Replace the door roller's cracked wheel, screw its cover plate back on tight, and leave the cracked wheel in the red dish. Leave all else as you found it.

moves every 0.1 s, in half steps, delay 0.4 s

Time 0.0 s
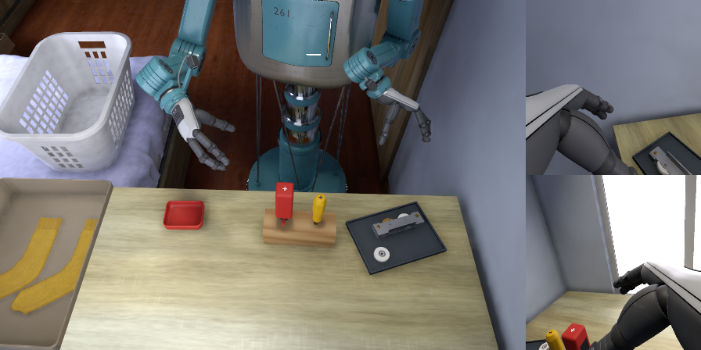C554 R472669395580558484493483402096t515488623i521606624m504606625e437682489 L583701425505574433400500493096t515512623i521394624m504394625e594689512

hold
R500504500 L500504500e494504504
R500516500e489514502 L500516500e483514513
R500532500e480528503 L500532500e477528517
R498546499e478538503 L500544500e477536517
R499556497e482544504 L500554500e479538518
R501556498e484544503 L500556500e481536517
R500548500e487544502 L500548500500500500500e486536510
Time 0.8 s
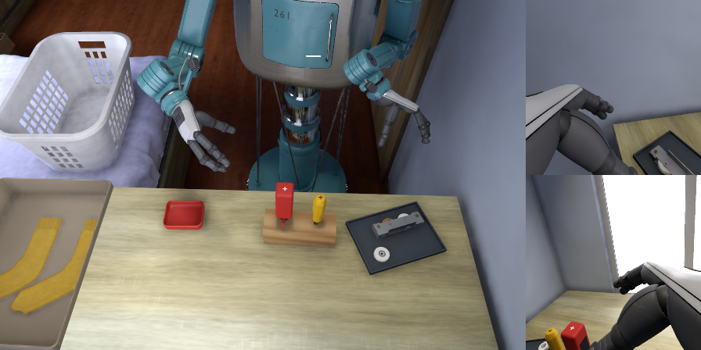C554 R472673395580558485493483402096t515488623i521606624m504606625e435685490 L583705425505574433400500493096t515512623i521394624m504394625e591692514

R500540500e487542500 L500540500e489536507
R500540500e488542498 L500540500e489536507
R500542500e485542499 L500542500e489536507
R500542500e485542499 L500542500e489536507
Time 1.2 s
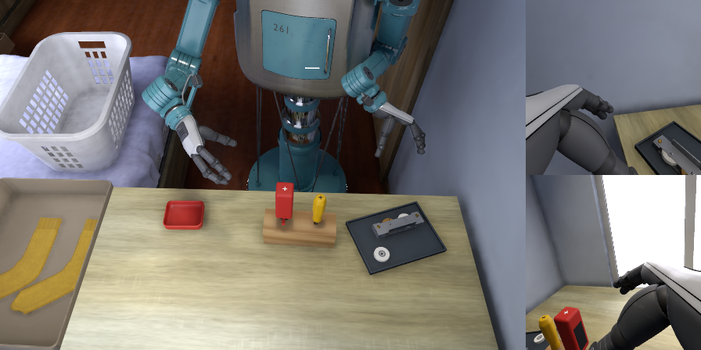C554 R472684395580558485493483402096t515488623i521606624m504606625e431694491 L583716424505574433400500493096t515512623i521394624m504394625e588700517

R500540500e484540498 L500540500e488534509
R502534501e482538498 L500536500e487534508
R499522502e480532495 L500526500e483530507
Re484516497 Le475514510
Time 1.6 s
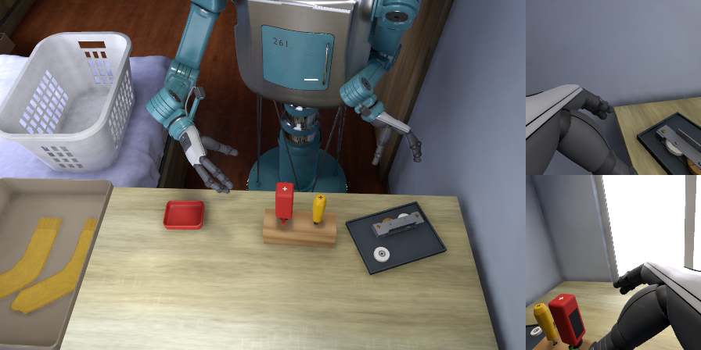C554 R472693395580558484493483402096t515488623i521606624m504606625e428704490 L583725424505574433400500493096t515512623i521394624m504394625e586707519

hold
hold
hold
hold
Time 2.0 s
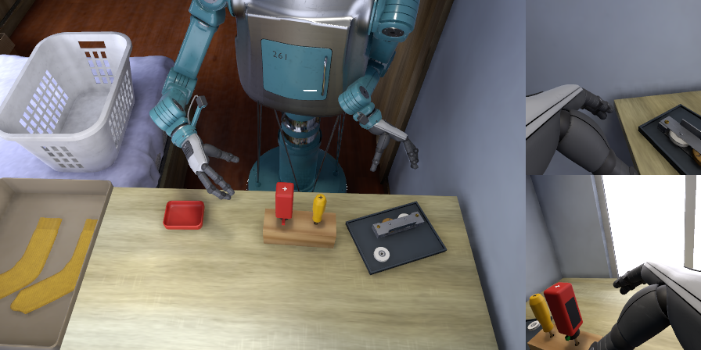C554 R472698395580558484493483402096t515488623i521606624m504606625e425710490 L583731424505574433400500493096t515512623i521394624m504394625e582713520

R497502501t500502501i500498501m500497500 L498498487495502496500t500498501i500502501m500503500e517506487
R495500502502498501500t500508501i500492501m500492500 L495494471489506490500t500492501i500508501m500508500e540516465
R490498503506498502500t500511501i500489501m500488500 L490484444479512482500t500489501i500511501m500512500e566524432
R486498504508496503500t500512500i500487500m500488500 L484474418469518474500t500493500i500511500m500511500e578526407
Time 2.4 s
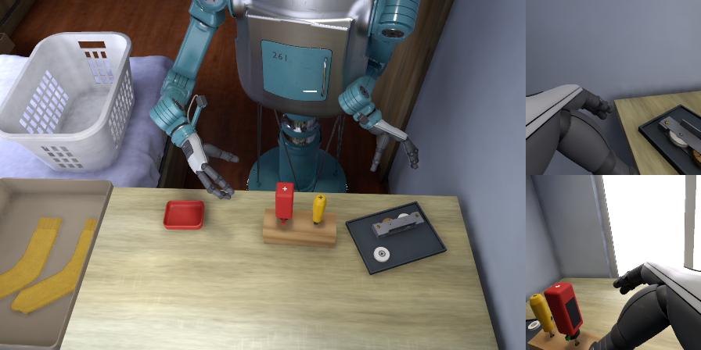C554 R472698395580558484493483402096t515488623i521606624m504606625e424710490 L583730424505574433400500493096t515512623i521394624m504394625e581713521

R483496507507496505500t500512500i500489500m500488500 L474458400461526467500t500495500i500504500m500505500e560522402
R480494510506494506500t500505500i500498500m500498500 L464444392455530465500t500498500m500501500e527518416
R479492512504492506500t500517500i500490500m500493500 L448434395454534467500t500491501i500504501m500502500
R479492512504492506500t500503500i500497500m500496500 L438428404454536467500t500497500i500502500
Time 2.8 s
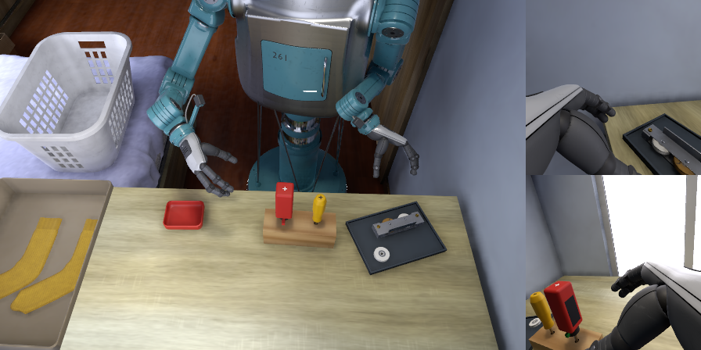C554 R470698396580559488495486401080t515499624i521594626m504595625e423708489 L581727413507562422401512500081t515502624i521406626m504405625e593717508

R481490512506492506500t500511500i500494500 L428422415454536469500t500495500i500502500
R483490513504492506500t500496500i500501500 L422418426454538469500t500502499i500499499
R482490515504492508500i500501500 L416418438456538469500t500502500
R482488515502492507500 L412420450458538468500
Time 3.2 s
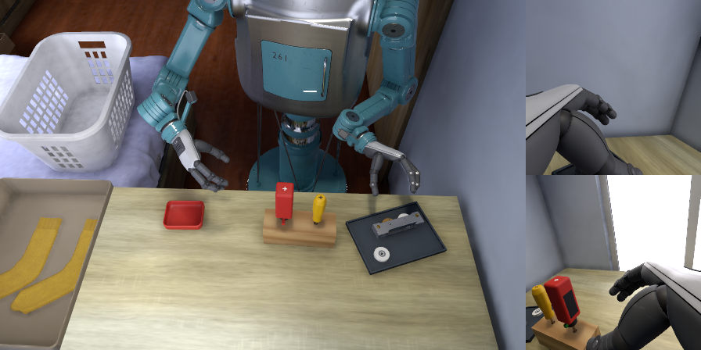C554 R465696399577563494500490401058t515513625i521584626m504586625e418705488 L570712390499533405409539514072t515496625i521410626m504408625e598720490

R484488516502490507500 L410422462462538470500e517482417
R484490516501490509500 L408426472464540470500
R484488516501490509500 L407434482466540471500
R484488516499490508500 L408440491468538470500
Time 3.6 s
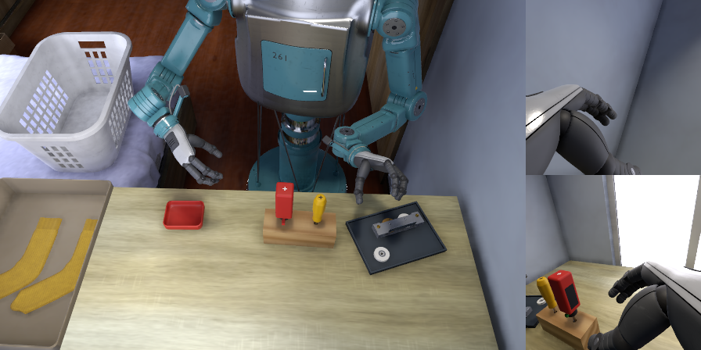C554 R462694402574567500507493400061t515510625i521585626m504586625e415702487 L552694376478504403426564520074t515498624i521409625m504409625e600719472

R484488516499488508500 L411448498471536468500
R486488516499488510500 L414454504473536469500
R486488516499490510500 L416462509477536469500
R485486518497490509500 L419468512479534469500e506462441
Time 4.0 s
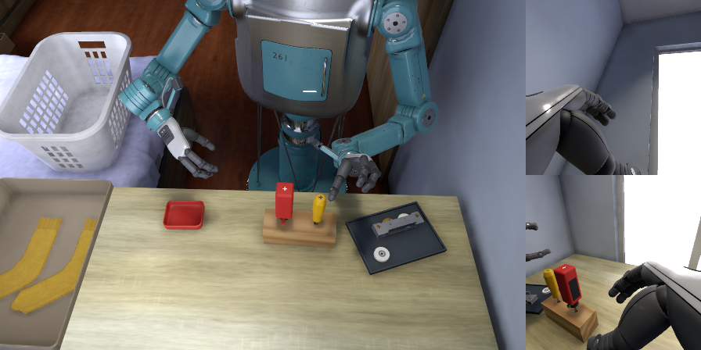C554 R458692405570571505514494401061t515509625i521585626m504586625e411698487 L532679372451488413448583518074t515498625i521409625m504409625e602714456

R483486517497488509500 L427476515483532471500e507460443
R485488518497488509500 L431482516485530469500e505462449
R485488518496488511500 L437490516490526469500e503462455
R483488517496488511500 L442492515492526469500e500462458
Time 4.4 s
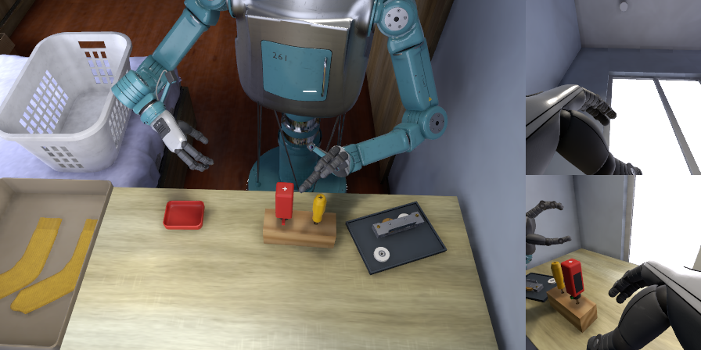C554 R455689409564576510522493403061t515509625i521585626m504586625e408695487 L513671374429488431472595512074t515498625i521409625m504409625e603707444

R483488517496488511500 L446496515494524470500e499462461
R484490516496490511500 L449500512497522471500
R486488516495490513500 L456504510501520473500
R486490516493490513500 L461506509503518473500
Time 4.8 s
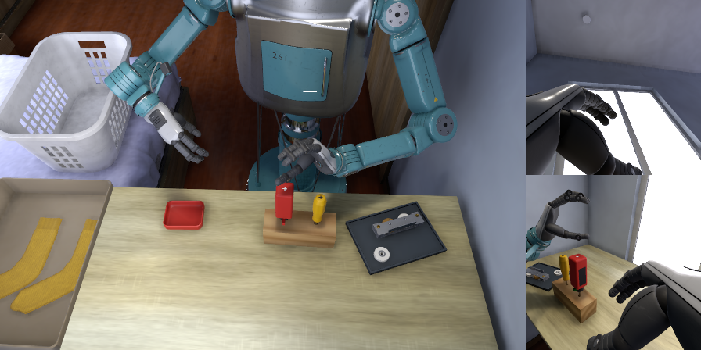C554 R451687413557581513532493405061t515509625i521585626m504586625e405692487 L499668378415500447496600507074t515498625i521409625m504409625e604699434

R484490516494488511500 L464506506507514475500
R484490516494488511500 L466506505511512476500
R484490516495490513500 L469504504514512477500
R484492516495492513500 L470504502516510478500
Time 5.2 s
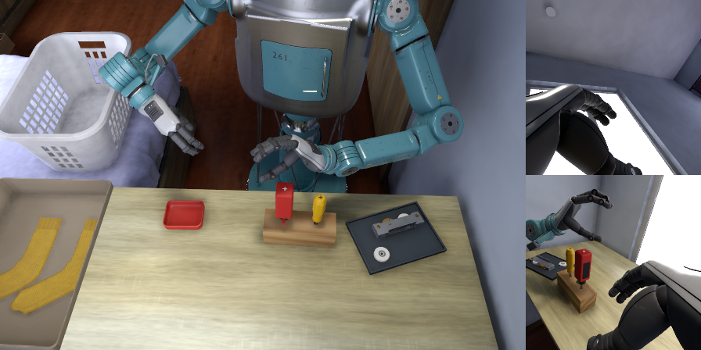C554 R447685417547587513540492409061t515509625i521585626m504586625e403689488 L488670381410520461519598506074t515498625i521409625m504409625e602692427

R482492515493490513500 L472504501520508479500
R482492515493490513500 L477506500524506481500e438554525
R483492513495492513500 L480504497528502482500
R483494513495492515500 L482504496531500483500
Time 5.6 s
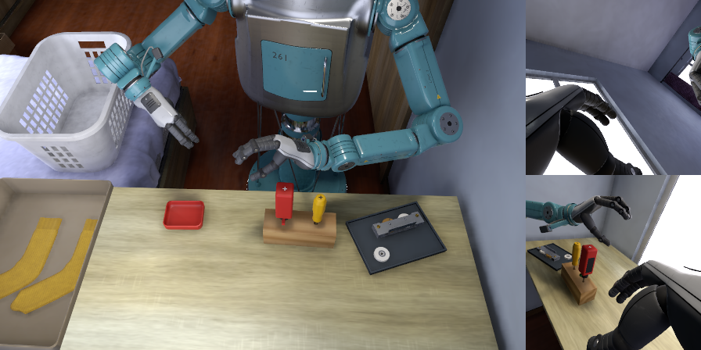C554 R443683420538592513548493412061t515509625i521585626m504586625e400686489 L481672382412539471536592514074t515498625i521409625m504409625e598691424

R483494513493492514500 L485502495536500487500
R481494512493492514500 L485500495540498489500
R481494510493492514500 L487498495544496490500
R480494510495494515500 L488500498549496492500
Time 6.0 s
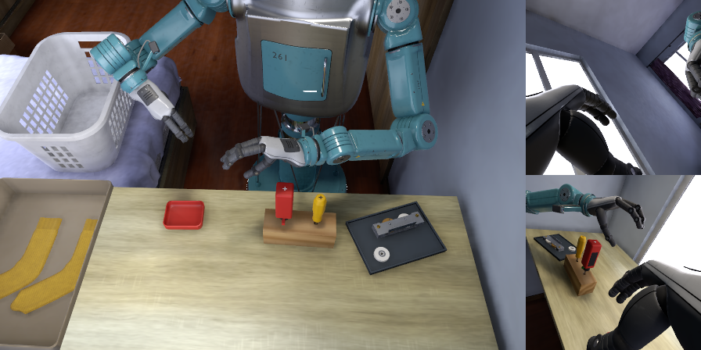C554 R439681423527596511554494416061t515509625i521585626m504586625e398683490 L477673382418554483547582532074t515498625i521409625m504409625e586699427

R480496510495496513500 L492500497554494496500
R480496508493496514500 L494500498560494498500
R480496508493496514500 L497502501566494498500
R478494507495496515500 L501502503572494500500
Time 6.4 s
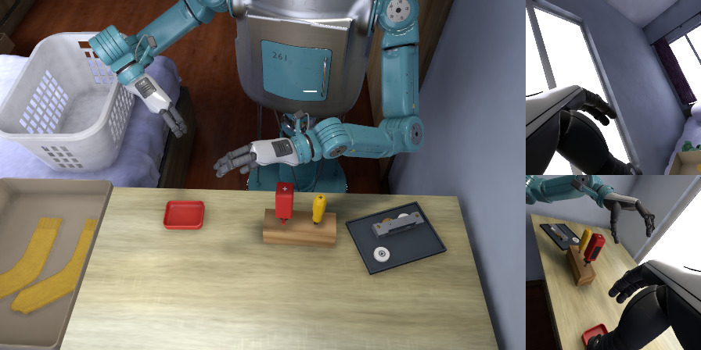C554 R435680425518598507558495419061t515509625i521585626m504586625e396681492 L475673382421562499551566555074t515498625i521409625m504409625e578699426

R481494506495496515500 L507506505571494502500e502486488
R483496505495498513500 L509508505564496504500e511488487
R488498504497500509500 L509508503548498502500
R491500501 L506504502531498502500
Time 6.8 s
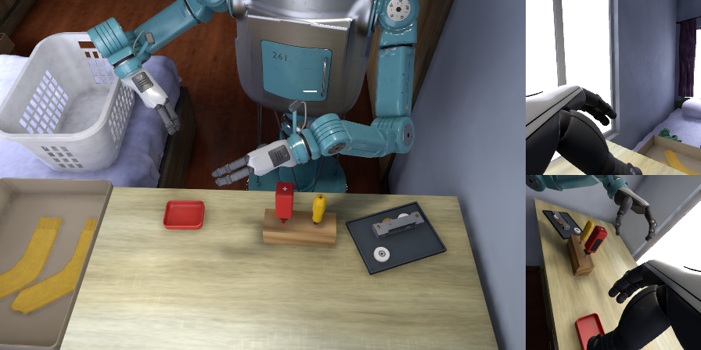C554 R430679427507600503561498421061t515509625i521585626m504586625e394678494 L475673383421557524549532581074t515498625i521409625m504409625e573697425

R496500501497500501500 L501502503515500501500
hold
L500500500
hold
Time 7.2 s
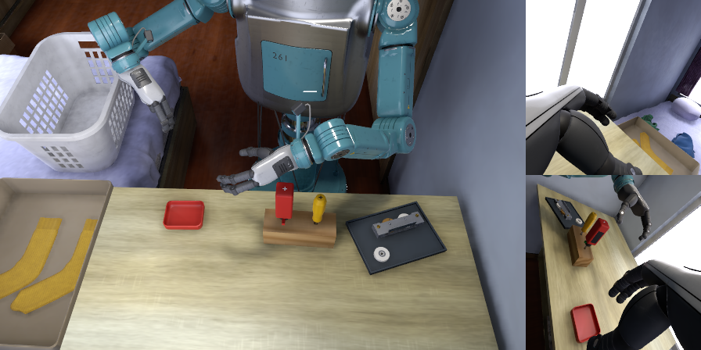C554 R427679427500600500562500421061t515509625i521585626m504586625e393677495 L476674384420542542546500589074t515498625i521409625m504409625e574696423

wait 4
B500500503
B500498510
B500497521
B500495532
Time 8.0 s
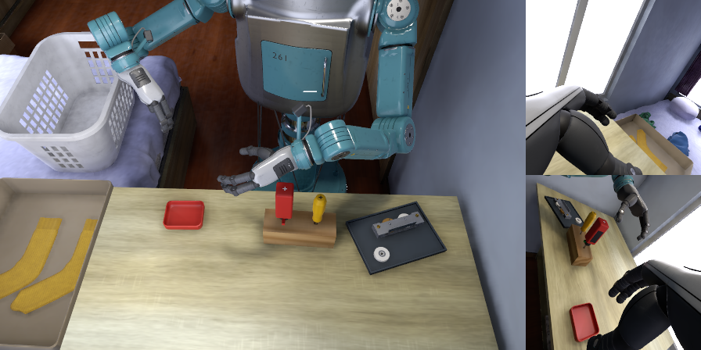C554 R427679427500600500562500421061t515509625i521585626m504586625e393677496 L476674384420542542547500588074t515498625i521409625m504409625e574696423

B500493543
B500492552
B500491560
B501490566
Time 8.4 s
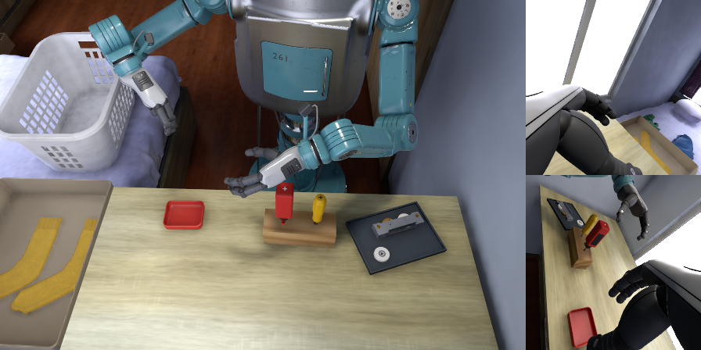C554 R431679422500600500566500425061t515509625i521585626m504586625e394677488 L483674382417542537541500591074t515498625i521409625m504409625e578696427

B501489571
B501488575
B500488577
B500489578
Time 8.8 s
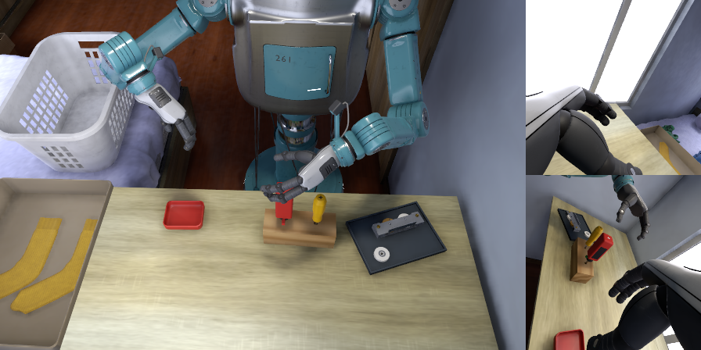C554 R448679406500600500580500440061t515509625i521585626m504586625e397677466 L507674377412542519522500598074t515498625i521409625m504409625e589696439

B501489576
B501489573
B500489568
B500490562
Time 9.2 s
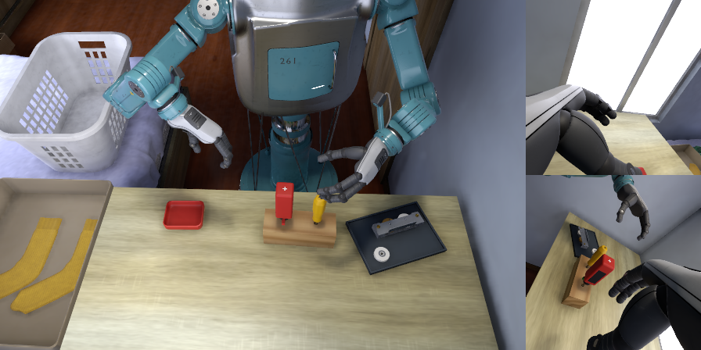C554 R468679394500600500591500458061t515509625i521585626m504586625e407677439 L531674378409542501501500600074t515498625i521409625m504409625e600696457

B500492555
B500493546
B500495536
R498500499500500500500 B500496525
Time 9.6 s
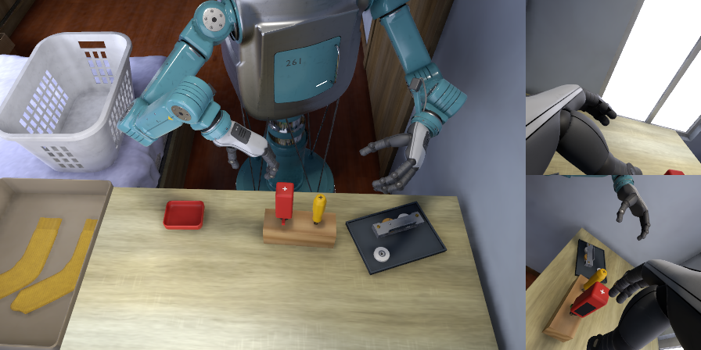C554 R493679385500600500598500480061t515509625i521585626m504586625e421677417 L558674385412542480478500597074t515498625i521409625m504409625e606696476

B500498514
hold
hold
hold
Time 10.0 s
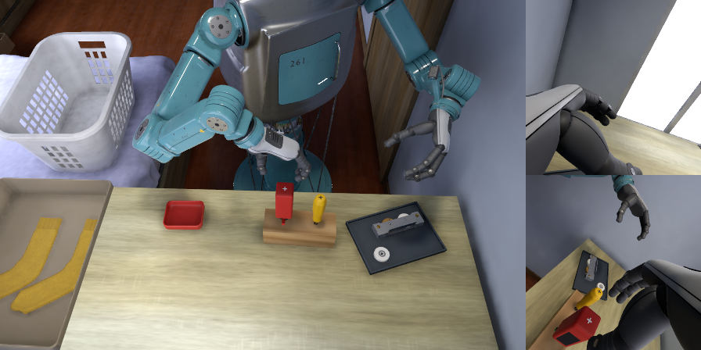C554 R504679383500600500600500490061t515509625i521585626m504586625e431677406 L569674389414542471468500595074t515498625i521409625m504409625e608696486

hold
hold
R500510500t500501500
R500522500t500505500i500497500m500498500
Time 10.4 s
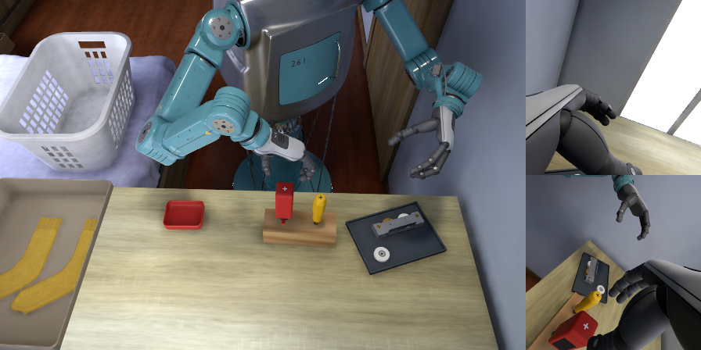C554 R504679383500600500600500491061t515509625i521585626m504586625e432677406 L569674389414542471468500595074t515498625i521409625m504409625e608696487

R500538500t500501500i500499500
R501552498t500504500i500497500m500498500
R503560499t500499500i500500499
R502562501i500501500
R500566500i500501500
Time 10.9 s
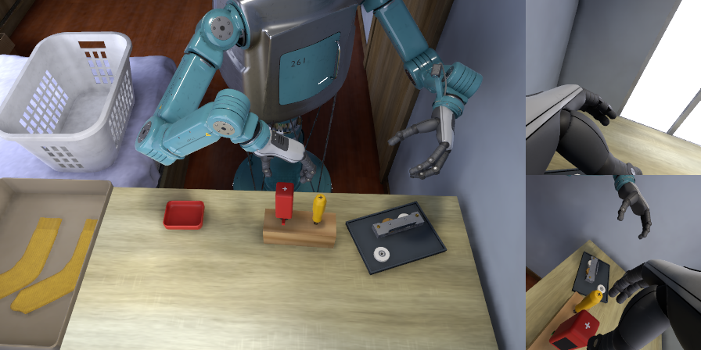C554 R504682383500600500600500491058t515511625i521583626m504585625e430679407 L569674389414542471468500595074t515498625i521409625m504409625e608696487

R500568500t500501500i500498500m500498500
R500564500t500504500i500496500
R500554500t500502500i500498500m500498500
R500538500t500504500i500495500m500495500
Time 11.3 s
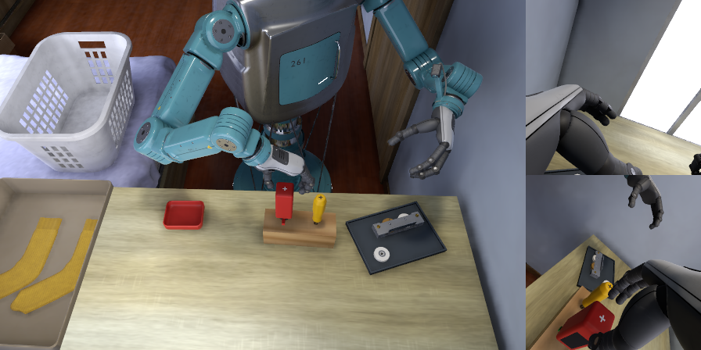C554 R504695383500600500600500491057t515511625i521583625m504583625e427685413 L569674389414542471468500595074t515498625i521409625m504409625e608696487

R500522500t500504500i500495500m500495500
R500510500t500504500i500495500m500495500
Rt500504500i500495500m500495500
Rt500499500i500495500m500495500
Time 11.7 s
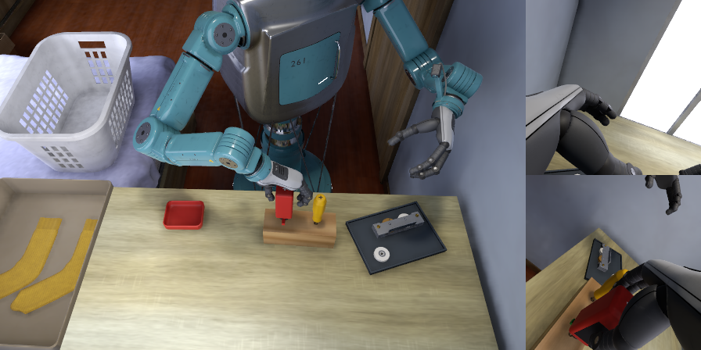C554 R504708383500600500600500491052t515514625i521580625m504581625e425688417 L569674389414542471468500595074t515498625i521409625m504409625e608696487

Rt500499500i500495500m500495500
Ri500495500m500495500
Ri500495500m500495500
Ri500501500m500495500
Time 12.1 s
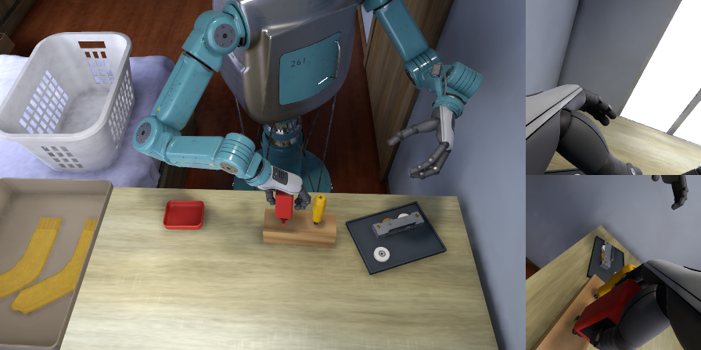C554 R504709383500600500600500491042t515517625i521574625m504575625e425689417 L569674389414542471468500595074t515498625i521409625m504409625e608696487

R500498500t500508499i500497499m500498499
R500486500t501523496i500487497m500494498
R500470500t503536490i499479493m500490496
R500446500t503538488i499476492m500487495
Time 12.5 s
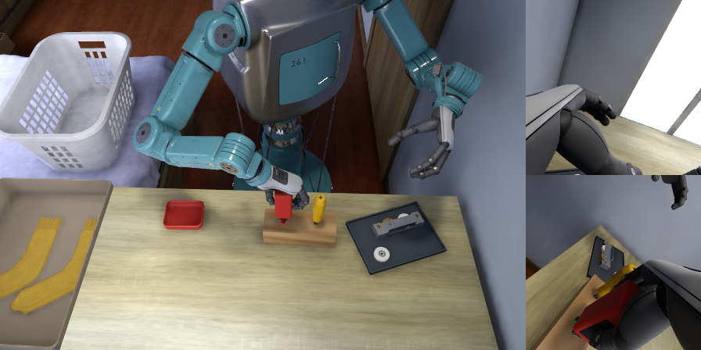C554 R504709383500600500600500491040t515514625i521569626m504569626e425689417 L569674389414542471468500595074t515498625i521409625m504409625e608696487

R502424501t504539487i499474491m500485494
R502416501
R507418505500498500500
R524428517500496500500
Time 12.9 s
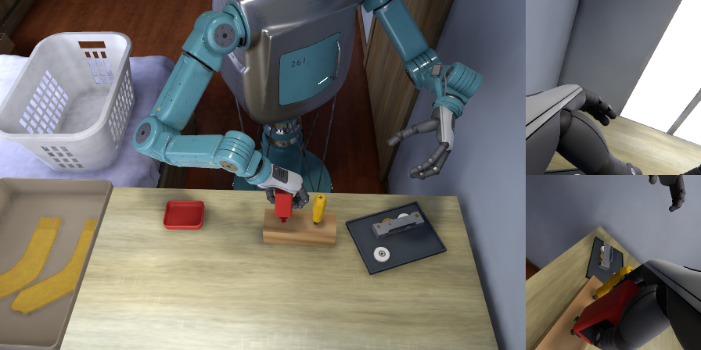C554 R504705383500600500600500491036t515518624i521569625m504569626e425687415 L569674389414542471468500595074t515498625i521409625m504409625e608696487

R543440528500494500500 L500502500
R564456540500492500500e570496465 L502510501
R580468545500490500500 L502524501
R587484537500486500500 L502546501
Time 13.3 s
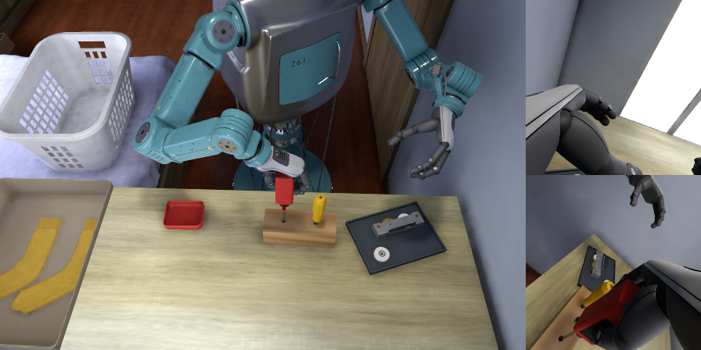C554 R505689384500600500600500491036t515518625i522568625m504569625e431681408 L569674389414542471468500595074t515498625i521409625m504409625e608696487

R588498521501482498500 L502566501
R589516500501478498500 L500580500
R591528483499476497500 L501584498
R592536475498474499500 L503574499
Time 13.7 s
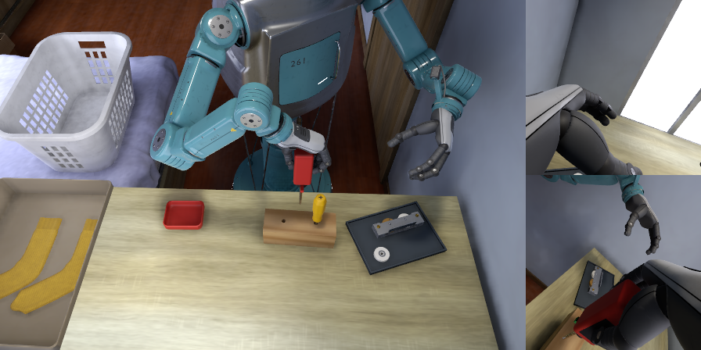C554 R520680392500600500600500498036t515518625i522568625m504569625e447680401 L569678389414542471468500595074t515498625i521409625m504409625e607698489

R588540472498474499500 L502560501
R580536471499476497500 L500542500
R567530477499480497500 L500526500
R548520483499486497500
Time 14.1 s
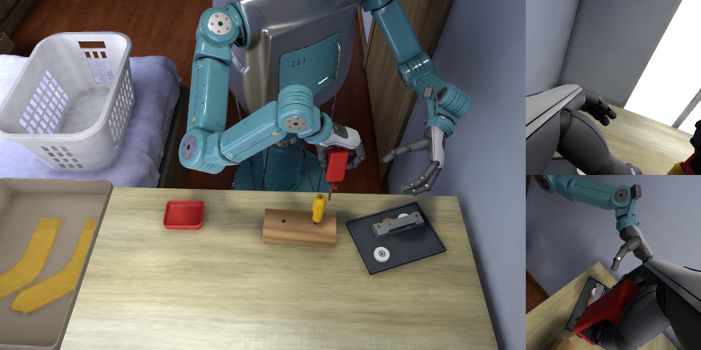C554 R539685391500600500599500514036t515518625i522568625m504569625e464680399 L570695389414542471468500595074t515498625i521409625m504409625e604704494

R529512489498492499500
R513504494
hold
L500500500
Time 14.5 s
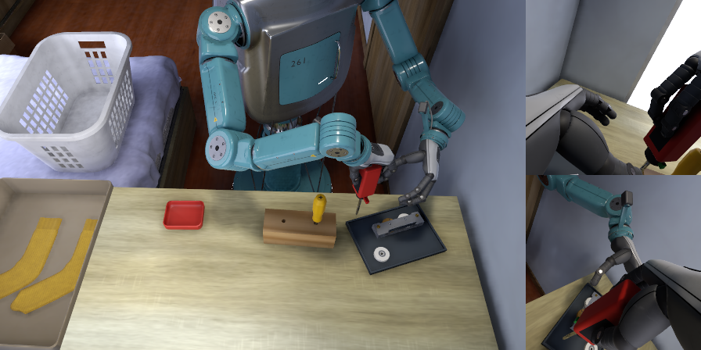C554 R555692386500600500595500530036t515518625i522568625m504569625e477678400 L570702389414542471468500595074t515498625i521409625m504409625e603706495

hold
hold
hold
L491506497
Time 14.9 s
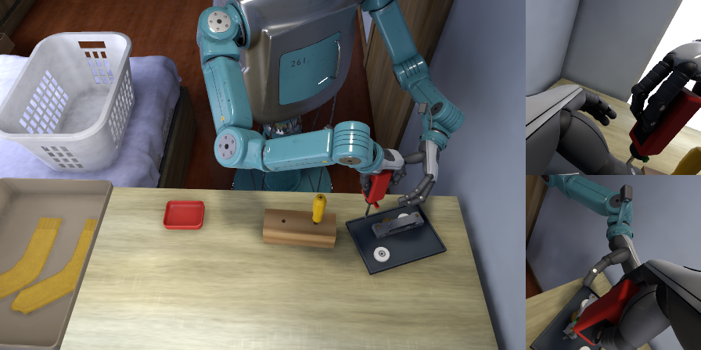C554 R557693385501600499595500532036t515518625i522568625m504569625e478678400 L570702389414542471468500595074t515498625i521409625m504409625e603706495

L482512491500498500500
L469520485e491500490
L462524480e498496489
L464524483e501494490
L465520490e502494494
L473512503e503500503
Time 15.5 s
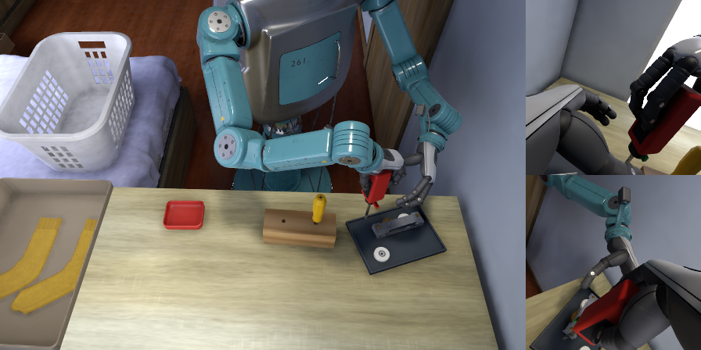C554 R557693385501600499595500532036t515518625i522568625m504569625e478678400 L567704388414542470467500594074t515498625i521409625m504409625e601706494

L482504515
L488502523
L491500525
L493500521
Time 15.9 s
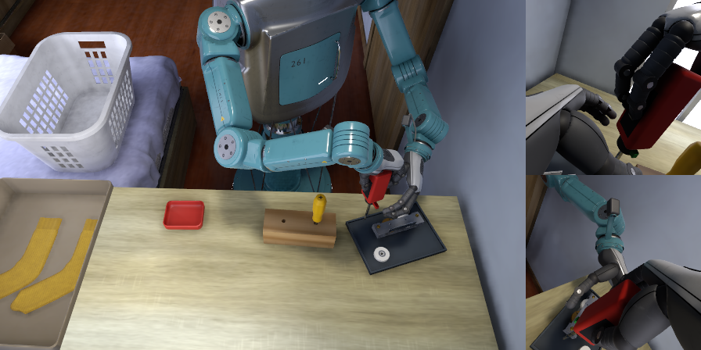C554 R557693385501600499595500532036t515518625i522568625m504569625e478678400 L560709385414542470467500594074t515498625i521409625m504409625e602705493

L495498515i500503501
hold
Lt500498500i500504501m500503500
L509498493t500492500i500501500m500508500
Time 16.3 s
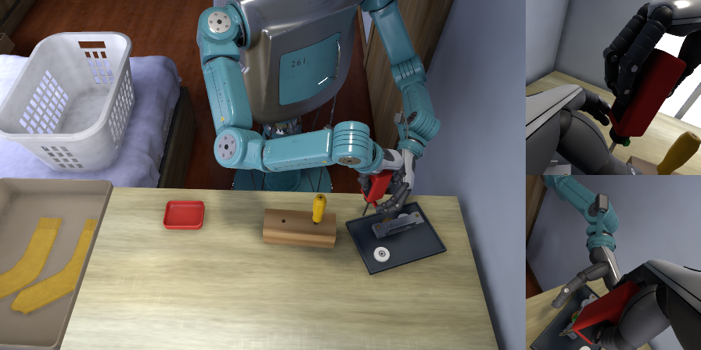C554 R557693385501600499595500532036t516518625i522568625m504569626e478678400 L557709390415542470467500594076t515498625i521405625m504409625e602707497

L522494486t500489500m500512500
L538484494t500489500m500512500
L550480507499500496500t500490500m500512500
R499498502 L546486514498500489500t500490500i500499500m500512500
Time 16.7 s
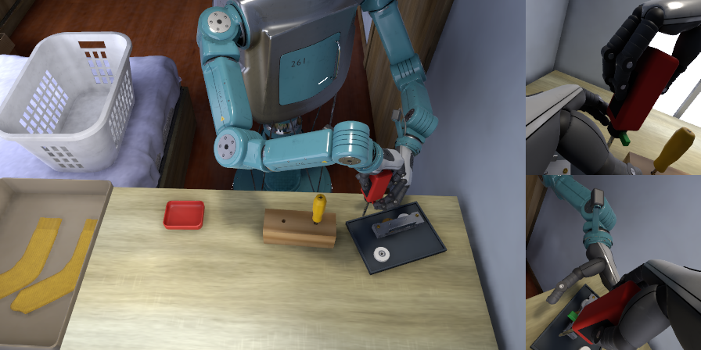C554 R557693385501600499595500532036t516518625i522568625m504569625e478678400 L557709390414542470467500594073t515497625i521407625m504410625e602707497

L536500513497498480500t500491500m500512500
L525512507495498473500t500491500m500507500
R500498500 L518518504494498468500t500490500m500505500
R503498499500504500500 L513524505495496466500t500499499i500503500m500501499
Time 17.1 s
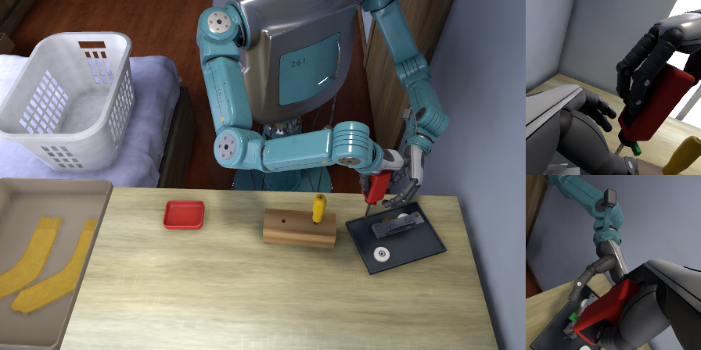C554 R557693385501600499595500532036t516518625i522568625m504569625e478678400 L565706390415544470467501594052t515484625i521408625m504425625e607705498

R504500499502510501500 L509526503496496464500t501489496i500513500m500506498
R509500499502520501500 L509528503494496464500t500497500i500505500m500502500
R511502498500530500500 L509526503494498464500t499500501i500506500
R514502496500534500500 L509526503494498464500t499503502i500508500
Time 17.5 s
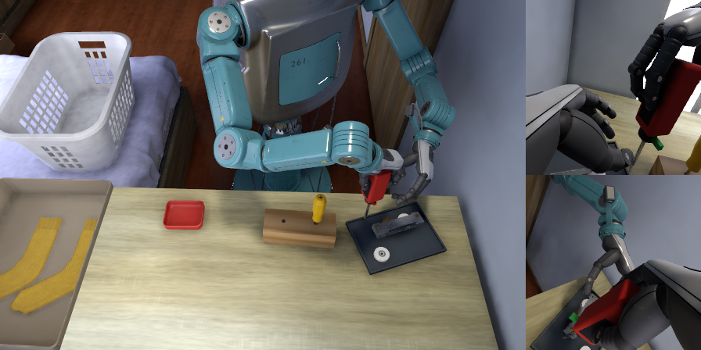C554 R557693385501600499595500532036t516518625i522568625m504569625e478678400 L571710391427559467467511594037t516473625i521407625m504435625e610704500

R514502496502536501500 L510528501494498464500t499499500i500512500
R514502496503536499500 L510528501496496464500t500498500i500512500
R514502496501538498500 L509528503495496466500i500512500
R515502495500538500500 L507528505493496466500t500501500i500510500
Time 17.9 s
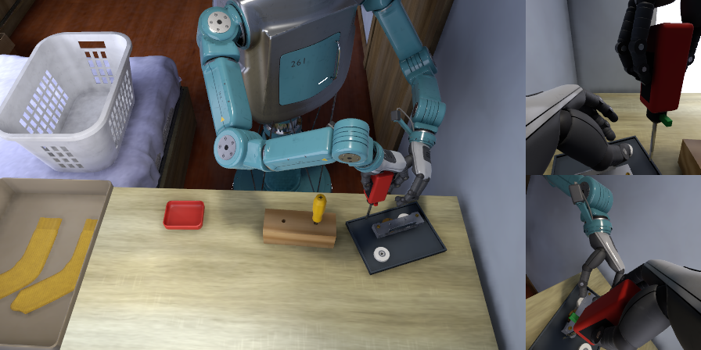C554 R559694384500600500599500516036t516518625i522568625m504569625e478680400 L574716392445575462469524592028t515470624i521416625m504438625e609705501

R516502497502536501500 L508528503494498464500t501487496i500508498m500505498
R516504497502536501500 L510528501496498464500t500499500i500502500m500501500
R514504496500536500500 L508532501496496464500t500499500i500502500
R516504497500532500500 L508534496495496466500t501495498i500507498m500502499
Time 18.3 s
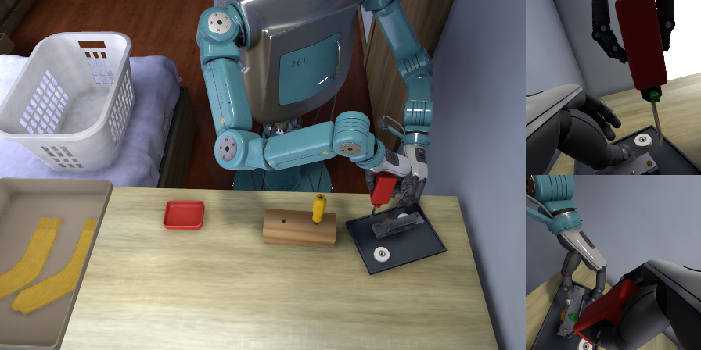C554 R562695383501600501599499488036t516518625i522568625m504569625e478682401 L577722392467584458475535590019t515469624i521431626m504437625e607707503

R517506500500528500500 L505536491494498468500t500503501i501500500m500499500
R516510502500516500500 L504532489496498475500i500500501
R514510503500506500500 L502526488497498484500t499507502m500497501
R509504503 L500514494499500491500
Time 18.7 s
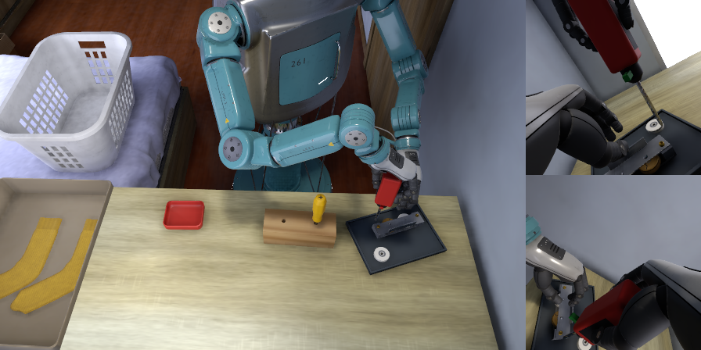C554 R565696382501600501593500463036t516518625i522568625m504569625e481683403 L579729392491588454483544588012t515465624i521436625m504439625e603710504

R504500501
hold
L500500500
hold
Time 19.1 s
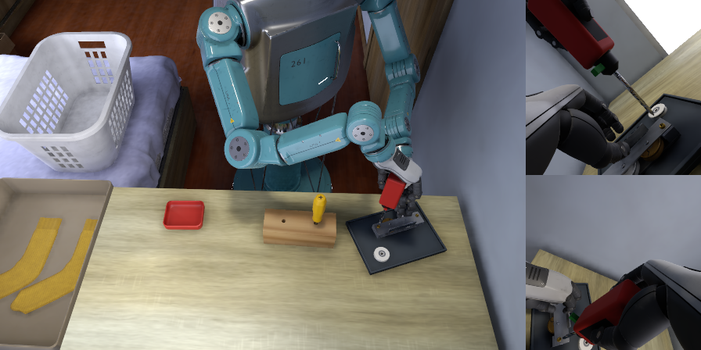C554 R569698383501600502588500453036t516518625i522568625m504569625e484684404 L581735390505587452489548587015t515468624i521438626m504438625e599712503

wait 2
L500512500
Rt502539487i498474490m501485495 L500526500
L499536502
L499540504
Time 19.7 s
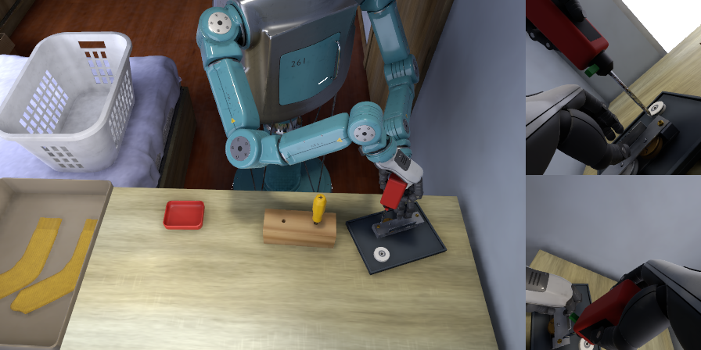C554 R569698383501600502589500454036t516518625i522568625m504569625e484684404 L581735390506587452490549587016t515469624i521438626m504438625e599712503

R500502500 L497538508e490508509
R498508499 L499532510e493506513
R498510499 L500532513e493506513
R500510500 L500536513e492508512
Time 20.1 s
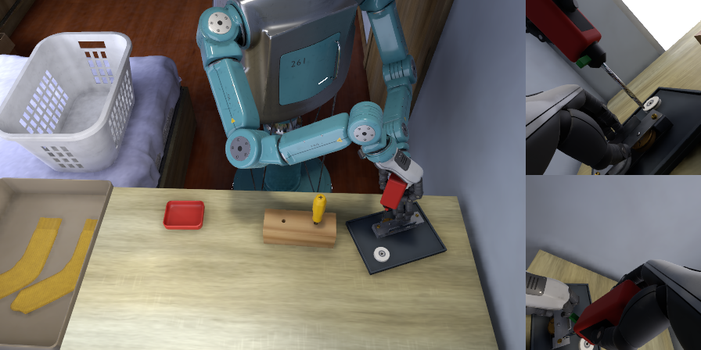C554 R569698383501600502589500454036t515518625i521568625m504569626e484684404 L581742390506587452490549587016t515469624i521438626m504438625e597714505

L499536510m500504500e494506506
R501502498 Li501505498m500507500e497504503
Lm500508500
Li500507498m500509500
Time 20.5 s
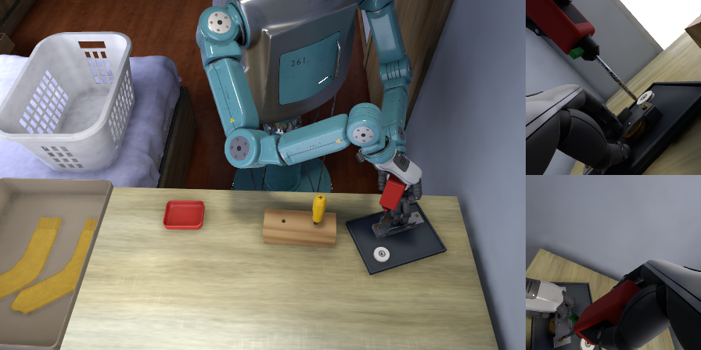C554 R569700383501600501589500454036t514518625i521568625m504569626e483684404 L580744391506586449490551585020t515469624i521434626m504433625e596715507

Li500507498m501510499
Lm501511499
Li500506499m501512499
Li499506499m501512498
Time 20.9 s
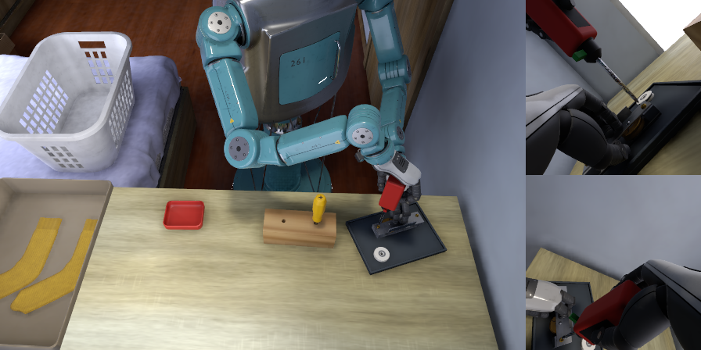C554 R569701383501600502589500454036t514518625i521568625m504569626e483685404 L580744392506585448491552585020t515469624i522436625m503433626e595715507

Li499506499m501513498
Lm501513497
R501500496 Lm501514496
R502500494
Li499504499m501515496
Lm501515495
hold
Rt504539487m501485494 Li500503499m500516494
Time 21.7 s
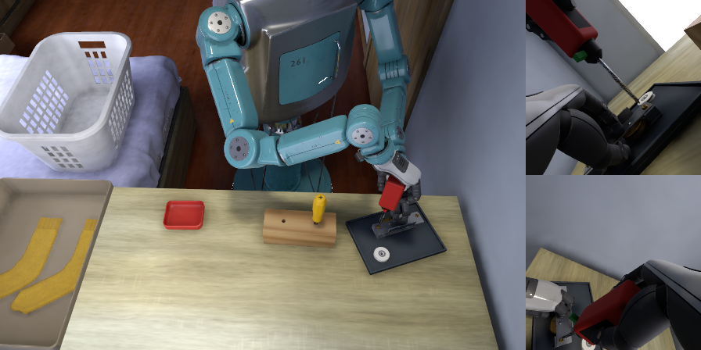C554 R569701383501600502589500454036t514518625i521568625m504569626e483685404 L580743391506585448491553585018t515469624i521439625m504434627e595715507

hold
Li500502499m500515495
R501506498
R501516496 Li501501500m501515495
R501524496
R501524496 Lm501516495
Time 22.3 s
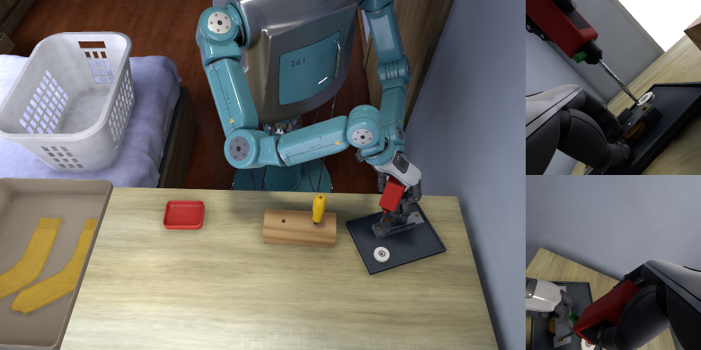C554 R569701383501600502589500454036t515518625i521568625m505569626e483685404 L580743391506585448491553585016t515469624i521439625m504436626e595715507

R501524498
R499526497 L502538507i500501500
Lm500517494
hold
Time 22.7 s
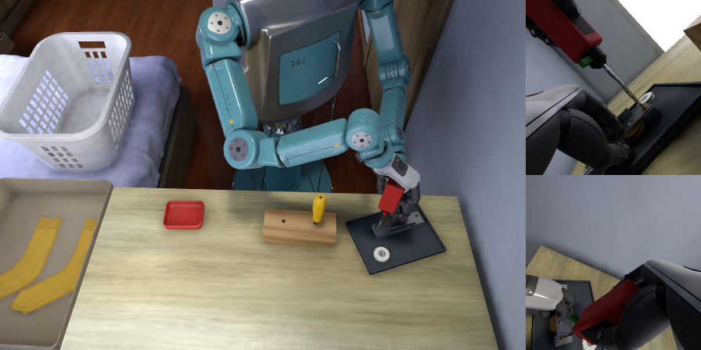C554 R569703382501600501589499454036t515518625i521568625m505569626e483686405 L580743391506585448491552585017t515469624i521439625m504436626e595715507

hold
R499524497501500503500 Li500500499m501518493
hold
hold
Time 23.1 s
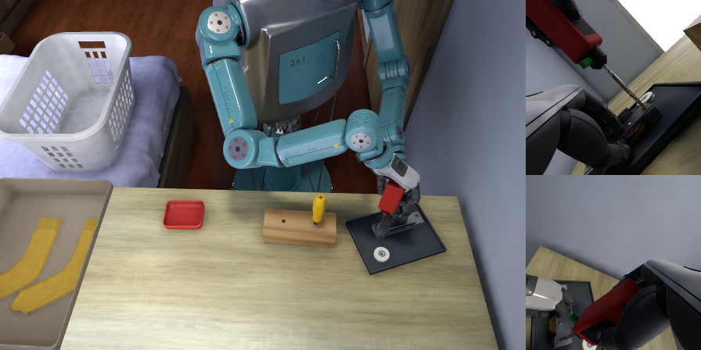C554 R569703383502600501589499454035t515518625i521568625m505569625e482686405 L580743391506585448491553585017t515469624i521439625m504436626e595715507

Li500499501m502518493
hold
hold
R499524497 L502538507509498503500m501519493
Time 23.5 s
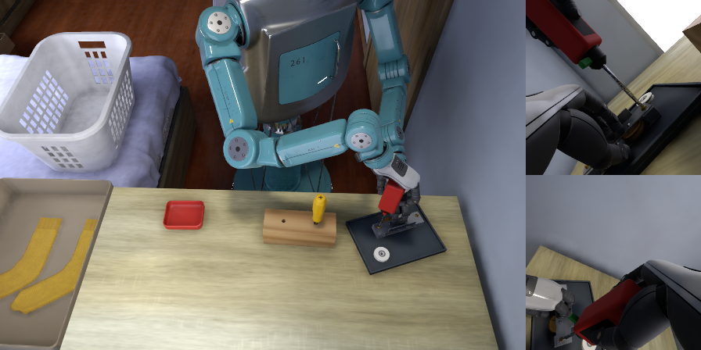C554 R569703382501600501589499454035t515518625i521568625m505569625e483686405 L580743391506585448491553585017t515469624i521439624m503436625e595715507

hold
hold
hold
Lm500519493
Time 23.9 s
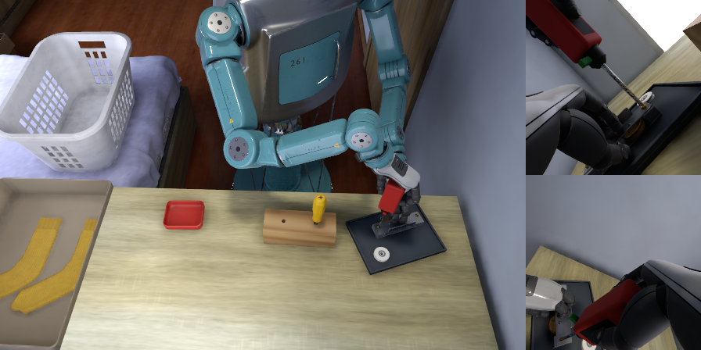C554 R569703382501600501589499454035t515518625i521568625m505569625e483686405 L580743391506585448491553585017t515469624i521438626m504436625e595715507

R499524497
hold
Lm501520493
hold
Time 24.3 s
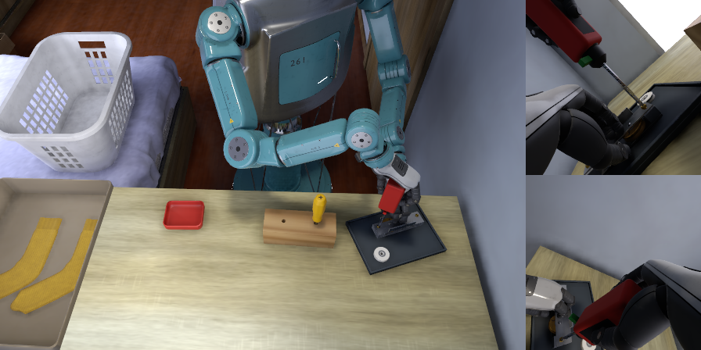C554 R569703382501600501589499454035t515518625i521568625m505569625e483686405 L580743391506585448491553584017t515469624i521438626m505437625e595715507

L504538508
hold
R501524498 Lm502520492
hold
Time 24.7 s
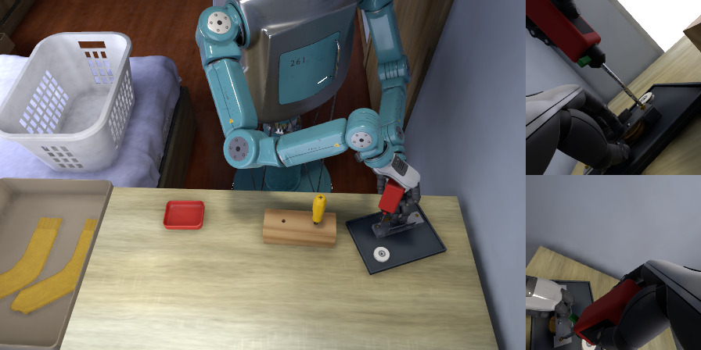C554 R569703382501600501589499454035t515518625i521568625m505569625e483686405 L580743391506585448491553584017t515469624i521438626m503437625e595715507

hold
hold
hold
hold
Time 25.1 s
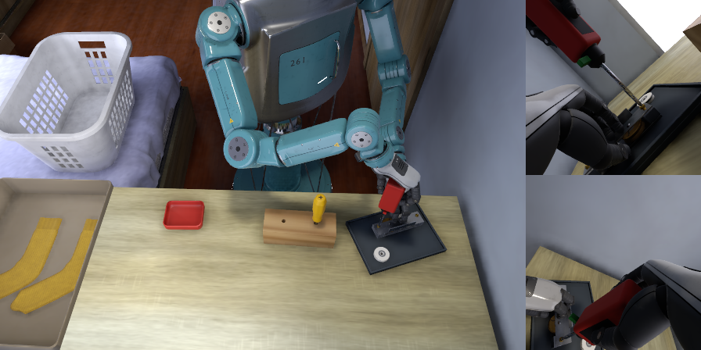C554 R569702383501600501589499454035t515518625i521568625m505569625e483686405 L580743391507585448491553584017t515469624i521438626m505437626e595715507

hold
hold
Lm499519492
hold
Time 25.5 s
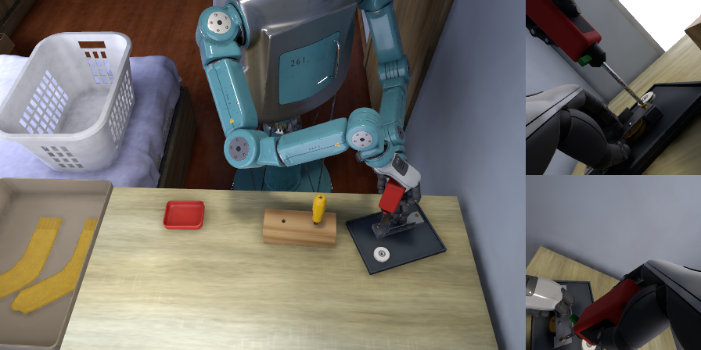C554 R569702383501600501589500454035t515518625i521568625m505568625e483686405 L581743391506585448491553584016t515469624i521438626m506438625e595715507

hold
Lm502518493
hold
Lm502515494
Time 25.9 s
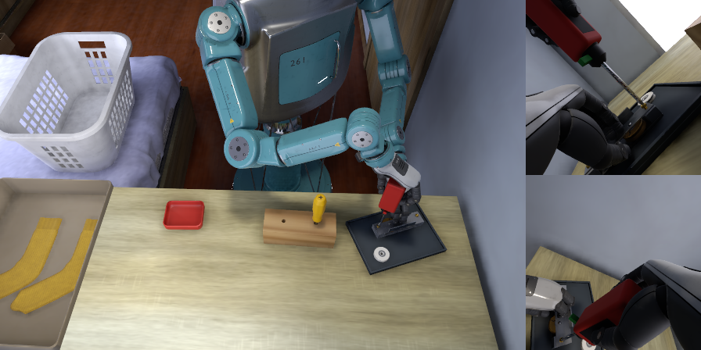C554 R569702383501600501589500454035t515518625i521568625m505568625e483686405 L580743391506585448491553584016t515469624i521438626m504438625e595715507

Lm501515495
Lm501514496
R499516497
R499500497 Lm500513496
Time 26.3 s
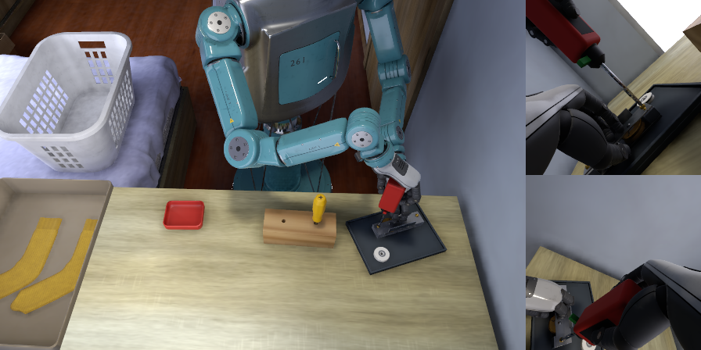C554 R569702383501600501589500454035t515518625i521568625m505568625e483686405 L580743391506585448491553585015t515469624i521438626m504440623e595715507

R499480496 Lm500512497
R501462496
R513462488 Lm500510498
R534480470
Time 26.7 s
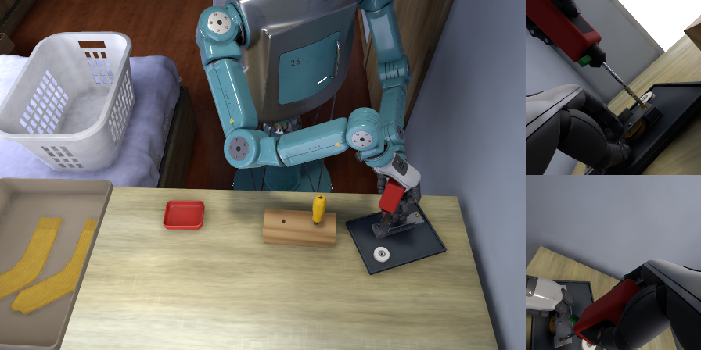C554 R569702383500600501589500454035t515518625i521568625m505569625e483685405 L580743392506585448491553585015t515469624i521438626m506441624e595715507

R553494457 Lm499510499
R571498455498500499500 Lm499509499
R580500471 Lm499508500
R585502500497500501500
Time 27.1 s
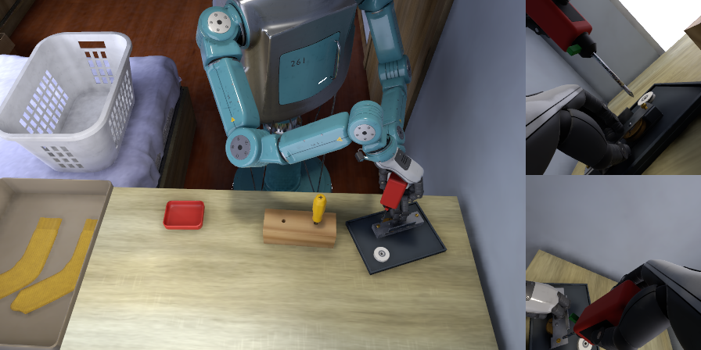C554 R570696381501600502589500454036t515518625i521568625m505569626e487681403 L580743392506585448491552585015t515469624i521438626m505441624e595715507

R578502532 Lm500507500
R560500557 Lm500506500
R540504567e515498512
R525510562e502504505 Lm500505500
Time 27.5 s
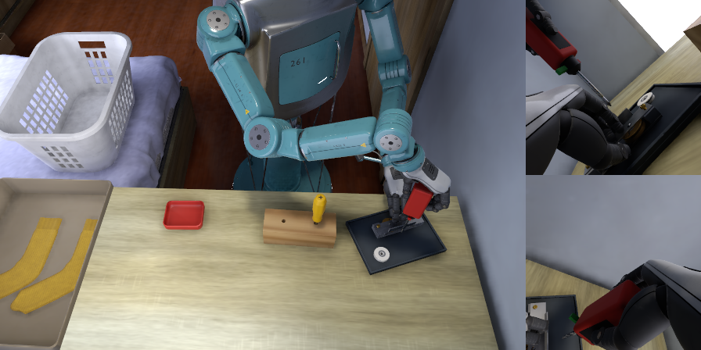C554 R585696374500600501589500454036t515518625i521568625m505569626e501672407 L580743392506585448491552585015t515469624i521438626m504441624e595715507

R512516544e499512504
R506522525 Lm501504501
R502516507500500500500
R500508500 Lm501504501
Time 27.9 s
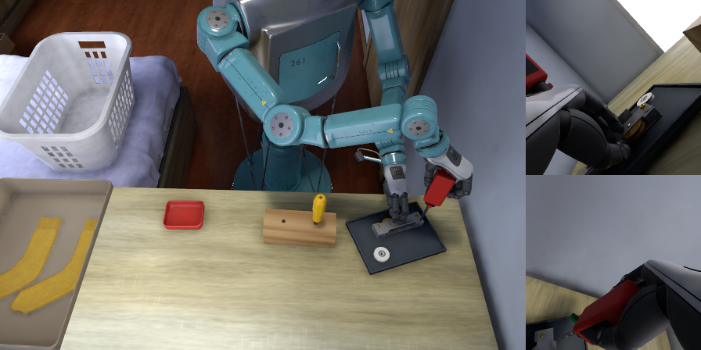C554 R596696388500600500589500453036t515518625i521568625m505569626e507671410 L580743392506585448491552585015t515469624i521438626m503440624e595715507

Lm500503502
R501502496
Ri499475491m499486495 Lm500503502
Lm500502502
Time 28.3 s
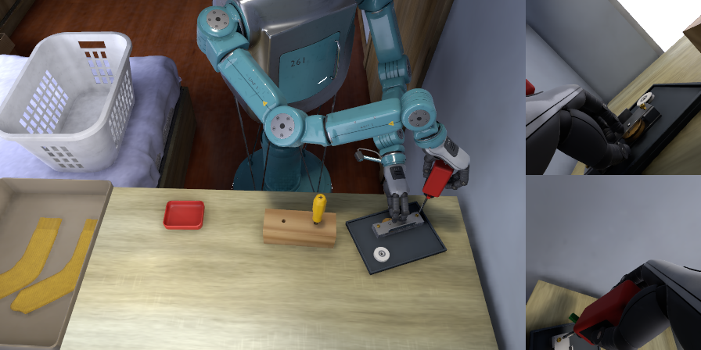C554 R597699392500600500589500453036t515518625i521568625m505569626e506674411 L580743392506585448491552585015t515469624i521438626m504440624e595715507

hold
hold
Lm500501502
hold
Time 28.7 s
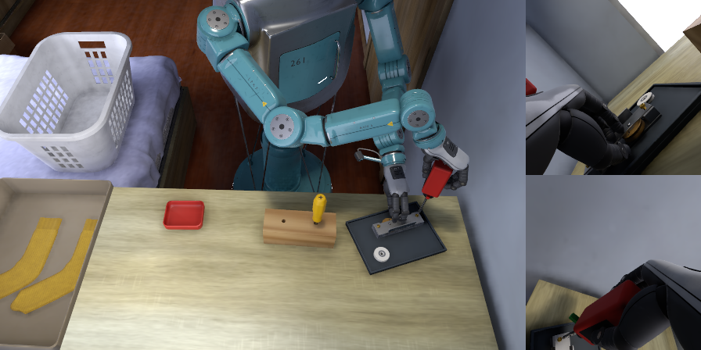C554 R596700392500600500589500454036t515518625i521568625m504569626e506674411 L580743392506585448491552585016t515469624i521438626m504439625e595715507

R502502494
Lm501501503
hold
Lm500500503
Lm500500503
R503504497
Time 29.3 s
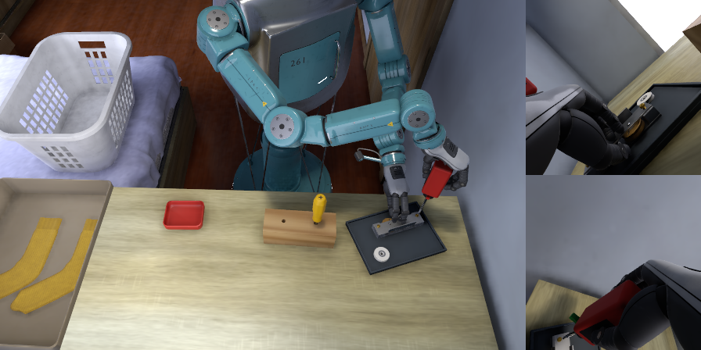C554 R596700391500600500589500454036t515518625i520568625m503569626e506674411 L580743392506585448491552585016t515469624i521438626m504439625e595715507

R503514499
R503526499
R503530499 Lm500499503
R501530496
R501528496
R499530496
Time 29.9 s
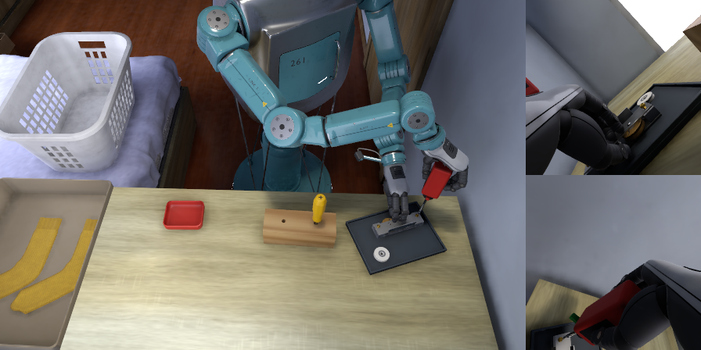C554 R597702392500600500589500454036t515518625i520568625m503569626e506675411 L580743392506585448491552585016t515469624i521438626m504438625e595715507

Lm499500503
hold
R498528493
hold
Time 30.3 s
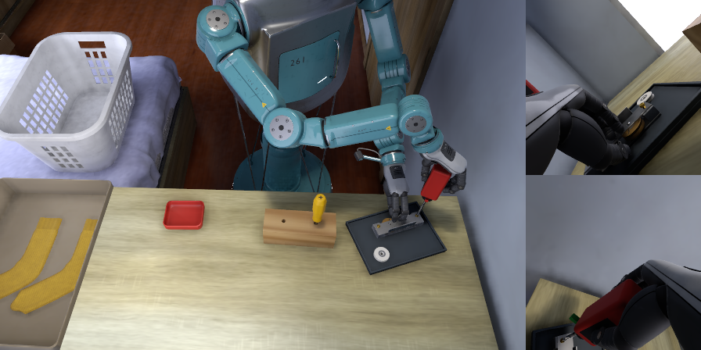C554 R597704392501600499589499454035t515518625i520568625m503568625e506676412 L580743392507585448491552585017t515469624i521438626m504437625e595715507

R500526494
hold
hold
Lm501500503
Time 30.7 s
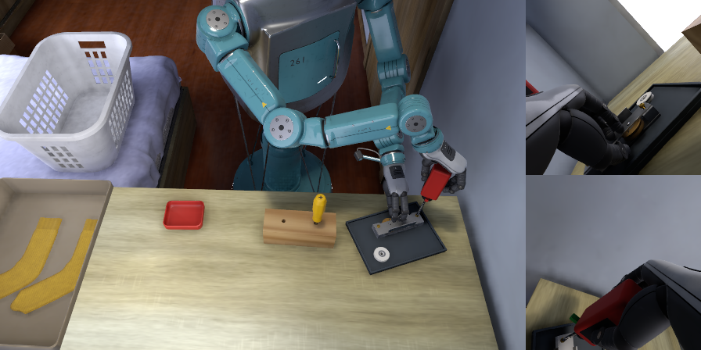C554 R597704392501600500589499454035t515518625i520568625m503568625e506676412 L580743392506585448491552585017t515469624i521438626m504437625e595715507

hold
R498526493
hold
hold
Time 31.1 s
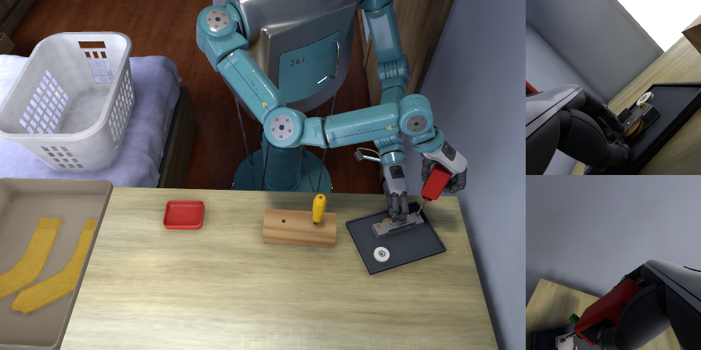C554 R597703392501600500589499454035t515518625i520568625m503568625e506676412 L580743392507585448491552585017t515469624i521438626m504437625e595715507

hold
Lm500501502
hold
R499526496
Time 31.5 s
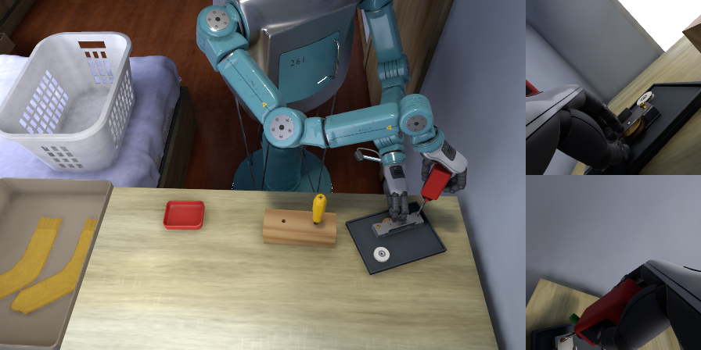C554 R597703392501600500589499454035t515518625i520568625m503568625e506676412 L580743392507585448491552585017t515469624i521438626m504437625e595715508

hold
hold
R498528493
hold
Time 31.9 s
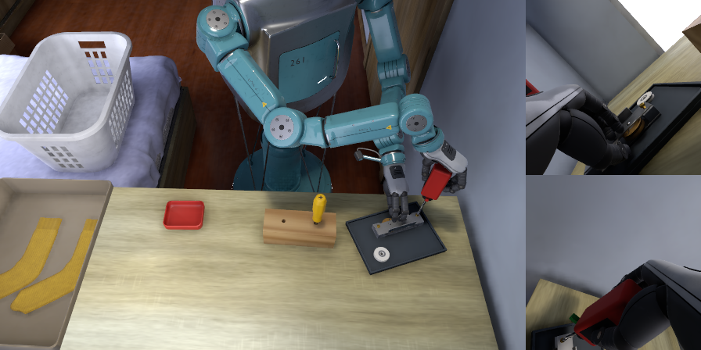C554 R597703392501600500589499454035t515518625i520568625m503568625e506676411 L580743392507585448491552585017t515469624i521438626m504437625e595715508

hold
hold
Lm499501502
hold
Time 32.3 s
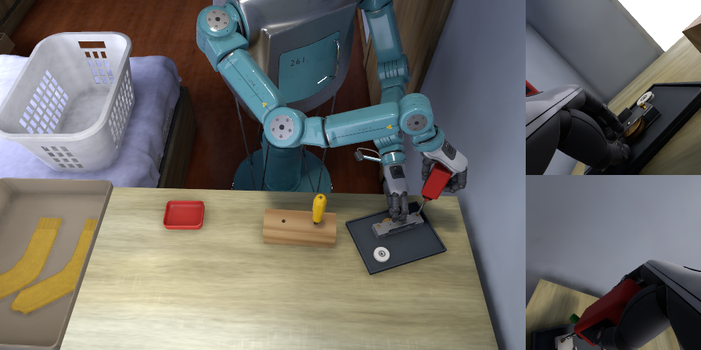C554 R597703392501600500589499454035t515518625i520568625m503568625e506676411 L580743392507585448491552585017t515469624i521438626m504437625e595715507

hold
Lm500501502
hold
hold
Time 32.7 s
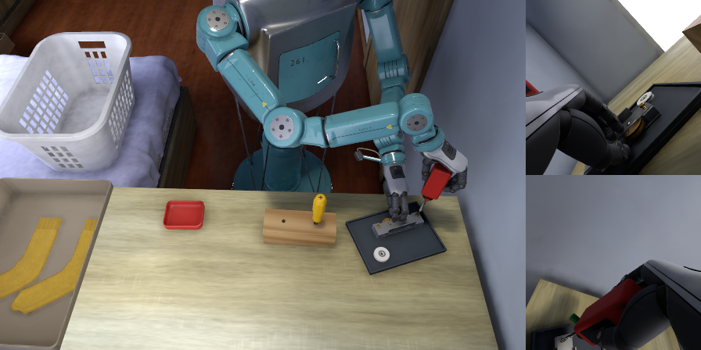C554 R597703392501600499589499454035t515518625i520568625m503568625e506676411 L580743392506585448491552585017t515469624i521438626m504437625e595715507

hold
hold
Lm501501502
R500522494
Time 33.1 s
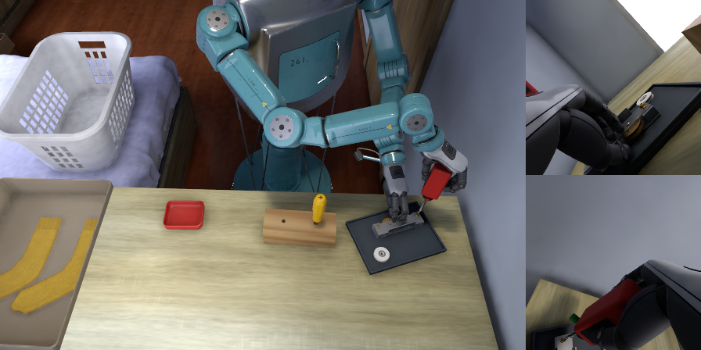C554 R597703392501600499589499454035t515518625i520568625m503568625e506676411 L580743392506585448491552585017t515469624i521438626m504437625e595715507

R500504494
R499486496 Lm500502502
R499468496e498472487
R497456484e494462481 Lm500501502
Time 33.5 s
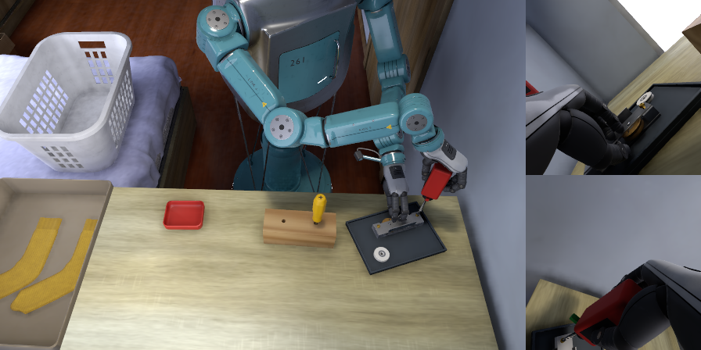C554 R597703392501600500589499454035t515518625i520568625m503568625e507676411 L580743392507585448491552585017t515469624i521438626m504437625e595715507

R489464460e490466481
R478474435
R472476418
R461476412502498501500
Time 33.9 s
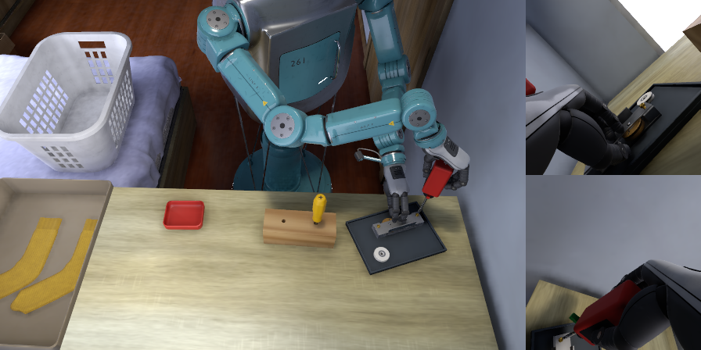C554 R596697391500600500589500454036t515518625i520568625m503569626e506671409 L580743392506585448491552585016t515469624i521438626m504438625e595715507

R454472414500494500500
R445472421500492500500 L504528501m500501503
R436472435500490500500 L502504501
R425476454500488500500 L503484497509498503500
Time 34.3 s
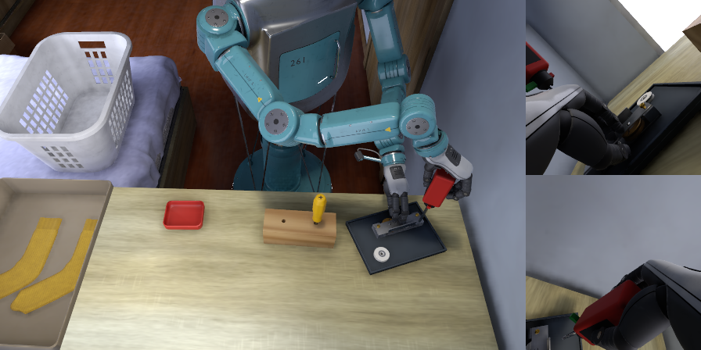C554 R590691376500600500589500454036t515518625i520568625m503569626e503665405 L580743392506585448491552585016t515469624i521438626m504438625e595715507

R412480478500486500500 L505466491512498508500
R405484498500486500500 L505458485514498515500m500500499
R400486511502486501500 L506472483520498522500m500499498
R398488517502488501500e408518484 L510486478523496525500
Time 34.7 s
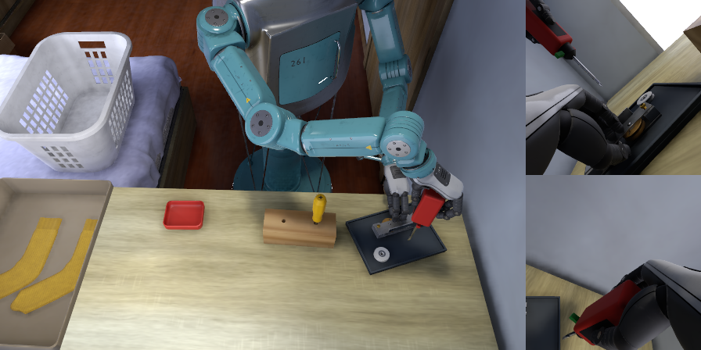C554 R574685362500600500592500462036t515518625i520568625m503569626e494663400 L581741392505588452489548587016t515469624i521438626m504438628e597714507

R397490516501488503500 L512490477524496528500
R396490518501486503500 L510492478526496528500
R398490519502486501500 L510494478526496528500
R401494522502488501500 L512494479526494528500
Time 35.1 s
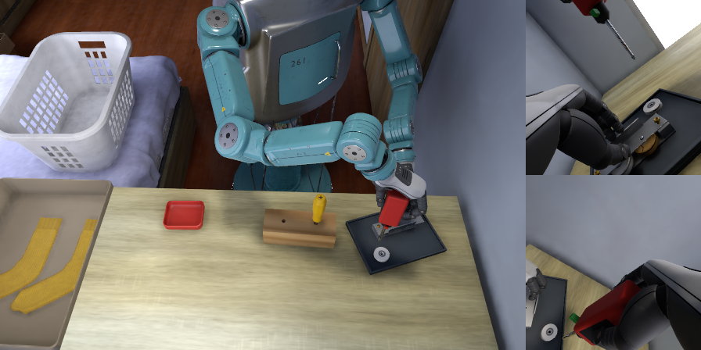C554 R553682364501600500596499471036t515518625i520568625m503569626e475668395 L582736388492593465480533592016t515469624i521438626m504438626e601708499

R408500525502488501500 L512494479525494526500e504462453
R415508531502490501500 L509500482520496522500
R421516538502492501500 L504510489512498515500
R426522542502492501500 L501514496
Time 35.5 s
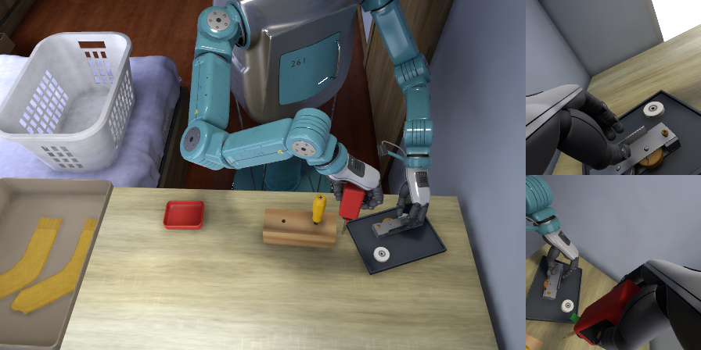C554 R534680367501600500598499479036t515518625i520568625m503569626e456670396 L583735385475595480473513595016t515469624i521438626m504438626e603701489

R429526545504492501500
R436528543504494501500 L500504500500500500500
R445530536502494501500
R461528526
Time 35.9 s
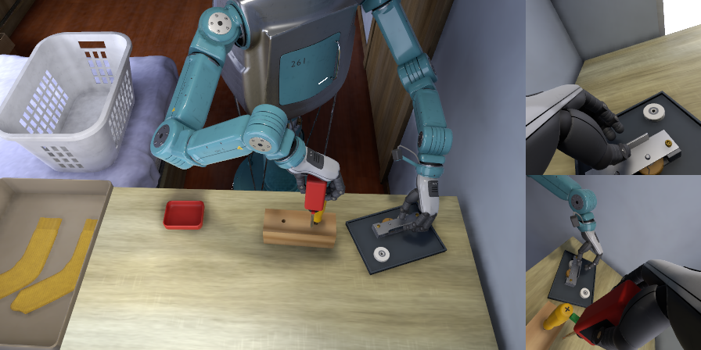C554 R517683375501600500599499486036t515518625i520568625m503569626e439673401 L584736382465593489471500596016t515469624i521438626m504438626e603697483

R480524514
R494518504 L502502501
hold
R500502500
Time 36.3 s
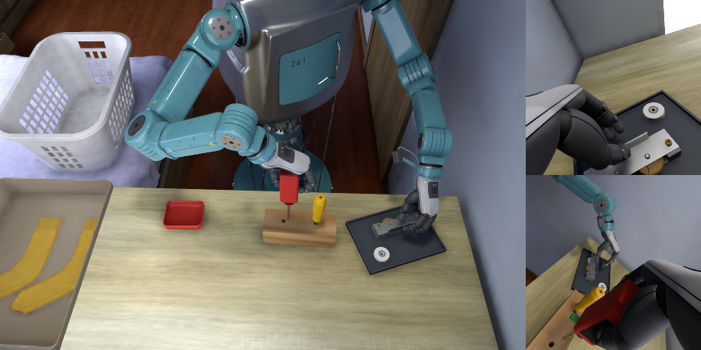C554 R505689382501600501600500490036t515518625i520568625m503569626e424674409 L584736382465593489471500596016t515469624i521438626m504438626e602697483

hold
hold
hold
hold
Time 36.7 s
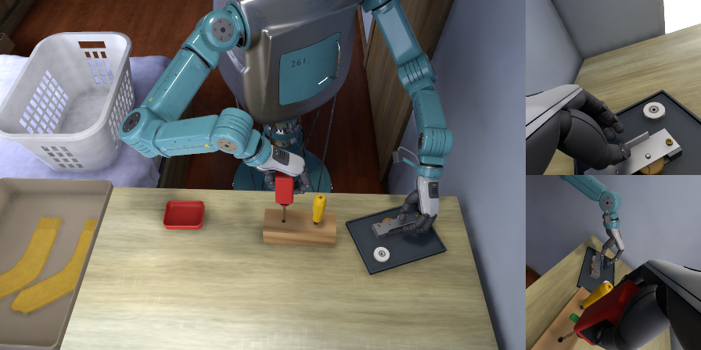C554 R505691383500600501600500490036t515518625i520568625m503569626e423674410 L584736382465593489471500596016t515469624i521438626m504438626e602697483

hold
R499496502
R499496504500498500500
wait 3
R501506498501500503500 L500508500
R501516498503500503500 L500514500
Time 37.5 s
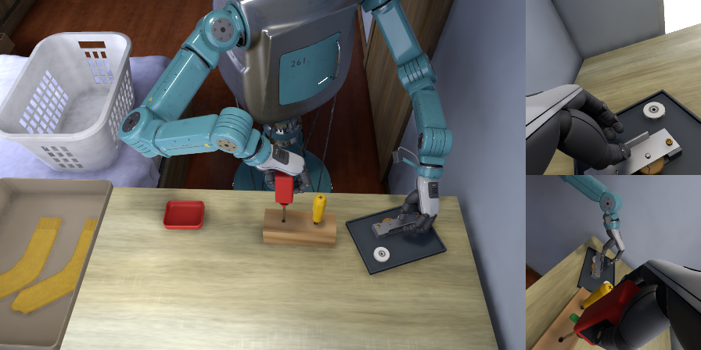C554 R504691383500600501600500491036t515518625i520568625m503569626e422674410 L584736382465593489471500596016t515469624i521438626m504438626e602697483

R501530498503500503500 L500520500
R500542500 L500518500t500497500i500504500m500504500
R500548500 L499516502t500495500i500506500m500506500
R498546499 L500510500t500495500i500506500
R498542499 L500506500t500495500i500506500m500506500
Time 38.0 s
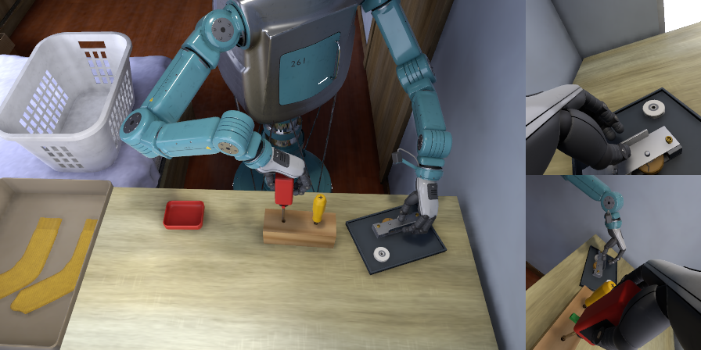C554 R505695383499600503600502491036t515518625i520568625m503569626e423675410 L584739382465593489471500596016t515469624i521438626m504438626e602698483

R500538500t503530492i500481494m501489496 Lt500495500i500506500m500506500
R499528502t501511499i500493499m500496499 Lt500495500i500506500m500506500
R500516500t500499500i500501500m500501500 Lt500495500m500504499
R500506500t500499500 Lt500496498i499504498m500502498
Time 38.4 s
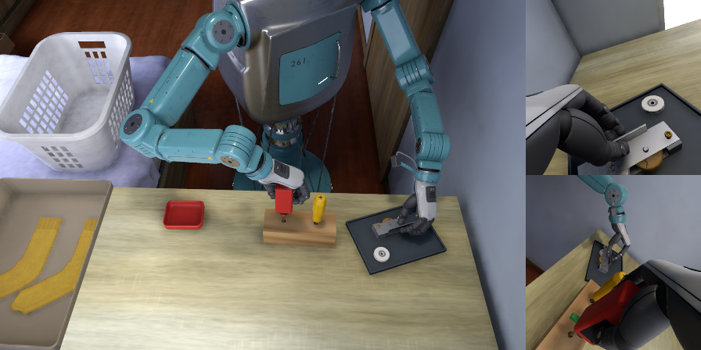C554 R504705383499600503600502491036t515518625i520568625m503569626e421678413 L584741382465593489471500596005t515464625i521444626m504444626e601698483

Rt500499500i500502500m500502500 Lt500492497i499505498m500503498
Rt500499500i500502500m500502500 Lt501488495i499507497m500504497
R500498500t500497500i500505500m500505500 Li499505497m500503498
R500488500t500495499i500510499m500510499 L500500500
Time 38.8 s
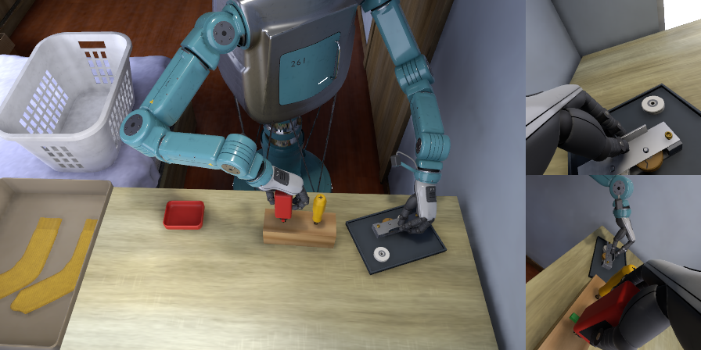C554 R504709383499600503600502491040t515515625i521570626m503570626e421679414 L584741382465593489471500596000t515462625i522448626m504447626e601698483

R500476500t500492499i500513499m501513499 L500496500m500502499
R500454500t500495500i500510500 L500490500
R500436500 L500484500t501492498i500502499m500501500
R499428502 L500478500
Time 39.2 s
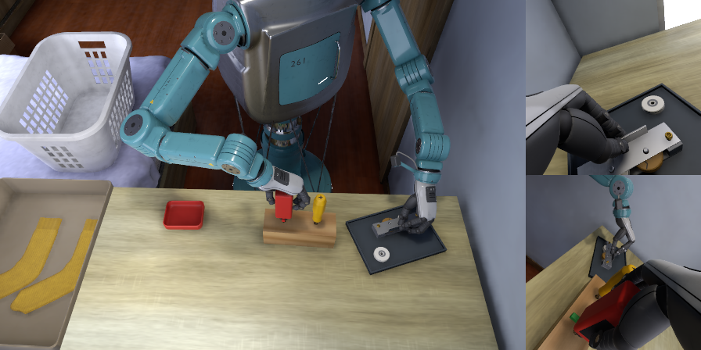C554 R504707383498600503600502491051t515511624i521578625m503578625e421679414 L584741382465593489471500596000t515463624i520450625m504448625e601698483

R499430502t500501500 L500476500t501491497
R500446500 L501480498t501490497
R501466498 L501486498
R500484500 L500492500t502489497m500503499
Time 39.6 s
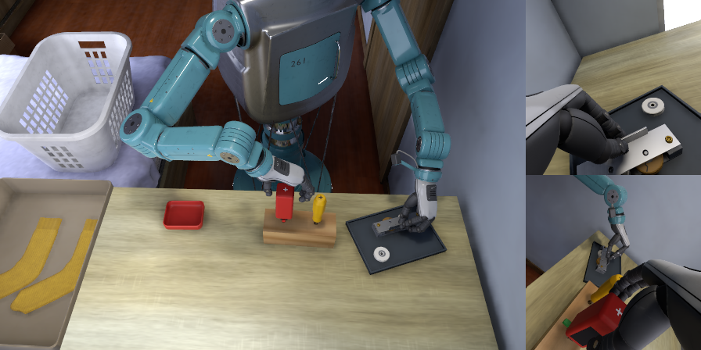C554 R504696383498600503600502491063t515507625i521585625m504585625e423675410 L584738383465593489471500596000t515463625i520450625m504448625e602698484

Lt502488496i500502499
Lt502487495i500503498m500503498
hold
Lt502488496
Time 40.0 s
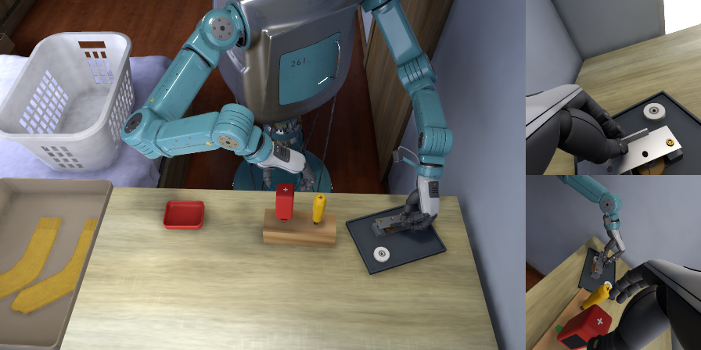C554 R504688383498600503600502491062t515508625i521585625m504585625e425673408 L584735382465593489471500596000t514463625i520450625m504447626e603697483

hold
hold
Ri500501500m500499500
Rt500495501i499506501m500489498
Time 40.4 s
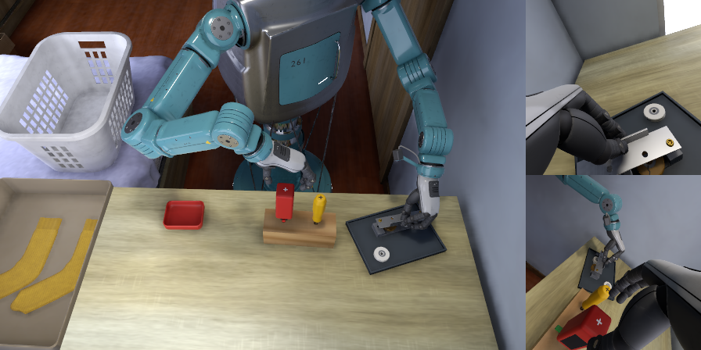C554 R504688383498600503600502491062t515508625i521585625m504585625e425673408 L584735382465593489471500596000t514463624i521451625m504448625e603697483

Rt500488500i497513500m501467480
Rt500483499i495516499m501462461
Rt501485498i496513498m501473456
Rm500490474
Ri499503499m501497490
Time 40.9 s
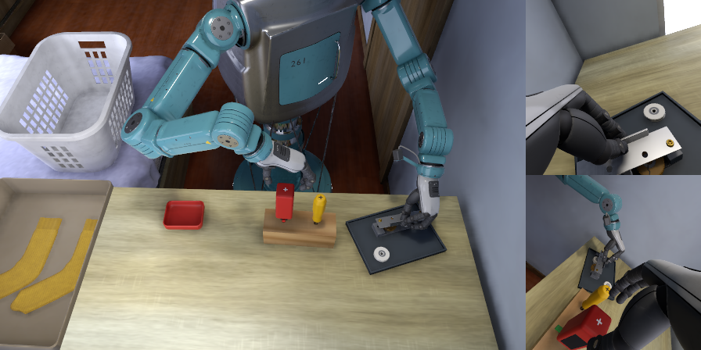C554 R504688383498600503600502491064t515505625i520590626m504578623e425673408 L584735382465593489471500596000t514463624i521451625m504448625e603697483

Rm501500495
hold
R506500500501502498500t500505501i500495501 L504498501
R517500500503506499500t500510501i500489502m500500499 L510494501500496500500
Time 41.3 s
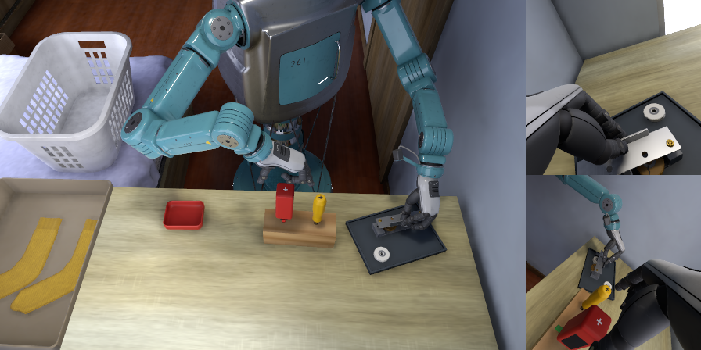C554 R504688383498600503600502491071t515489623i516605624m505544579e425673408 L584735382465593489471500596000t514463624i521451625m504448625e603697483

R536500500505514498500t500512501i500489501 L520490503500490500500
R559500502506522494500t500513500i500488500 L532486507500484500500
R575500503507528492500t499512500i499488500 L539482510500480500500
R583500504510532491500t499512500i499488500 L543478509500476500500
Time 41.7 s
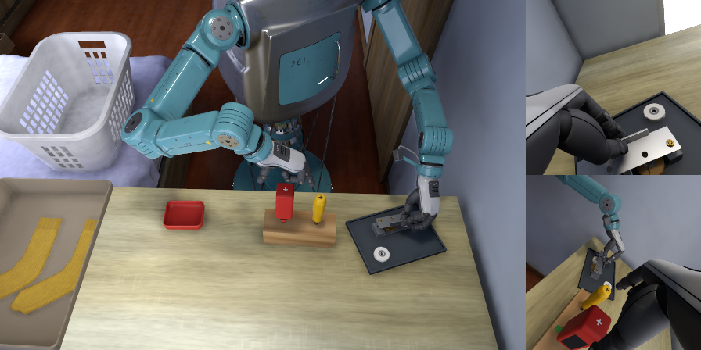C554 R505688383499600503599501490067t516491624i516602625m506544575e426673407 L584735383465593489470500595000t514463624i521451625m504448625e603697483

R582506503510534491500t500506500i500494500m500500499 L544476507500476500500
R576518501510534491500t501517499i501484499m500500497 L546478508502476501500
R569530503508532488500t500502500i500498500m500499500 L542478508502478501500
R561544502508532488500t501509499i501490499m500500499 L538480507500480500500
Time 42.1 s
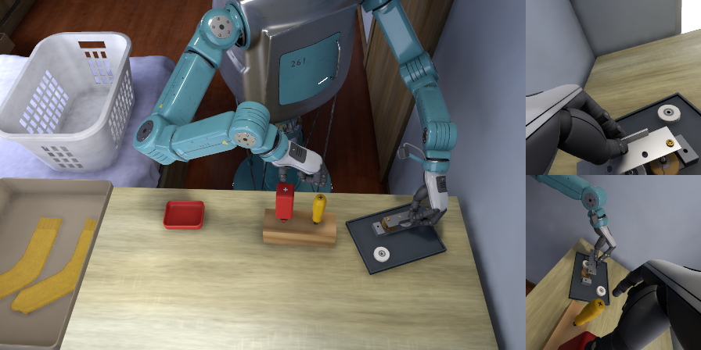C554 R518688384504600508596499473043t515507624i515586625m506544575e436677403 L591731384466593484459500591000t514463624i521451625m504448625e605698486

R554556502510534491500t500495500i500506500m500500501 L530484506501486498500t503487496i500502499m501502499
R551564501510534491500 L520490505501490498500
R549564500510534491500m500500501 L510494501
R549564500510534491500 L502498501500498500500
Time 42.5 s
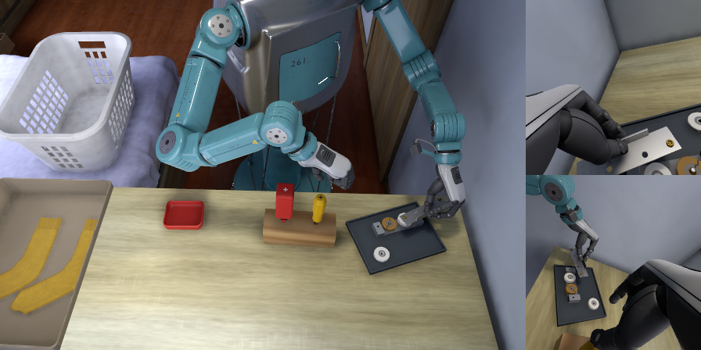C554 R535692384514598514587495450027t515517624i515576625m506543573e446684403 L601727385469593479444500583000t514463624i521451625m504448625e607697487

R548566502510532491500
R548566502508532490500
R548566502508534490500 L500500500
R548564502510532491500
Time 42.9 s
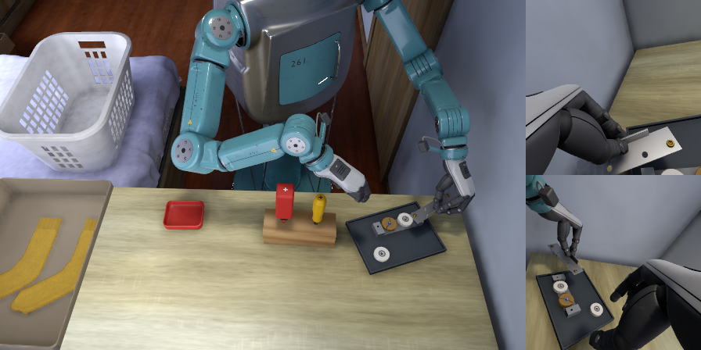C554 R546705384524596516571494430033t515514624i515580625m506544574e453693408 L604725386471593478439500579000t515463624i521451625m505447625e608697488

R548562502509530493500
R545556503506526494500
R545550503505522493500
R543546505504518495500
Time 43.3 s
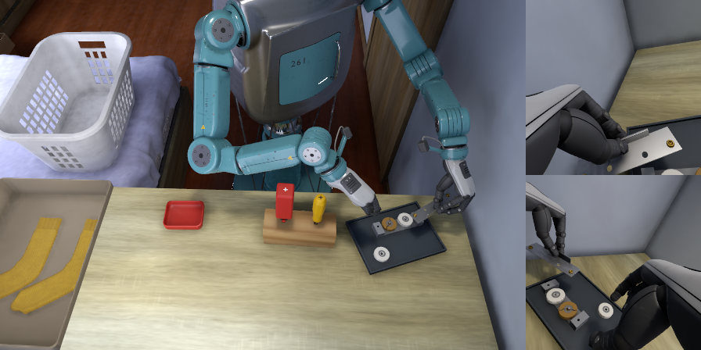C554 R556719385534593516552496415033t515514624i515580625m506544574e461702415 L604725386471593478439500579000t515463624i521451625m505447625e608697488

R540540506504514495500
R538536505503512497500
R532532505503510497500
R524522504501506498500
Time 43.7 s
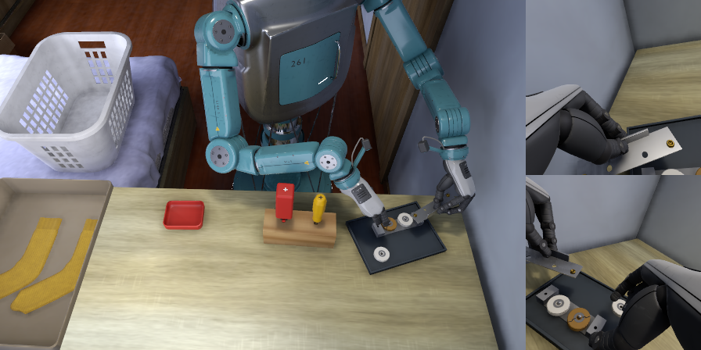C554 R567731385541590514536498407033t515514624i515580625m506544574e471708422 L604725386471593478439500579000t515463624i521451625m505447625e608697488

R514512503e510498501
R506504500500502500500
hold
hold
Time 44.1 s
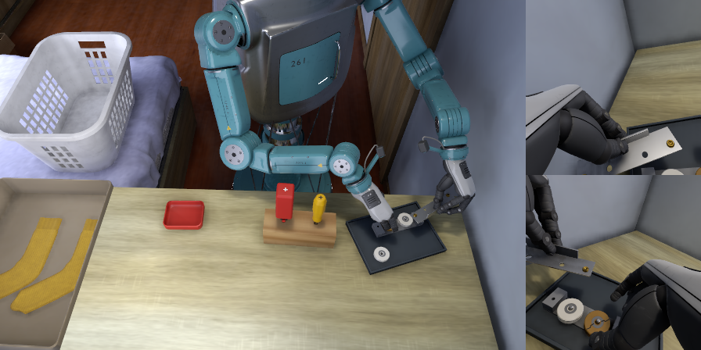C554 R574738386544589513528500404033t515514624i515580625m506544574e477710426 L604725386471593478439500579000t515463624i521451625m505447625e608697488

hold
hold
R498508499t500501500i500499500
R500518500
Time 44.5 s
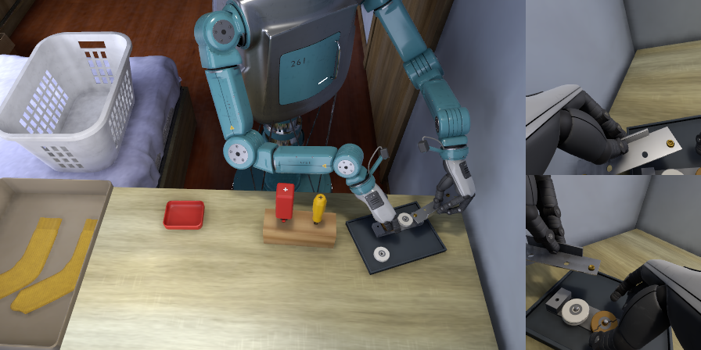C554 R576739386545589513527500404033t515514624i515580625m506544574e478709425 L604725386471593478439500579000t515463624i521451625m505447625e608697488

R499524502 Lt504486496
R499522502t500503500i500498500
R500516500t500505500i500495500
R500510500
Rt500504500i500495500
Rt500504500i500496500
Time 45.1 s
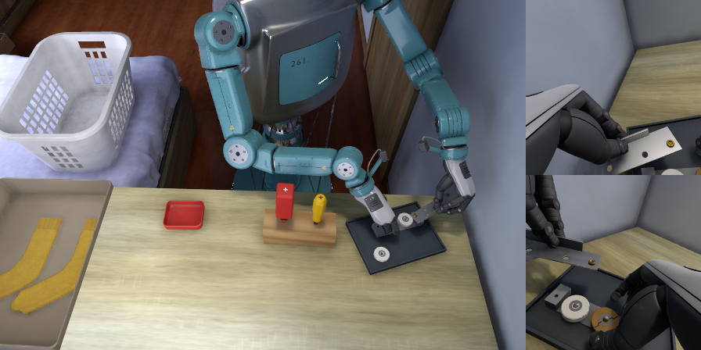C554 R575743387544589513527500404032t516514624i515580625m506544574e478710427 L604725386471593478439500579000t515463625i521450625m505447625e608697488

Ri500496500
Rt500504500i500501500
Rt500503500i500497500
Rt500508498i501491498m500500498
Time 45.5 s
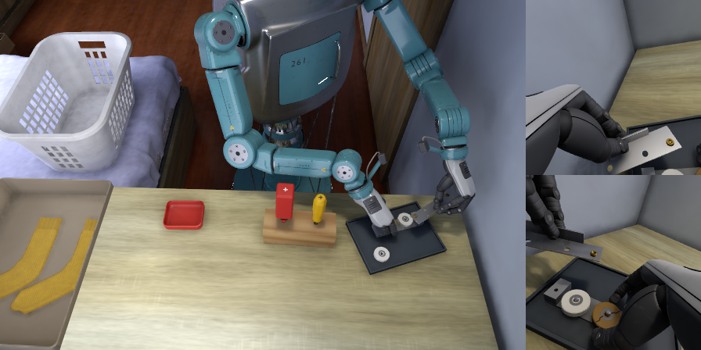C554 R575745387544589513527500404024t516519624i515574625m506544574e478710427 L604725386471593478439500579000t515462625i521450625m505447625e608697488

Rt500513497i501484497m500500497
Rt501514497m500500497
R500490500t501515497i502485497m500500497
R500478500i502485497m500500497
R500464500t500510498i501490498m500500497
R495458507500498500500m500500497
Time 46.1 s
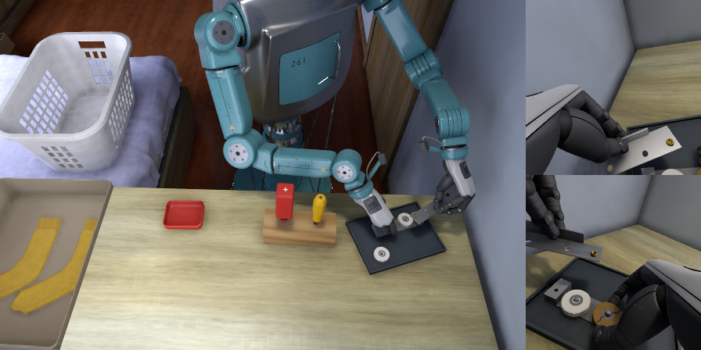C554 R575745387545589513527500404020t515522624i515572625m506544572e478710427 L604725386471593478439500579000t515462625i521450625m505447625e608697488

R477462534500492500500m500500497
R458472564500486500500t501508499i501492499m500500497e447512505
R442480581500482500500i501493499m500500497e429514509
R433484587500478500500t501509498i501491498e419512512
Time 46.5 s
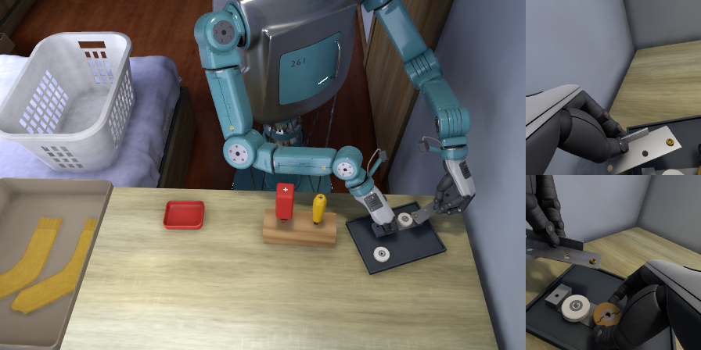C554 R575739387545589513527500404021t515522624i515571625m506544568e477710426 L604725386471593478439500579000t515462625i521450625m505447625e608697488

R422488576502474501500t501511498i502489498m500501498
R411492560502472501500t501512497i502488497
R397496538502468501500t501514497i502487497m500501499
R388500522502466501500t501516497i501485497
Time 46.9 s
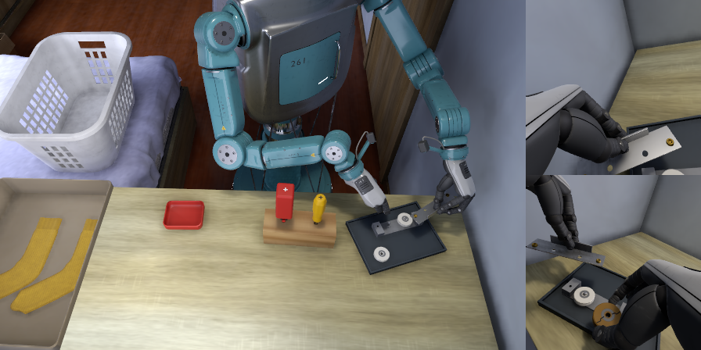C554 R566733400544589517537499407021t515522624i515572625m506544564e464712428 L604725386471593478439500579000t515462625i521450625m505447625e608697488

R382500511500464500500
R380500509500462500500
R379500506502462501500e373376483
R379500506502464501500e389358484
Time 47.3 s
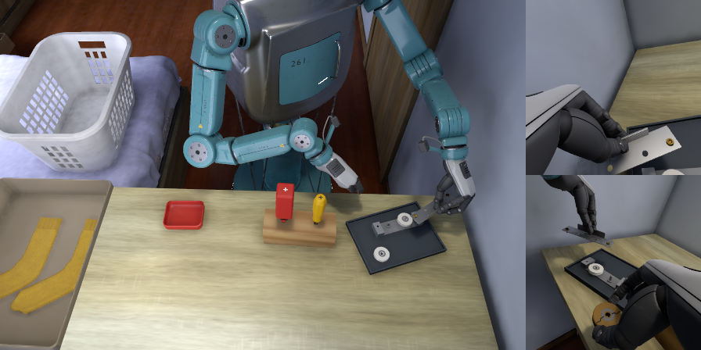C554 R546732412539589526556500417021t515522624i516571625m506545563e439707427 L604725386471593478439500579000t515462625i521450625m505447625e608697488

R379500506502464501500
R383502507502464501500
R393500503500468500500
R402500501500472500500
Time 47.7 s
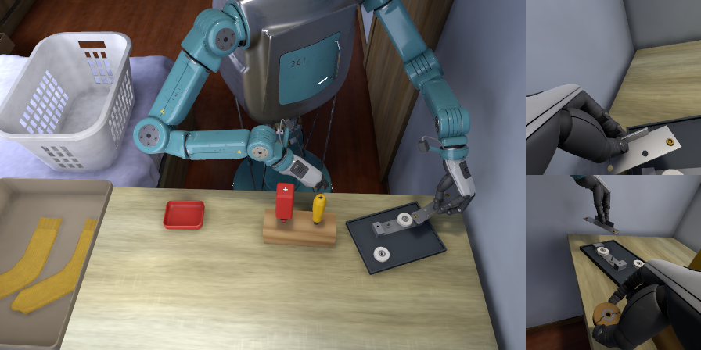C554 R521732414530589535576500435021t516523624i515572625m506545563e413683424 L604725386471593478439500579000t515462625i521450625m505447625e608697488

R406500503502472501500
R407500505502472501500
R407500505500470500500 Lt502487495
R398500506501468498500
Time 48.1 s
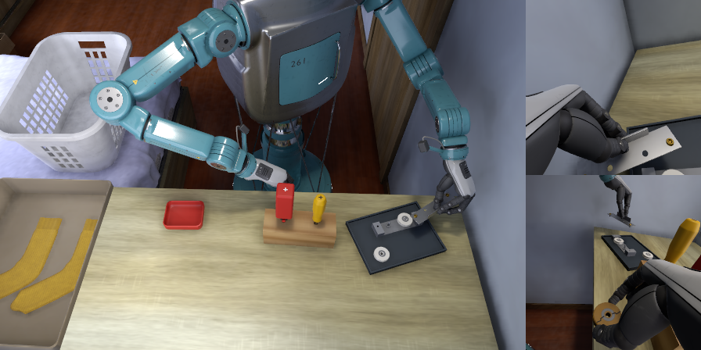C554 R497732416521589541589500455021t516523624i515572625m506545563e402656424 L604725386471593478439500579000t515462625i521450625m505447625e608697488

R390498506501466498500
R392500500501466498500
R399504492500470500500
R411510475500476500500
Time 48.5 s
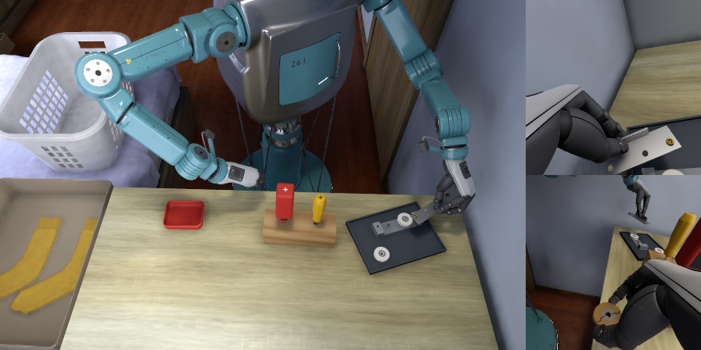C554 R476732417511589545597501474021t516523624i515572625m506545563e401641426 L604725386471593478439500579000t515462625i521450625m505447625e608697488

R425514461500482500500
R438518448501486503500
R445518440501490503500
R449518440499492502500
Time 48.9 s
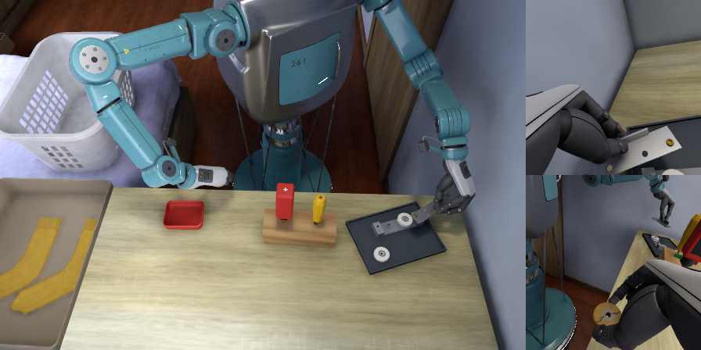C554 R453732416502589546600500496021t516523624i515572625m506545563e400638428 L604725386471593478439500579000t515462624i521450625m505447625e608697488

R452518445499492502500
R464514458499494502500
R478510473500496500500
R490504486
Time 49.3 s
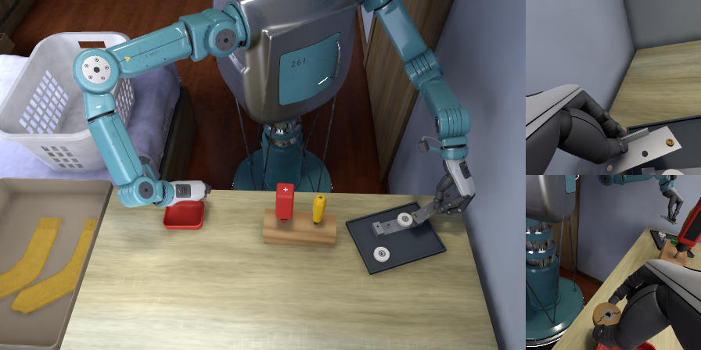C554 R439736403498588547600500505021t516523624i515572625m506545563e401648426 L604725386471593478439500579000t515462624i521450625m505447625e608697488

hold
hold
hold
R495514502
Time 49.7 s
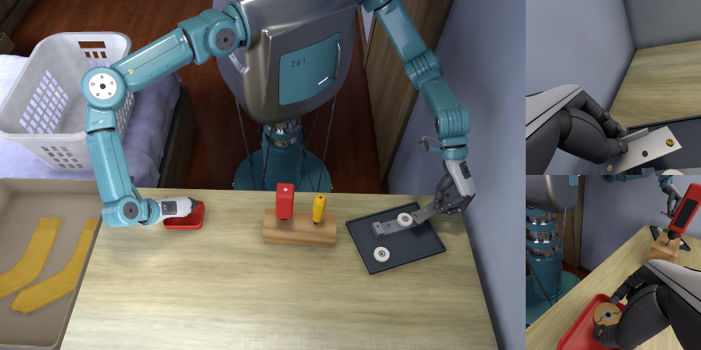C554 R433738396497588547600499508021t516523624i515572625m506545563e402656424 L604725386471593478439500579000t515462624i521450625m505447625e608697488

R492526504
R495534502
R497534501t501511498i502488498
R500528500t500504499i500496499
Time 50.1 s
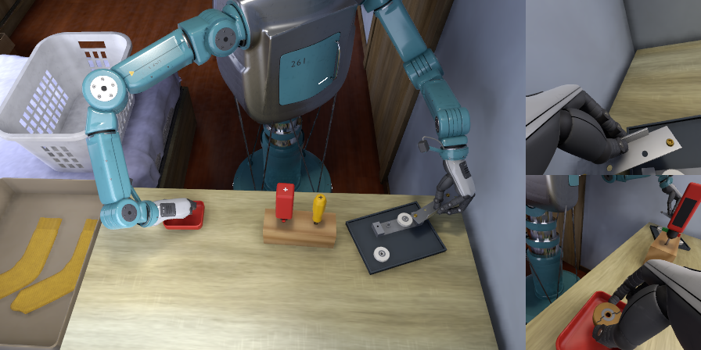C554 R433739396496588547600500509021t516523624i515572625m506545563e403656424 L604725386471593478439500579000t515462624i521450625m505447625e608697488

R500518500t500499500i500501500
R500508500t500499500i500501500
Rt500498500i500502500
Rt500498500i500502500
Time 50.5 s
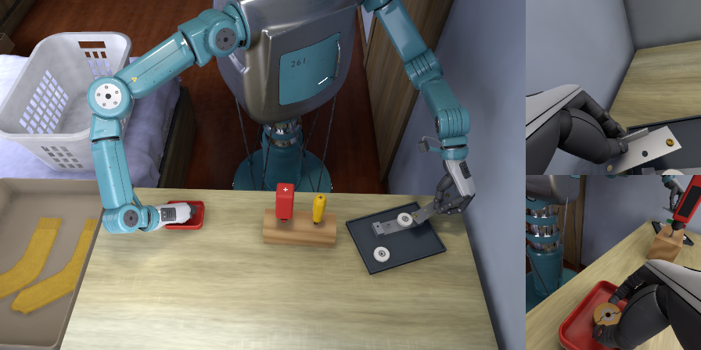C554 R432746397496588547600500508021t515522624i515572626m506545563e404662424 L604725386471593478439500579000t515462624i521450626m505447625e608697488

Rt500495500i500505500m500500502
Ri500503500m500499506
Rm500498507
R500498500m500499507
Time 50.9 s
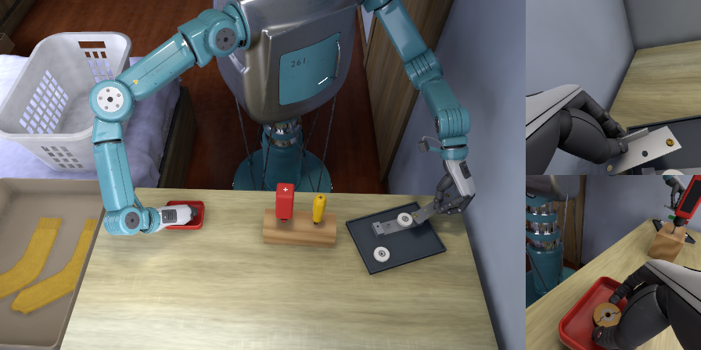C554 R432747397496588547600500509025t515520624i515575626m506545563e404663423 L604725386471593478439500579000t515462624i521450626m505447625e608697488

R500484500m500500506
R501468498t500498500i500502500
R507444487500504500500
R513424475500510500500t500498500i500502500
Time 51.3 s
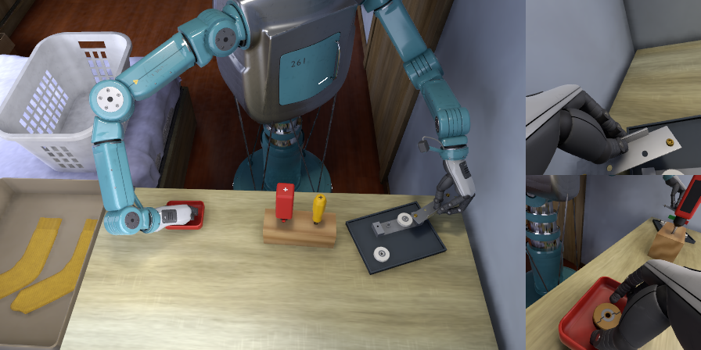C554 R432747397496588547600500509030t515516624i515578626m506543570e404662423 L604725386471593478439500579000t515462624i521450626m505447625e608697488

R524410456500516500500
R531404441500520500500
R535404436500524500500
R537406437500524500500
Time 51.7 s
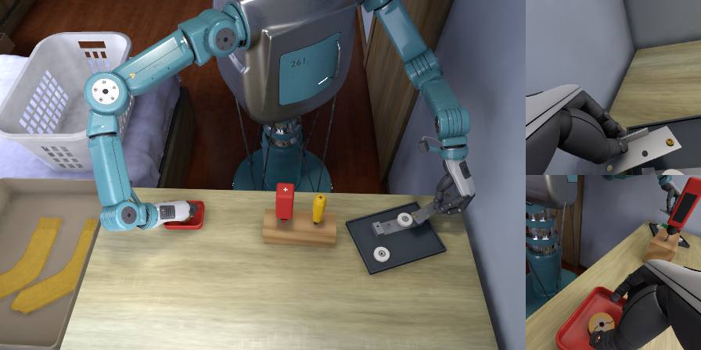C554 R433736394498589546600500505032t515514624i515579626m506544574e402655424 L604725386471593478439500579000t515462624i521450626m505447625e608697488

R542418441501526498500
R550436448501528498500
R561458460500532500500
R569478472500536500500
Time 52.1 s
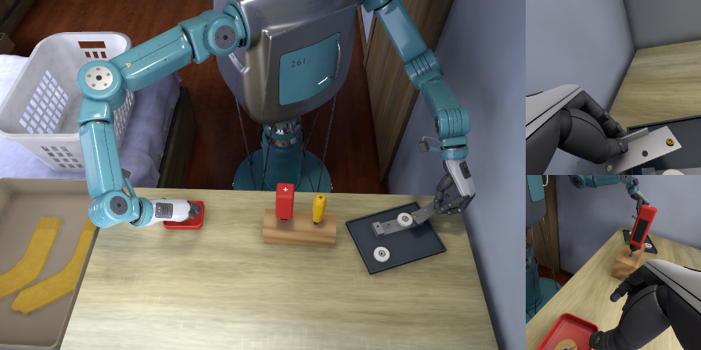C554 R441716381505589546599501489033t515514624i515580626m506544574e402651424 L604725386471593478439500579000t515462624i521450626m505447625e608697488

R573490479501538498500
R577498481501538498500
R579502481498538499500
R580502484498540499500
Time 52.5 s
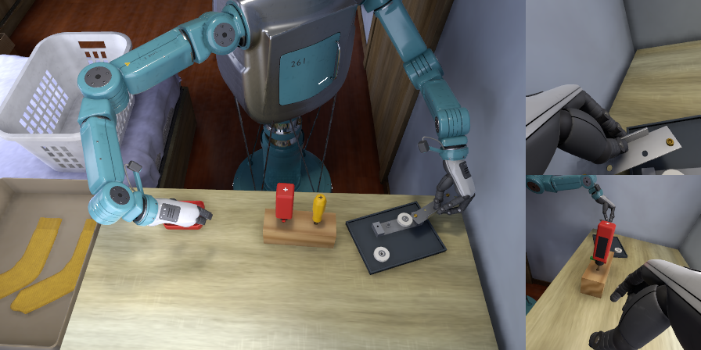C554 R454706372515588544594501467033t515514624i515580626m506544574e403651423 L604725386471593478439500579000t515462624i521449626m505447625e608697488

R578500483500540500500
R578502483500540500500
R580502484498538499500
R580500484498538499500
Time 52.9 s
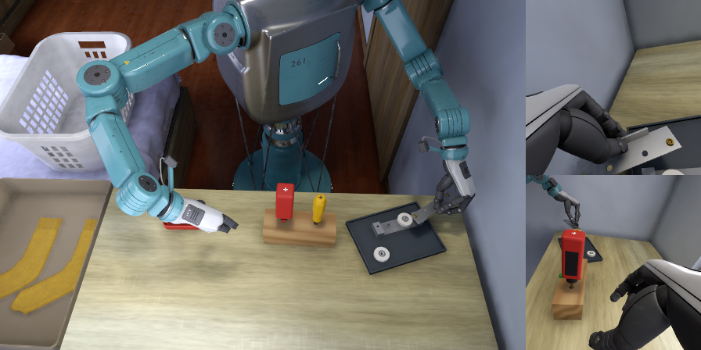C554 R471705368527588538582500442033t515514624i515580626m506544574e403651423 L604725386471593478439500579000t515462624i521449626m505447625e608697488

R580500484501538498500
R580500484501540498500
R580502484500540500500
R580500484500540500500
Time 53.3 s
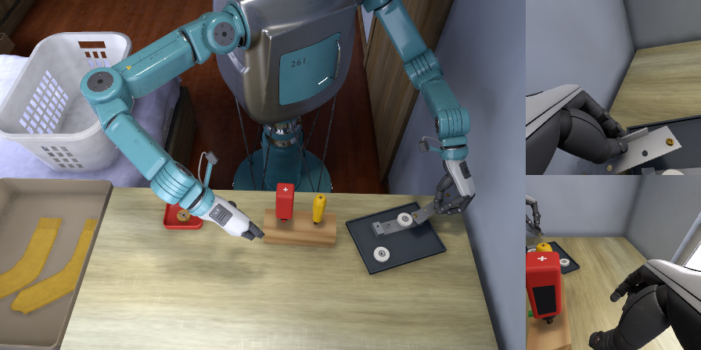C554 R488705364536589529563500422033t515514624i515580626m506544574e405656420 L604725386471593478439500579000t515462624i521449626m505447625e608697488

R581500482500540500500
R579500481498540499500
R579500481498540499500e581548463
R580500484498540499500
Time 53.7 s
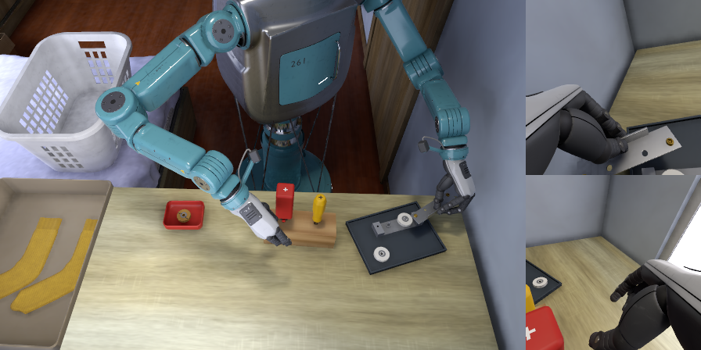C554 R507706360543588517535501406033t515514624i515580626m506544574e414667414 L604725386471593478439500579000t515462624i521449626m505447625e608697488

R581498482500538500500
R580500484500538500500
R579502486499538502500
R579506487497536501500
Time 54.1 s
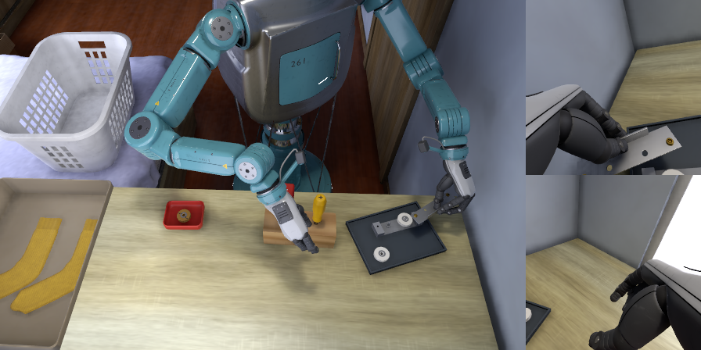C554 R522706356547588505511500401033t515514624i515580626m506544574e431678406 L604725386471593478439500579000t515462624i521449626m505447625e608697488

R573516496498532499500
R564532506500526500500
R554548515500518500500
R548560521498514499500e549522517 Lt504487496i500504498
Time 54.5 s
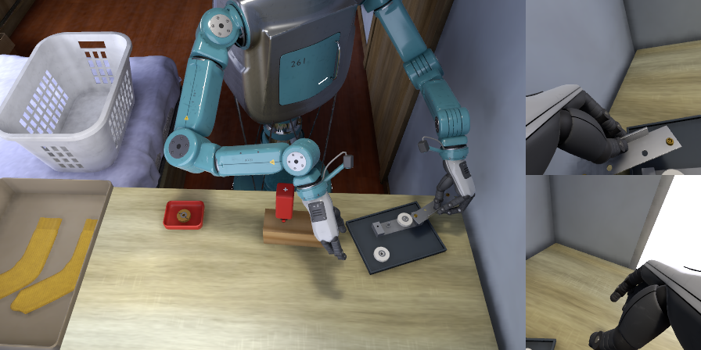C554 R539706352546589493484500401033t515514624i515580626m506544574e454684402 L604725386471593478439500579000t515462624i521449626m505447625e608697488

R543570528498510499500
R542572530500508500500
R542572532500508500500
R542570530500508500500
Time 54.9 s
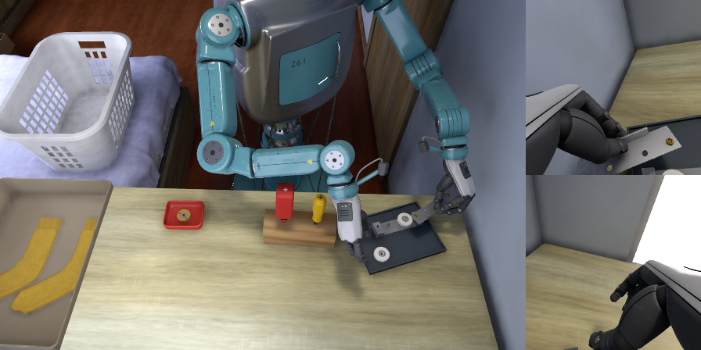C554 R551715355544588486469500405033t515514624i515580626m506544574e469689404 L604725386471593478439500579000t515462624i521449626m505447625e608697488

R541568529500508500500
R537564526500508500500e544516526
R529548521500506500500
R519530513500504500500
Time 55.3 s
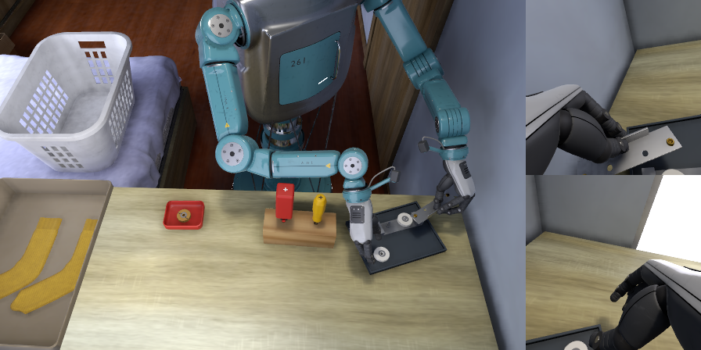C554 R562732362543589483462500407033t515514624i515580626m506544574e478695410 L604725386471593478439500579000t516462624i521450626m505447625e608697488

R508514507
hold
hold
hold
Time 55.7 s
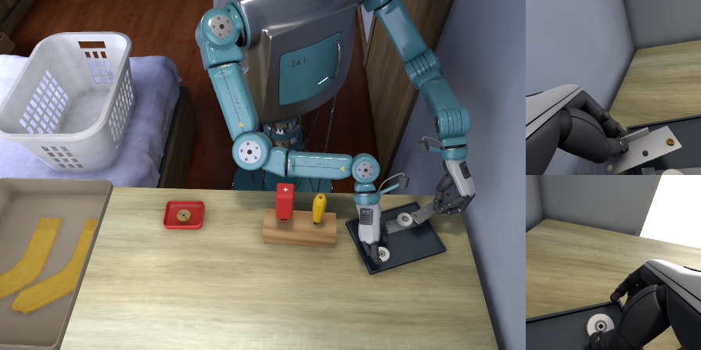C554 R567741365542589481459500409033t515514624i515580626m506544574e486698415 L604725386471593478439500579000t516462624i521450626m505447625e608697488

hold
R500512500t500501500i500499500
R500524500t500503500i500497500
R500526500t500506500i500495500
R500518500i500495500
R500510500t500504500i500494500
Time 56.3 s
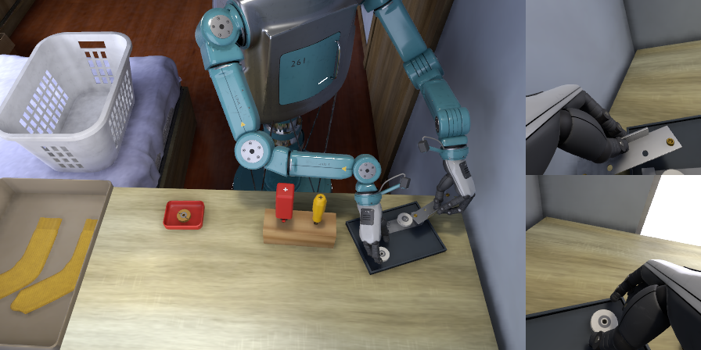C554 R567742366542589481459500409033t515514624i515580626m506544574e486698415 L604725386471593478439500579000t516462624i521450626m505447625e608697488

Rt500504500i500494500
Rt500504500i500494500
Rt500504500i500497500
Rt500505499i501494499
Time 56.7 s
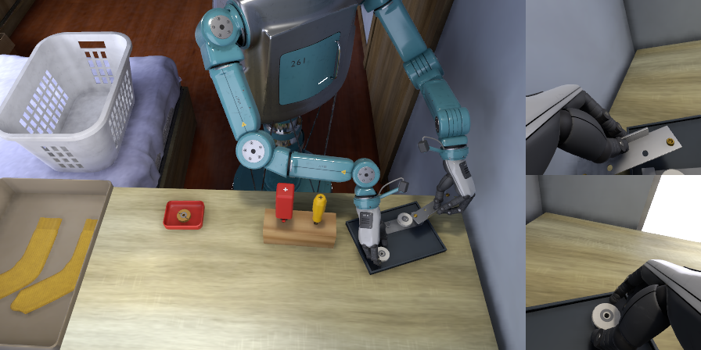C554 R567746366542589481459500409026t515519624i515575626m506544574e486699417 L604725386471593478439500579000t516462624i521450626m505447625e608697488

Rt500511498i501488497m500500497
Rt501516496i502483495
R500500500i502484496m500500497
R498492499500498500500t500517496i502484496m500500497
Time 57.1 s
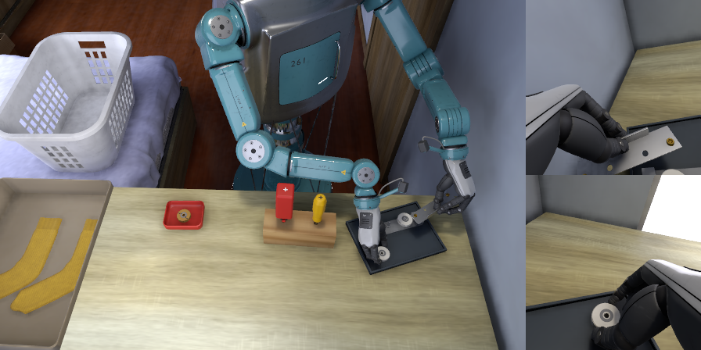C554 R567746366543588481459500409023t515520625i515572626m506544574e486699417 L604725386471593478439500579000t516462624i521450626m505447625e608697488

R500478500500494500500t500512498i501489498m500500497
R501464503500490500500t500507499i501493499m500500497 Lt502487495
R502456505500484500500m500500497
R505466515500476500500m500500497e473490480
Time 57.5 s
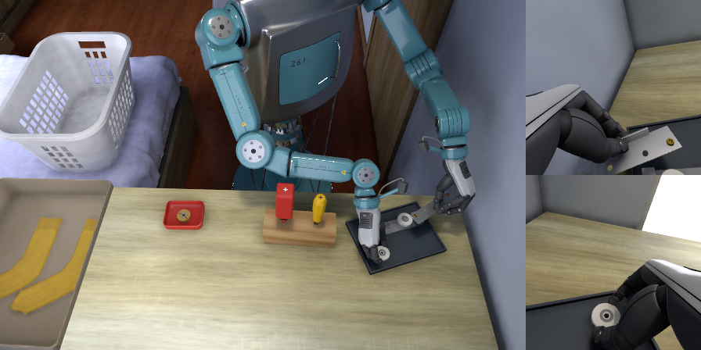C554 R567746366543589481459501409021t516521624i515570625m506544570e486699416 L604725386471593478439500579000t516462624i521450626m505447625e608697488

R509482522500470500500m500500497e472492484
R513494530500466500500e472498490
R514498533500464500500e473498493
R513500534500462500500
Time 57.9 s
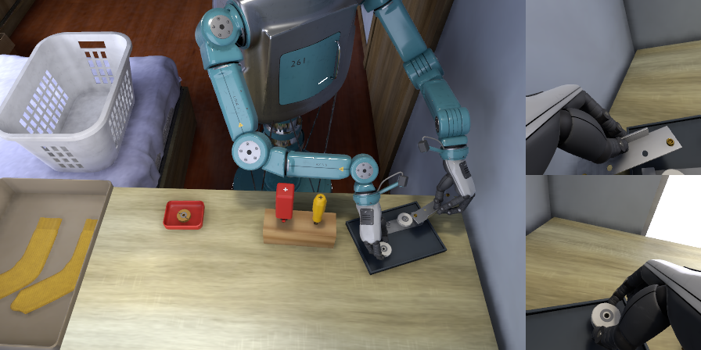C554 R567739367544589485467500405022t515521624i516571626m507544567e482697413 L604725386471593478439500579000t515462624i521450626m505447625e608697488

R513500534500462500500
R513502534500464500500
R514502533501468498500
R516504533501472498500
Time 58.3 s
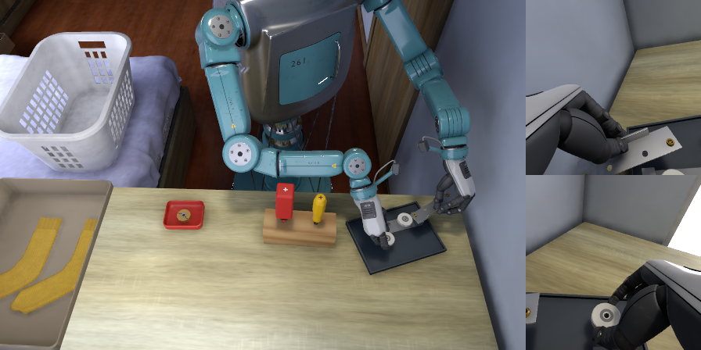C554 R570737373546589496492500400022t515521624i516571626m507544564e476697411 L604725386471593478439500579000t515462624i521450626m505447625e608697488

R514508533500478500500
R512510527500486500500
R508508520502492501500
hold
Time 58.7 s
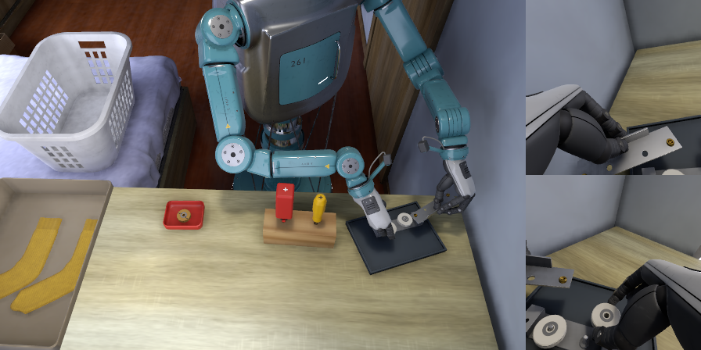C554 R573738381546588508517500401022t515521624i516571626m507544564e473696410 L604725386471593478439500579000t515462624i521450626m505447625e608697488

R501500503500498500500
hold
hold
hold
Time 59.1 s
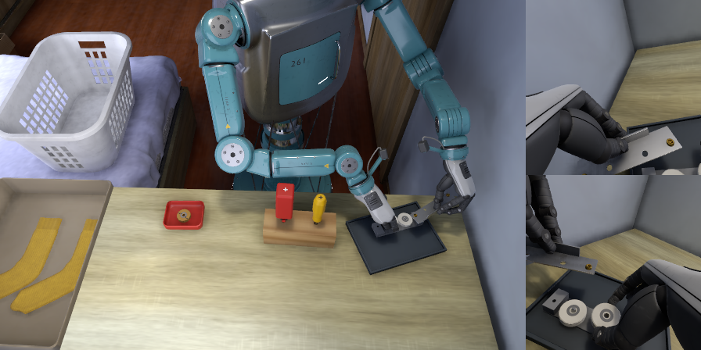C554 R575739386545589513527500404022t515521624i516571626m507544564e474697411 L604725386471593478439500579000t515462624i521450626m505447625e608697488

R499502497
R499506497
R499510497
R500514500
R500516500
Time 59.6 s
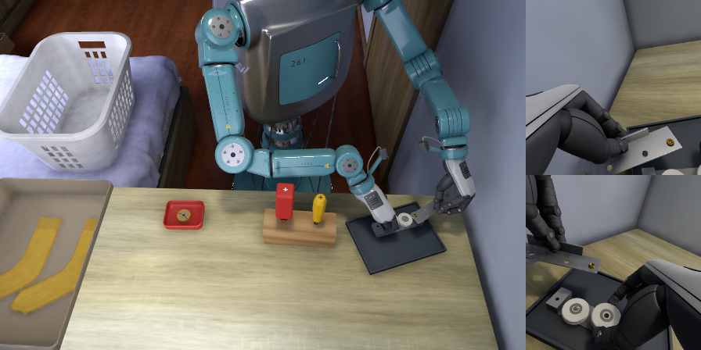C554 R575739386545589513527500404022t515521624i516571626m507544564e473697411 L604725386471593478439500579000t515462624i521450626m505447625e608697488

R502516501e502500501
R500514500
R500510500
hold
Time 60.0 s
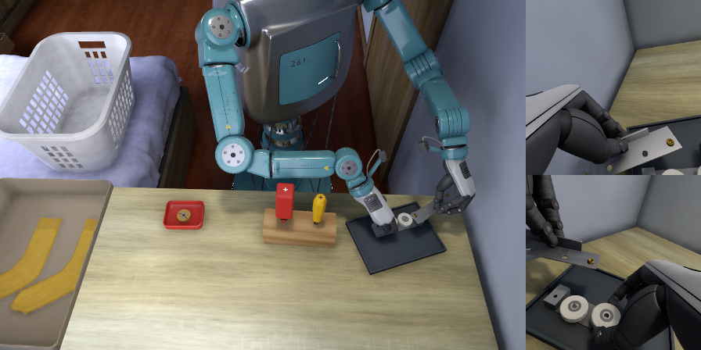C554 R575742386545589513527500404022t515521624i516571626m507544564e474698412 L604725386471593478439500579000t515462624i521450626m505447625e608697488

hold
hold
hold
hold
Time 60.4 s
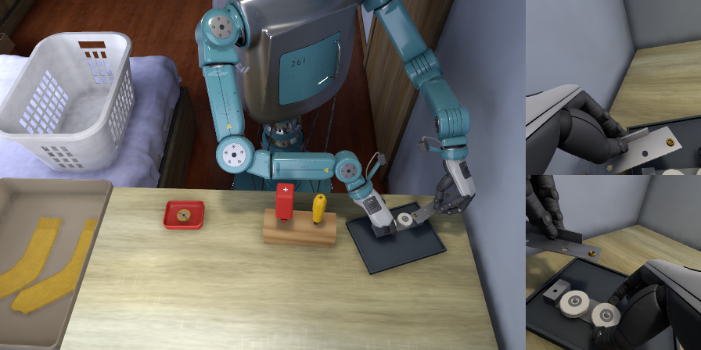C554 R575744386545589513527500404022t515521624i516571626m507544564e474698412 L604725386471593478439500579000t515462624i521450626m505447625e608697488

Rt501504499i500496499
Rt501500500i500499500
Rt500499500i500501500
Rt499498500i500502500
Rt499498500i500502500
Rt499497500i500503500
Rt500496500i500506500m500500504
Rt500498500i500505500m500500506
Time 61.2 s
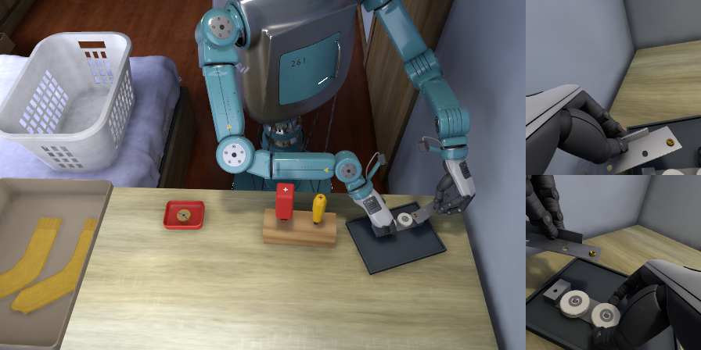C554 R575744386545589513527500404024t516519624i515572626m507544564e474698412 L604725386471593478439500579000t515462624i521450626m505447625e608697488

Rm500500506
Rm500500506
hold
hold
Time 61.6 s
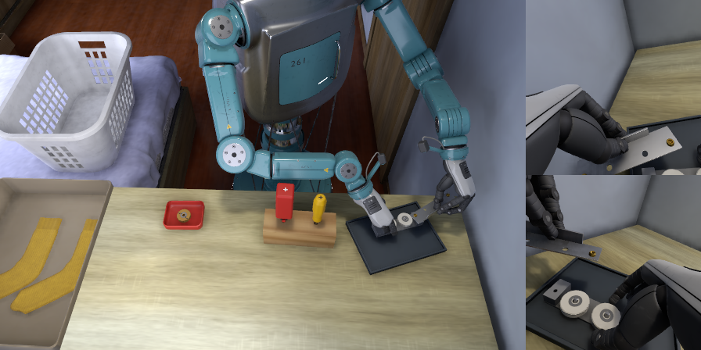C554 R575744386545589513527500404029t515516624i515577626m507544566e474698412 L604725386471593478439500579000t515462624i521450626m505447625e608697488

R498492499m500500501
R494476498
R480458495497496501500t500495500i500505500
R455446490497490503500t500489500i500511500
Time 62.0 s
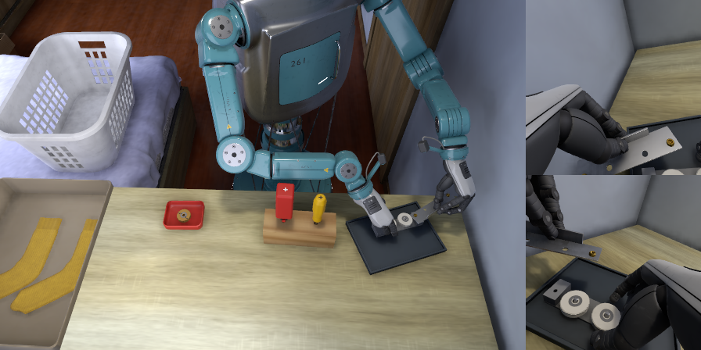C554 R575744386545589513527500404031t515515624i515578626m507543573e474698412 L604725386471593478439500579000t515462624i521450626m505447625e608697488

R436438488496482505500
R428434487494478506500e422452464
R431434492491474507500e425444467 L498500499
R439434500490470509500 L492502499500502500500
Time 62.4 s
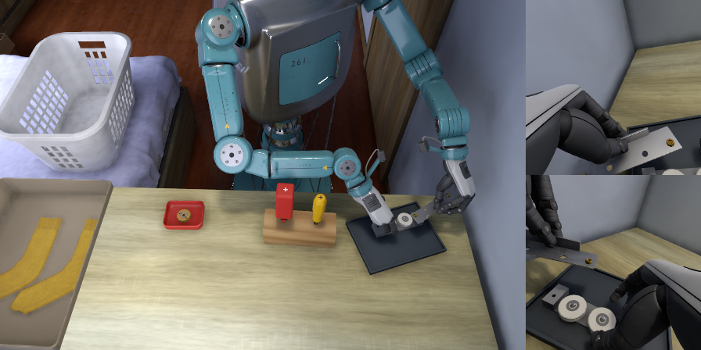C554 R572738386544589513529499404034t515513624i515581626m507543574e468695409 L604725386471593478439500579000t515462624i521450626m505447625e608697488

R447434507490466509500 L484506498500508500500
R454434511490464509500 L473512497500512500500
R457434513490464511500 L467516492502514501500e496498494
R457434513488464511500 L460516492501516503500
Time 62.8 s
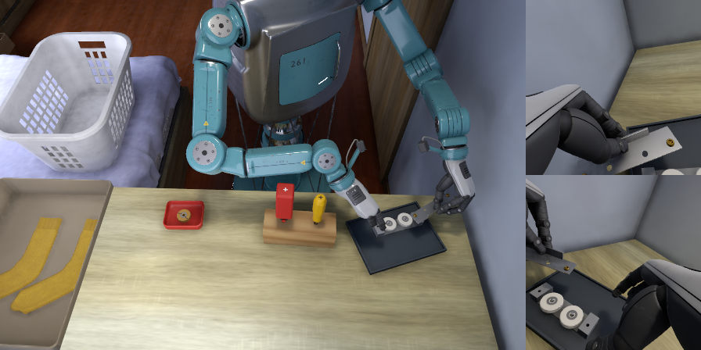C554 R557725384537592514544496411047t515505624i515589626m507543574e453685402 L604725386471593478439500579000t515462624i521450626m505447625e608697488

R457434513488464511500 L460516492501516503500
R457434513490466511500 L460518494500516500500
R457434513490466511500 L460518494500516500500
R457436513490464509500 L462520493500516500500
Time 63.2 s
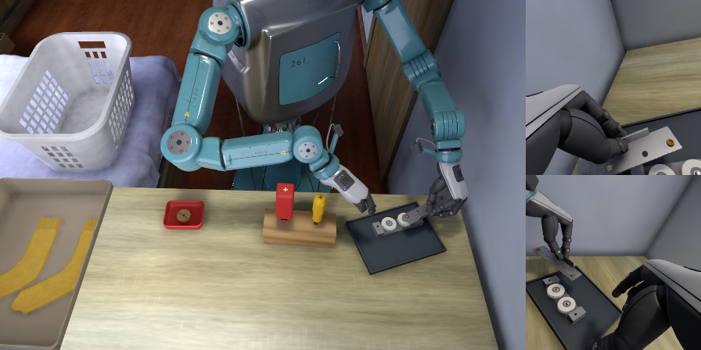C554 R547711386527595515566493425047t515505624i515589626m507543574e444673399 L598728385469593481446499584000t515462624i521450626m505447625e607697486

R451442508490464509500 L466518494502514501500
R441454500488464511500 L472518494502512501500
R427470491488466511500 L482518496499508502500
R412486484490466511500 L490518499
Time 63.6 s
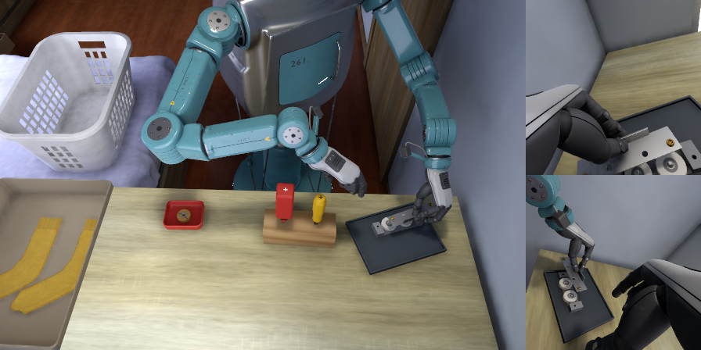C554 R538697389516598512583493445047t515505624i515589626m507543574e436664399 L589732384466593485456499590000t515462624i521450626m505447625e604698485

R406496477490468509500 L496516501
R412500478491470507500 L500512500
R431502480494478506500
R454502486496484505500 L500502500
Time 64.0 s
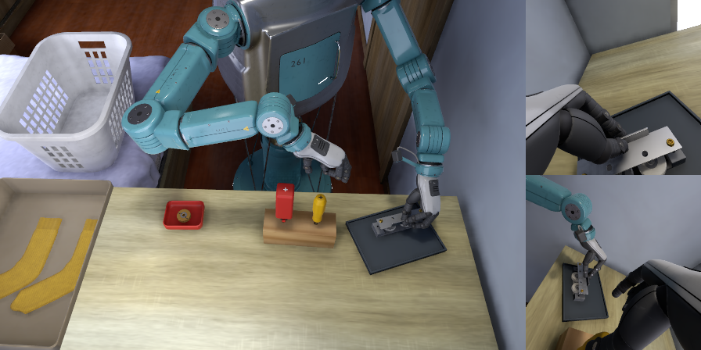C554 R521688387506600505596496472047t515505624i515589626m507543574e426658403 L584736383464593488463498593000t515462624i521450626m505447625e602698484

R475502493497492503500
hold
R498500499499500502500
hold
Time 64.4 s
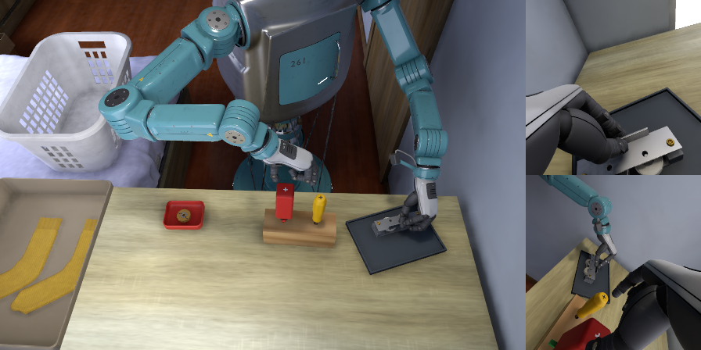C554 R506688383501600501599499489047t515505624i515589626m507543574e416655409 L584738383465593488463498593000t515462624i521450626m505447625e601699484

hold
hold
L502500501
L502502501501498498500
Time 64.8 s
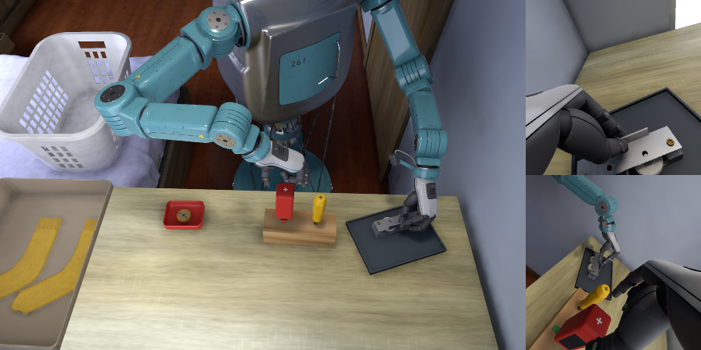C554 R504688383500600500599500490047t515505624i515589626m507543574e416655410 L584738383465593488463498593000t515462624i521450626m505447625e601699484

hold
L498502499498498499500
L500502500
hold
L502506501500498500500
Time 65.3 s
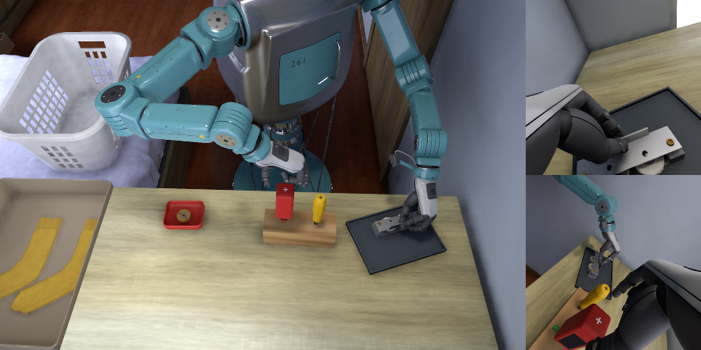C554 R504688383500600500599500490047t515505624i515589626m507543574e416655410 L584738383465593488462498593000t515462624i521449626m505447625e601699484

L500510500
L498508499
hold
L500500500t504487496i499504498
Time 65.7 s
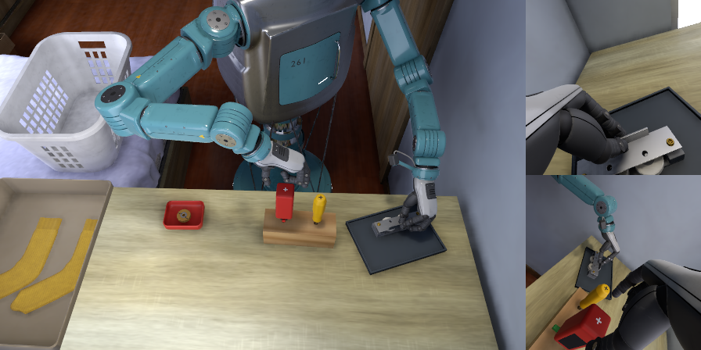C554 R504688383500600500599500490047t515505624i515589626m507543574e416655410 L584739383466593486461499592000t515462624i521449626m505447625e601699484

hold
hold
Rt500499500i500501500m500500501
Rt500496500i501505500m499501512
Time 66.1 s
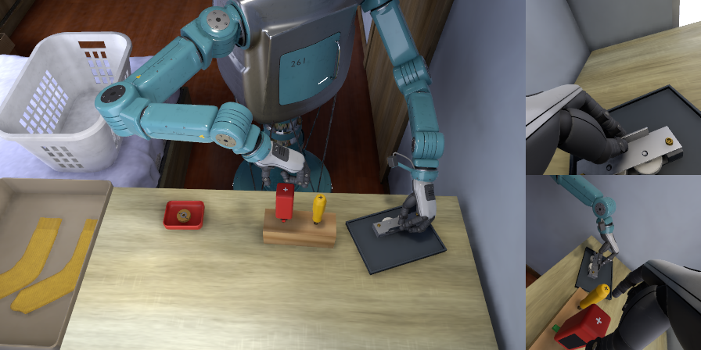C554 R504688383500600500599500490047t515505624i515589626m507543574e416655410 L584740383466593486461499592000t515462624i521449626m505447625e600700484

Rt500490500i503511500m498512533
Rt500486499i505514499m498541547
Rt500488499i505511499m499554538
Rm500545517
Rm500528502
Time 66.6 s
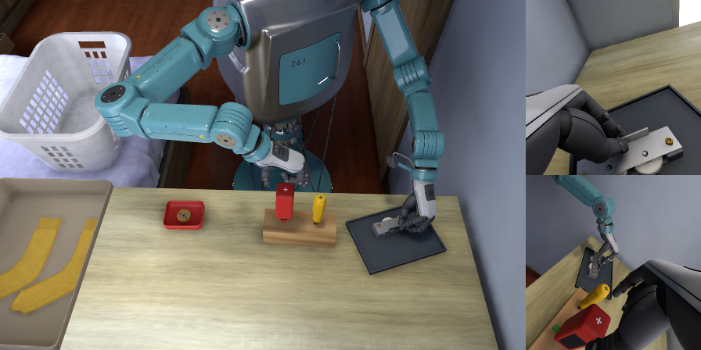C554 R504688383500600500599500490051t515502624i516592626m506543581e416655410 L584740383466593486461499592000t516462624i521450626m505447625e600700484

Rm500513499
hold
hold
Rm500501500
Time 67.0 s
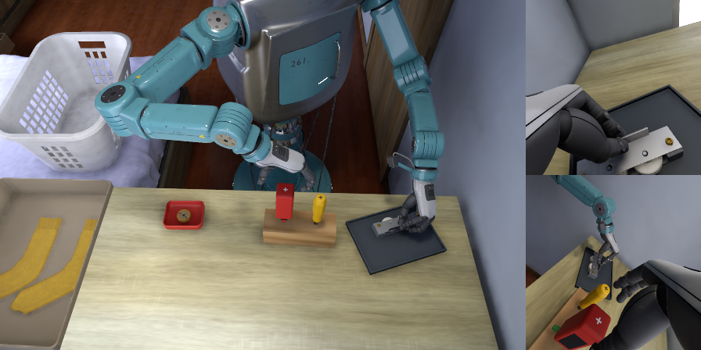C554 R504688383500600500599500490096t515488623i521605625m504597626e416655410 L584740383466593486461499592000t516462624i521450626m505447625e600700484

hold
R500506500t500509501i500495501m500495500
R500522500t500514501i500490501m500489500 L501500503498498499500
R500538500t500515501i500490500m500488500 L501502503
R500548500t500513500i500493499m500488500 L502502501496498501500
R499546502t500511500i500493499m500488500
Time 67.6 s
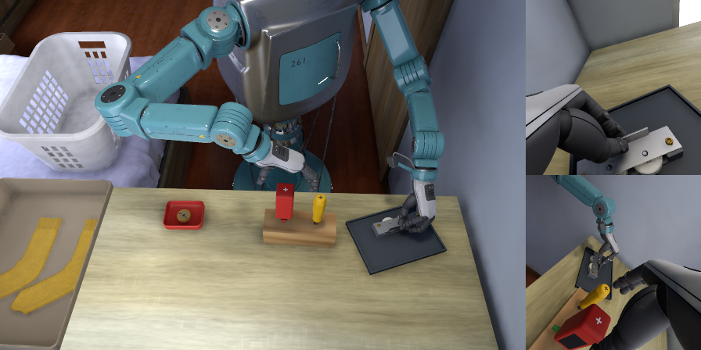C554 R504688383500600500599500490096t515488623i521604625m504606625e416655410 L584740383466593486461499592000t516462624i521450626m505447625e600700484

R499532502t500507500i500489500m500488500 L500502500
R500516500i500499500m499500500
Rt500508500i500498500m499500500
Rt500501500i500497500m500497500 Lt502487495i500504498
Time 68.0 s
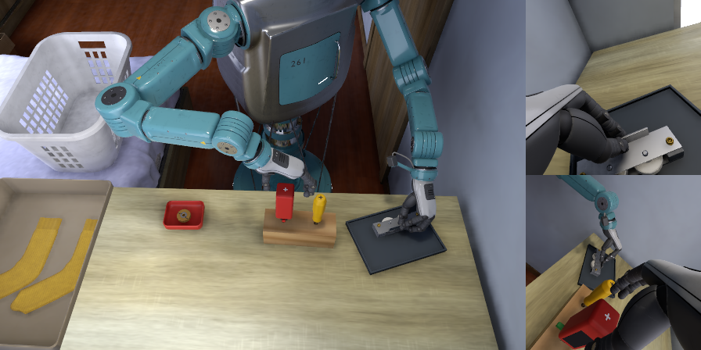C554 R504698383500600500599500490067t515508624i521591626m504589625e415657411 L584741383466593484460501592000t516462624i521450626m505447625e600701486

R500500500t500502500i500497500m500497500
Rt500498500i500500499m500499500
Rt500501500i500499500m500499500
Rt500499500i500498500m500498500
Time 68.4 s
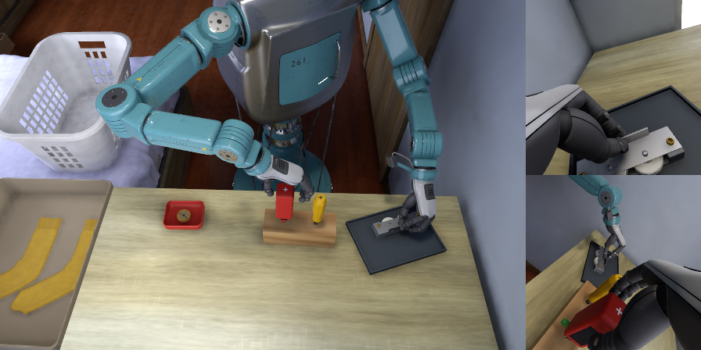C554 R504700383500600500599500490055t515515624i521585626m504585625e415657411 L584741383466593484460501592000t515462624i521450626m505447625e600701486

Rt500499500
hold
R500506500t500497500i500501500m500502500 Lt502492497i500502499m500502499
R500522500e500498500 Lt500499500i500501500m500501500
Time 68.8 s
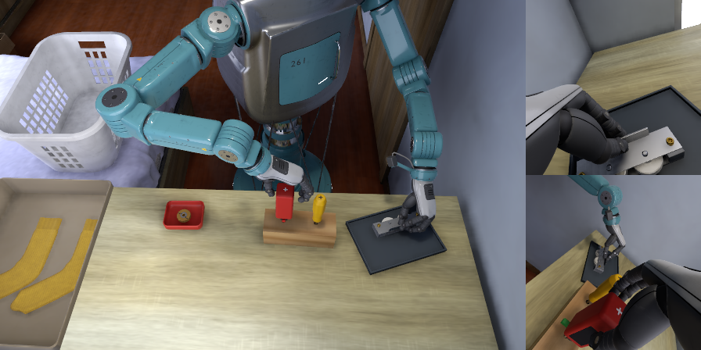C554 R504700383500600500599500490054t515514624i521583625m504583625e415657411 L584741383466593484460501592000t515462624i521450626m505447625e600701486

R500536500t500499500i500499500m500499500 Lt500501500i500499500m500499500
R500538500t500501500 Lt500501500i500498501m500498500
R500534500t500505500i500496500m500496500 L500496500t500501500i500497501m500497500
R500524500i500495500m500495500 L499488502t500502500i500496501m500497500
R500512500t500505500i500495500m500495500 L500476500t500503500i500494501m500496500
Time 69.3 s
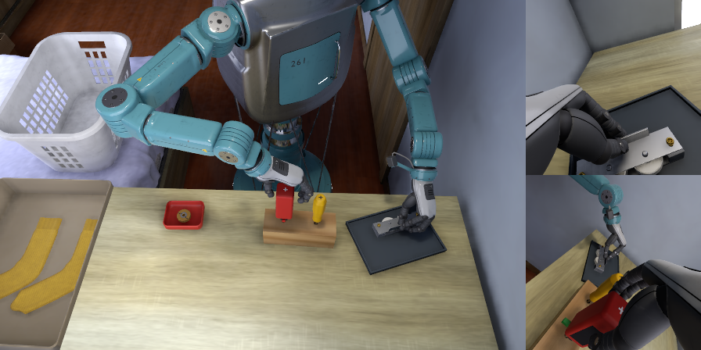C554 R504704383500600500599500490057t515511624i521583625m504583625e415657411 L584741383466593484460501592001t515464625i522449626m505447626e600701486

R500504500t500504500i500495500m500495500 L500460500t500508500i500487500m500492500
Rt500504500i500495500m500495500 L497448501499500504500t500513500i500482500m500487500
Rt500504500i500495500m500495500 L494444504496500511500t500517500i500481499m500485500
R500500500t500499500i500495500m500495500 L488448509493502519500t500518500i500481499m500483500
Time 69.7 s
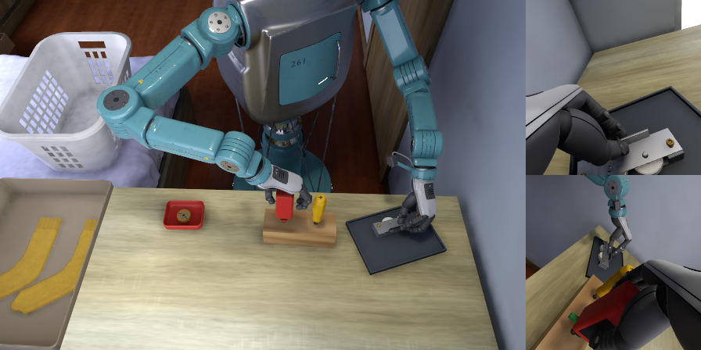C554 R504709383500600500599500490048t515515624i521578625m504578625e415659411 L584739383466593484460501592005t515465625i521447626m504444625e601700485

Ri500495500m500498500 L483452511490504528500t500518500i500482499m500482500e517502519
Rt501512498i500493499m500497499 L481456512488504534500t500517500i500483499m500482500
Rt502528493i500487496m500494497 L481456512488504534500t500510500
R500496500t504540487i499479493m501489496 L478458514488504534500
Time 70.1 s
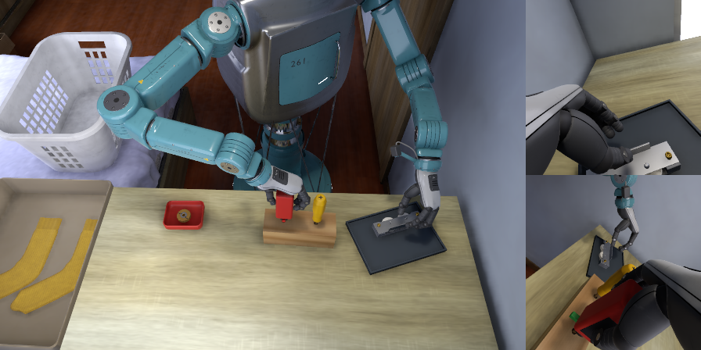C554 R504709383500600500599500490040t515517625i521572626m504572626e415659411 L583727384459589481460501592042t515483625i521426626m504426625e603700486

R500484500i499478492m501488496 L478456514485504535500
R500462500t503537487i499476492m501486496 L478458514485504535500
R500438500 L480458514488506534500
R502420501 L481460512489504532500
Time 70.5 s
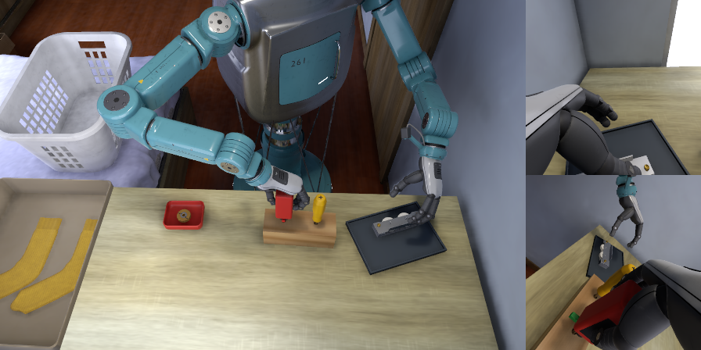C554 R504709383500600500599500490037t515520624i521571625m504571625e415659411 L578718386441577476462500593073t515498625i521410625m504409626e605701491

R504414501 L481466510489504530500
R512420508500498500500 L485472507491504525500
R529432521500496500500 L492482506495502515500
R549446534500494500500 L494488504497500509500
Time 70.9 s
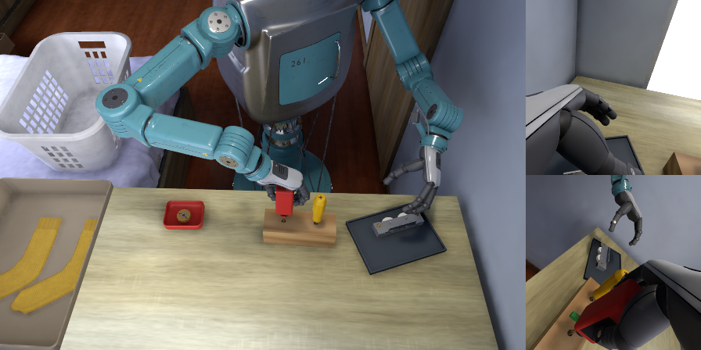C554 R504700383500600500599500490036t515520624i521571625m505571625e415656411 L573708388423557472466500594075t515498625i521409625m504408625e604705495

R567458545500492500500e554498462
R580472545500488500500e570500457
R586488533501484498500e576506459
R588504516499480497500
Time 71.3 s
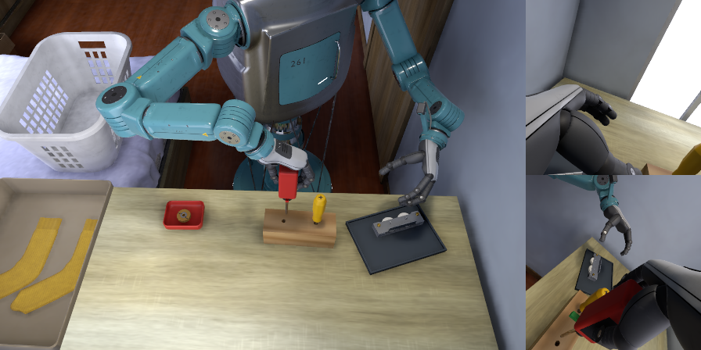C554 R510684387500600500600500492036t515520624i521571625m505571625e420655406 L570702390415543470467500594075t515498625i521409625m504408625e602707496

R591520496499478497500
R591532483499474497500
R592538475499474497500
R588538474498474499500
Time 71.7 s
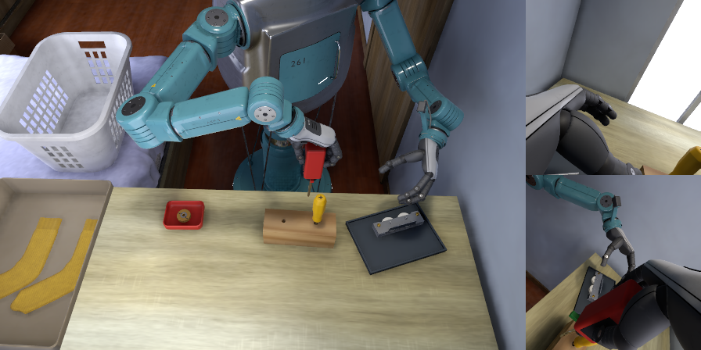C554 R525680393500600500600500502036t515520624i521571625m505571625e436656398 L570702390414542470467500594075t515498625i521409625m504408625e602707496

R579534475498476499500
R562528480499482497500
R541518487497488497500
R522508491
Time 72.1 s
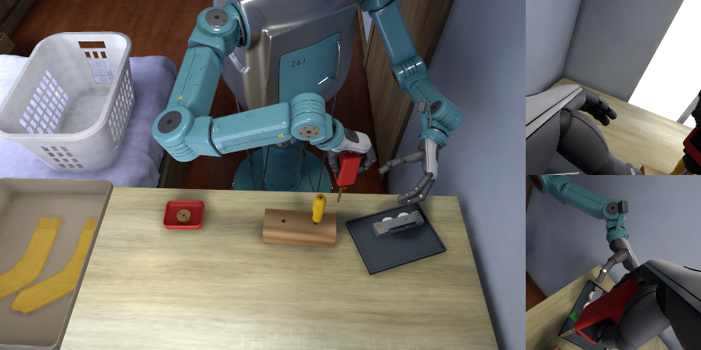C554 R547688389501600500598499522036t515520624i521571625m505571625e456660393 L570702390414542470467500594075t515498625i521409625m504408625e602707496

R510502497498496499500
R503498499
R500498500500500500500
hold
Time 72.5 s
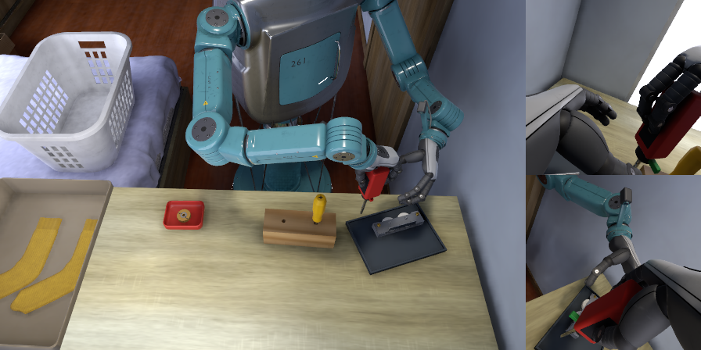C554 R556693386502600499595498532036t515520624i521571625m505571625e467662393 L570702390414542470467500594075t515498625i521409625m504408625e602707496

hold
Rt505537487m500486495 L488506498
L475510498
L463516496e491506501
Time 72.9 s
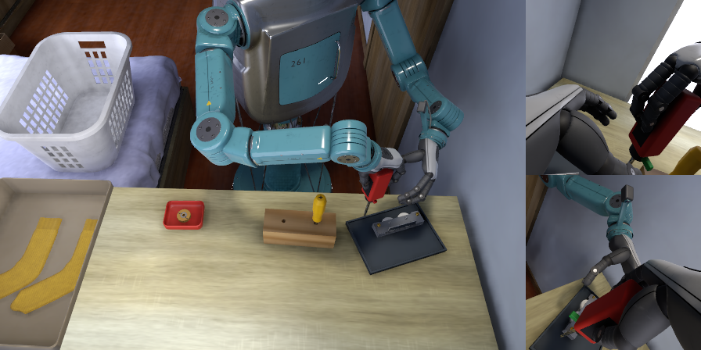C554 R557693386502600499595498533036t515520624i521571625m505571625e468662393 L570702390414542470467500594075t515498625i521409625m504408625e602707496

L458520494500498500500e498500499
L460522488e504496495
L467518484e506490489
L484510479e508486484
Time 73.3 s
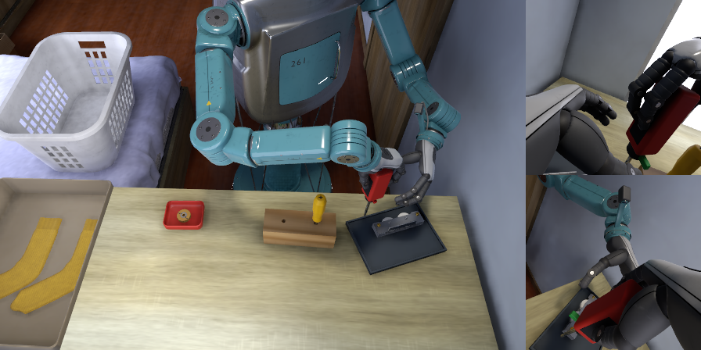C554 R557693386502600499595498532036t516520624i521571625m504571625e468663393 L565704389414542470467500594075t515498625i521409625m504408625e601708496

L500502477e509482482
L506502477e507482479
L508500477e507482479
Rt502537487 L507498481t501499500e504486482
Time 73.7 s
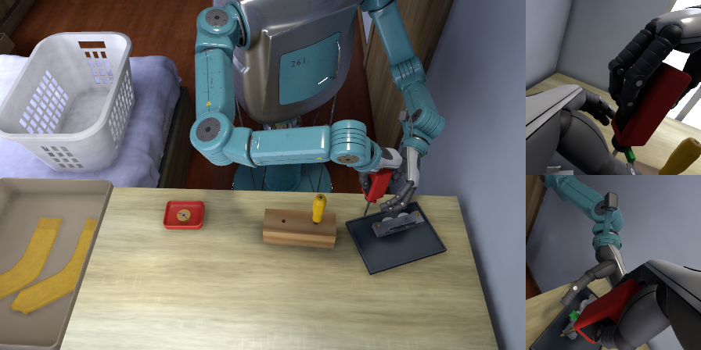C554 R557693386502600499595498532036t516520624i521571625m504571625e468662393 L559708387415542470466500594075t515498625i521409625m504408625e602706494

L505498485t501497500
L505498491t502495500
L503498499t502498500i500504500m500503500
R499498502 L504498512t501501500i500509500m500508500
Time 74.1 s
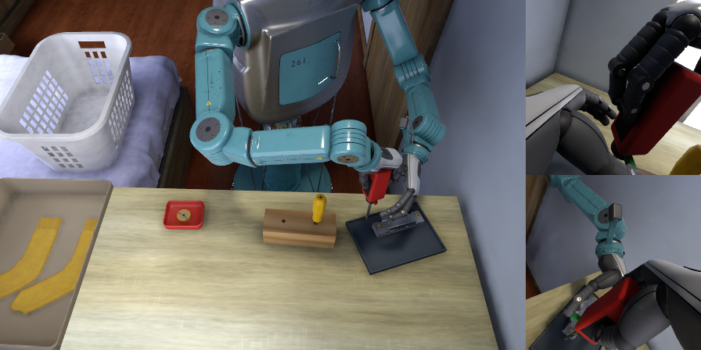C554 R557693386502600498595498532036t516520624i521570625m504571625e468662393 L560708382415542470467500594077t514501624i521409625m504408625e603702490

L508494524i500513500m500512500
L526486528499500497500i500513500m500512500
L542480525499500496500i500512500m500512500
L544488520498500489500i500512500m500512500
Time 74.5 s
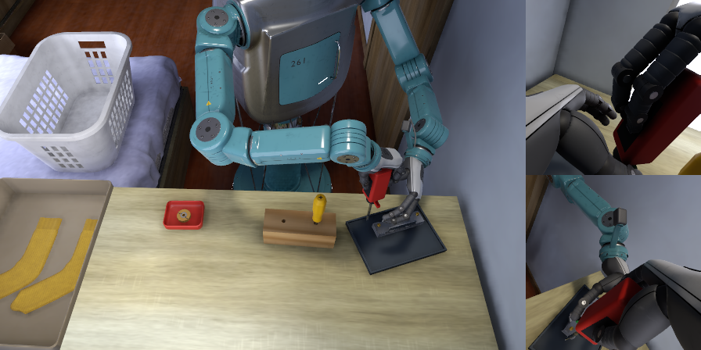C554 R557693386502600498595498532036t515520624i521570625m504571625e467662393 L560708381415542470466500594074t515500624i521411625m504410625e603702490

L536498517496500482500i500512500m500512500
L523512512497498473500t500494501i500501500m500501500
L514520509496498469500t500480500i499507498m500503498
R501498498500504500500 L509526510496498464500t500495500i500503500m500505500
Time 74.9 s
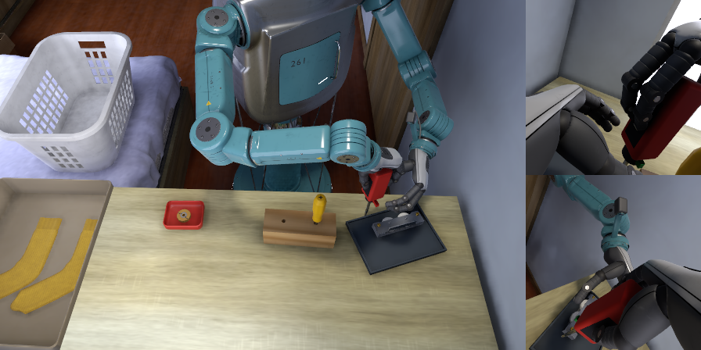C554 R557693386502600499595498532036t515520624i521570625m504571625e468662393 L567705386416544469466501594060t515502624i521427625m504425626e609702495

R504500499500512500500 L507528509494498464500t500495499m500505500
R507500498500522500500 L507528509494496464500t500495500m500504501
R511502498500528500500 L507528509494496464500t500487500
R512502496500534500500e494492498 L507528509496498464500t500486500
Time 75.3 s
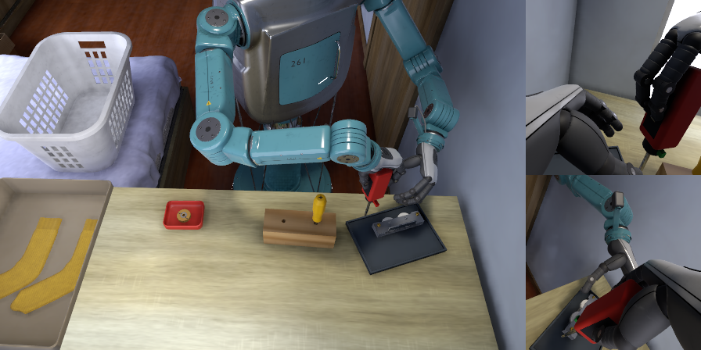C554 R557693386502600499595498532036t515520624i521570625m504571625e467662393 L572708388427559466466511593041t515490625i521436624m504432625e611701497

R513504498500536500500e494492498 L508528507495498466500t500486500
R514502496498538499500e498494499 L508530507493498466500t500493499i500504499m500502499
R514504496498538499500e504498499 L507530509494498464500t501482495i499512496m500507497
R514502496500536500500e508498501 L507528509496496464500t500496500i500499500m499500500
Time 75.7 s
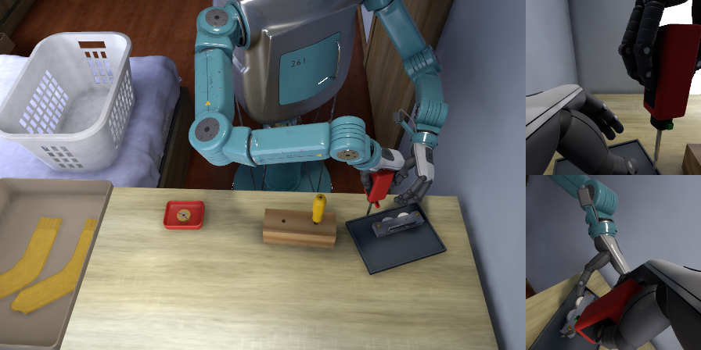C554 R559694385502600498599499512036t515520624i521570625m504571625e467662393 L575716390448576462469525592028t515480625i521437625m505437626e611703500

R514504496500536500500e513498500 L507530509496496464500m500498501
R514502496500538500500 L506530508494498464500t500502501i500497501m500498501
R513504498500536500500 L506532508496498464500t501488496i500508497m500504498
R515504499500532500500 L506534500495496466500t499500500i500499500m500499500
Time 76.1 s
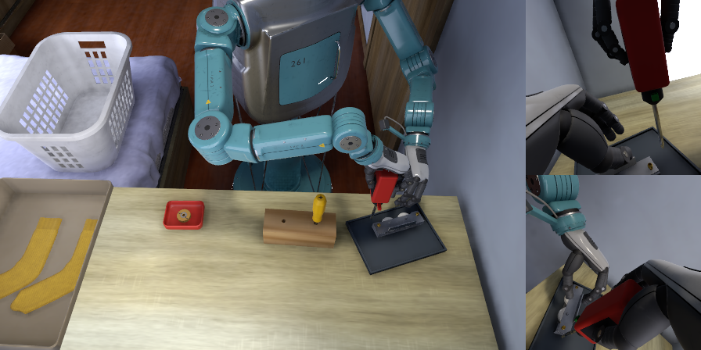C554 R562695384501600497599498488036t515520624i521570625m504571625e467661393 L577722392467584458475535590009t516467622i521445623m504441624e609705502

R517508500500528500500 L505538493494498468500
R516510502500518500500 L504534489496498475500i500494502
R516510503 L503526491497498484500t500503501
L500514494
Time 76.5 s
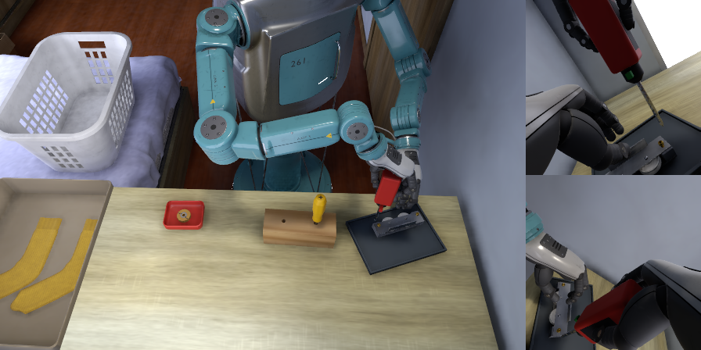C554 R565696384500600497593499463036t515520624i521570625m504571625e471661394 L580728393491588454483544588005t516463622i521444623m504441624e605709504

L499504497499500497500
hold
hold
hold
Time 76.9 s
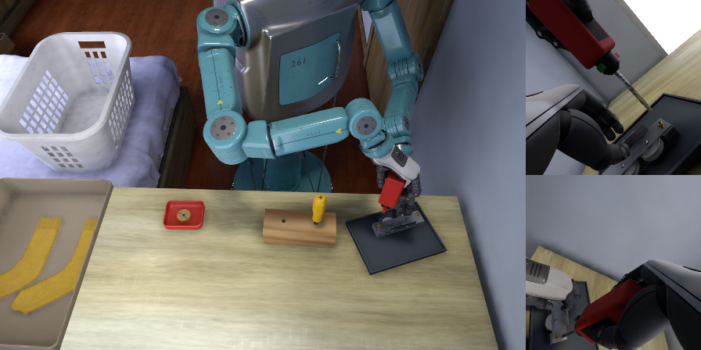C554 R568699384500600497588499453036t515520624i521570625m504571625e475662394 L581735391505587452489549587016t515469624i521438625m504438625e601711504

L500514500
L500526500
L499538502
L499540502e492506506
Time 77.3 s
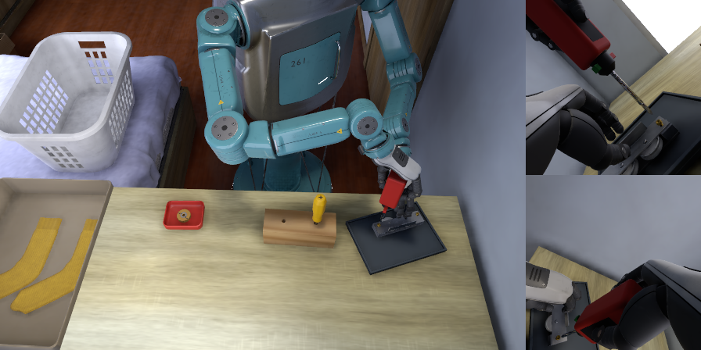C554 R568699384500600497588499453036t515520624i521570625m504571625e475662394 L581735391506587451490549587016t515469624i521438625m504438625e601711504

L500538506
L500532513
R500504500 L499532515
R503510499502500501500 L500536513m500503500
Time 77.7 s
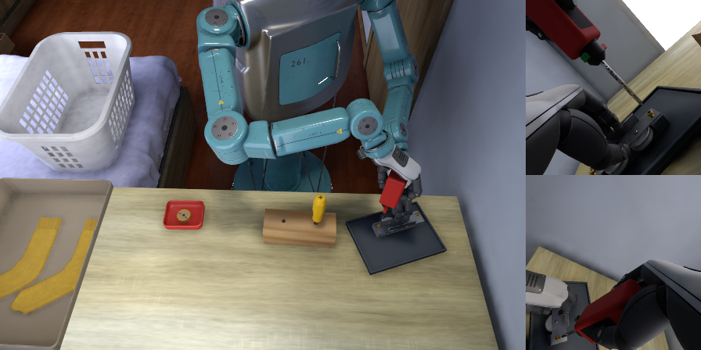C554 R568699384500600497588499453036t515520624i521570625m504571625e475662394 L581742391506587451489549587016t515469624i521438625m504438625e599713505

Lm500506500
L501534509i500504499
Li500505499m500509499
Li500506499m500511499
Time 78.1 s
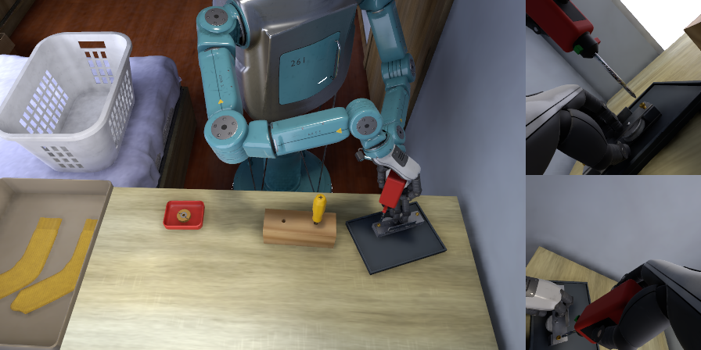C554 R568699384500600497588499453036t515520624i521570625m504571625e475663394 L580744392506585448490552585020t515469624i521435626m504432626e597714507

Li500507499m501512498
Lm501513498
Li500507498m501514497
Li500507498m501515496
Li500507498m501516496
Li500507498
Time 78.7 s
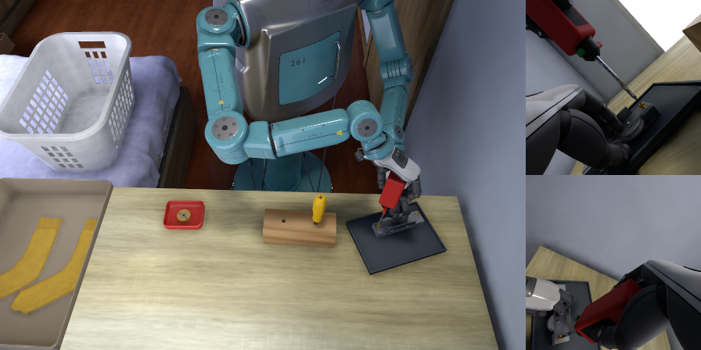C554 R568700384500600498588499453036t515520624i521570625m504571625e475663394 L580744392506585447490553584019t515469624i521436626m504433627e597714508

Li499507498m500517495
R501500496 Li499507498m500517495
Lm500518494
L502536507m501518494
Lm501519493
hold
R503502499 Lm501519493
R502510501 Lm502520492
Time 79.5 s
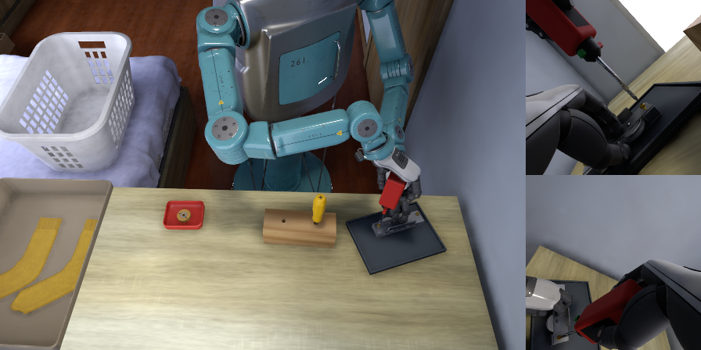C554 R568700384500600498588499453036t515520624i521570625m504571625e475663394 L580744392506585447490553584017t515469624i521439625m503435626e597714507

R500520500 Li500504499
R500526500
R501524498 Lm500519492
R500528500 Li500503499
R499528497 Lm499518493
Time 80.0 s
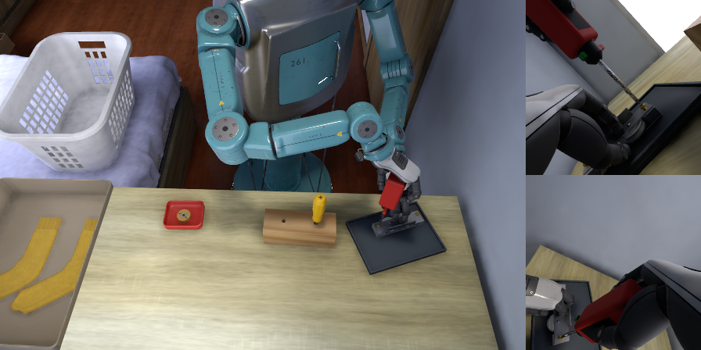C554 R568702384500600498588499453036t515520624i521570625m504571625e475664395 L580743392506585447490553584016t515469624i521439625m505436625e597714507

Li500502499
hold
Li500501500
hold
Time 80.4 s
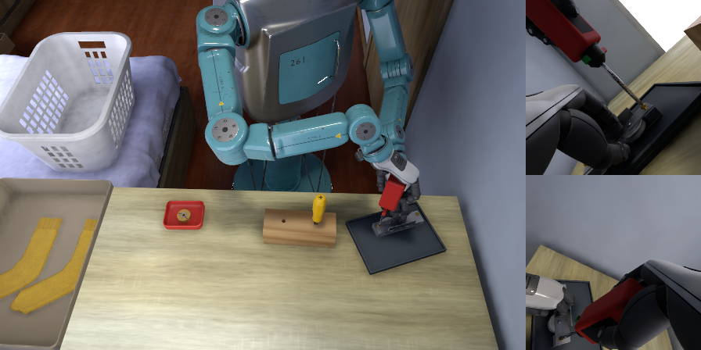C554 R569703384501600497588498453035t515520624i521570625m504571625e475665395 L580743392506585447490553584015t515469624i521440625m505438625e597714507

Li500500501
Li500499500m501516495
Li500499500
Li500499500m500515495
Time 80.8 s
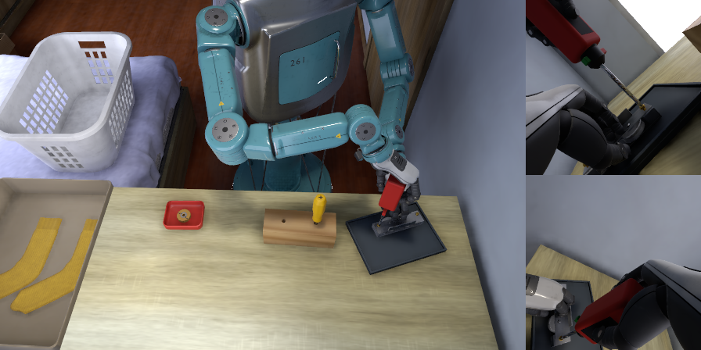C554 R569703384501600497588498453035t515520624i521570625m504571625e475665395 L580743392506585448491553584014t515469624i521440625m504439624e597714507

Li500498500
Lm500514496
R499526497
hold
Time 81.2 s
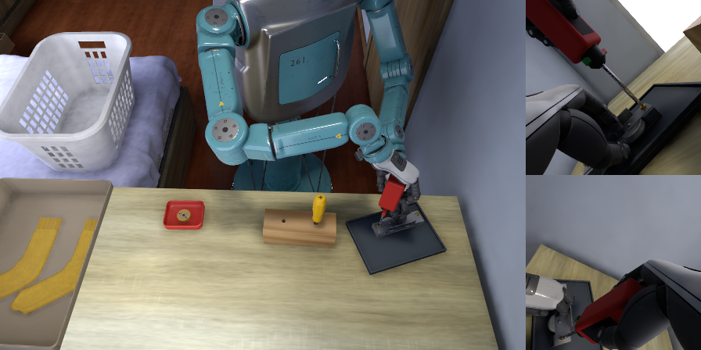C554 R569703384501600497588498453035t515520624i521570625m504571625e475665395 L580743392506585448491553584014t515469624i521439625m504439624e597714507

R499526497
Lm501513496
R499526497 Lm501513497
Lm501512497
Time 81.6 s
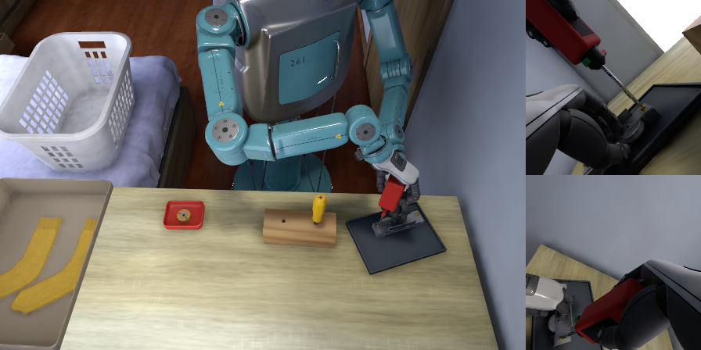C554 R569703384501600497588498453035t515520624i521570625m504571625e475665395 L580743392506585448491553584015t515469624i521438625m504439624e597714507

R499528497
Lm501512497
hold
Lm501511497
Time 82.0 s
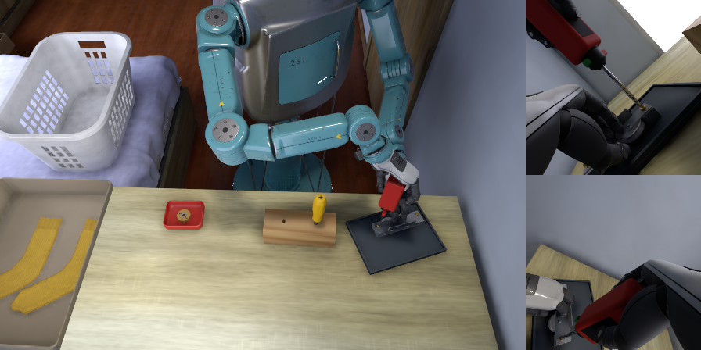C554 R569703384501600497588498453035t515520624i521570625m504571625e475665395 L580743392506585448491553584015t515469624i521438625m504439625e597714507

Lm501511498
hold
Lm500510498
R499524497
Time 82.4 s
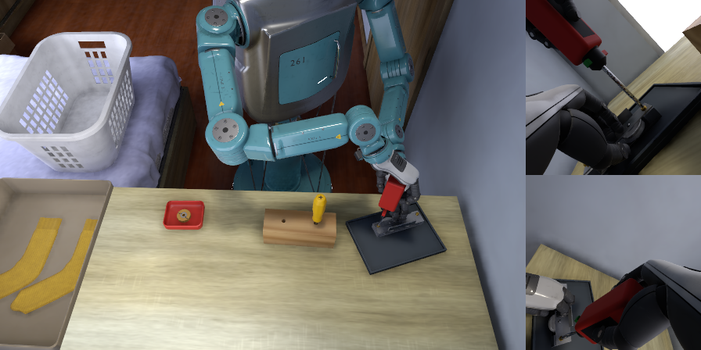C554 R569704384501600497588498453035t515520624i521570625m504571625e475666395 L580743392506585448491553584015t515469624i521438625m504439625e597714507

R497526497t509537487
R497526497 Lm500510498
Rt520538488i499480494m499483495 Lm500509498
R496526494t525538488i498483494
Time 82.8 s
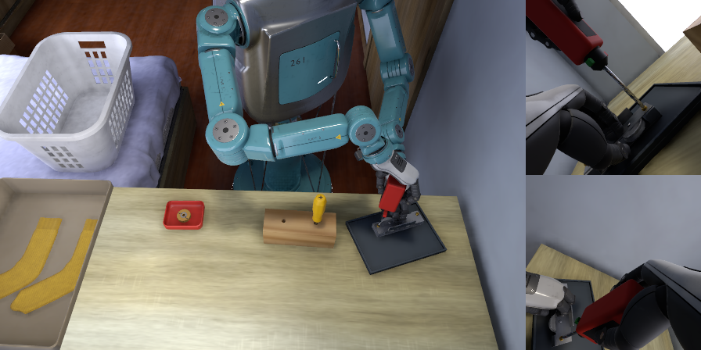C554 R569704385501600497589498454035t507521623i521569625m505573625e475666395 L580743393506585448490553584015t515469624i521438625m505439625e597714507

Rt525539487i498482494
Rt525539487 Lm500509499
Rt526539486
hold
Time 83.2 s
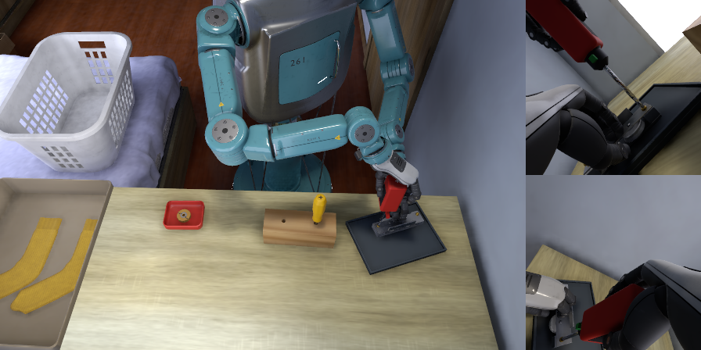C554 R569704385502600497589497455034t502520623i522566624m506573625e474666395 L580743393506585448491553584015t515469624i521438625m504438625e597714507

Rt514538488i499480493m499485496 Lm500509499
hold
R498526495503494503500 Lm500508499
R498524495503472503500 L505538504
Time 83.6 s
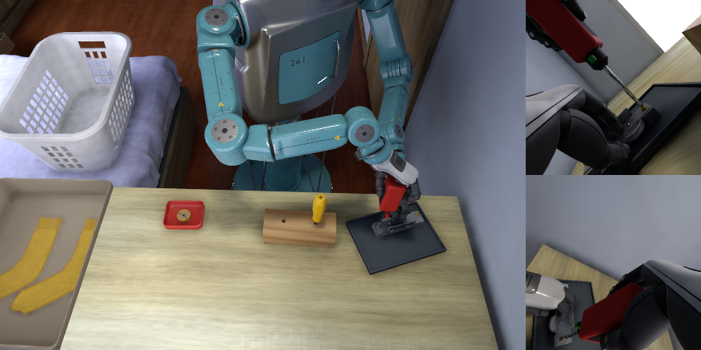C554 R569704385501600497589497455035t504520623i522567625m506573625e474666395 L580743393506585448491553584016t515469624i521438625m504438625e597714507

R498520495503458503500
R498514495501454503500
R499508496501460503500
R499500496501470503500
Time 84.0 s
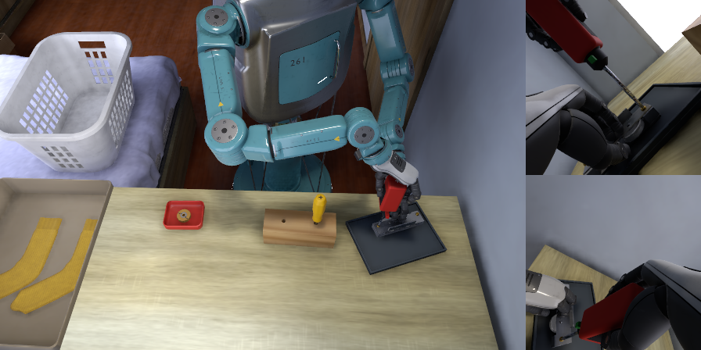C554 R569704385502600497595498468035t505520623i522567625m505572625e474666395 L580743393506585448491553585016t515469624i521438625m504438625e597714507

R501496496502476501500
R501494496500478500500t507539487i498478492m499487496
R501492496500478500500 Lm501507500
R503492497500476500500t505539487m500487496
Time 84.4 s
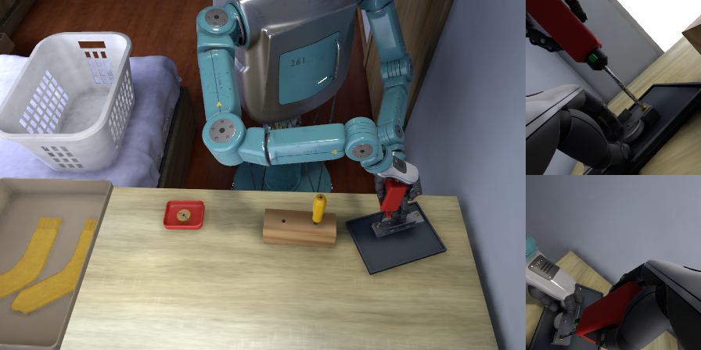C554 R568704384501600498600499491036t509519624i522568625m505572625e474665395 L580743393506585448491553585016t515469624i521438625m504438625e597714507

R503486497500482500500
R503476497 Lm500506500
R511472487502504501500
R526480473502516501500t506538487
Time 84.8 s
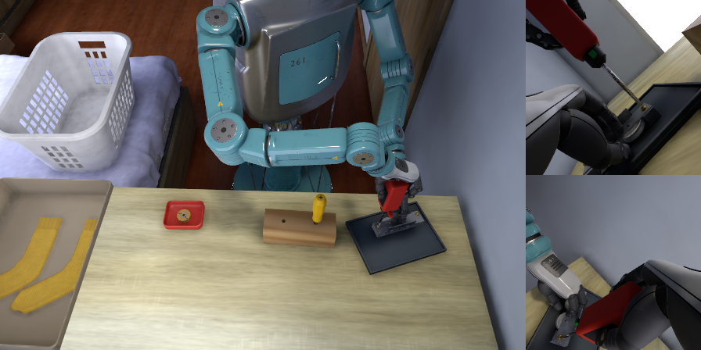C554 R569702384501600498600499510036t508519624i522568625m505572625e475665395 L580743393506585448491553585016t515469624i521438625m504438625e597714508

R544490460500528500500
R554498455499536502500e552478510
R562498463500538500500e559478512
R569500480500538500500e565482519
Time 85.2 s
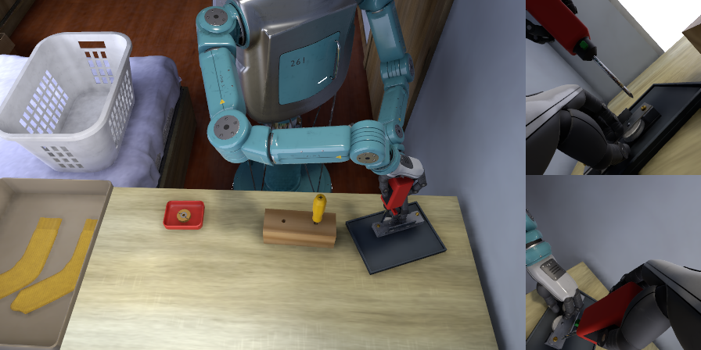C554 R571697382501600499600499507035t507520624i522568625m505572626e478662395 L580743393506585448491553585016t515469624i521438625m504438625e597714508

R571502504500538500500e564484523 Lm500505500
R567500528498536499500
R557502550498532499500 Lm500505501
R544502568500526500500t507537488m500486495
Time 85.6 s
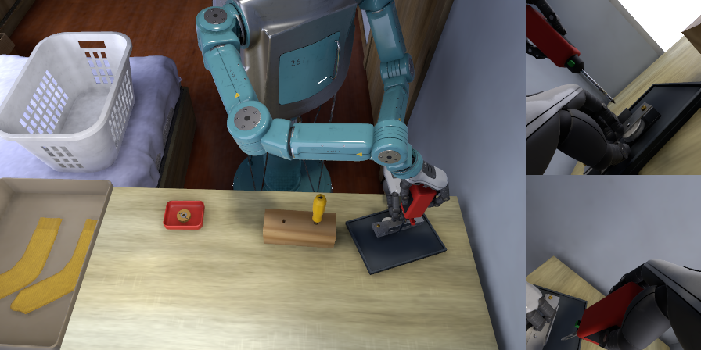C554 R583697375500600499598500480035t505520623i522568625m505572626e491658398 L580743393506585448491553585016t515469624i521438625m504438625e597714508

R527506567500518500500
R512512549500510500500 Lm501505501
R504514525500506500500
R502508507
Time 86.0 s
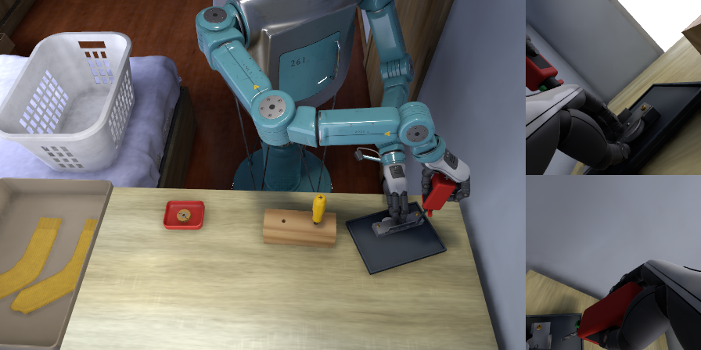C554 R595697387500600498590500457035t504520623i522568625m505573626e501656402 L580743393506585448491553585016t515469624i521438625m504438625e597714508

hold
hold
Lm500505501
hold
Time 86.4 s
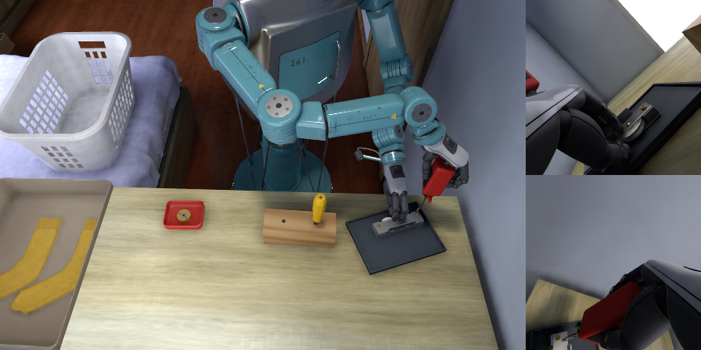C554 R596699393500600498588499453035t503520623i522567625m505573626e502657403 L580743393506585448490553585016t515469624i521438625m505438625e597714508

hold
Lm499505501
hold
R501504496
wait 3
R510504497 Lm501505501
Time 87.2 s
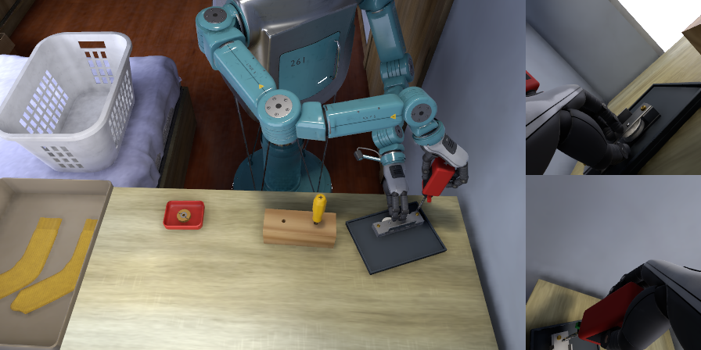C554 R596699392500600498588499453035t503520623i522567625m505573626e502658403 L580743393506585448491553585016t515469624i521438625m504437625e597714508

R515508499
R513508500
hold
hold
hold
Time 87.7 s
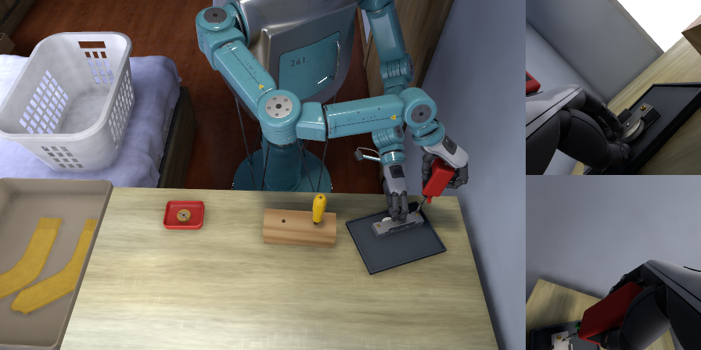C554 R597700392500600498588499453035t503520623i522567625m505573626e503658404 L580743393506585448491553585016t515469624i521438625m504437625e597714508

Rt510536489m500485495
Lm500505501
hold
hold
R503506497
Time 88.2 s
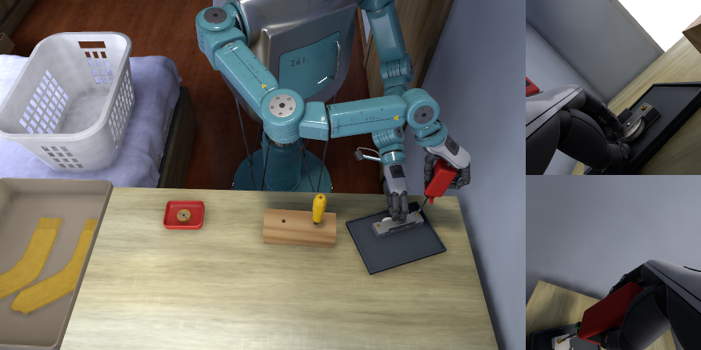C554 R598700393500600498588499453035t503520623i522567625m505573626e504658404 L580743393506585448490553584016t515469624i521438625m504437625e597714508

R501516496
R501524496
R501526496
R501524498
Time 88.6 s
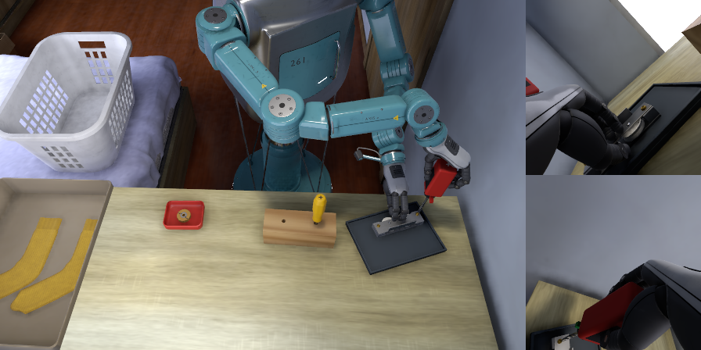C554 R598700393500600498588499453035t504520623i522567625m506573626e504658404 L580743393506585448490553584016t515469624i521438625m504437625e597714508

R501528498
hold
hold
Rt517537489m498485495
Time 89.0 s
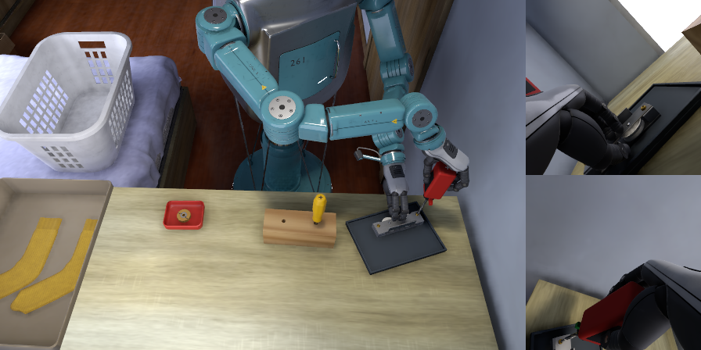C554 R598703393501600498588498453034t502521623i522567625m506573626e504660404 L580743393506585448490553584016t515469624i521438625m504437626e597714508

R499528497 Lm500506500
hold
R499526496
hold
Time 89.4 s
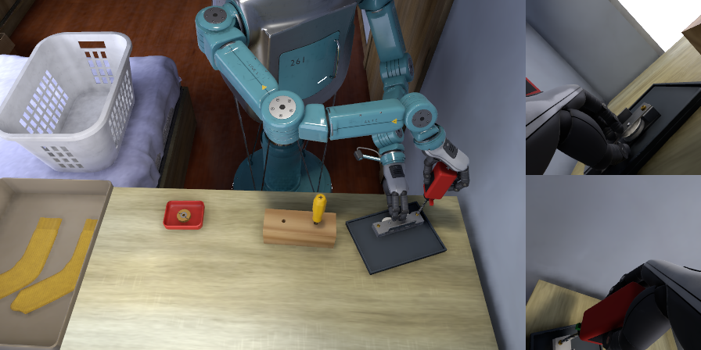C554 R598703393501600497588498453034t501521622i522567625m506573625e504660405 L580743393506585448490553584016t515469624i521438625m504437626e597714508

hold
hold
R499528496
hold
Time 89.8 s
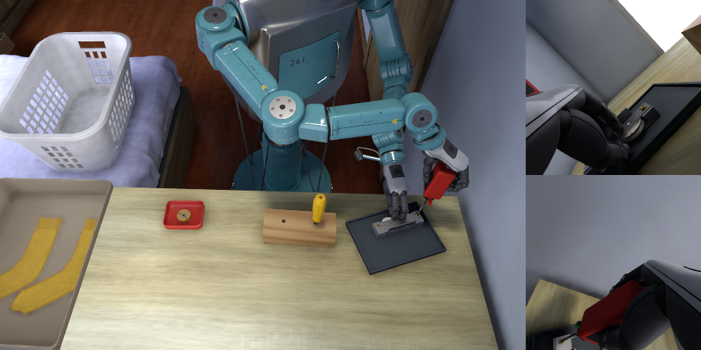C554 R598703393500600497588499453035t506520623i522568625m504572625e504660405 L580743393506585448491553584016t515469624i521438625m504437626e597714508

hold
Lm500507499
hold
hold
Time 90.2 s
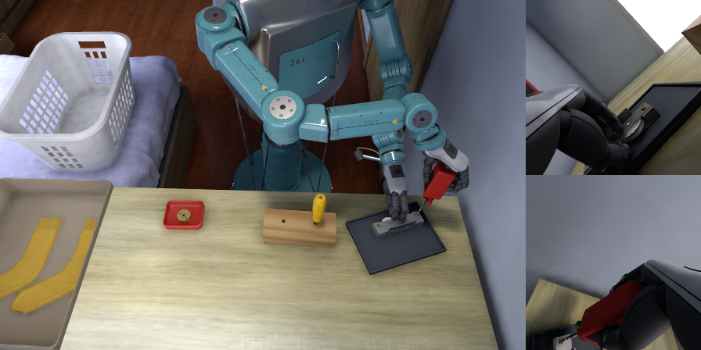C554 R598703393500600498588499453035t506520623i522568625m504572625e504660405 L580743393506585448491553584016t515469624i521438625m504437626e597714508

hold
R499528497
hold
hold
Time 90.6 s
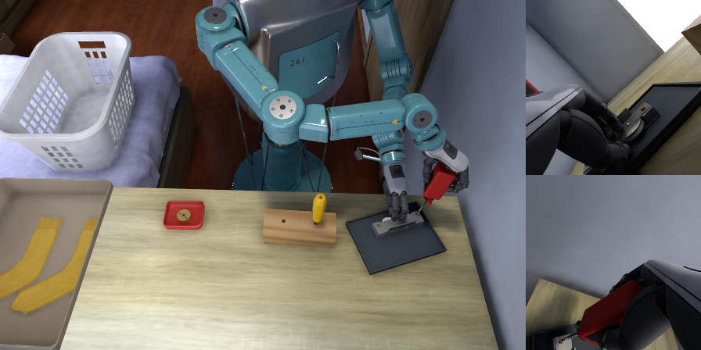C554 R598704393500600498588499453035t506520623i522568625m504572625e504660405 L580743393506585448491553584016t515469624i521438625m504437625e597714508

Lm501507499
hold
hold
R499528496 Lm501508500
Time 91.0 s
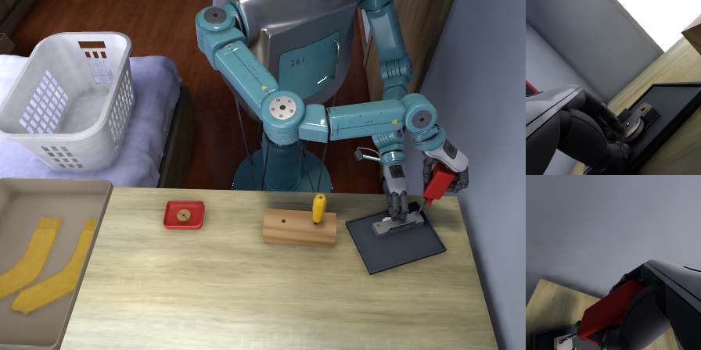C554 R598704393500600498588499453035t506520623i522568625m504572625e504660405 L580743393506585448491553585016t515469624i521438625m504437625e597714508

hold
hold
Lm500508500
R499526496
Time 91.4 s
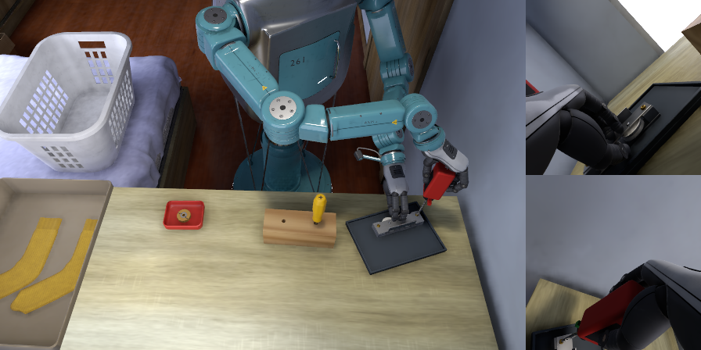C554 R598704393500600498588499453035t506520623i522568625m504572625e504660405 L580744393506585448491553585016t515469624i521438625m504437625e597714508

R499526496t525538489i499485495m499484496
Rt527538489
Rt528538489
Lm500506500
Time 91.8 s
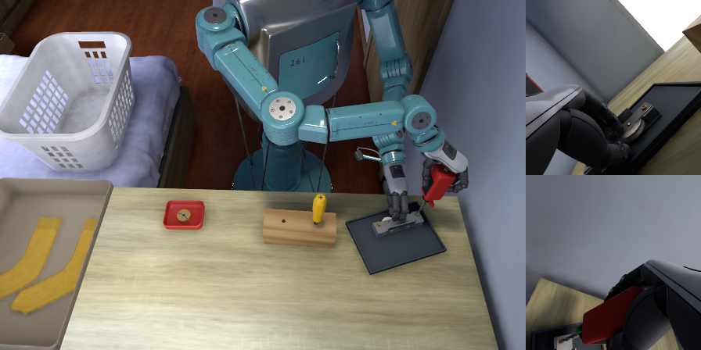C554 R598704393501600497589498455032t494521621i522563624m506573625e503661404 L580743393506585448490553584015t515469624i521438625m505438625e597714508

Rt529539488m498484495
Rt521537490i498484494m498485496 Lm500505500
R499526496503498503500
R499524496503488503500
R498520495501482503500
R498514493501480503500 Lm499505501
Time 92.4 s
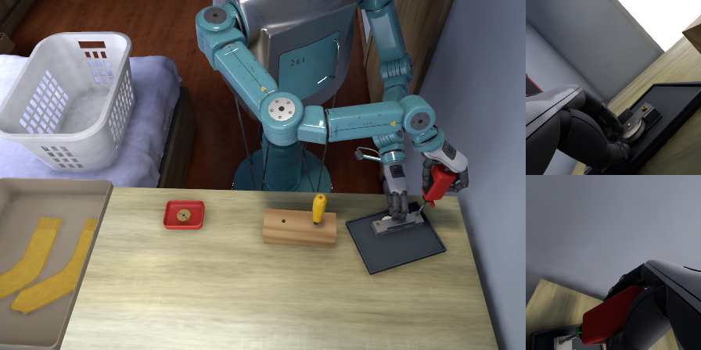C554 R598704393501600497589498455032t496521621i522563624m506573625e503661404 L580743393506585448491553585015t515469624i521438625m504438625e597714508

R500508494503482503500
R499500496501486503500
R501496496502488501500 Lm500504501
R501494496502488501500t514538488i498481493
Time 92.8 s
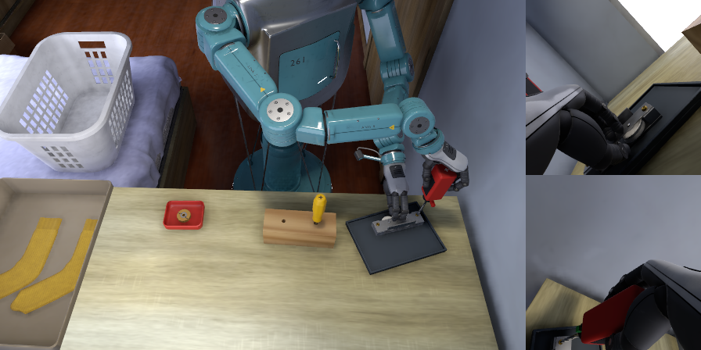C554 R598704393501600497595498468033t498520622i522564624m505573625e502661404 L580743393506585448491553585016t515469624i521438625m504438625e597714508

R503492497500488500500
R503488497500486500500 Lm501503502
R502478494500490500500t510538488i499480492m500487496 L505526504
R500468494500496500500 L504504501
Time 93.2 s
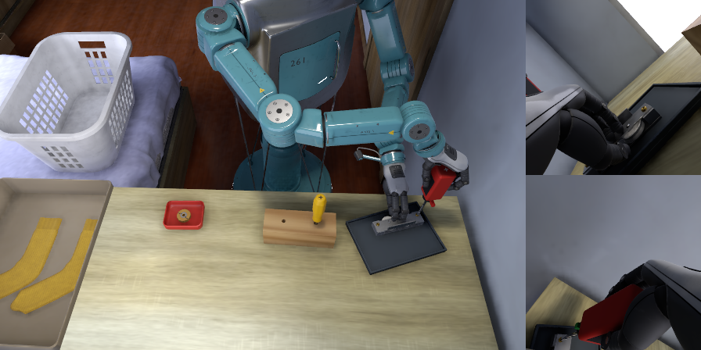C554 R598704393500600498597499478035t502519623i522566625m505572625e502661404 L580743393506585448491553585015t515469624i521438625m503438625e597714508

R493468476t507538488i500479492 L501480503t500506500i500494500m500496501
R481468447 L498454506t500512501i500488501m500488501
R467468425 L492434516t500517500i500484500m500486499
R459470413500502500500t508537488 L490434528t500518500i500482500m500484499
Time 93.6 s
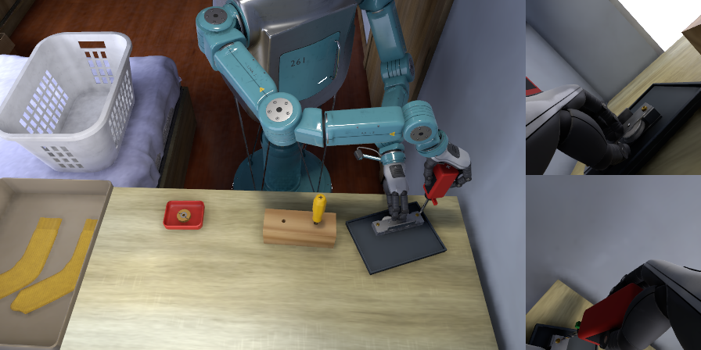C554 R598700392501600498599499485035t503519623i521567625m504572626e503659404 L580743393506586449490551586016t515469624i521438625m504438626e598714507

R448472412 L490442535t500517500i500484500m500483499e522490510
R440468417498502499500 L491450533t500511500m500486499
R428468432498502499500t510535490i498481493m500485495e447484475 L491462525
R417472454e425490471 L495476515
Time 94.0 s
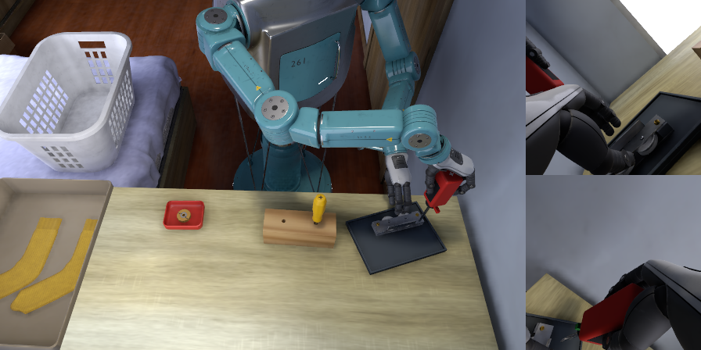C554 R592693378501600498599499484034t500520622i522566625m505573626e500656402 L579731397506587451490549586047t515485625i521421625m504425626e602712508

R406476477500502500500 L497488508
R396480499501502498500
R392484513501502498500
R390486518500502500500
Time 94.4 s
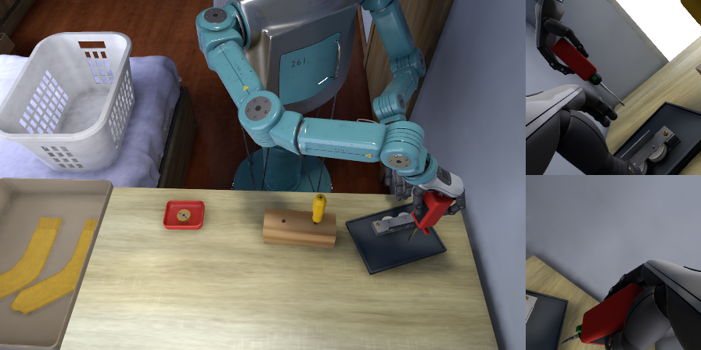C554 R577687363501600497599498483033t497521622i522565624m506573626e489653396 L577723402506587451489549586069t515495625i521411626m504411625e605711510

R391484521
R391484521502502501500e391498508
R393488521502502501500e392496517
R396492525500502500500e396498525
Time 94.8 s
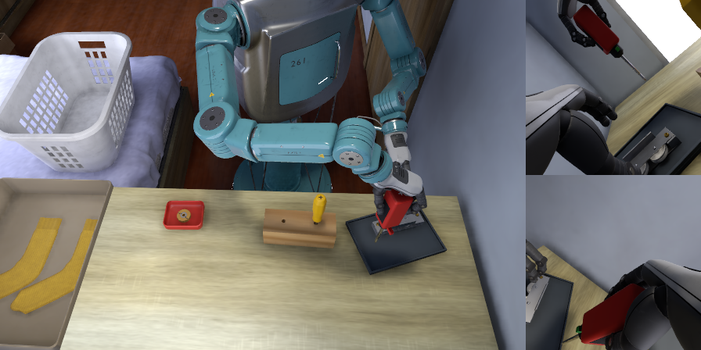C554 R555683365503600497598497482033t497521622i522565624m506573626e465655392 L577722402506587451489549587070t515496625i521411626m504411625e605711510

R402500531500502500500e405500530
R411510536e409500536
R418520541502502501500e411498543
R422526547t510535490e413494548
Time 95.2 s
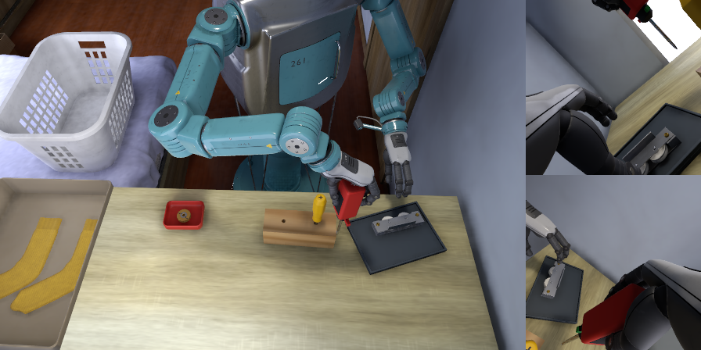C554 R532680369503600496598496480033t497521622i522565624m506573626e442655396 L577722402506587451490549586070t515496625i521411626m504411625e605711510

R428528547
R439530542
R458528530
R478526515
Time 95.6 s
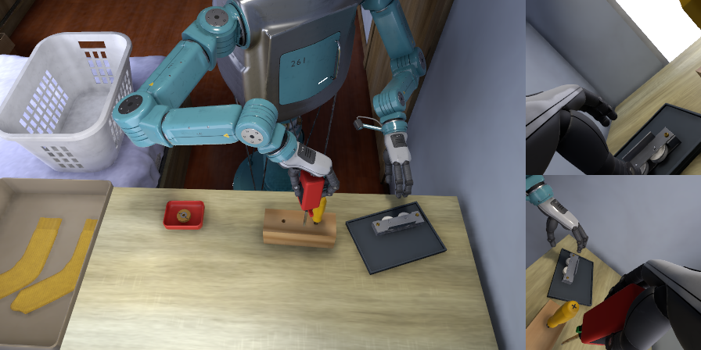C554 R512685379503600497598496479033t496521621i522565624m506573626e423654405 L577722402505587451489549587070t515496625i521411626m504411625e605711510

R494518504500500500500
hold
R500500500t514534491
hold
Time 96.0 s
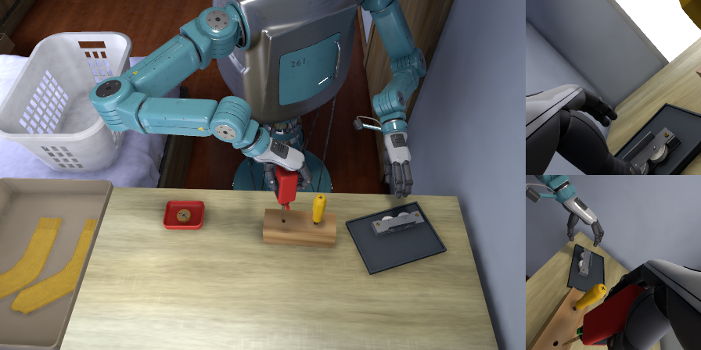C554 R504690384503600497598496479032t494522621i522564624m506573626e412653413 L577722402506587451490549586070t515496625i521411626m504411625e605711510

hold
hold
hold
hold
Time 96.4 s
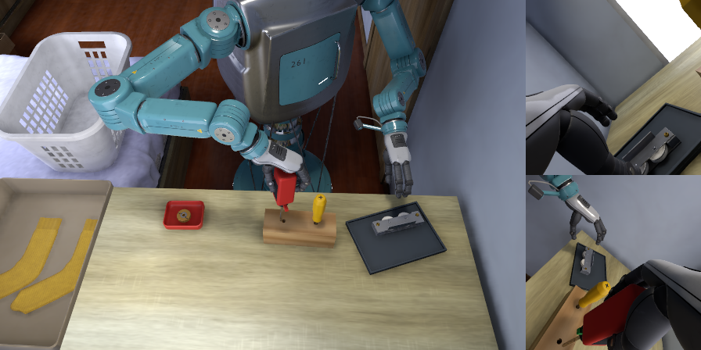C554 R504691384503600497598496479032t495521621i522564624m506573626e412653413 L577722402506587451489549586070t515496625i521411626m504411625e605711510

R499496502
hold
R499496502
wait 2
R501498503501510498500
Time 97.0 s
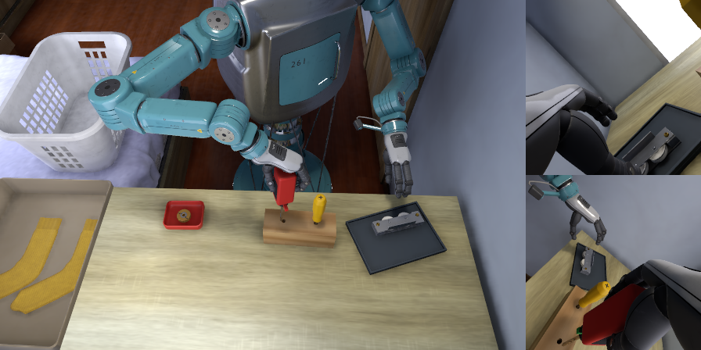C554 R504691384503600497598496479032t495521621i522564624m506573626e412653413 L577722402506587451489549587070t515496625i521411626m504411625e605711510

R503498503499518496500
R502500505500524494500
R502504505500526494500
R501518503499518496500
R499534502498508499500
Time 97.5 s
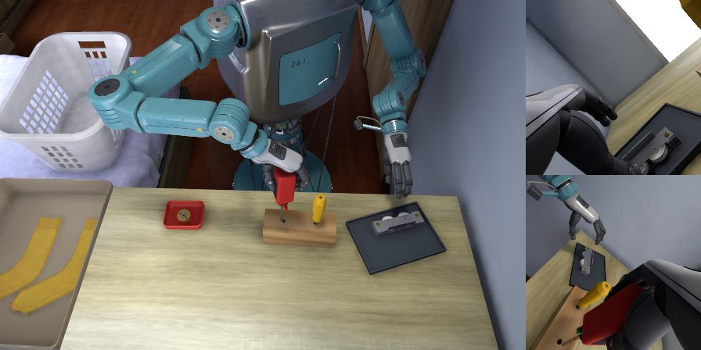C554 R504691385504600497597495474032t495521621i522564624m506573626e411653414 L577722402506587451489549587070t515496625i521411626m504411625e605711510

R500548500
R500554500500500500500
R500552500
R499550502t510526495i499486495m499488496
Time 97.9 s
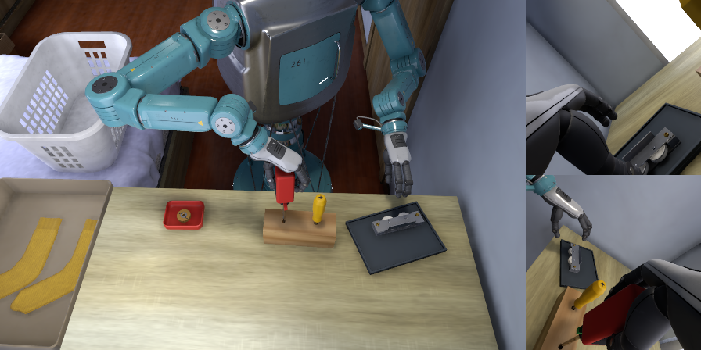C554 R505694385507600496591492460032t495521621i522564624m506573626e409653415 L577722402506587451489549586070t515496625i521411626m504411625e605711510

R500536500t503509499i500495499m500496499
R500522500t500499500i500501500m500501500
R500508500i500502500
Rt500499500i500502500m500502500
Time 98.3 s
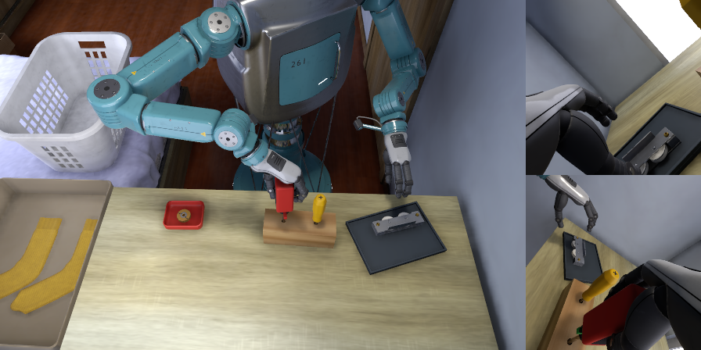C554 R505705385507600496591492460032t495521621i522564624m506573626e409655415 L577722402506587451489549587070t515496625i521411626m504411625e605711510

R500500500t500499500i500502500m500502500
R500498500t500497500i500503500m500504500
R500486500t510492501i499511500m499509499
R500468500t514489502i499516500m499512499
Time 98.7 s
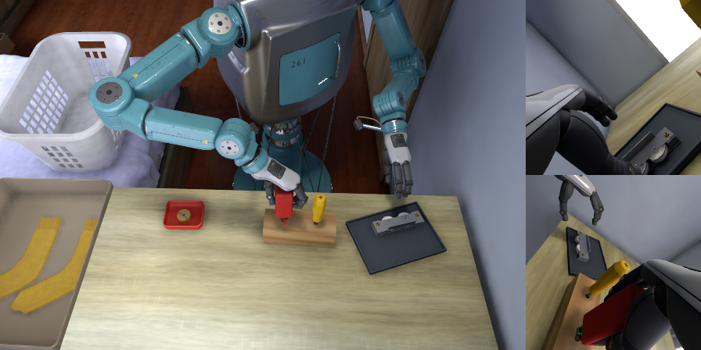C554 R505710385507600496591492460037t495519621i522567625m506575626e410656415 L577722402506587451489549587070t515496625i521411626m504411625e605711510

R500442500t515492502m498508499
R499422502t510500502i500504501m499499500
R493416508t506497501i500505500m499501500
R485420518t504492500i500510500m499507500
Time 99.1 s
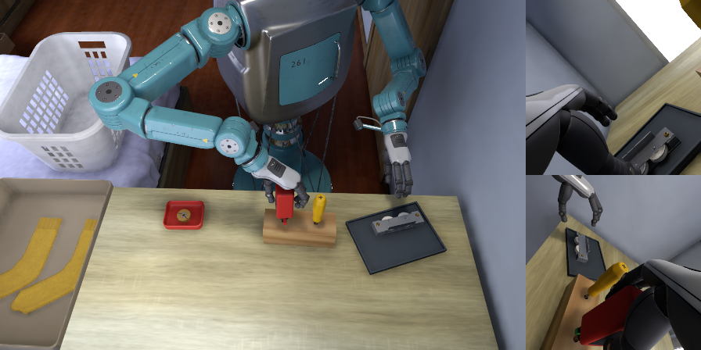C554 R505706385507600495591492460054t503511623i522577625m506584625e410656415 L577722402506587451489549587070t515496625i521411626m504411625e605711510

R471432534t502490500i500511500m500509500
R460446547
R463464544t501497500m500503500
R477478530
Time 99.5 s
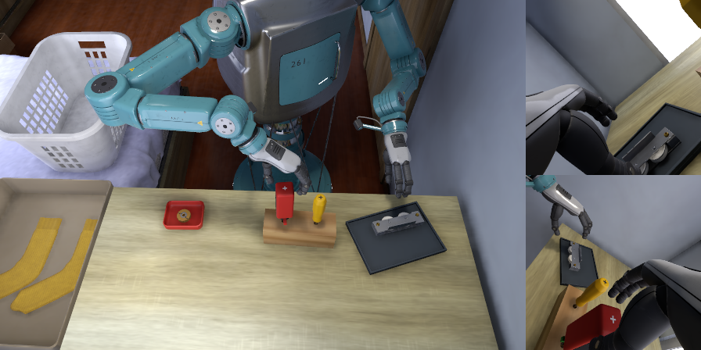C554 R503690387507600495591492460066t514506624i521587625m504588625e408651416 L577722402506587451489549586070t515496625i521411626m504411625e605711510

R489492513
R497498503
hold
hold
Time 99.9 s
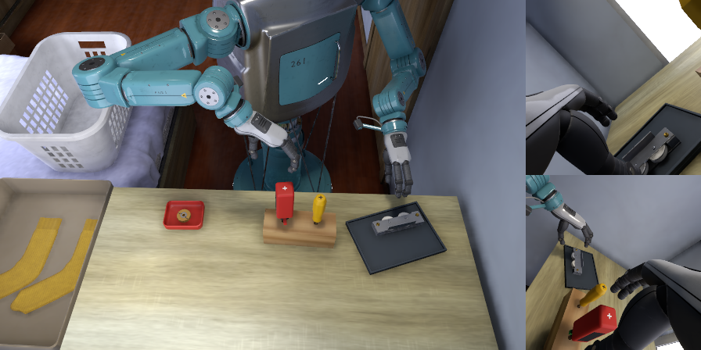C554 R496681396507600495591492460080t515499624i522594625m504594625e402646425 L577722402506587451489549586070t515496625i521411626m504411625e605711510

hold
hold
hold
hold
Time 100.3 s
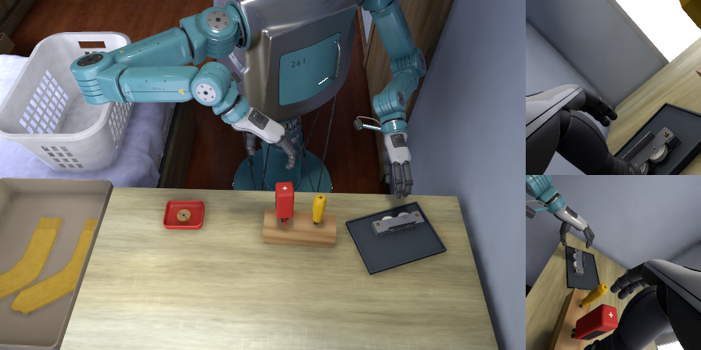C554 R496681396507600495591492460080t515499624i522594625m504594625e401646425 L577722402506587451489549587070t515496625i521411626m504411625e605711510

hold
hold
hold
hold
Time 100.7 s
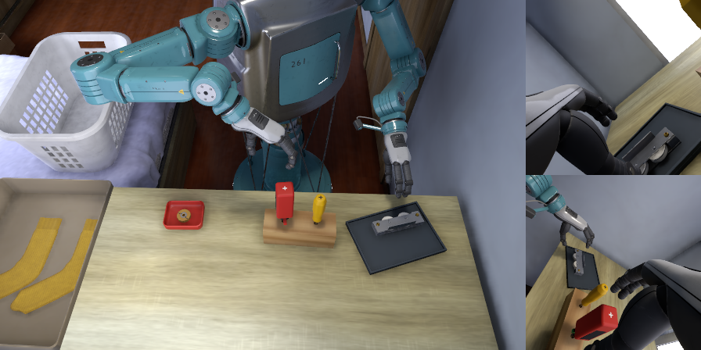C554 R496681396507600496591492460080t515499624i522594625m504594625e401646425 L577722402506587451489549586070t515496625i521411626m504411625e605711510

hold
hold
hold
hold
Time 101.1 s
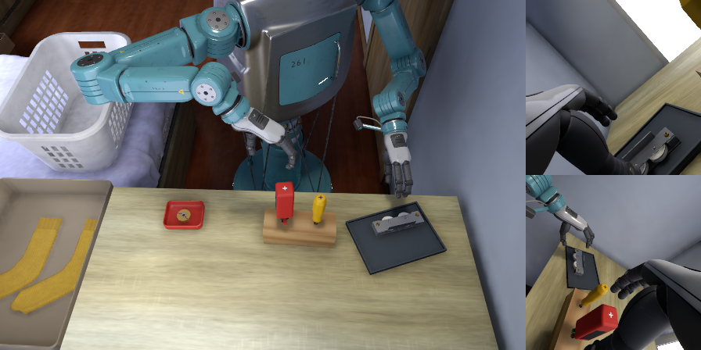C554 R496681396507600496591492460080t515499624i522594625m504594625e401646425 L577722402506587451489549586070t515496625i521411626m504411625e605711510

done
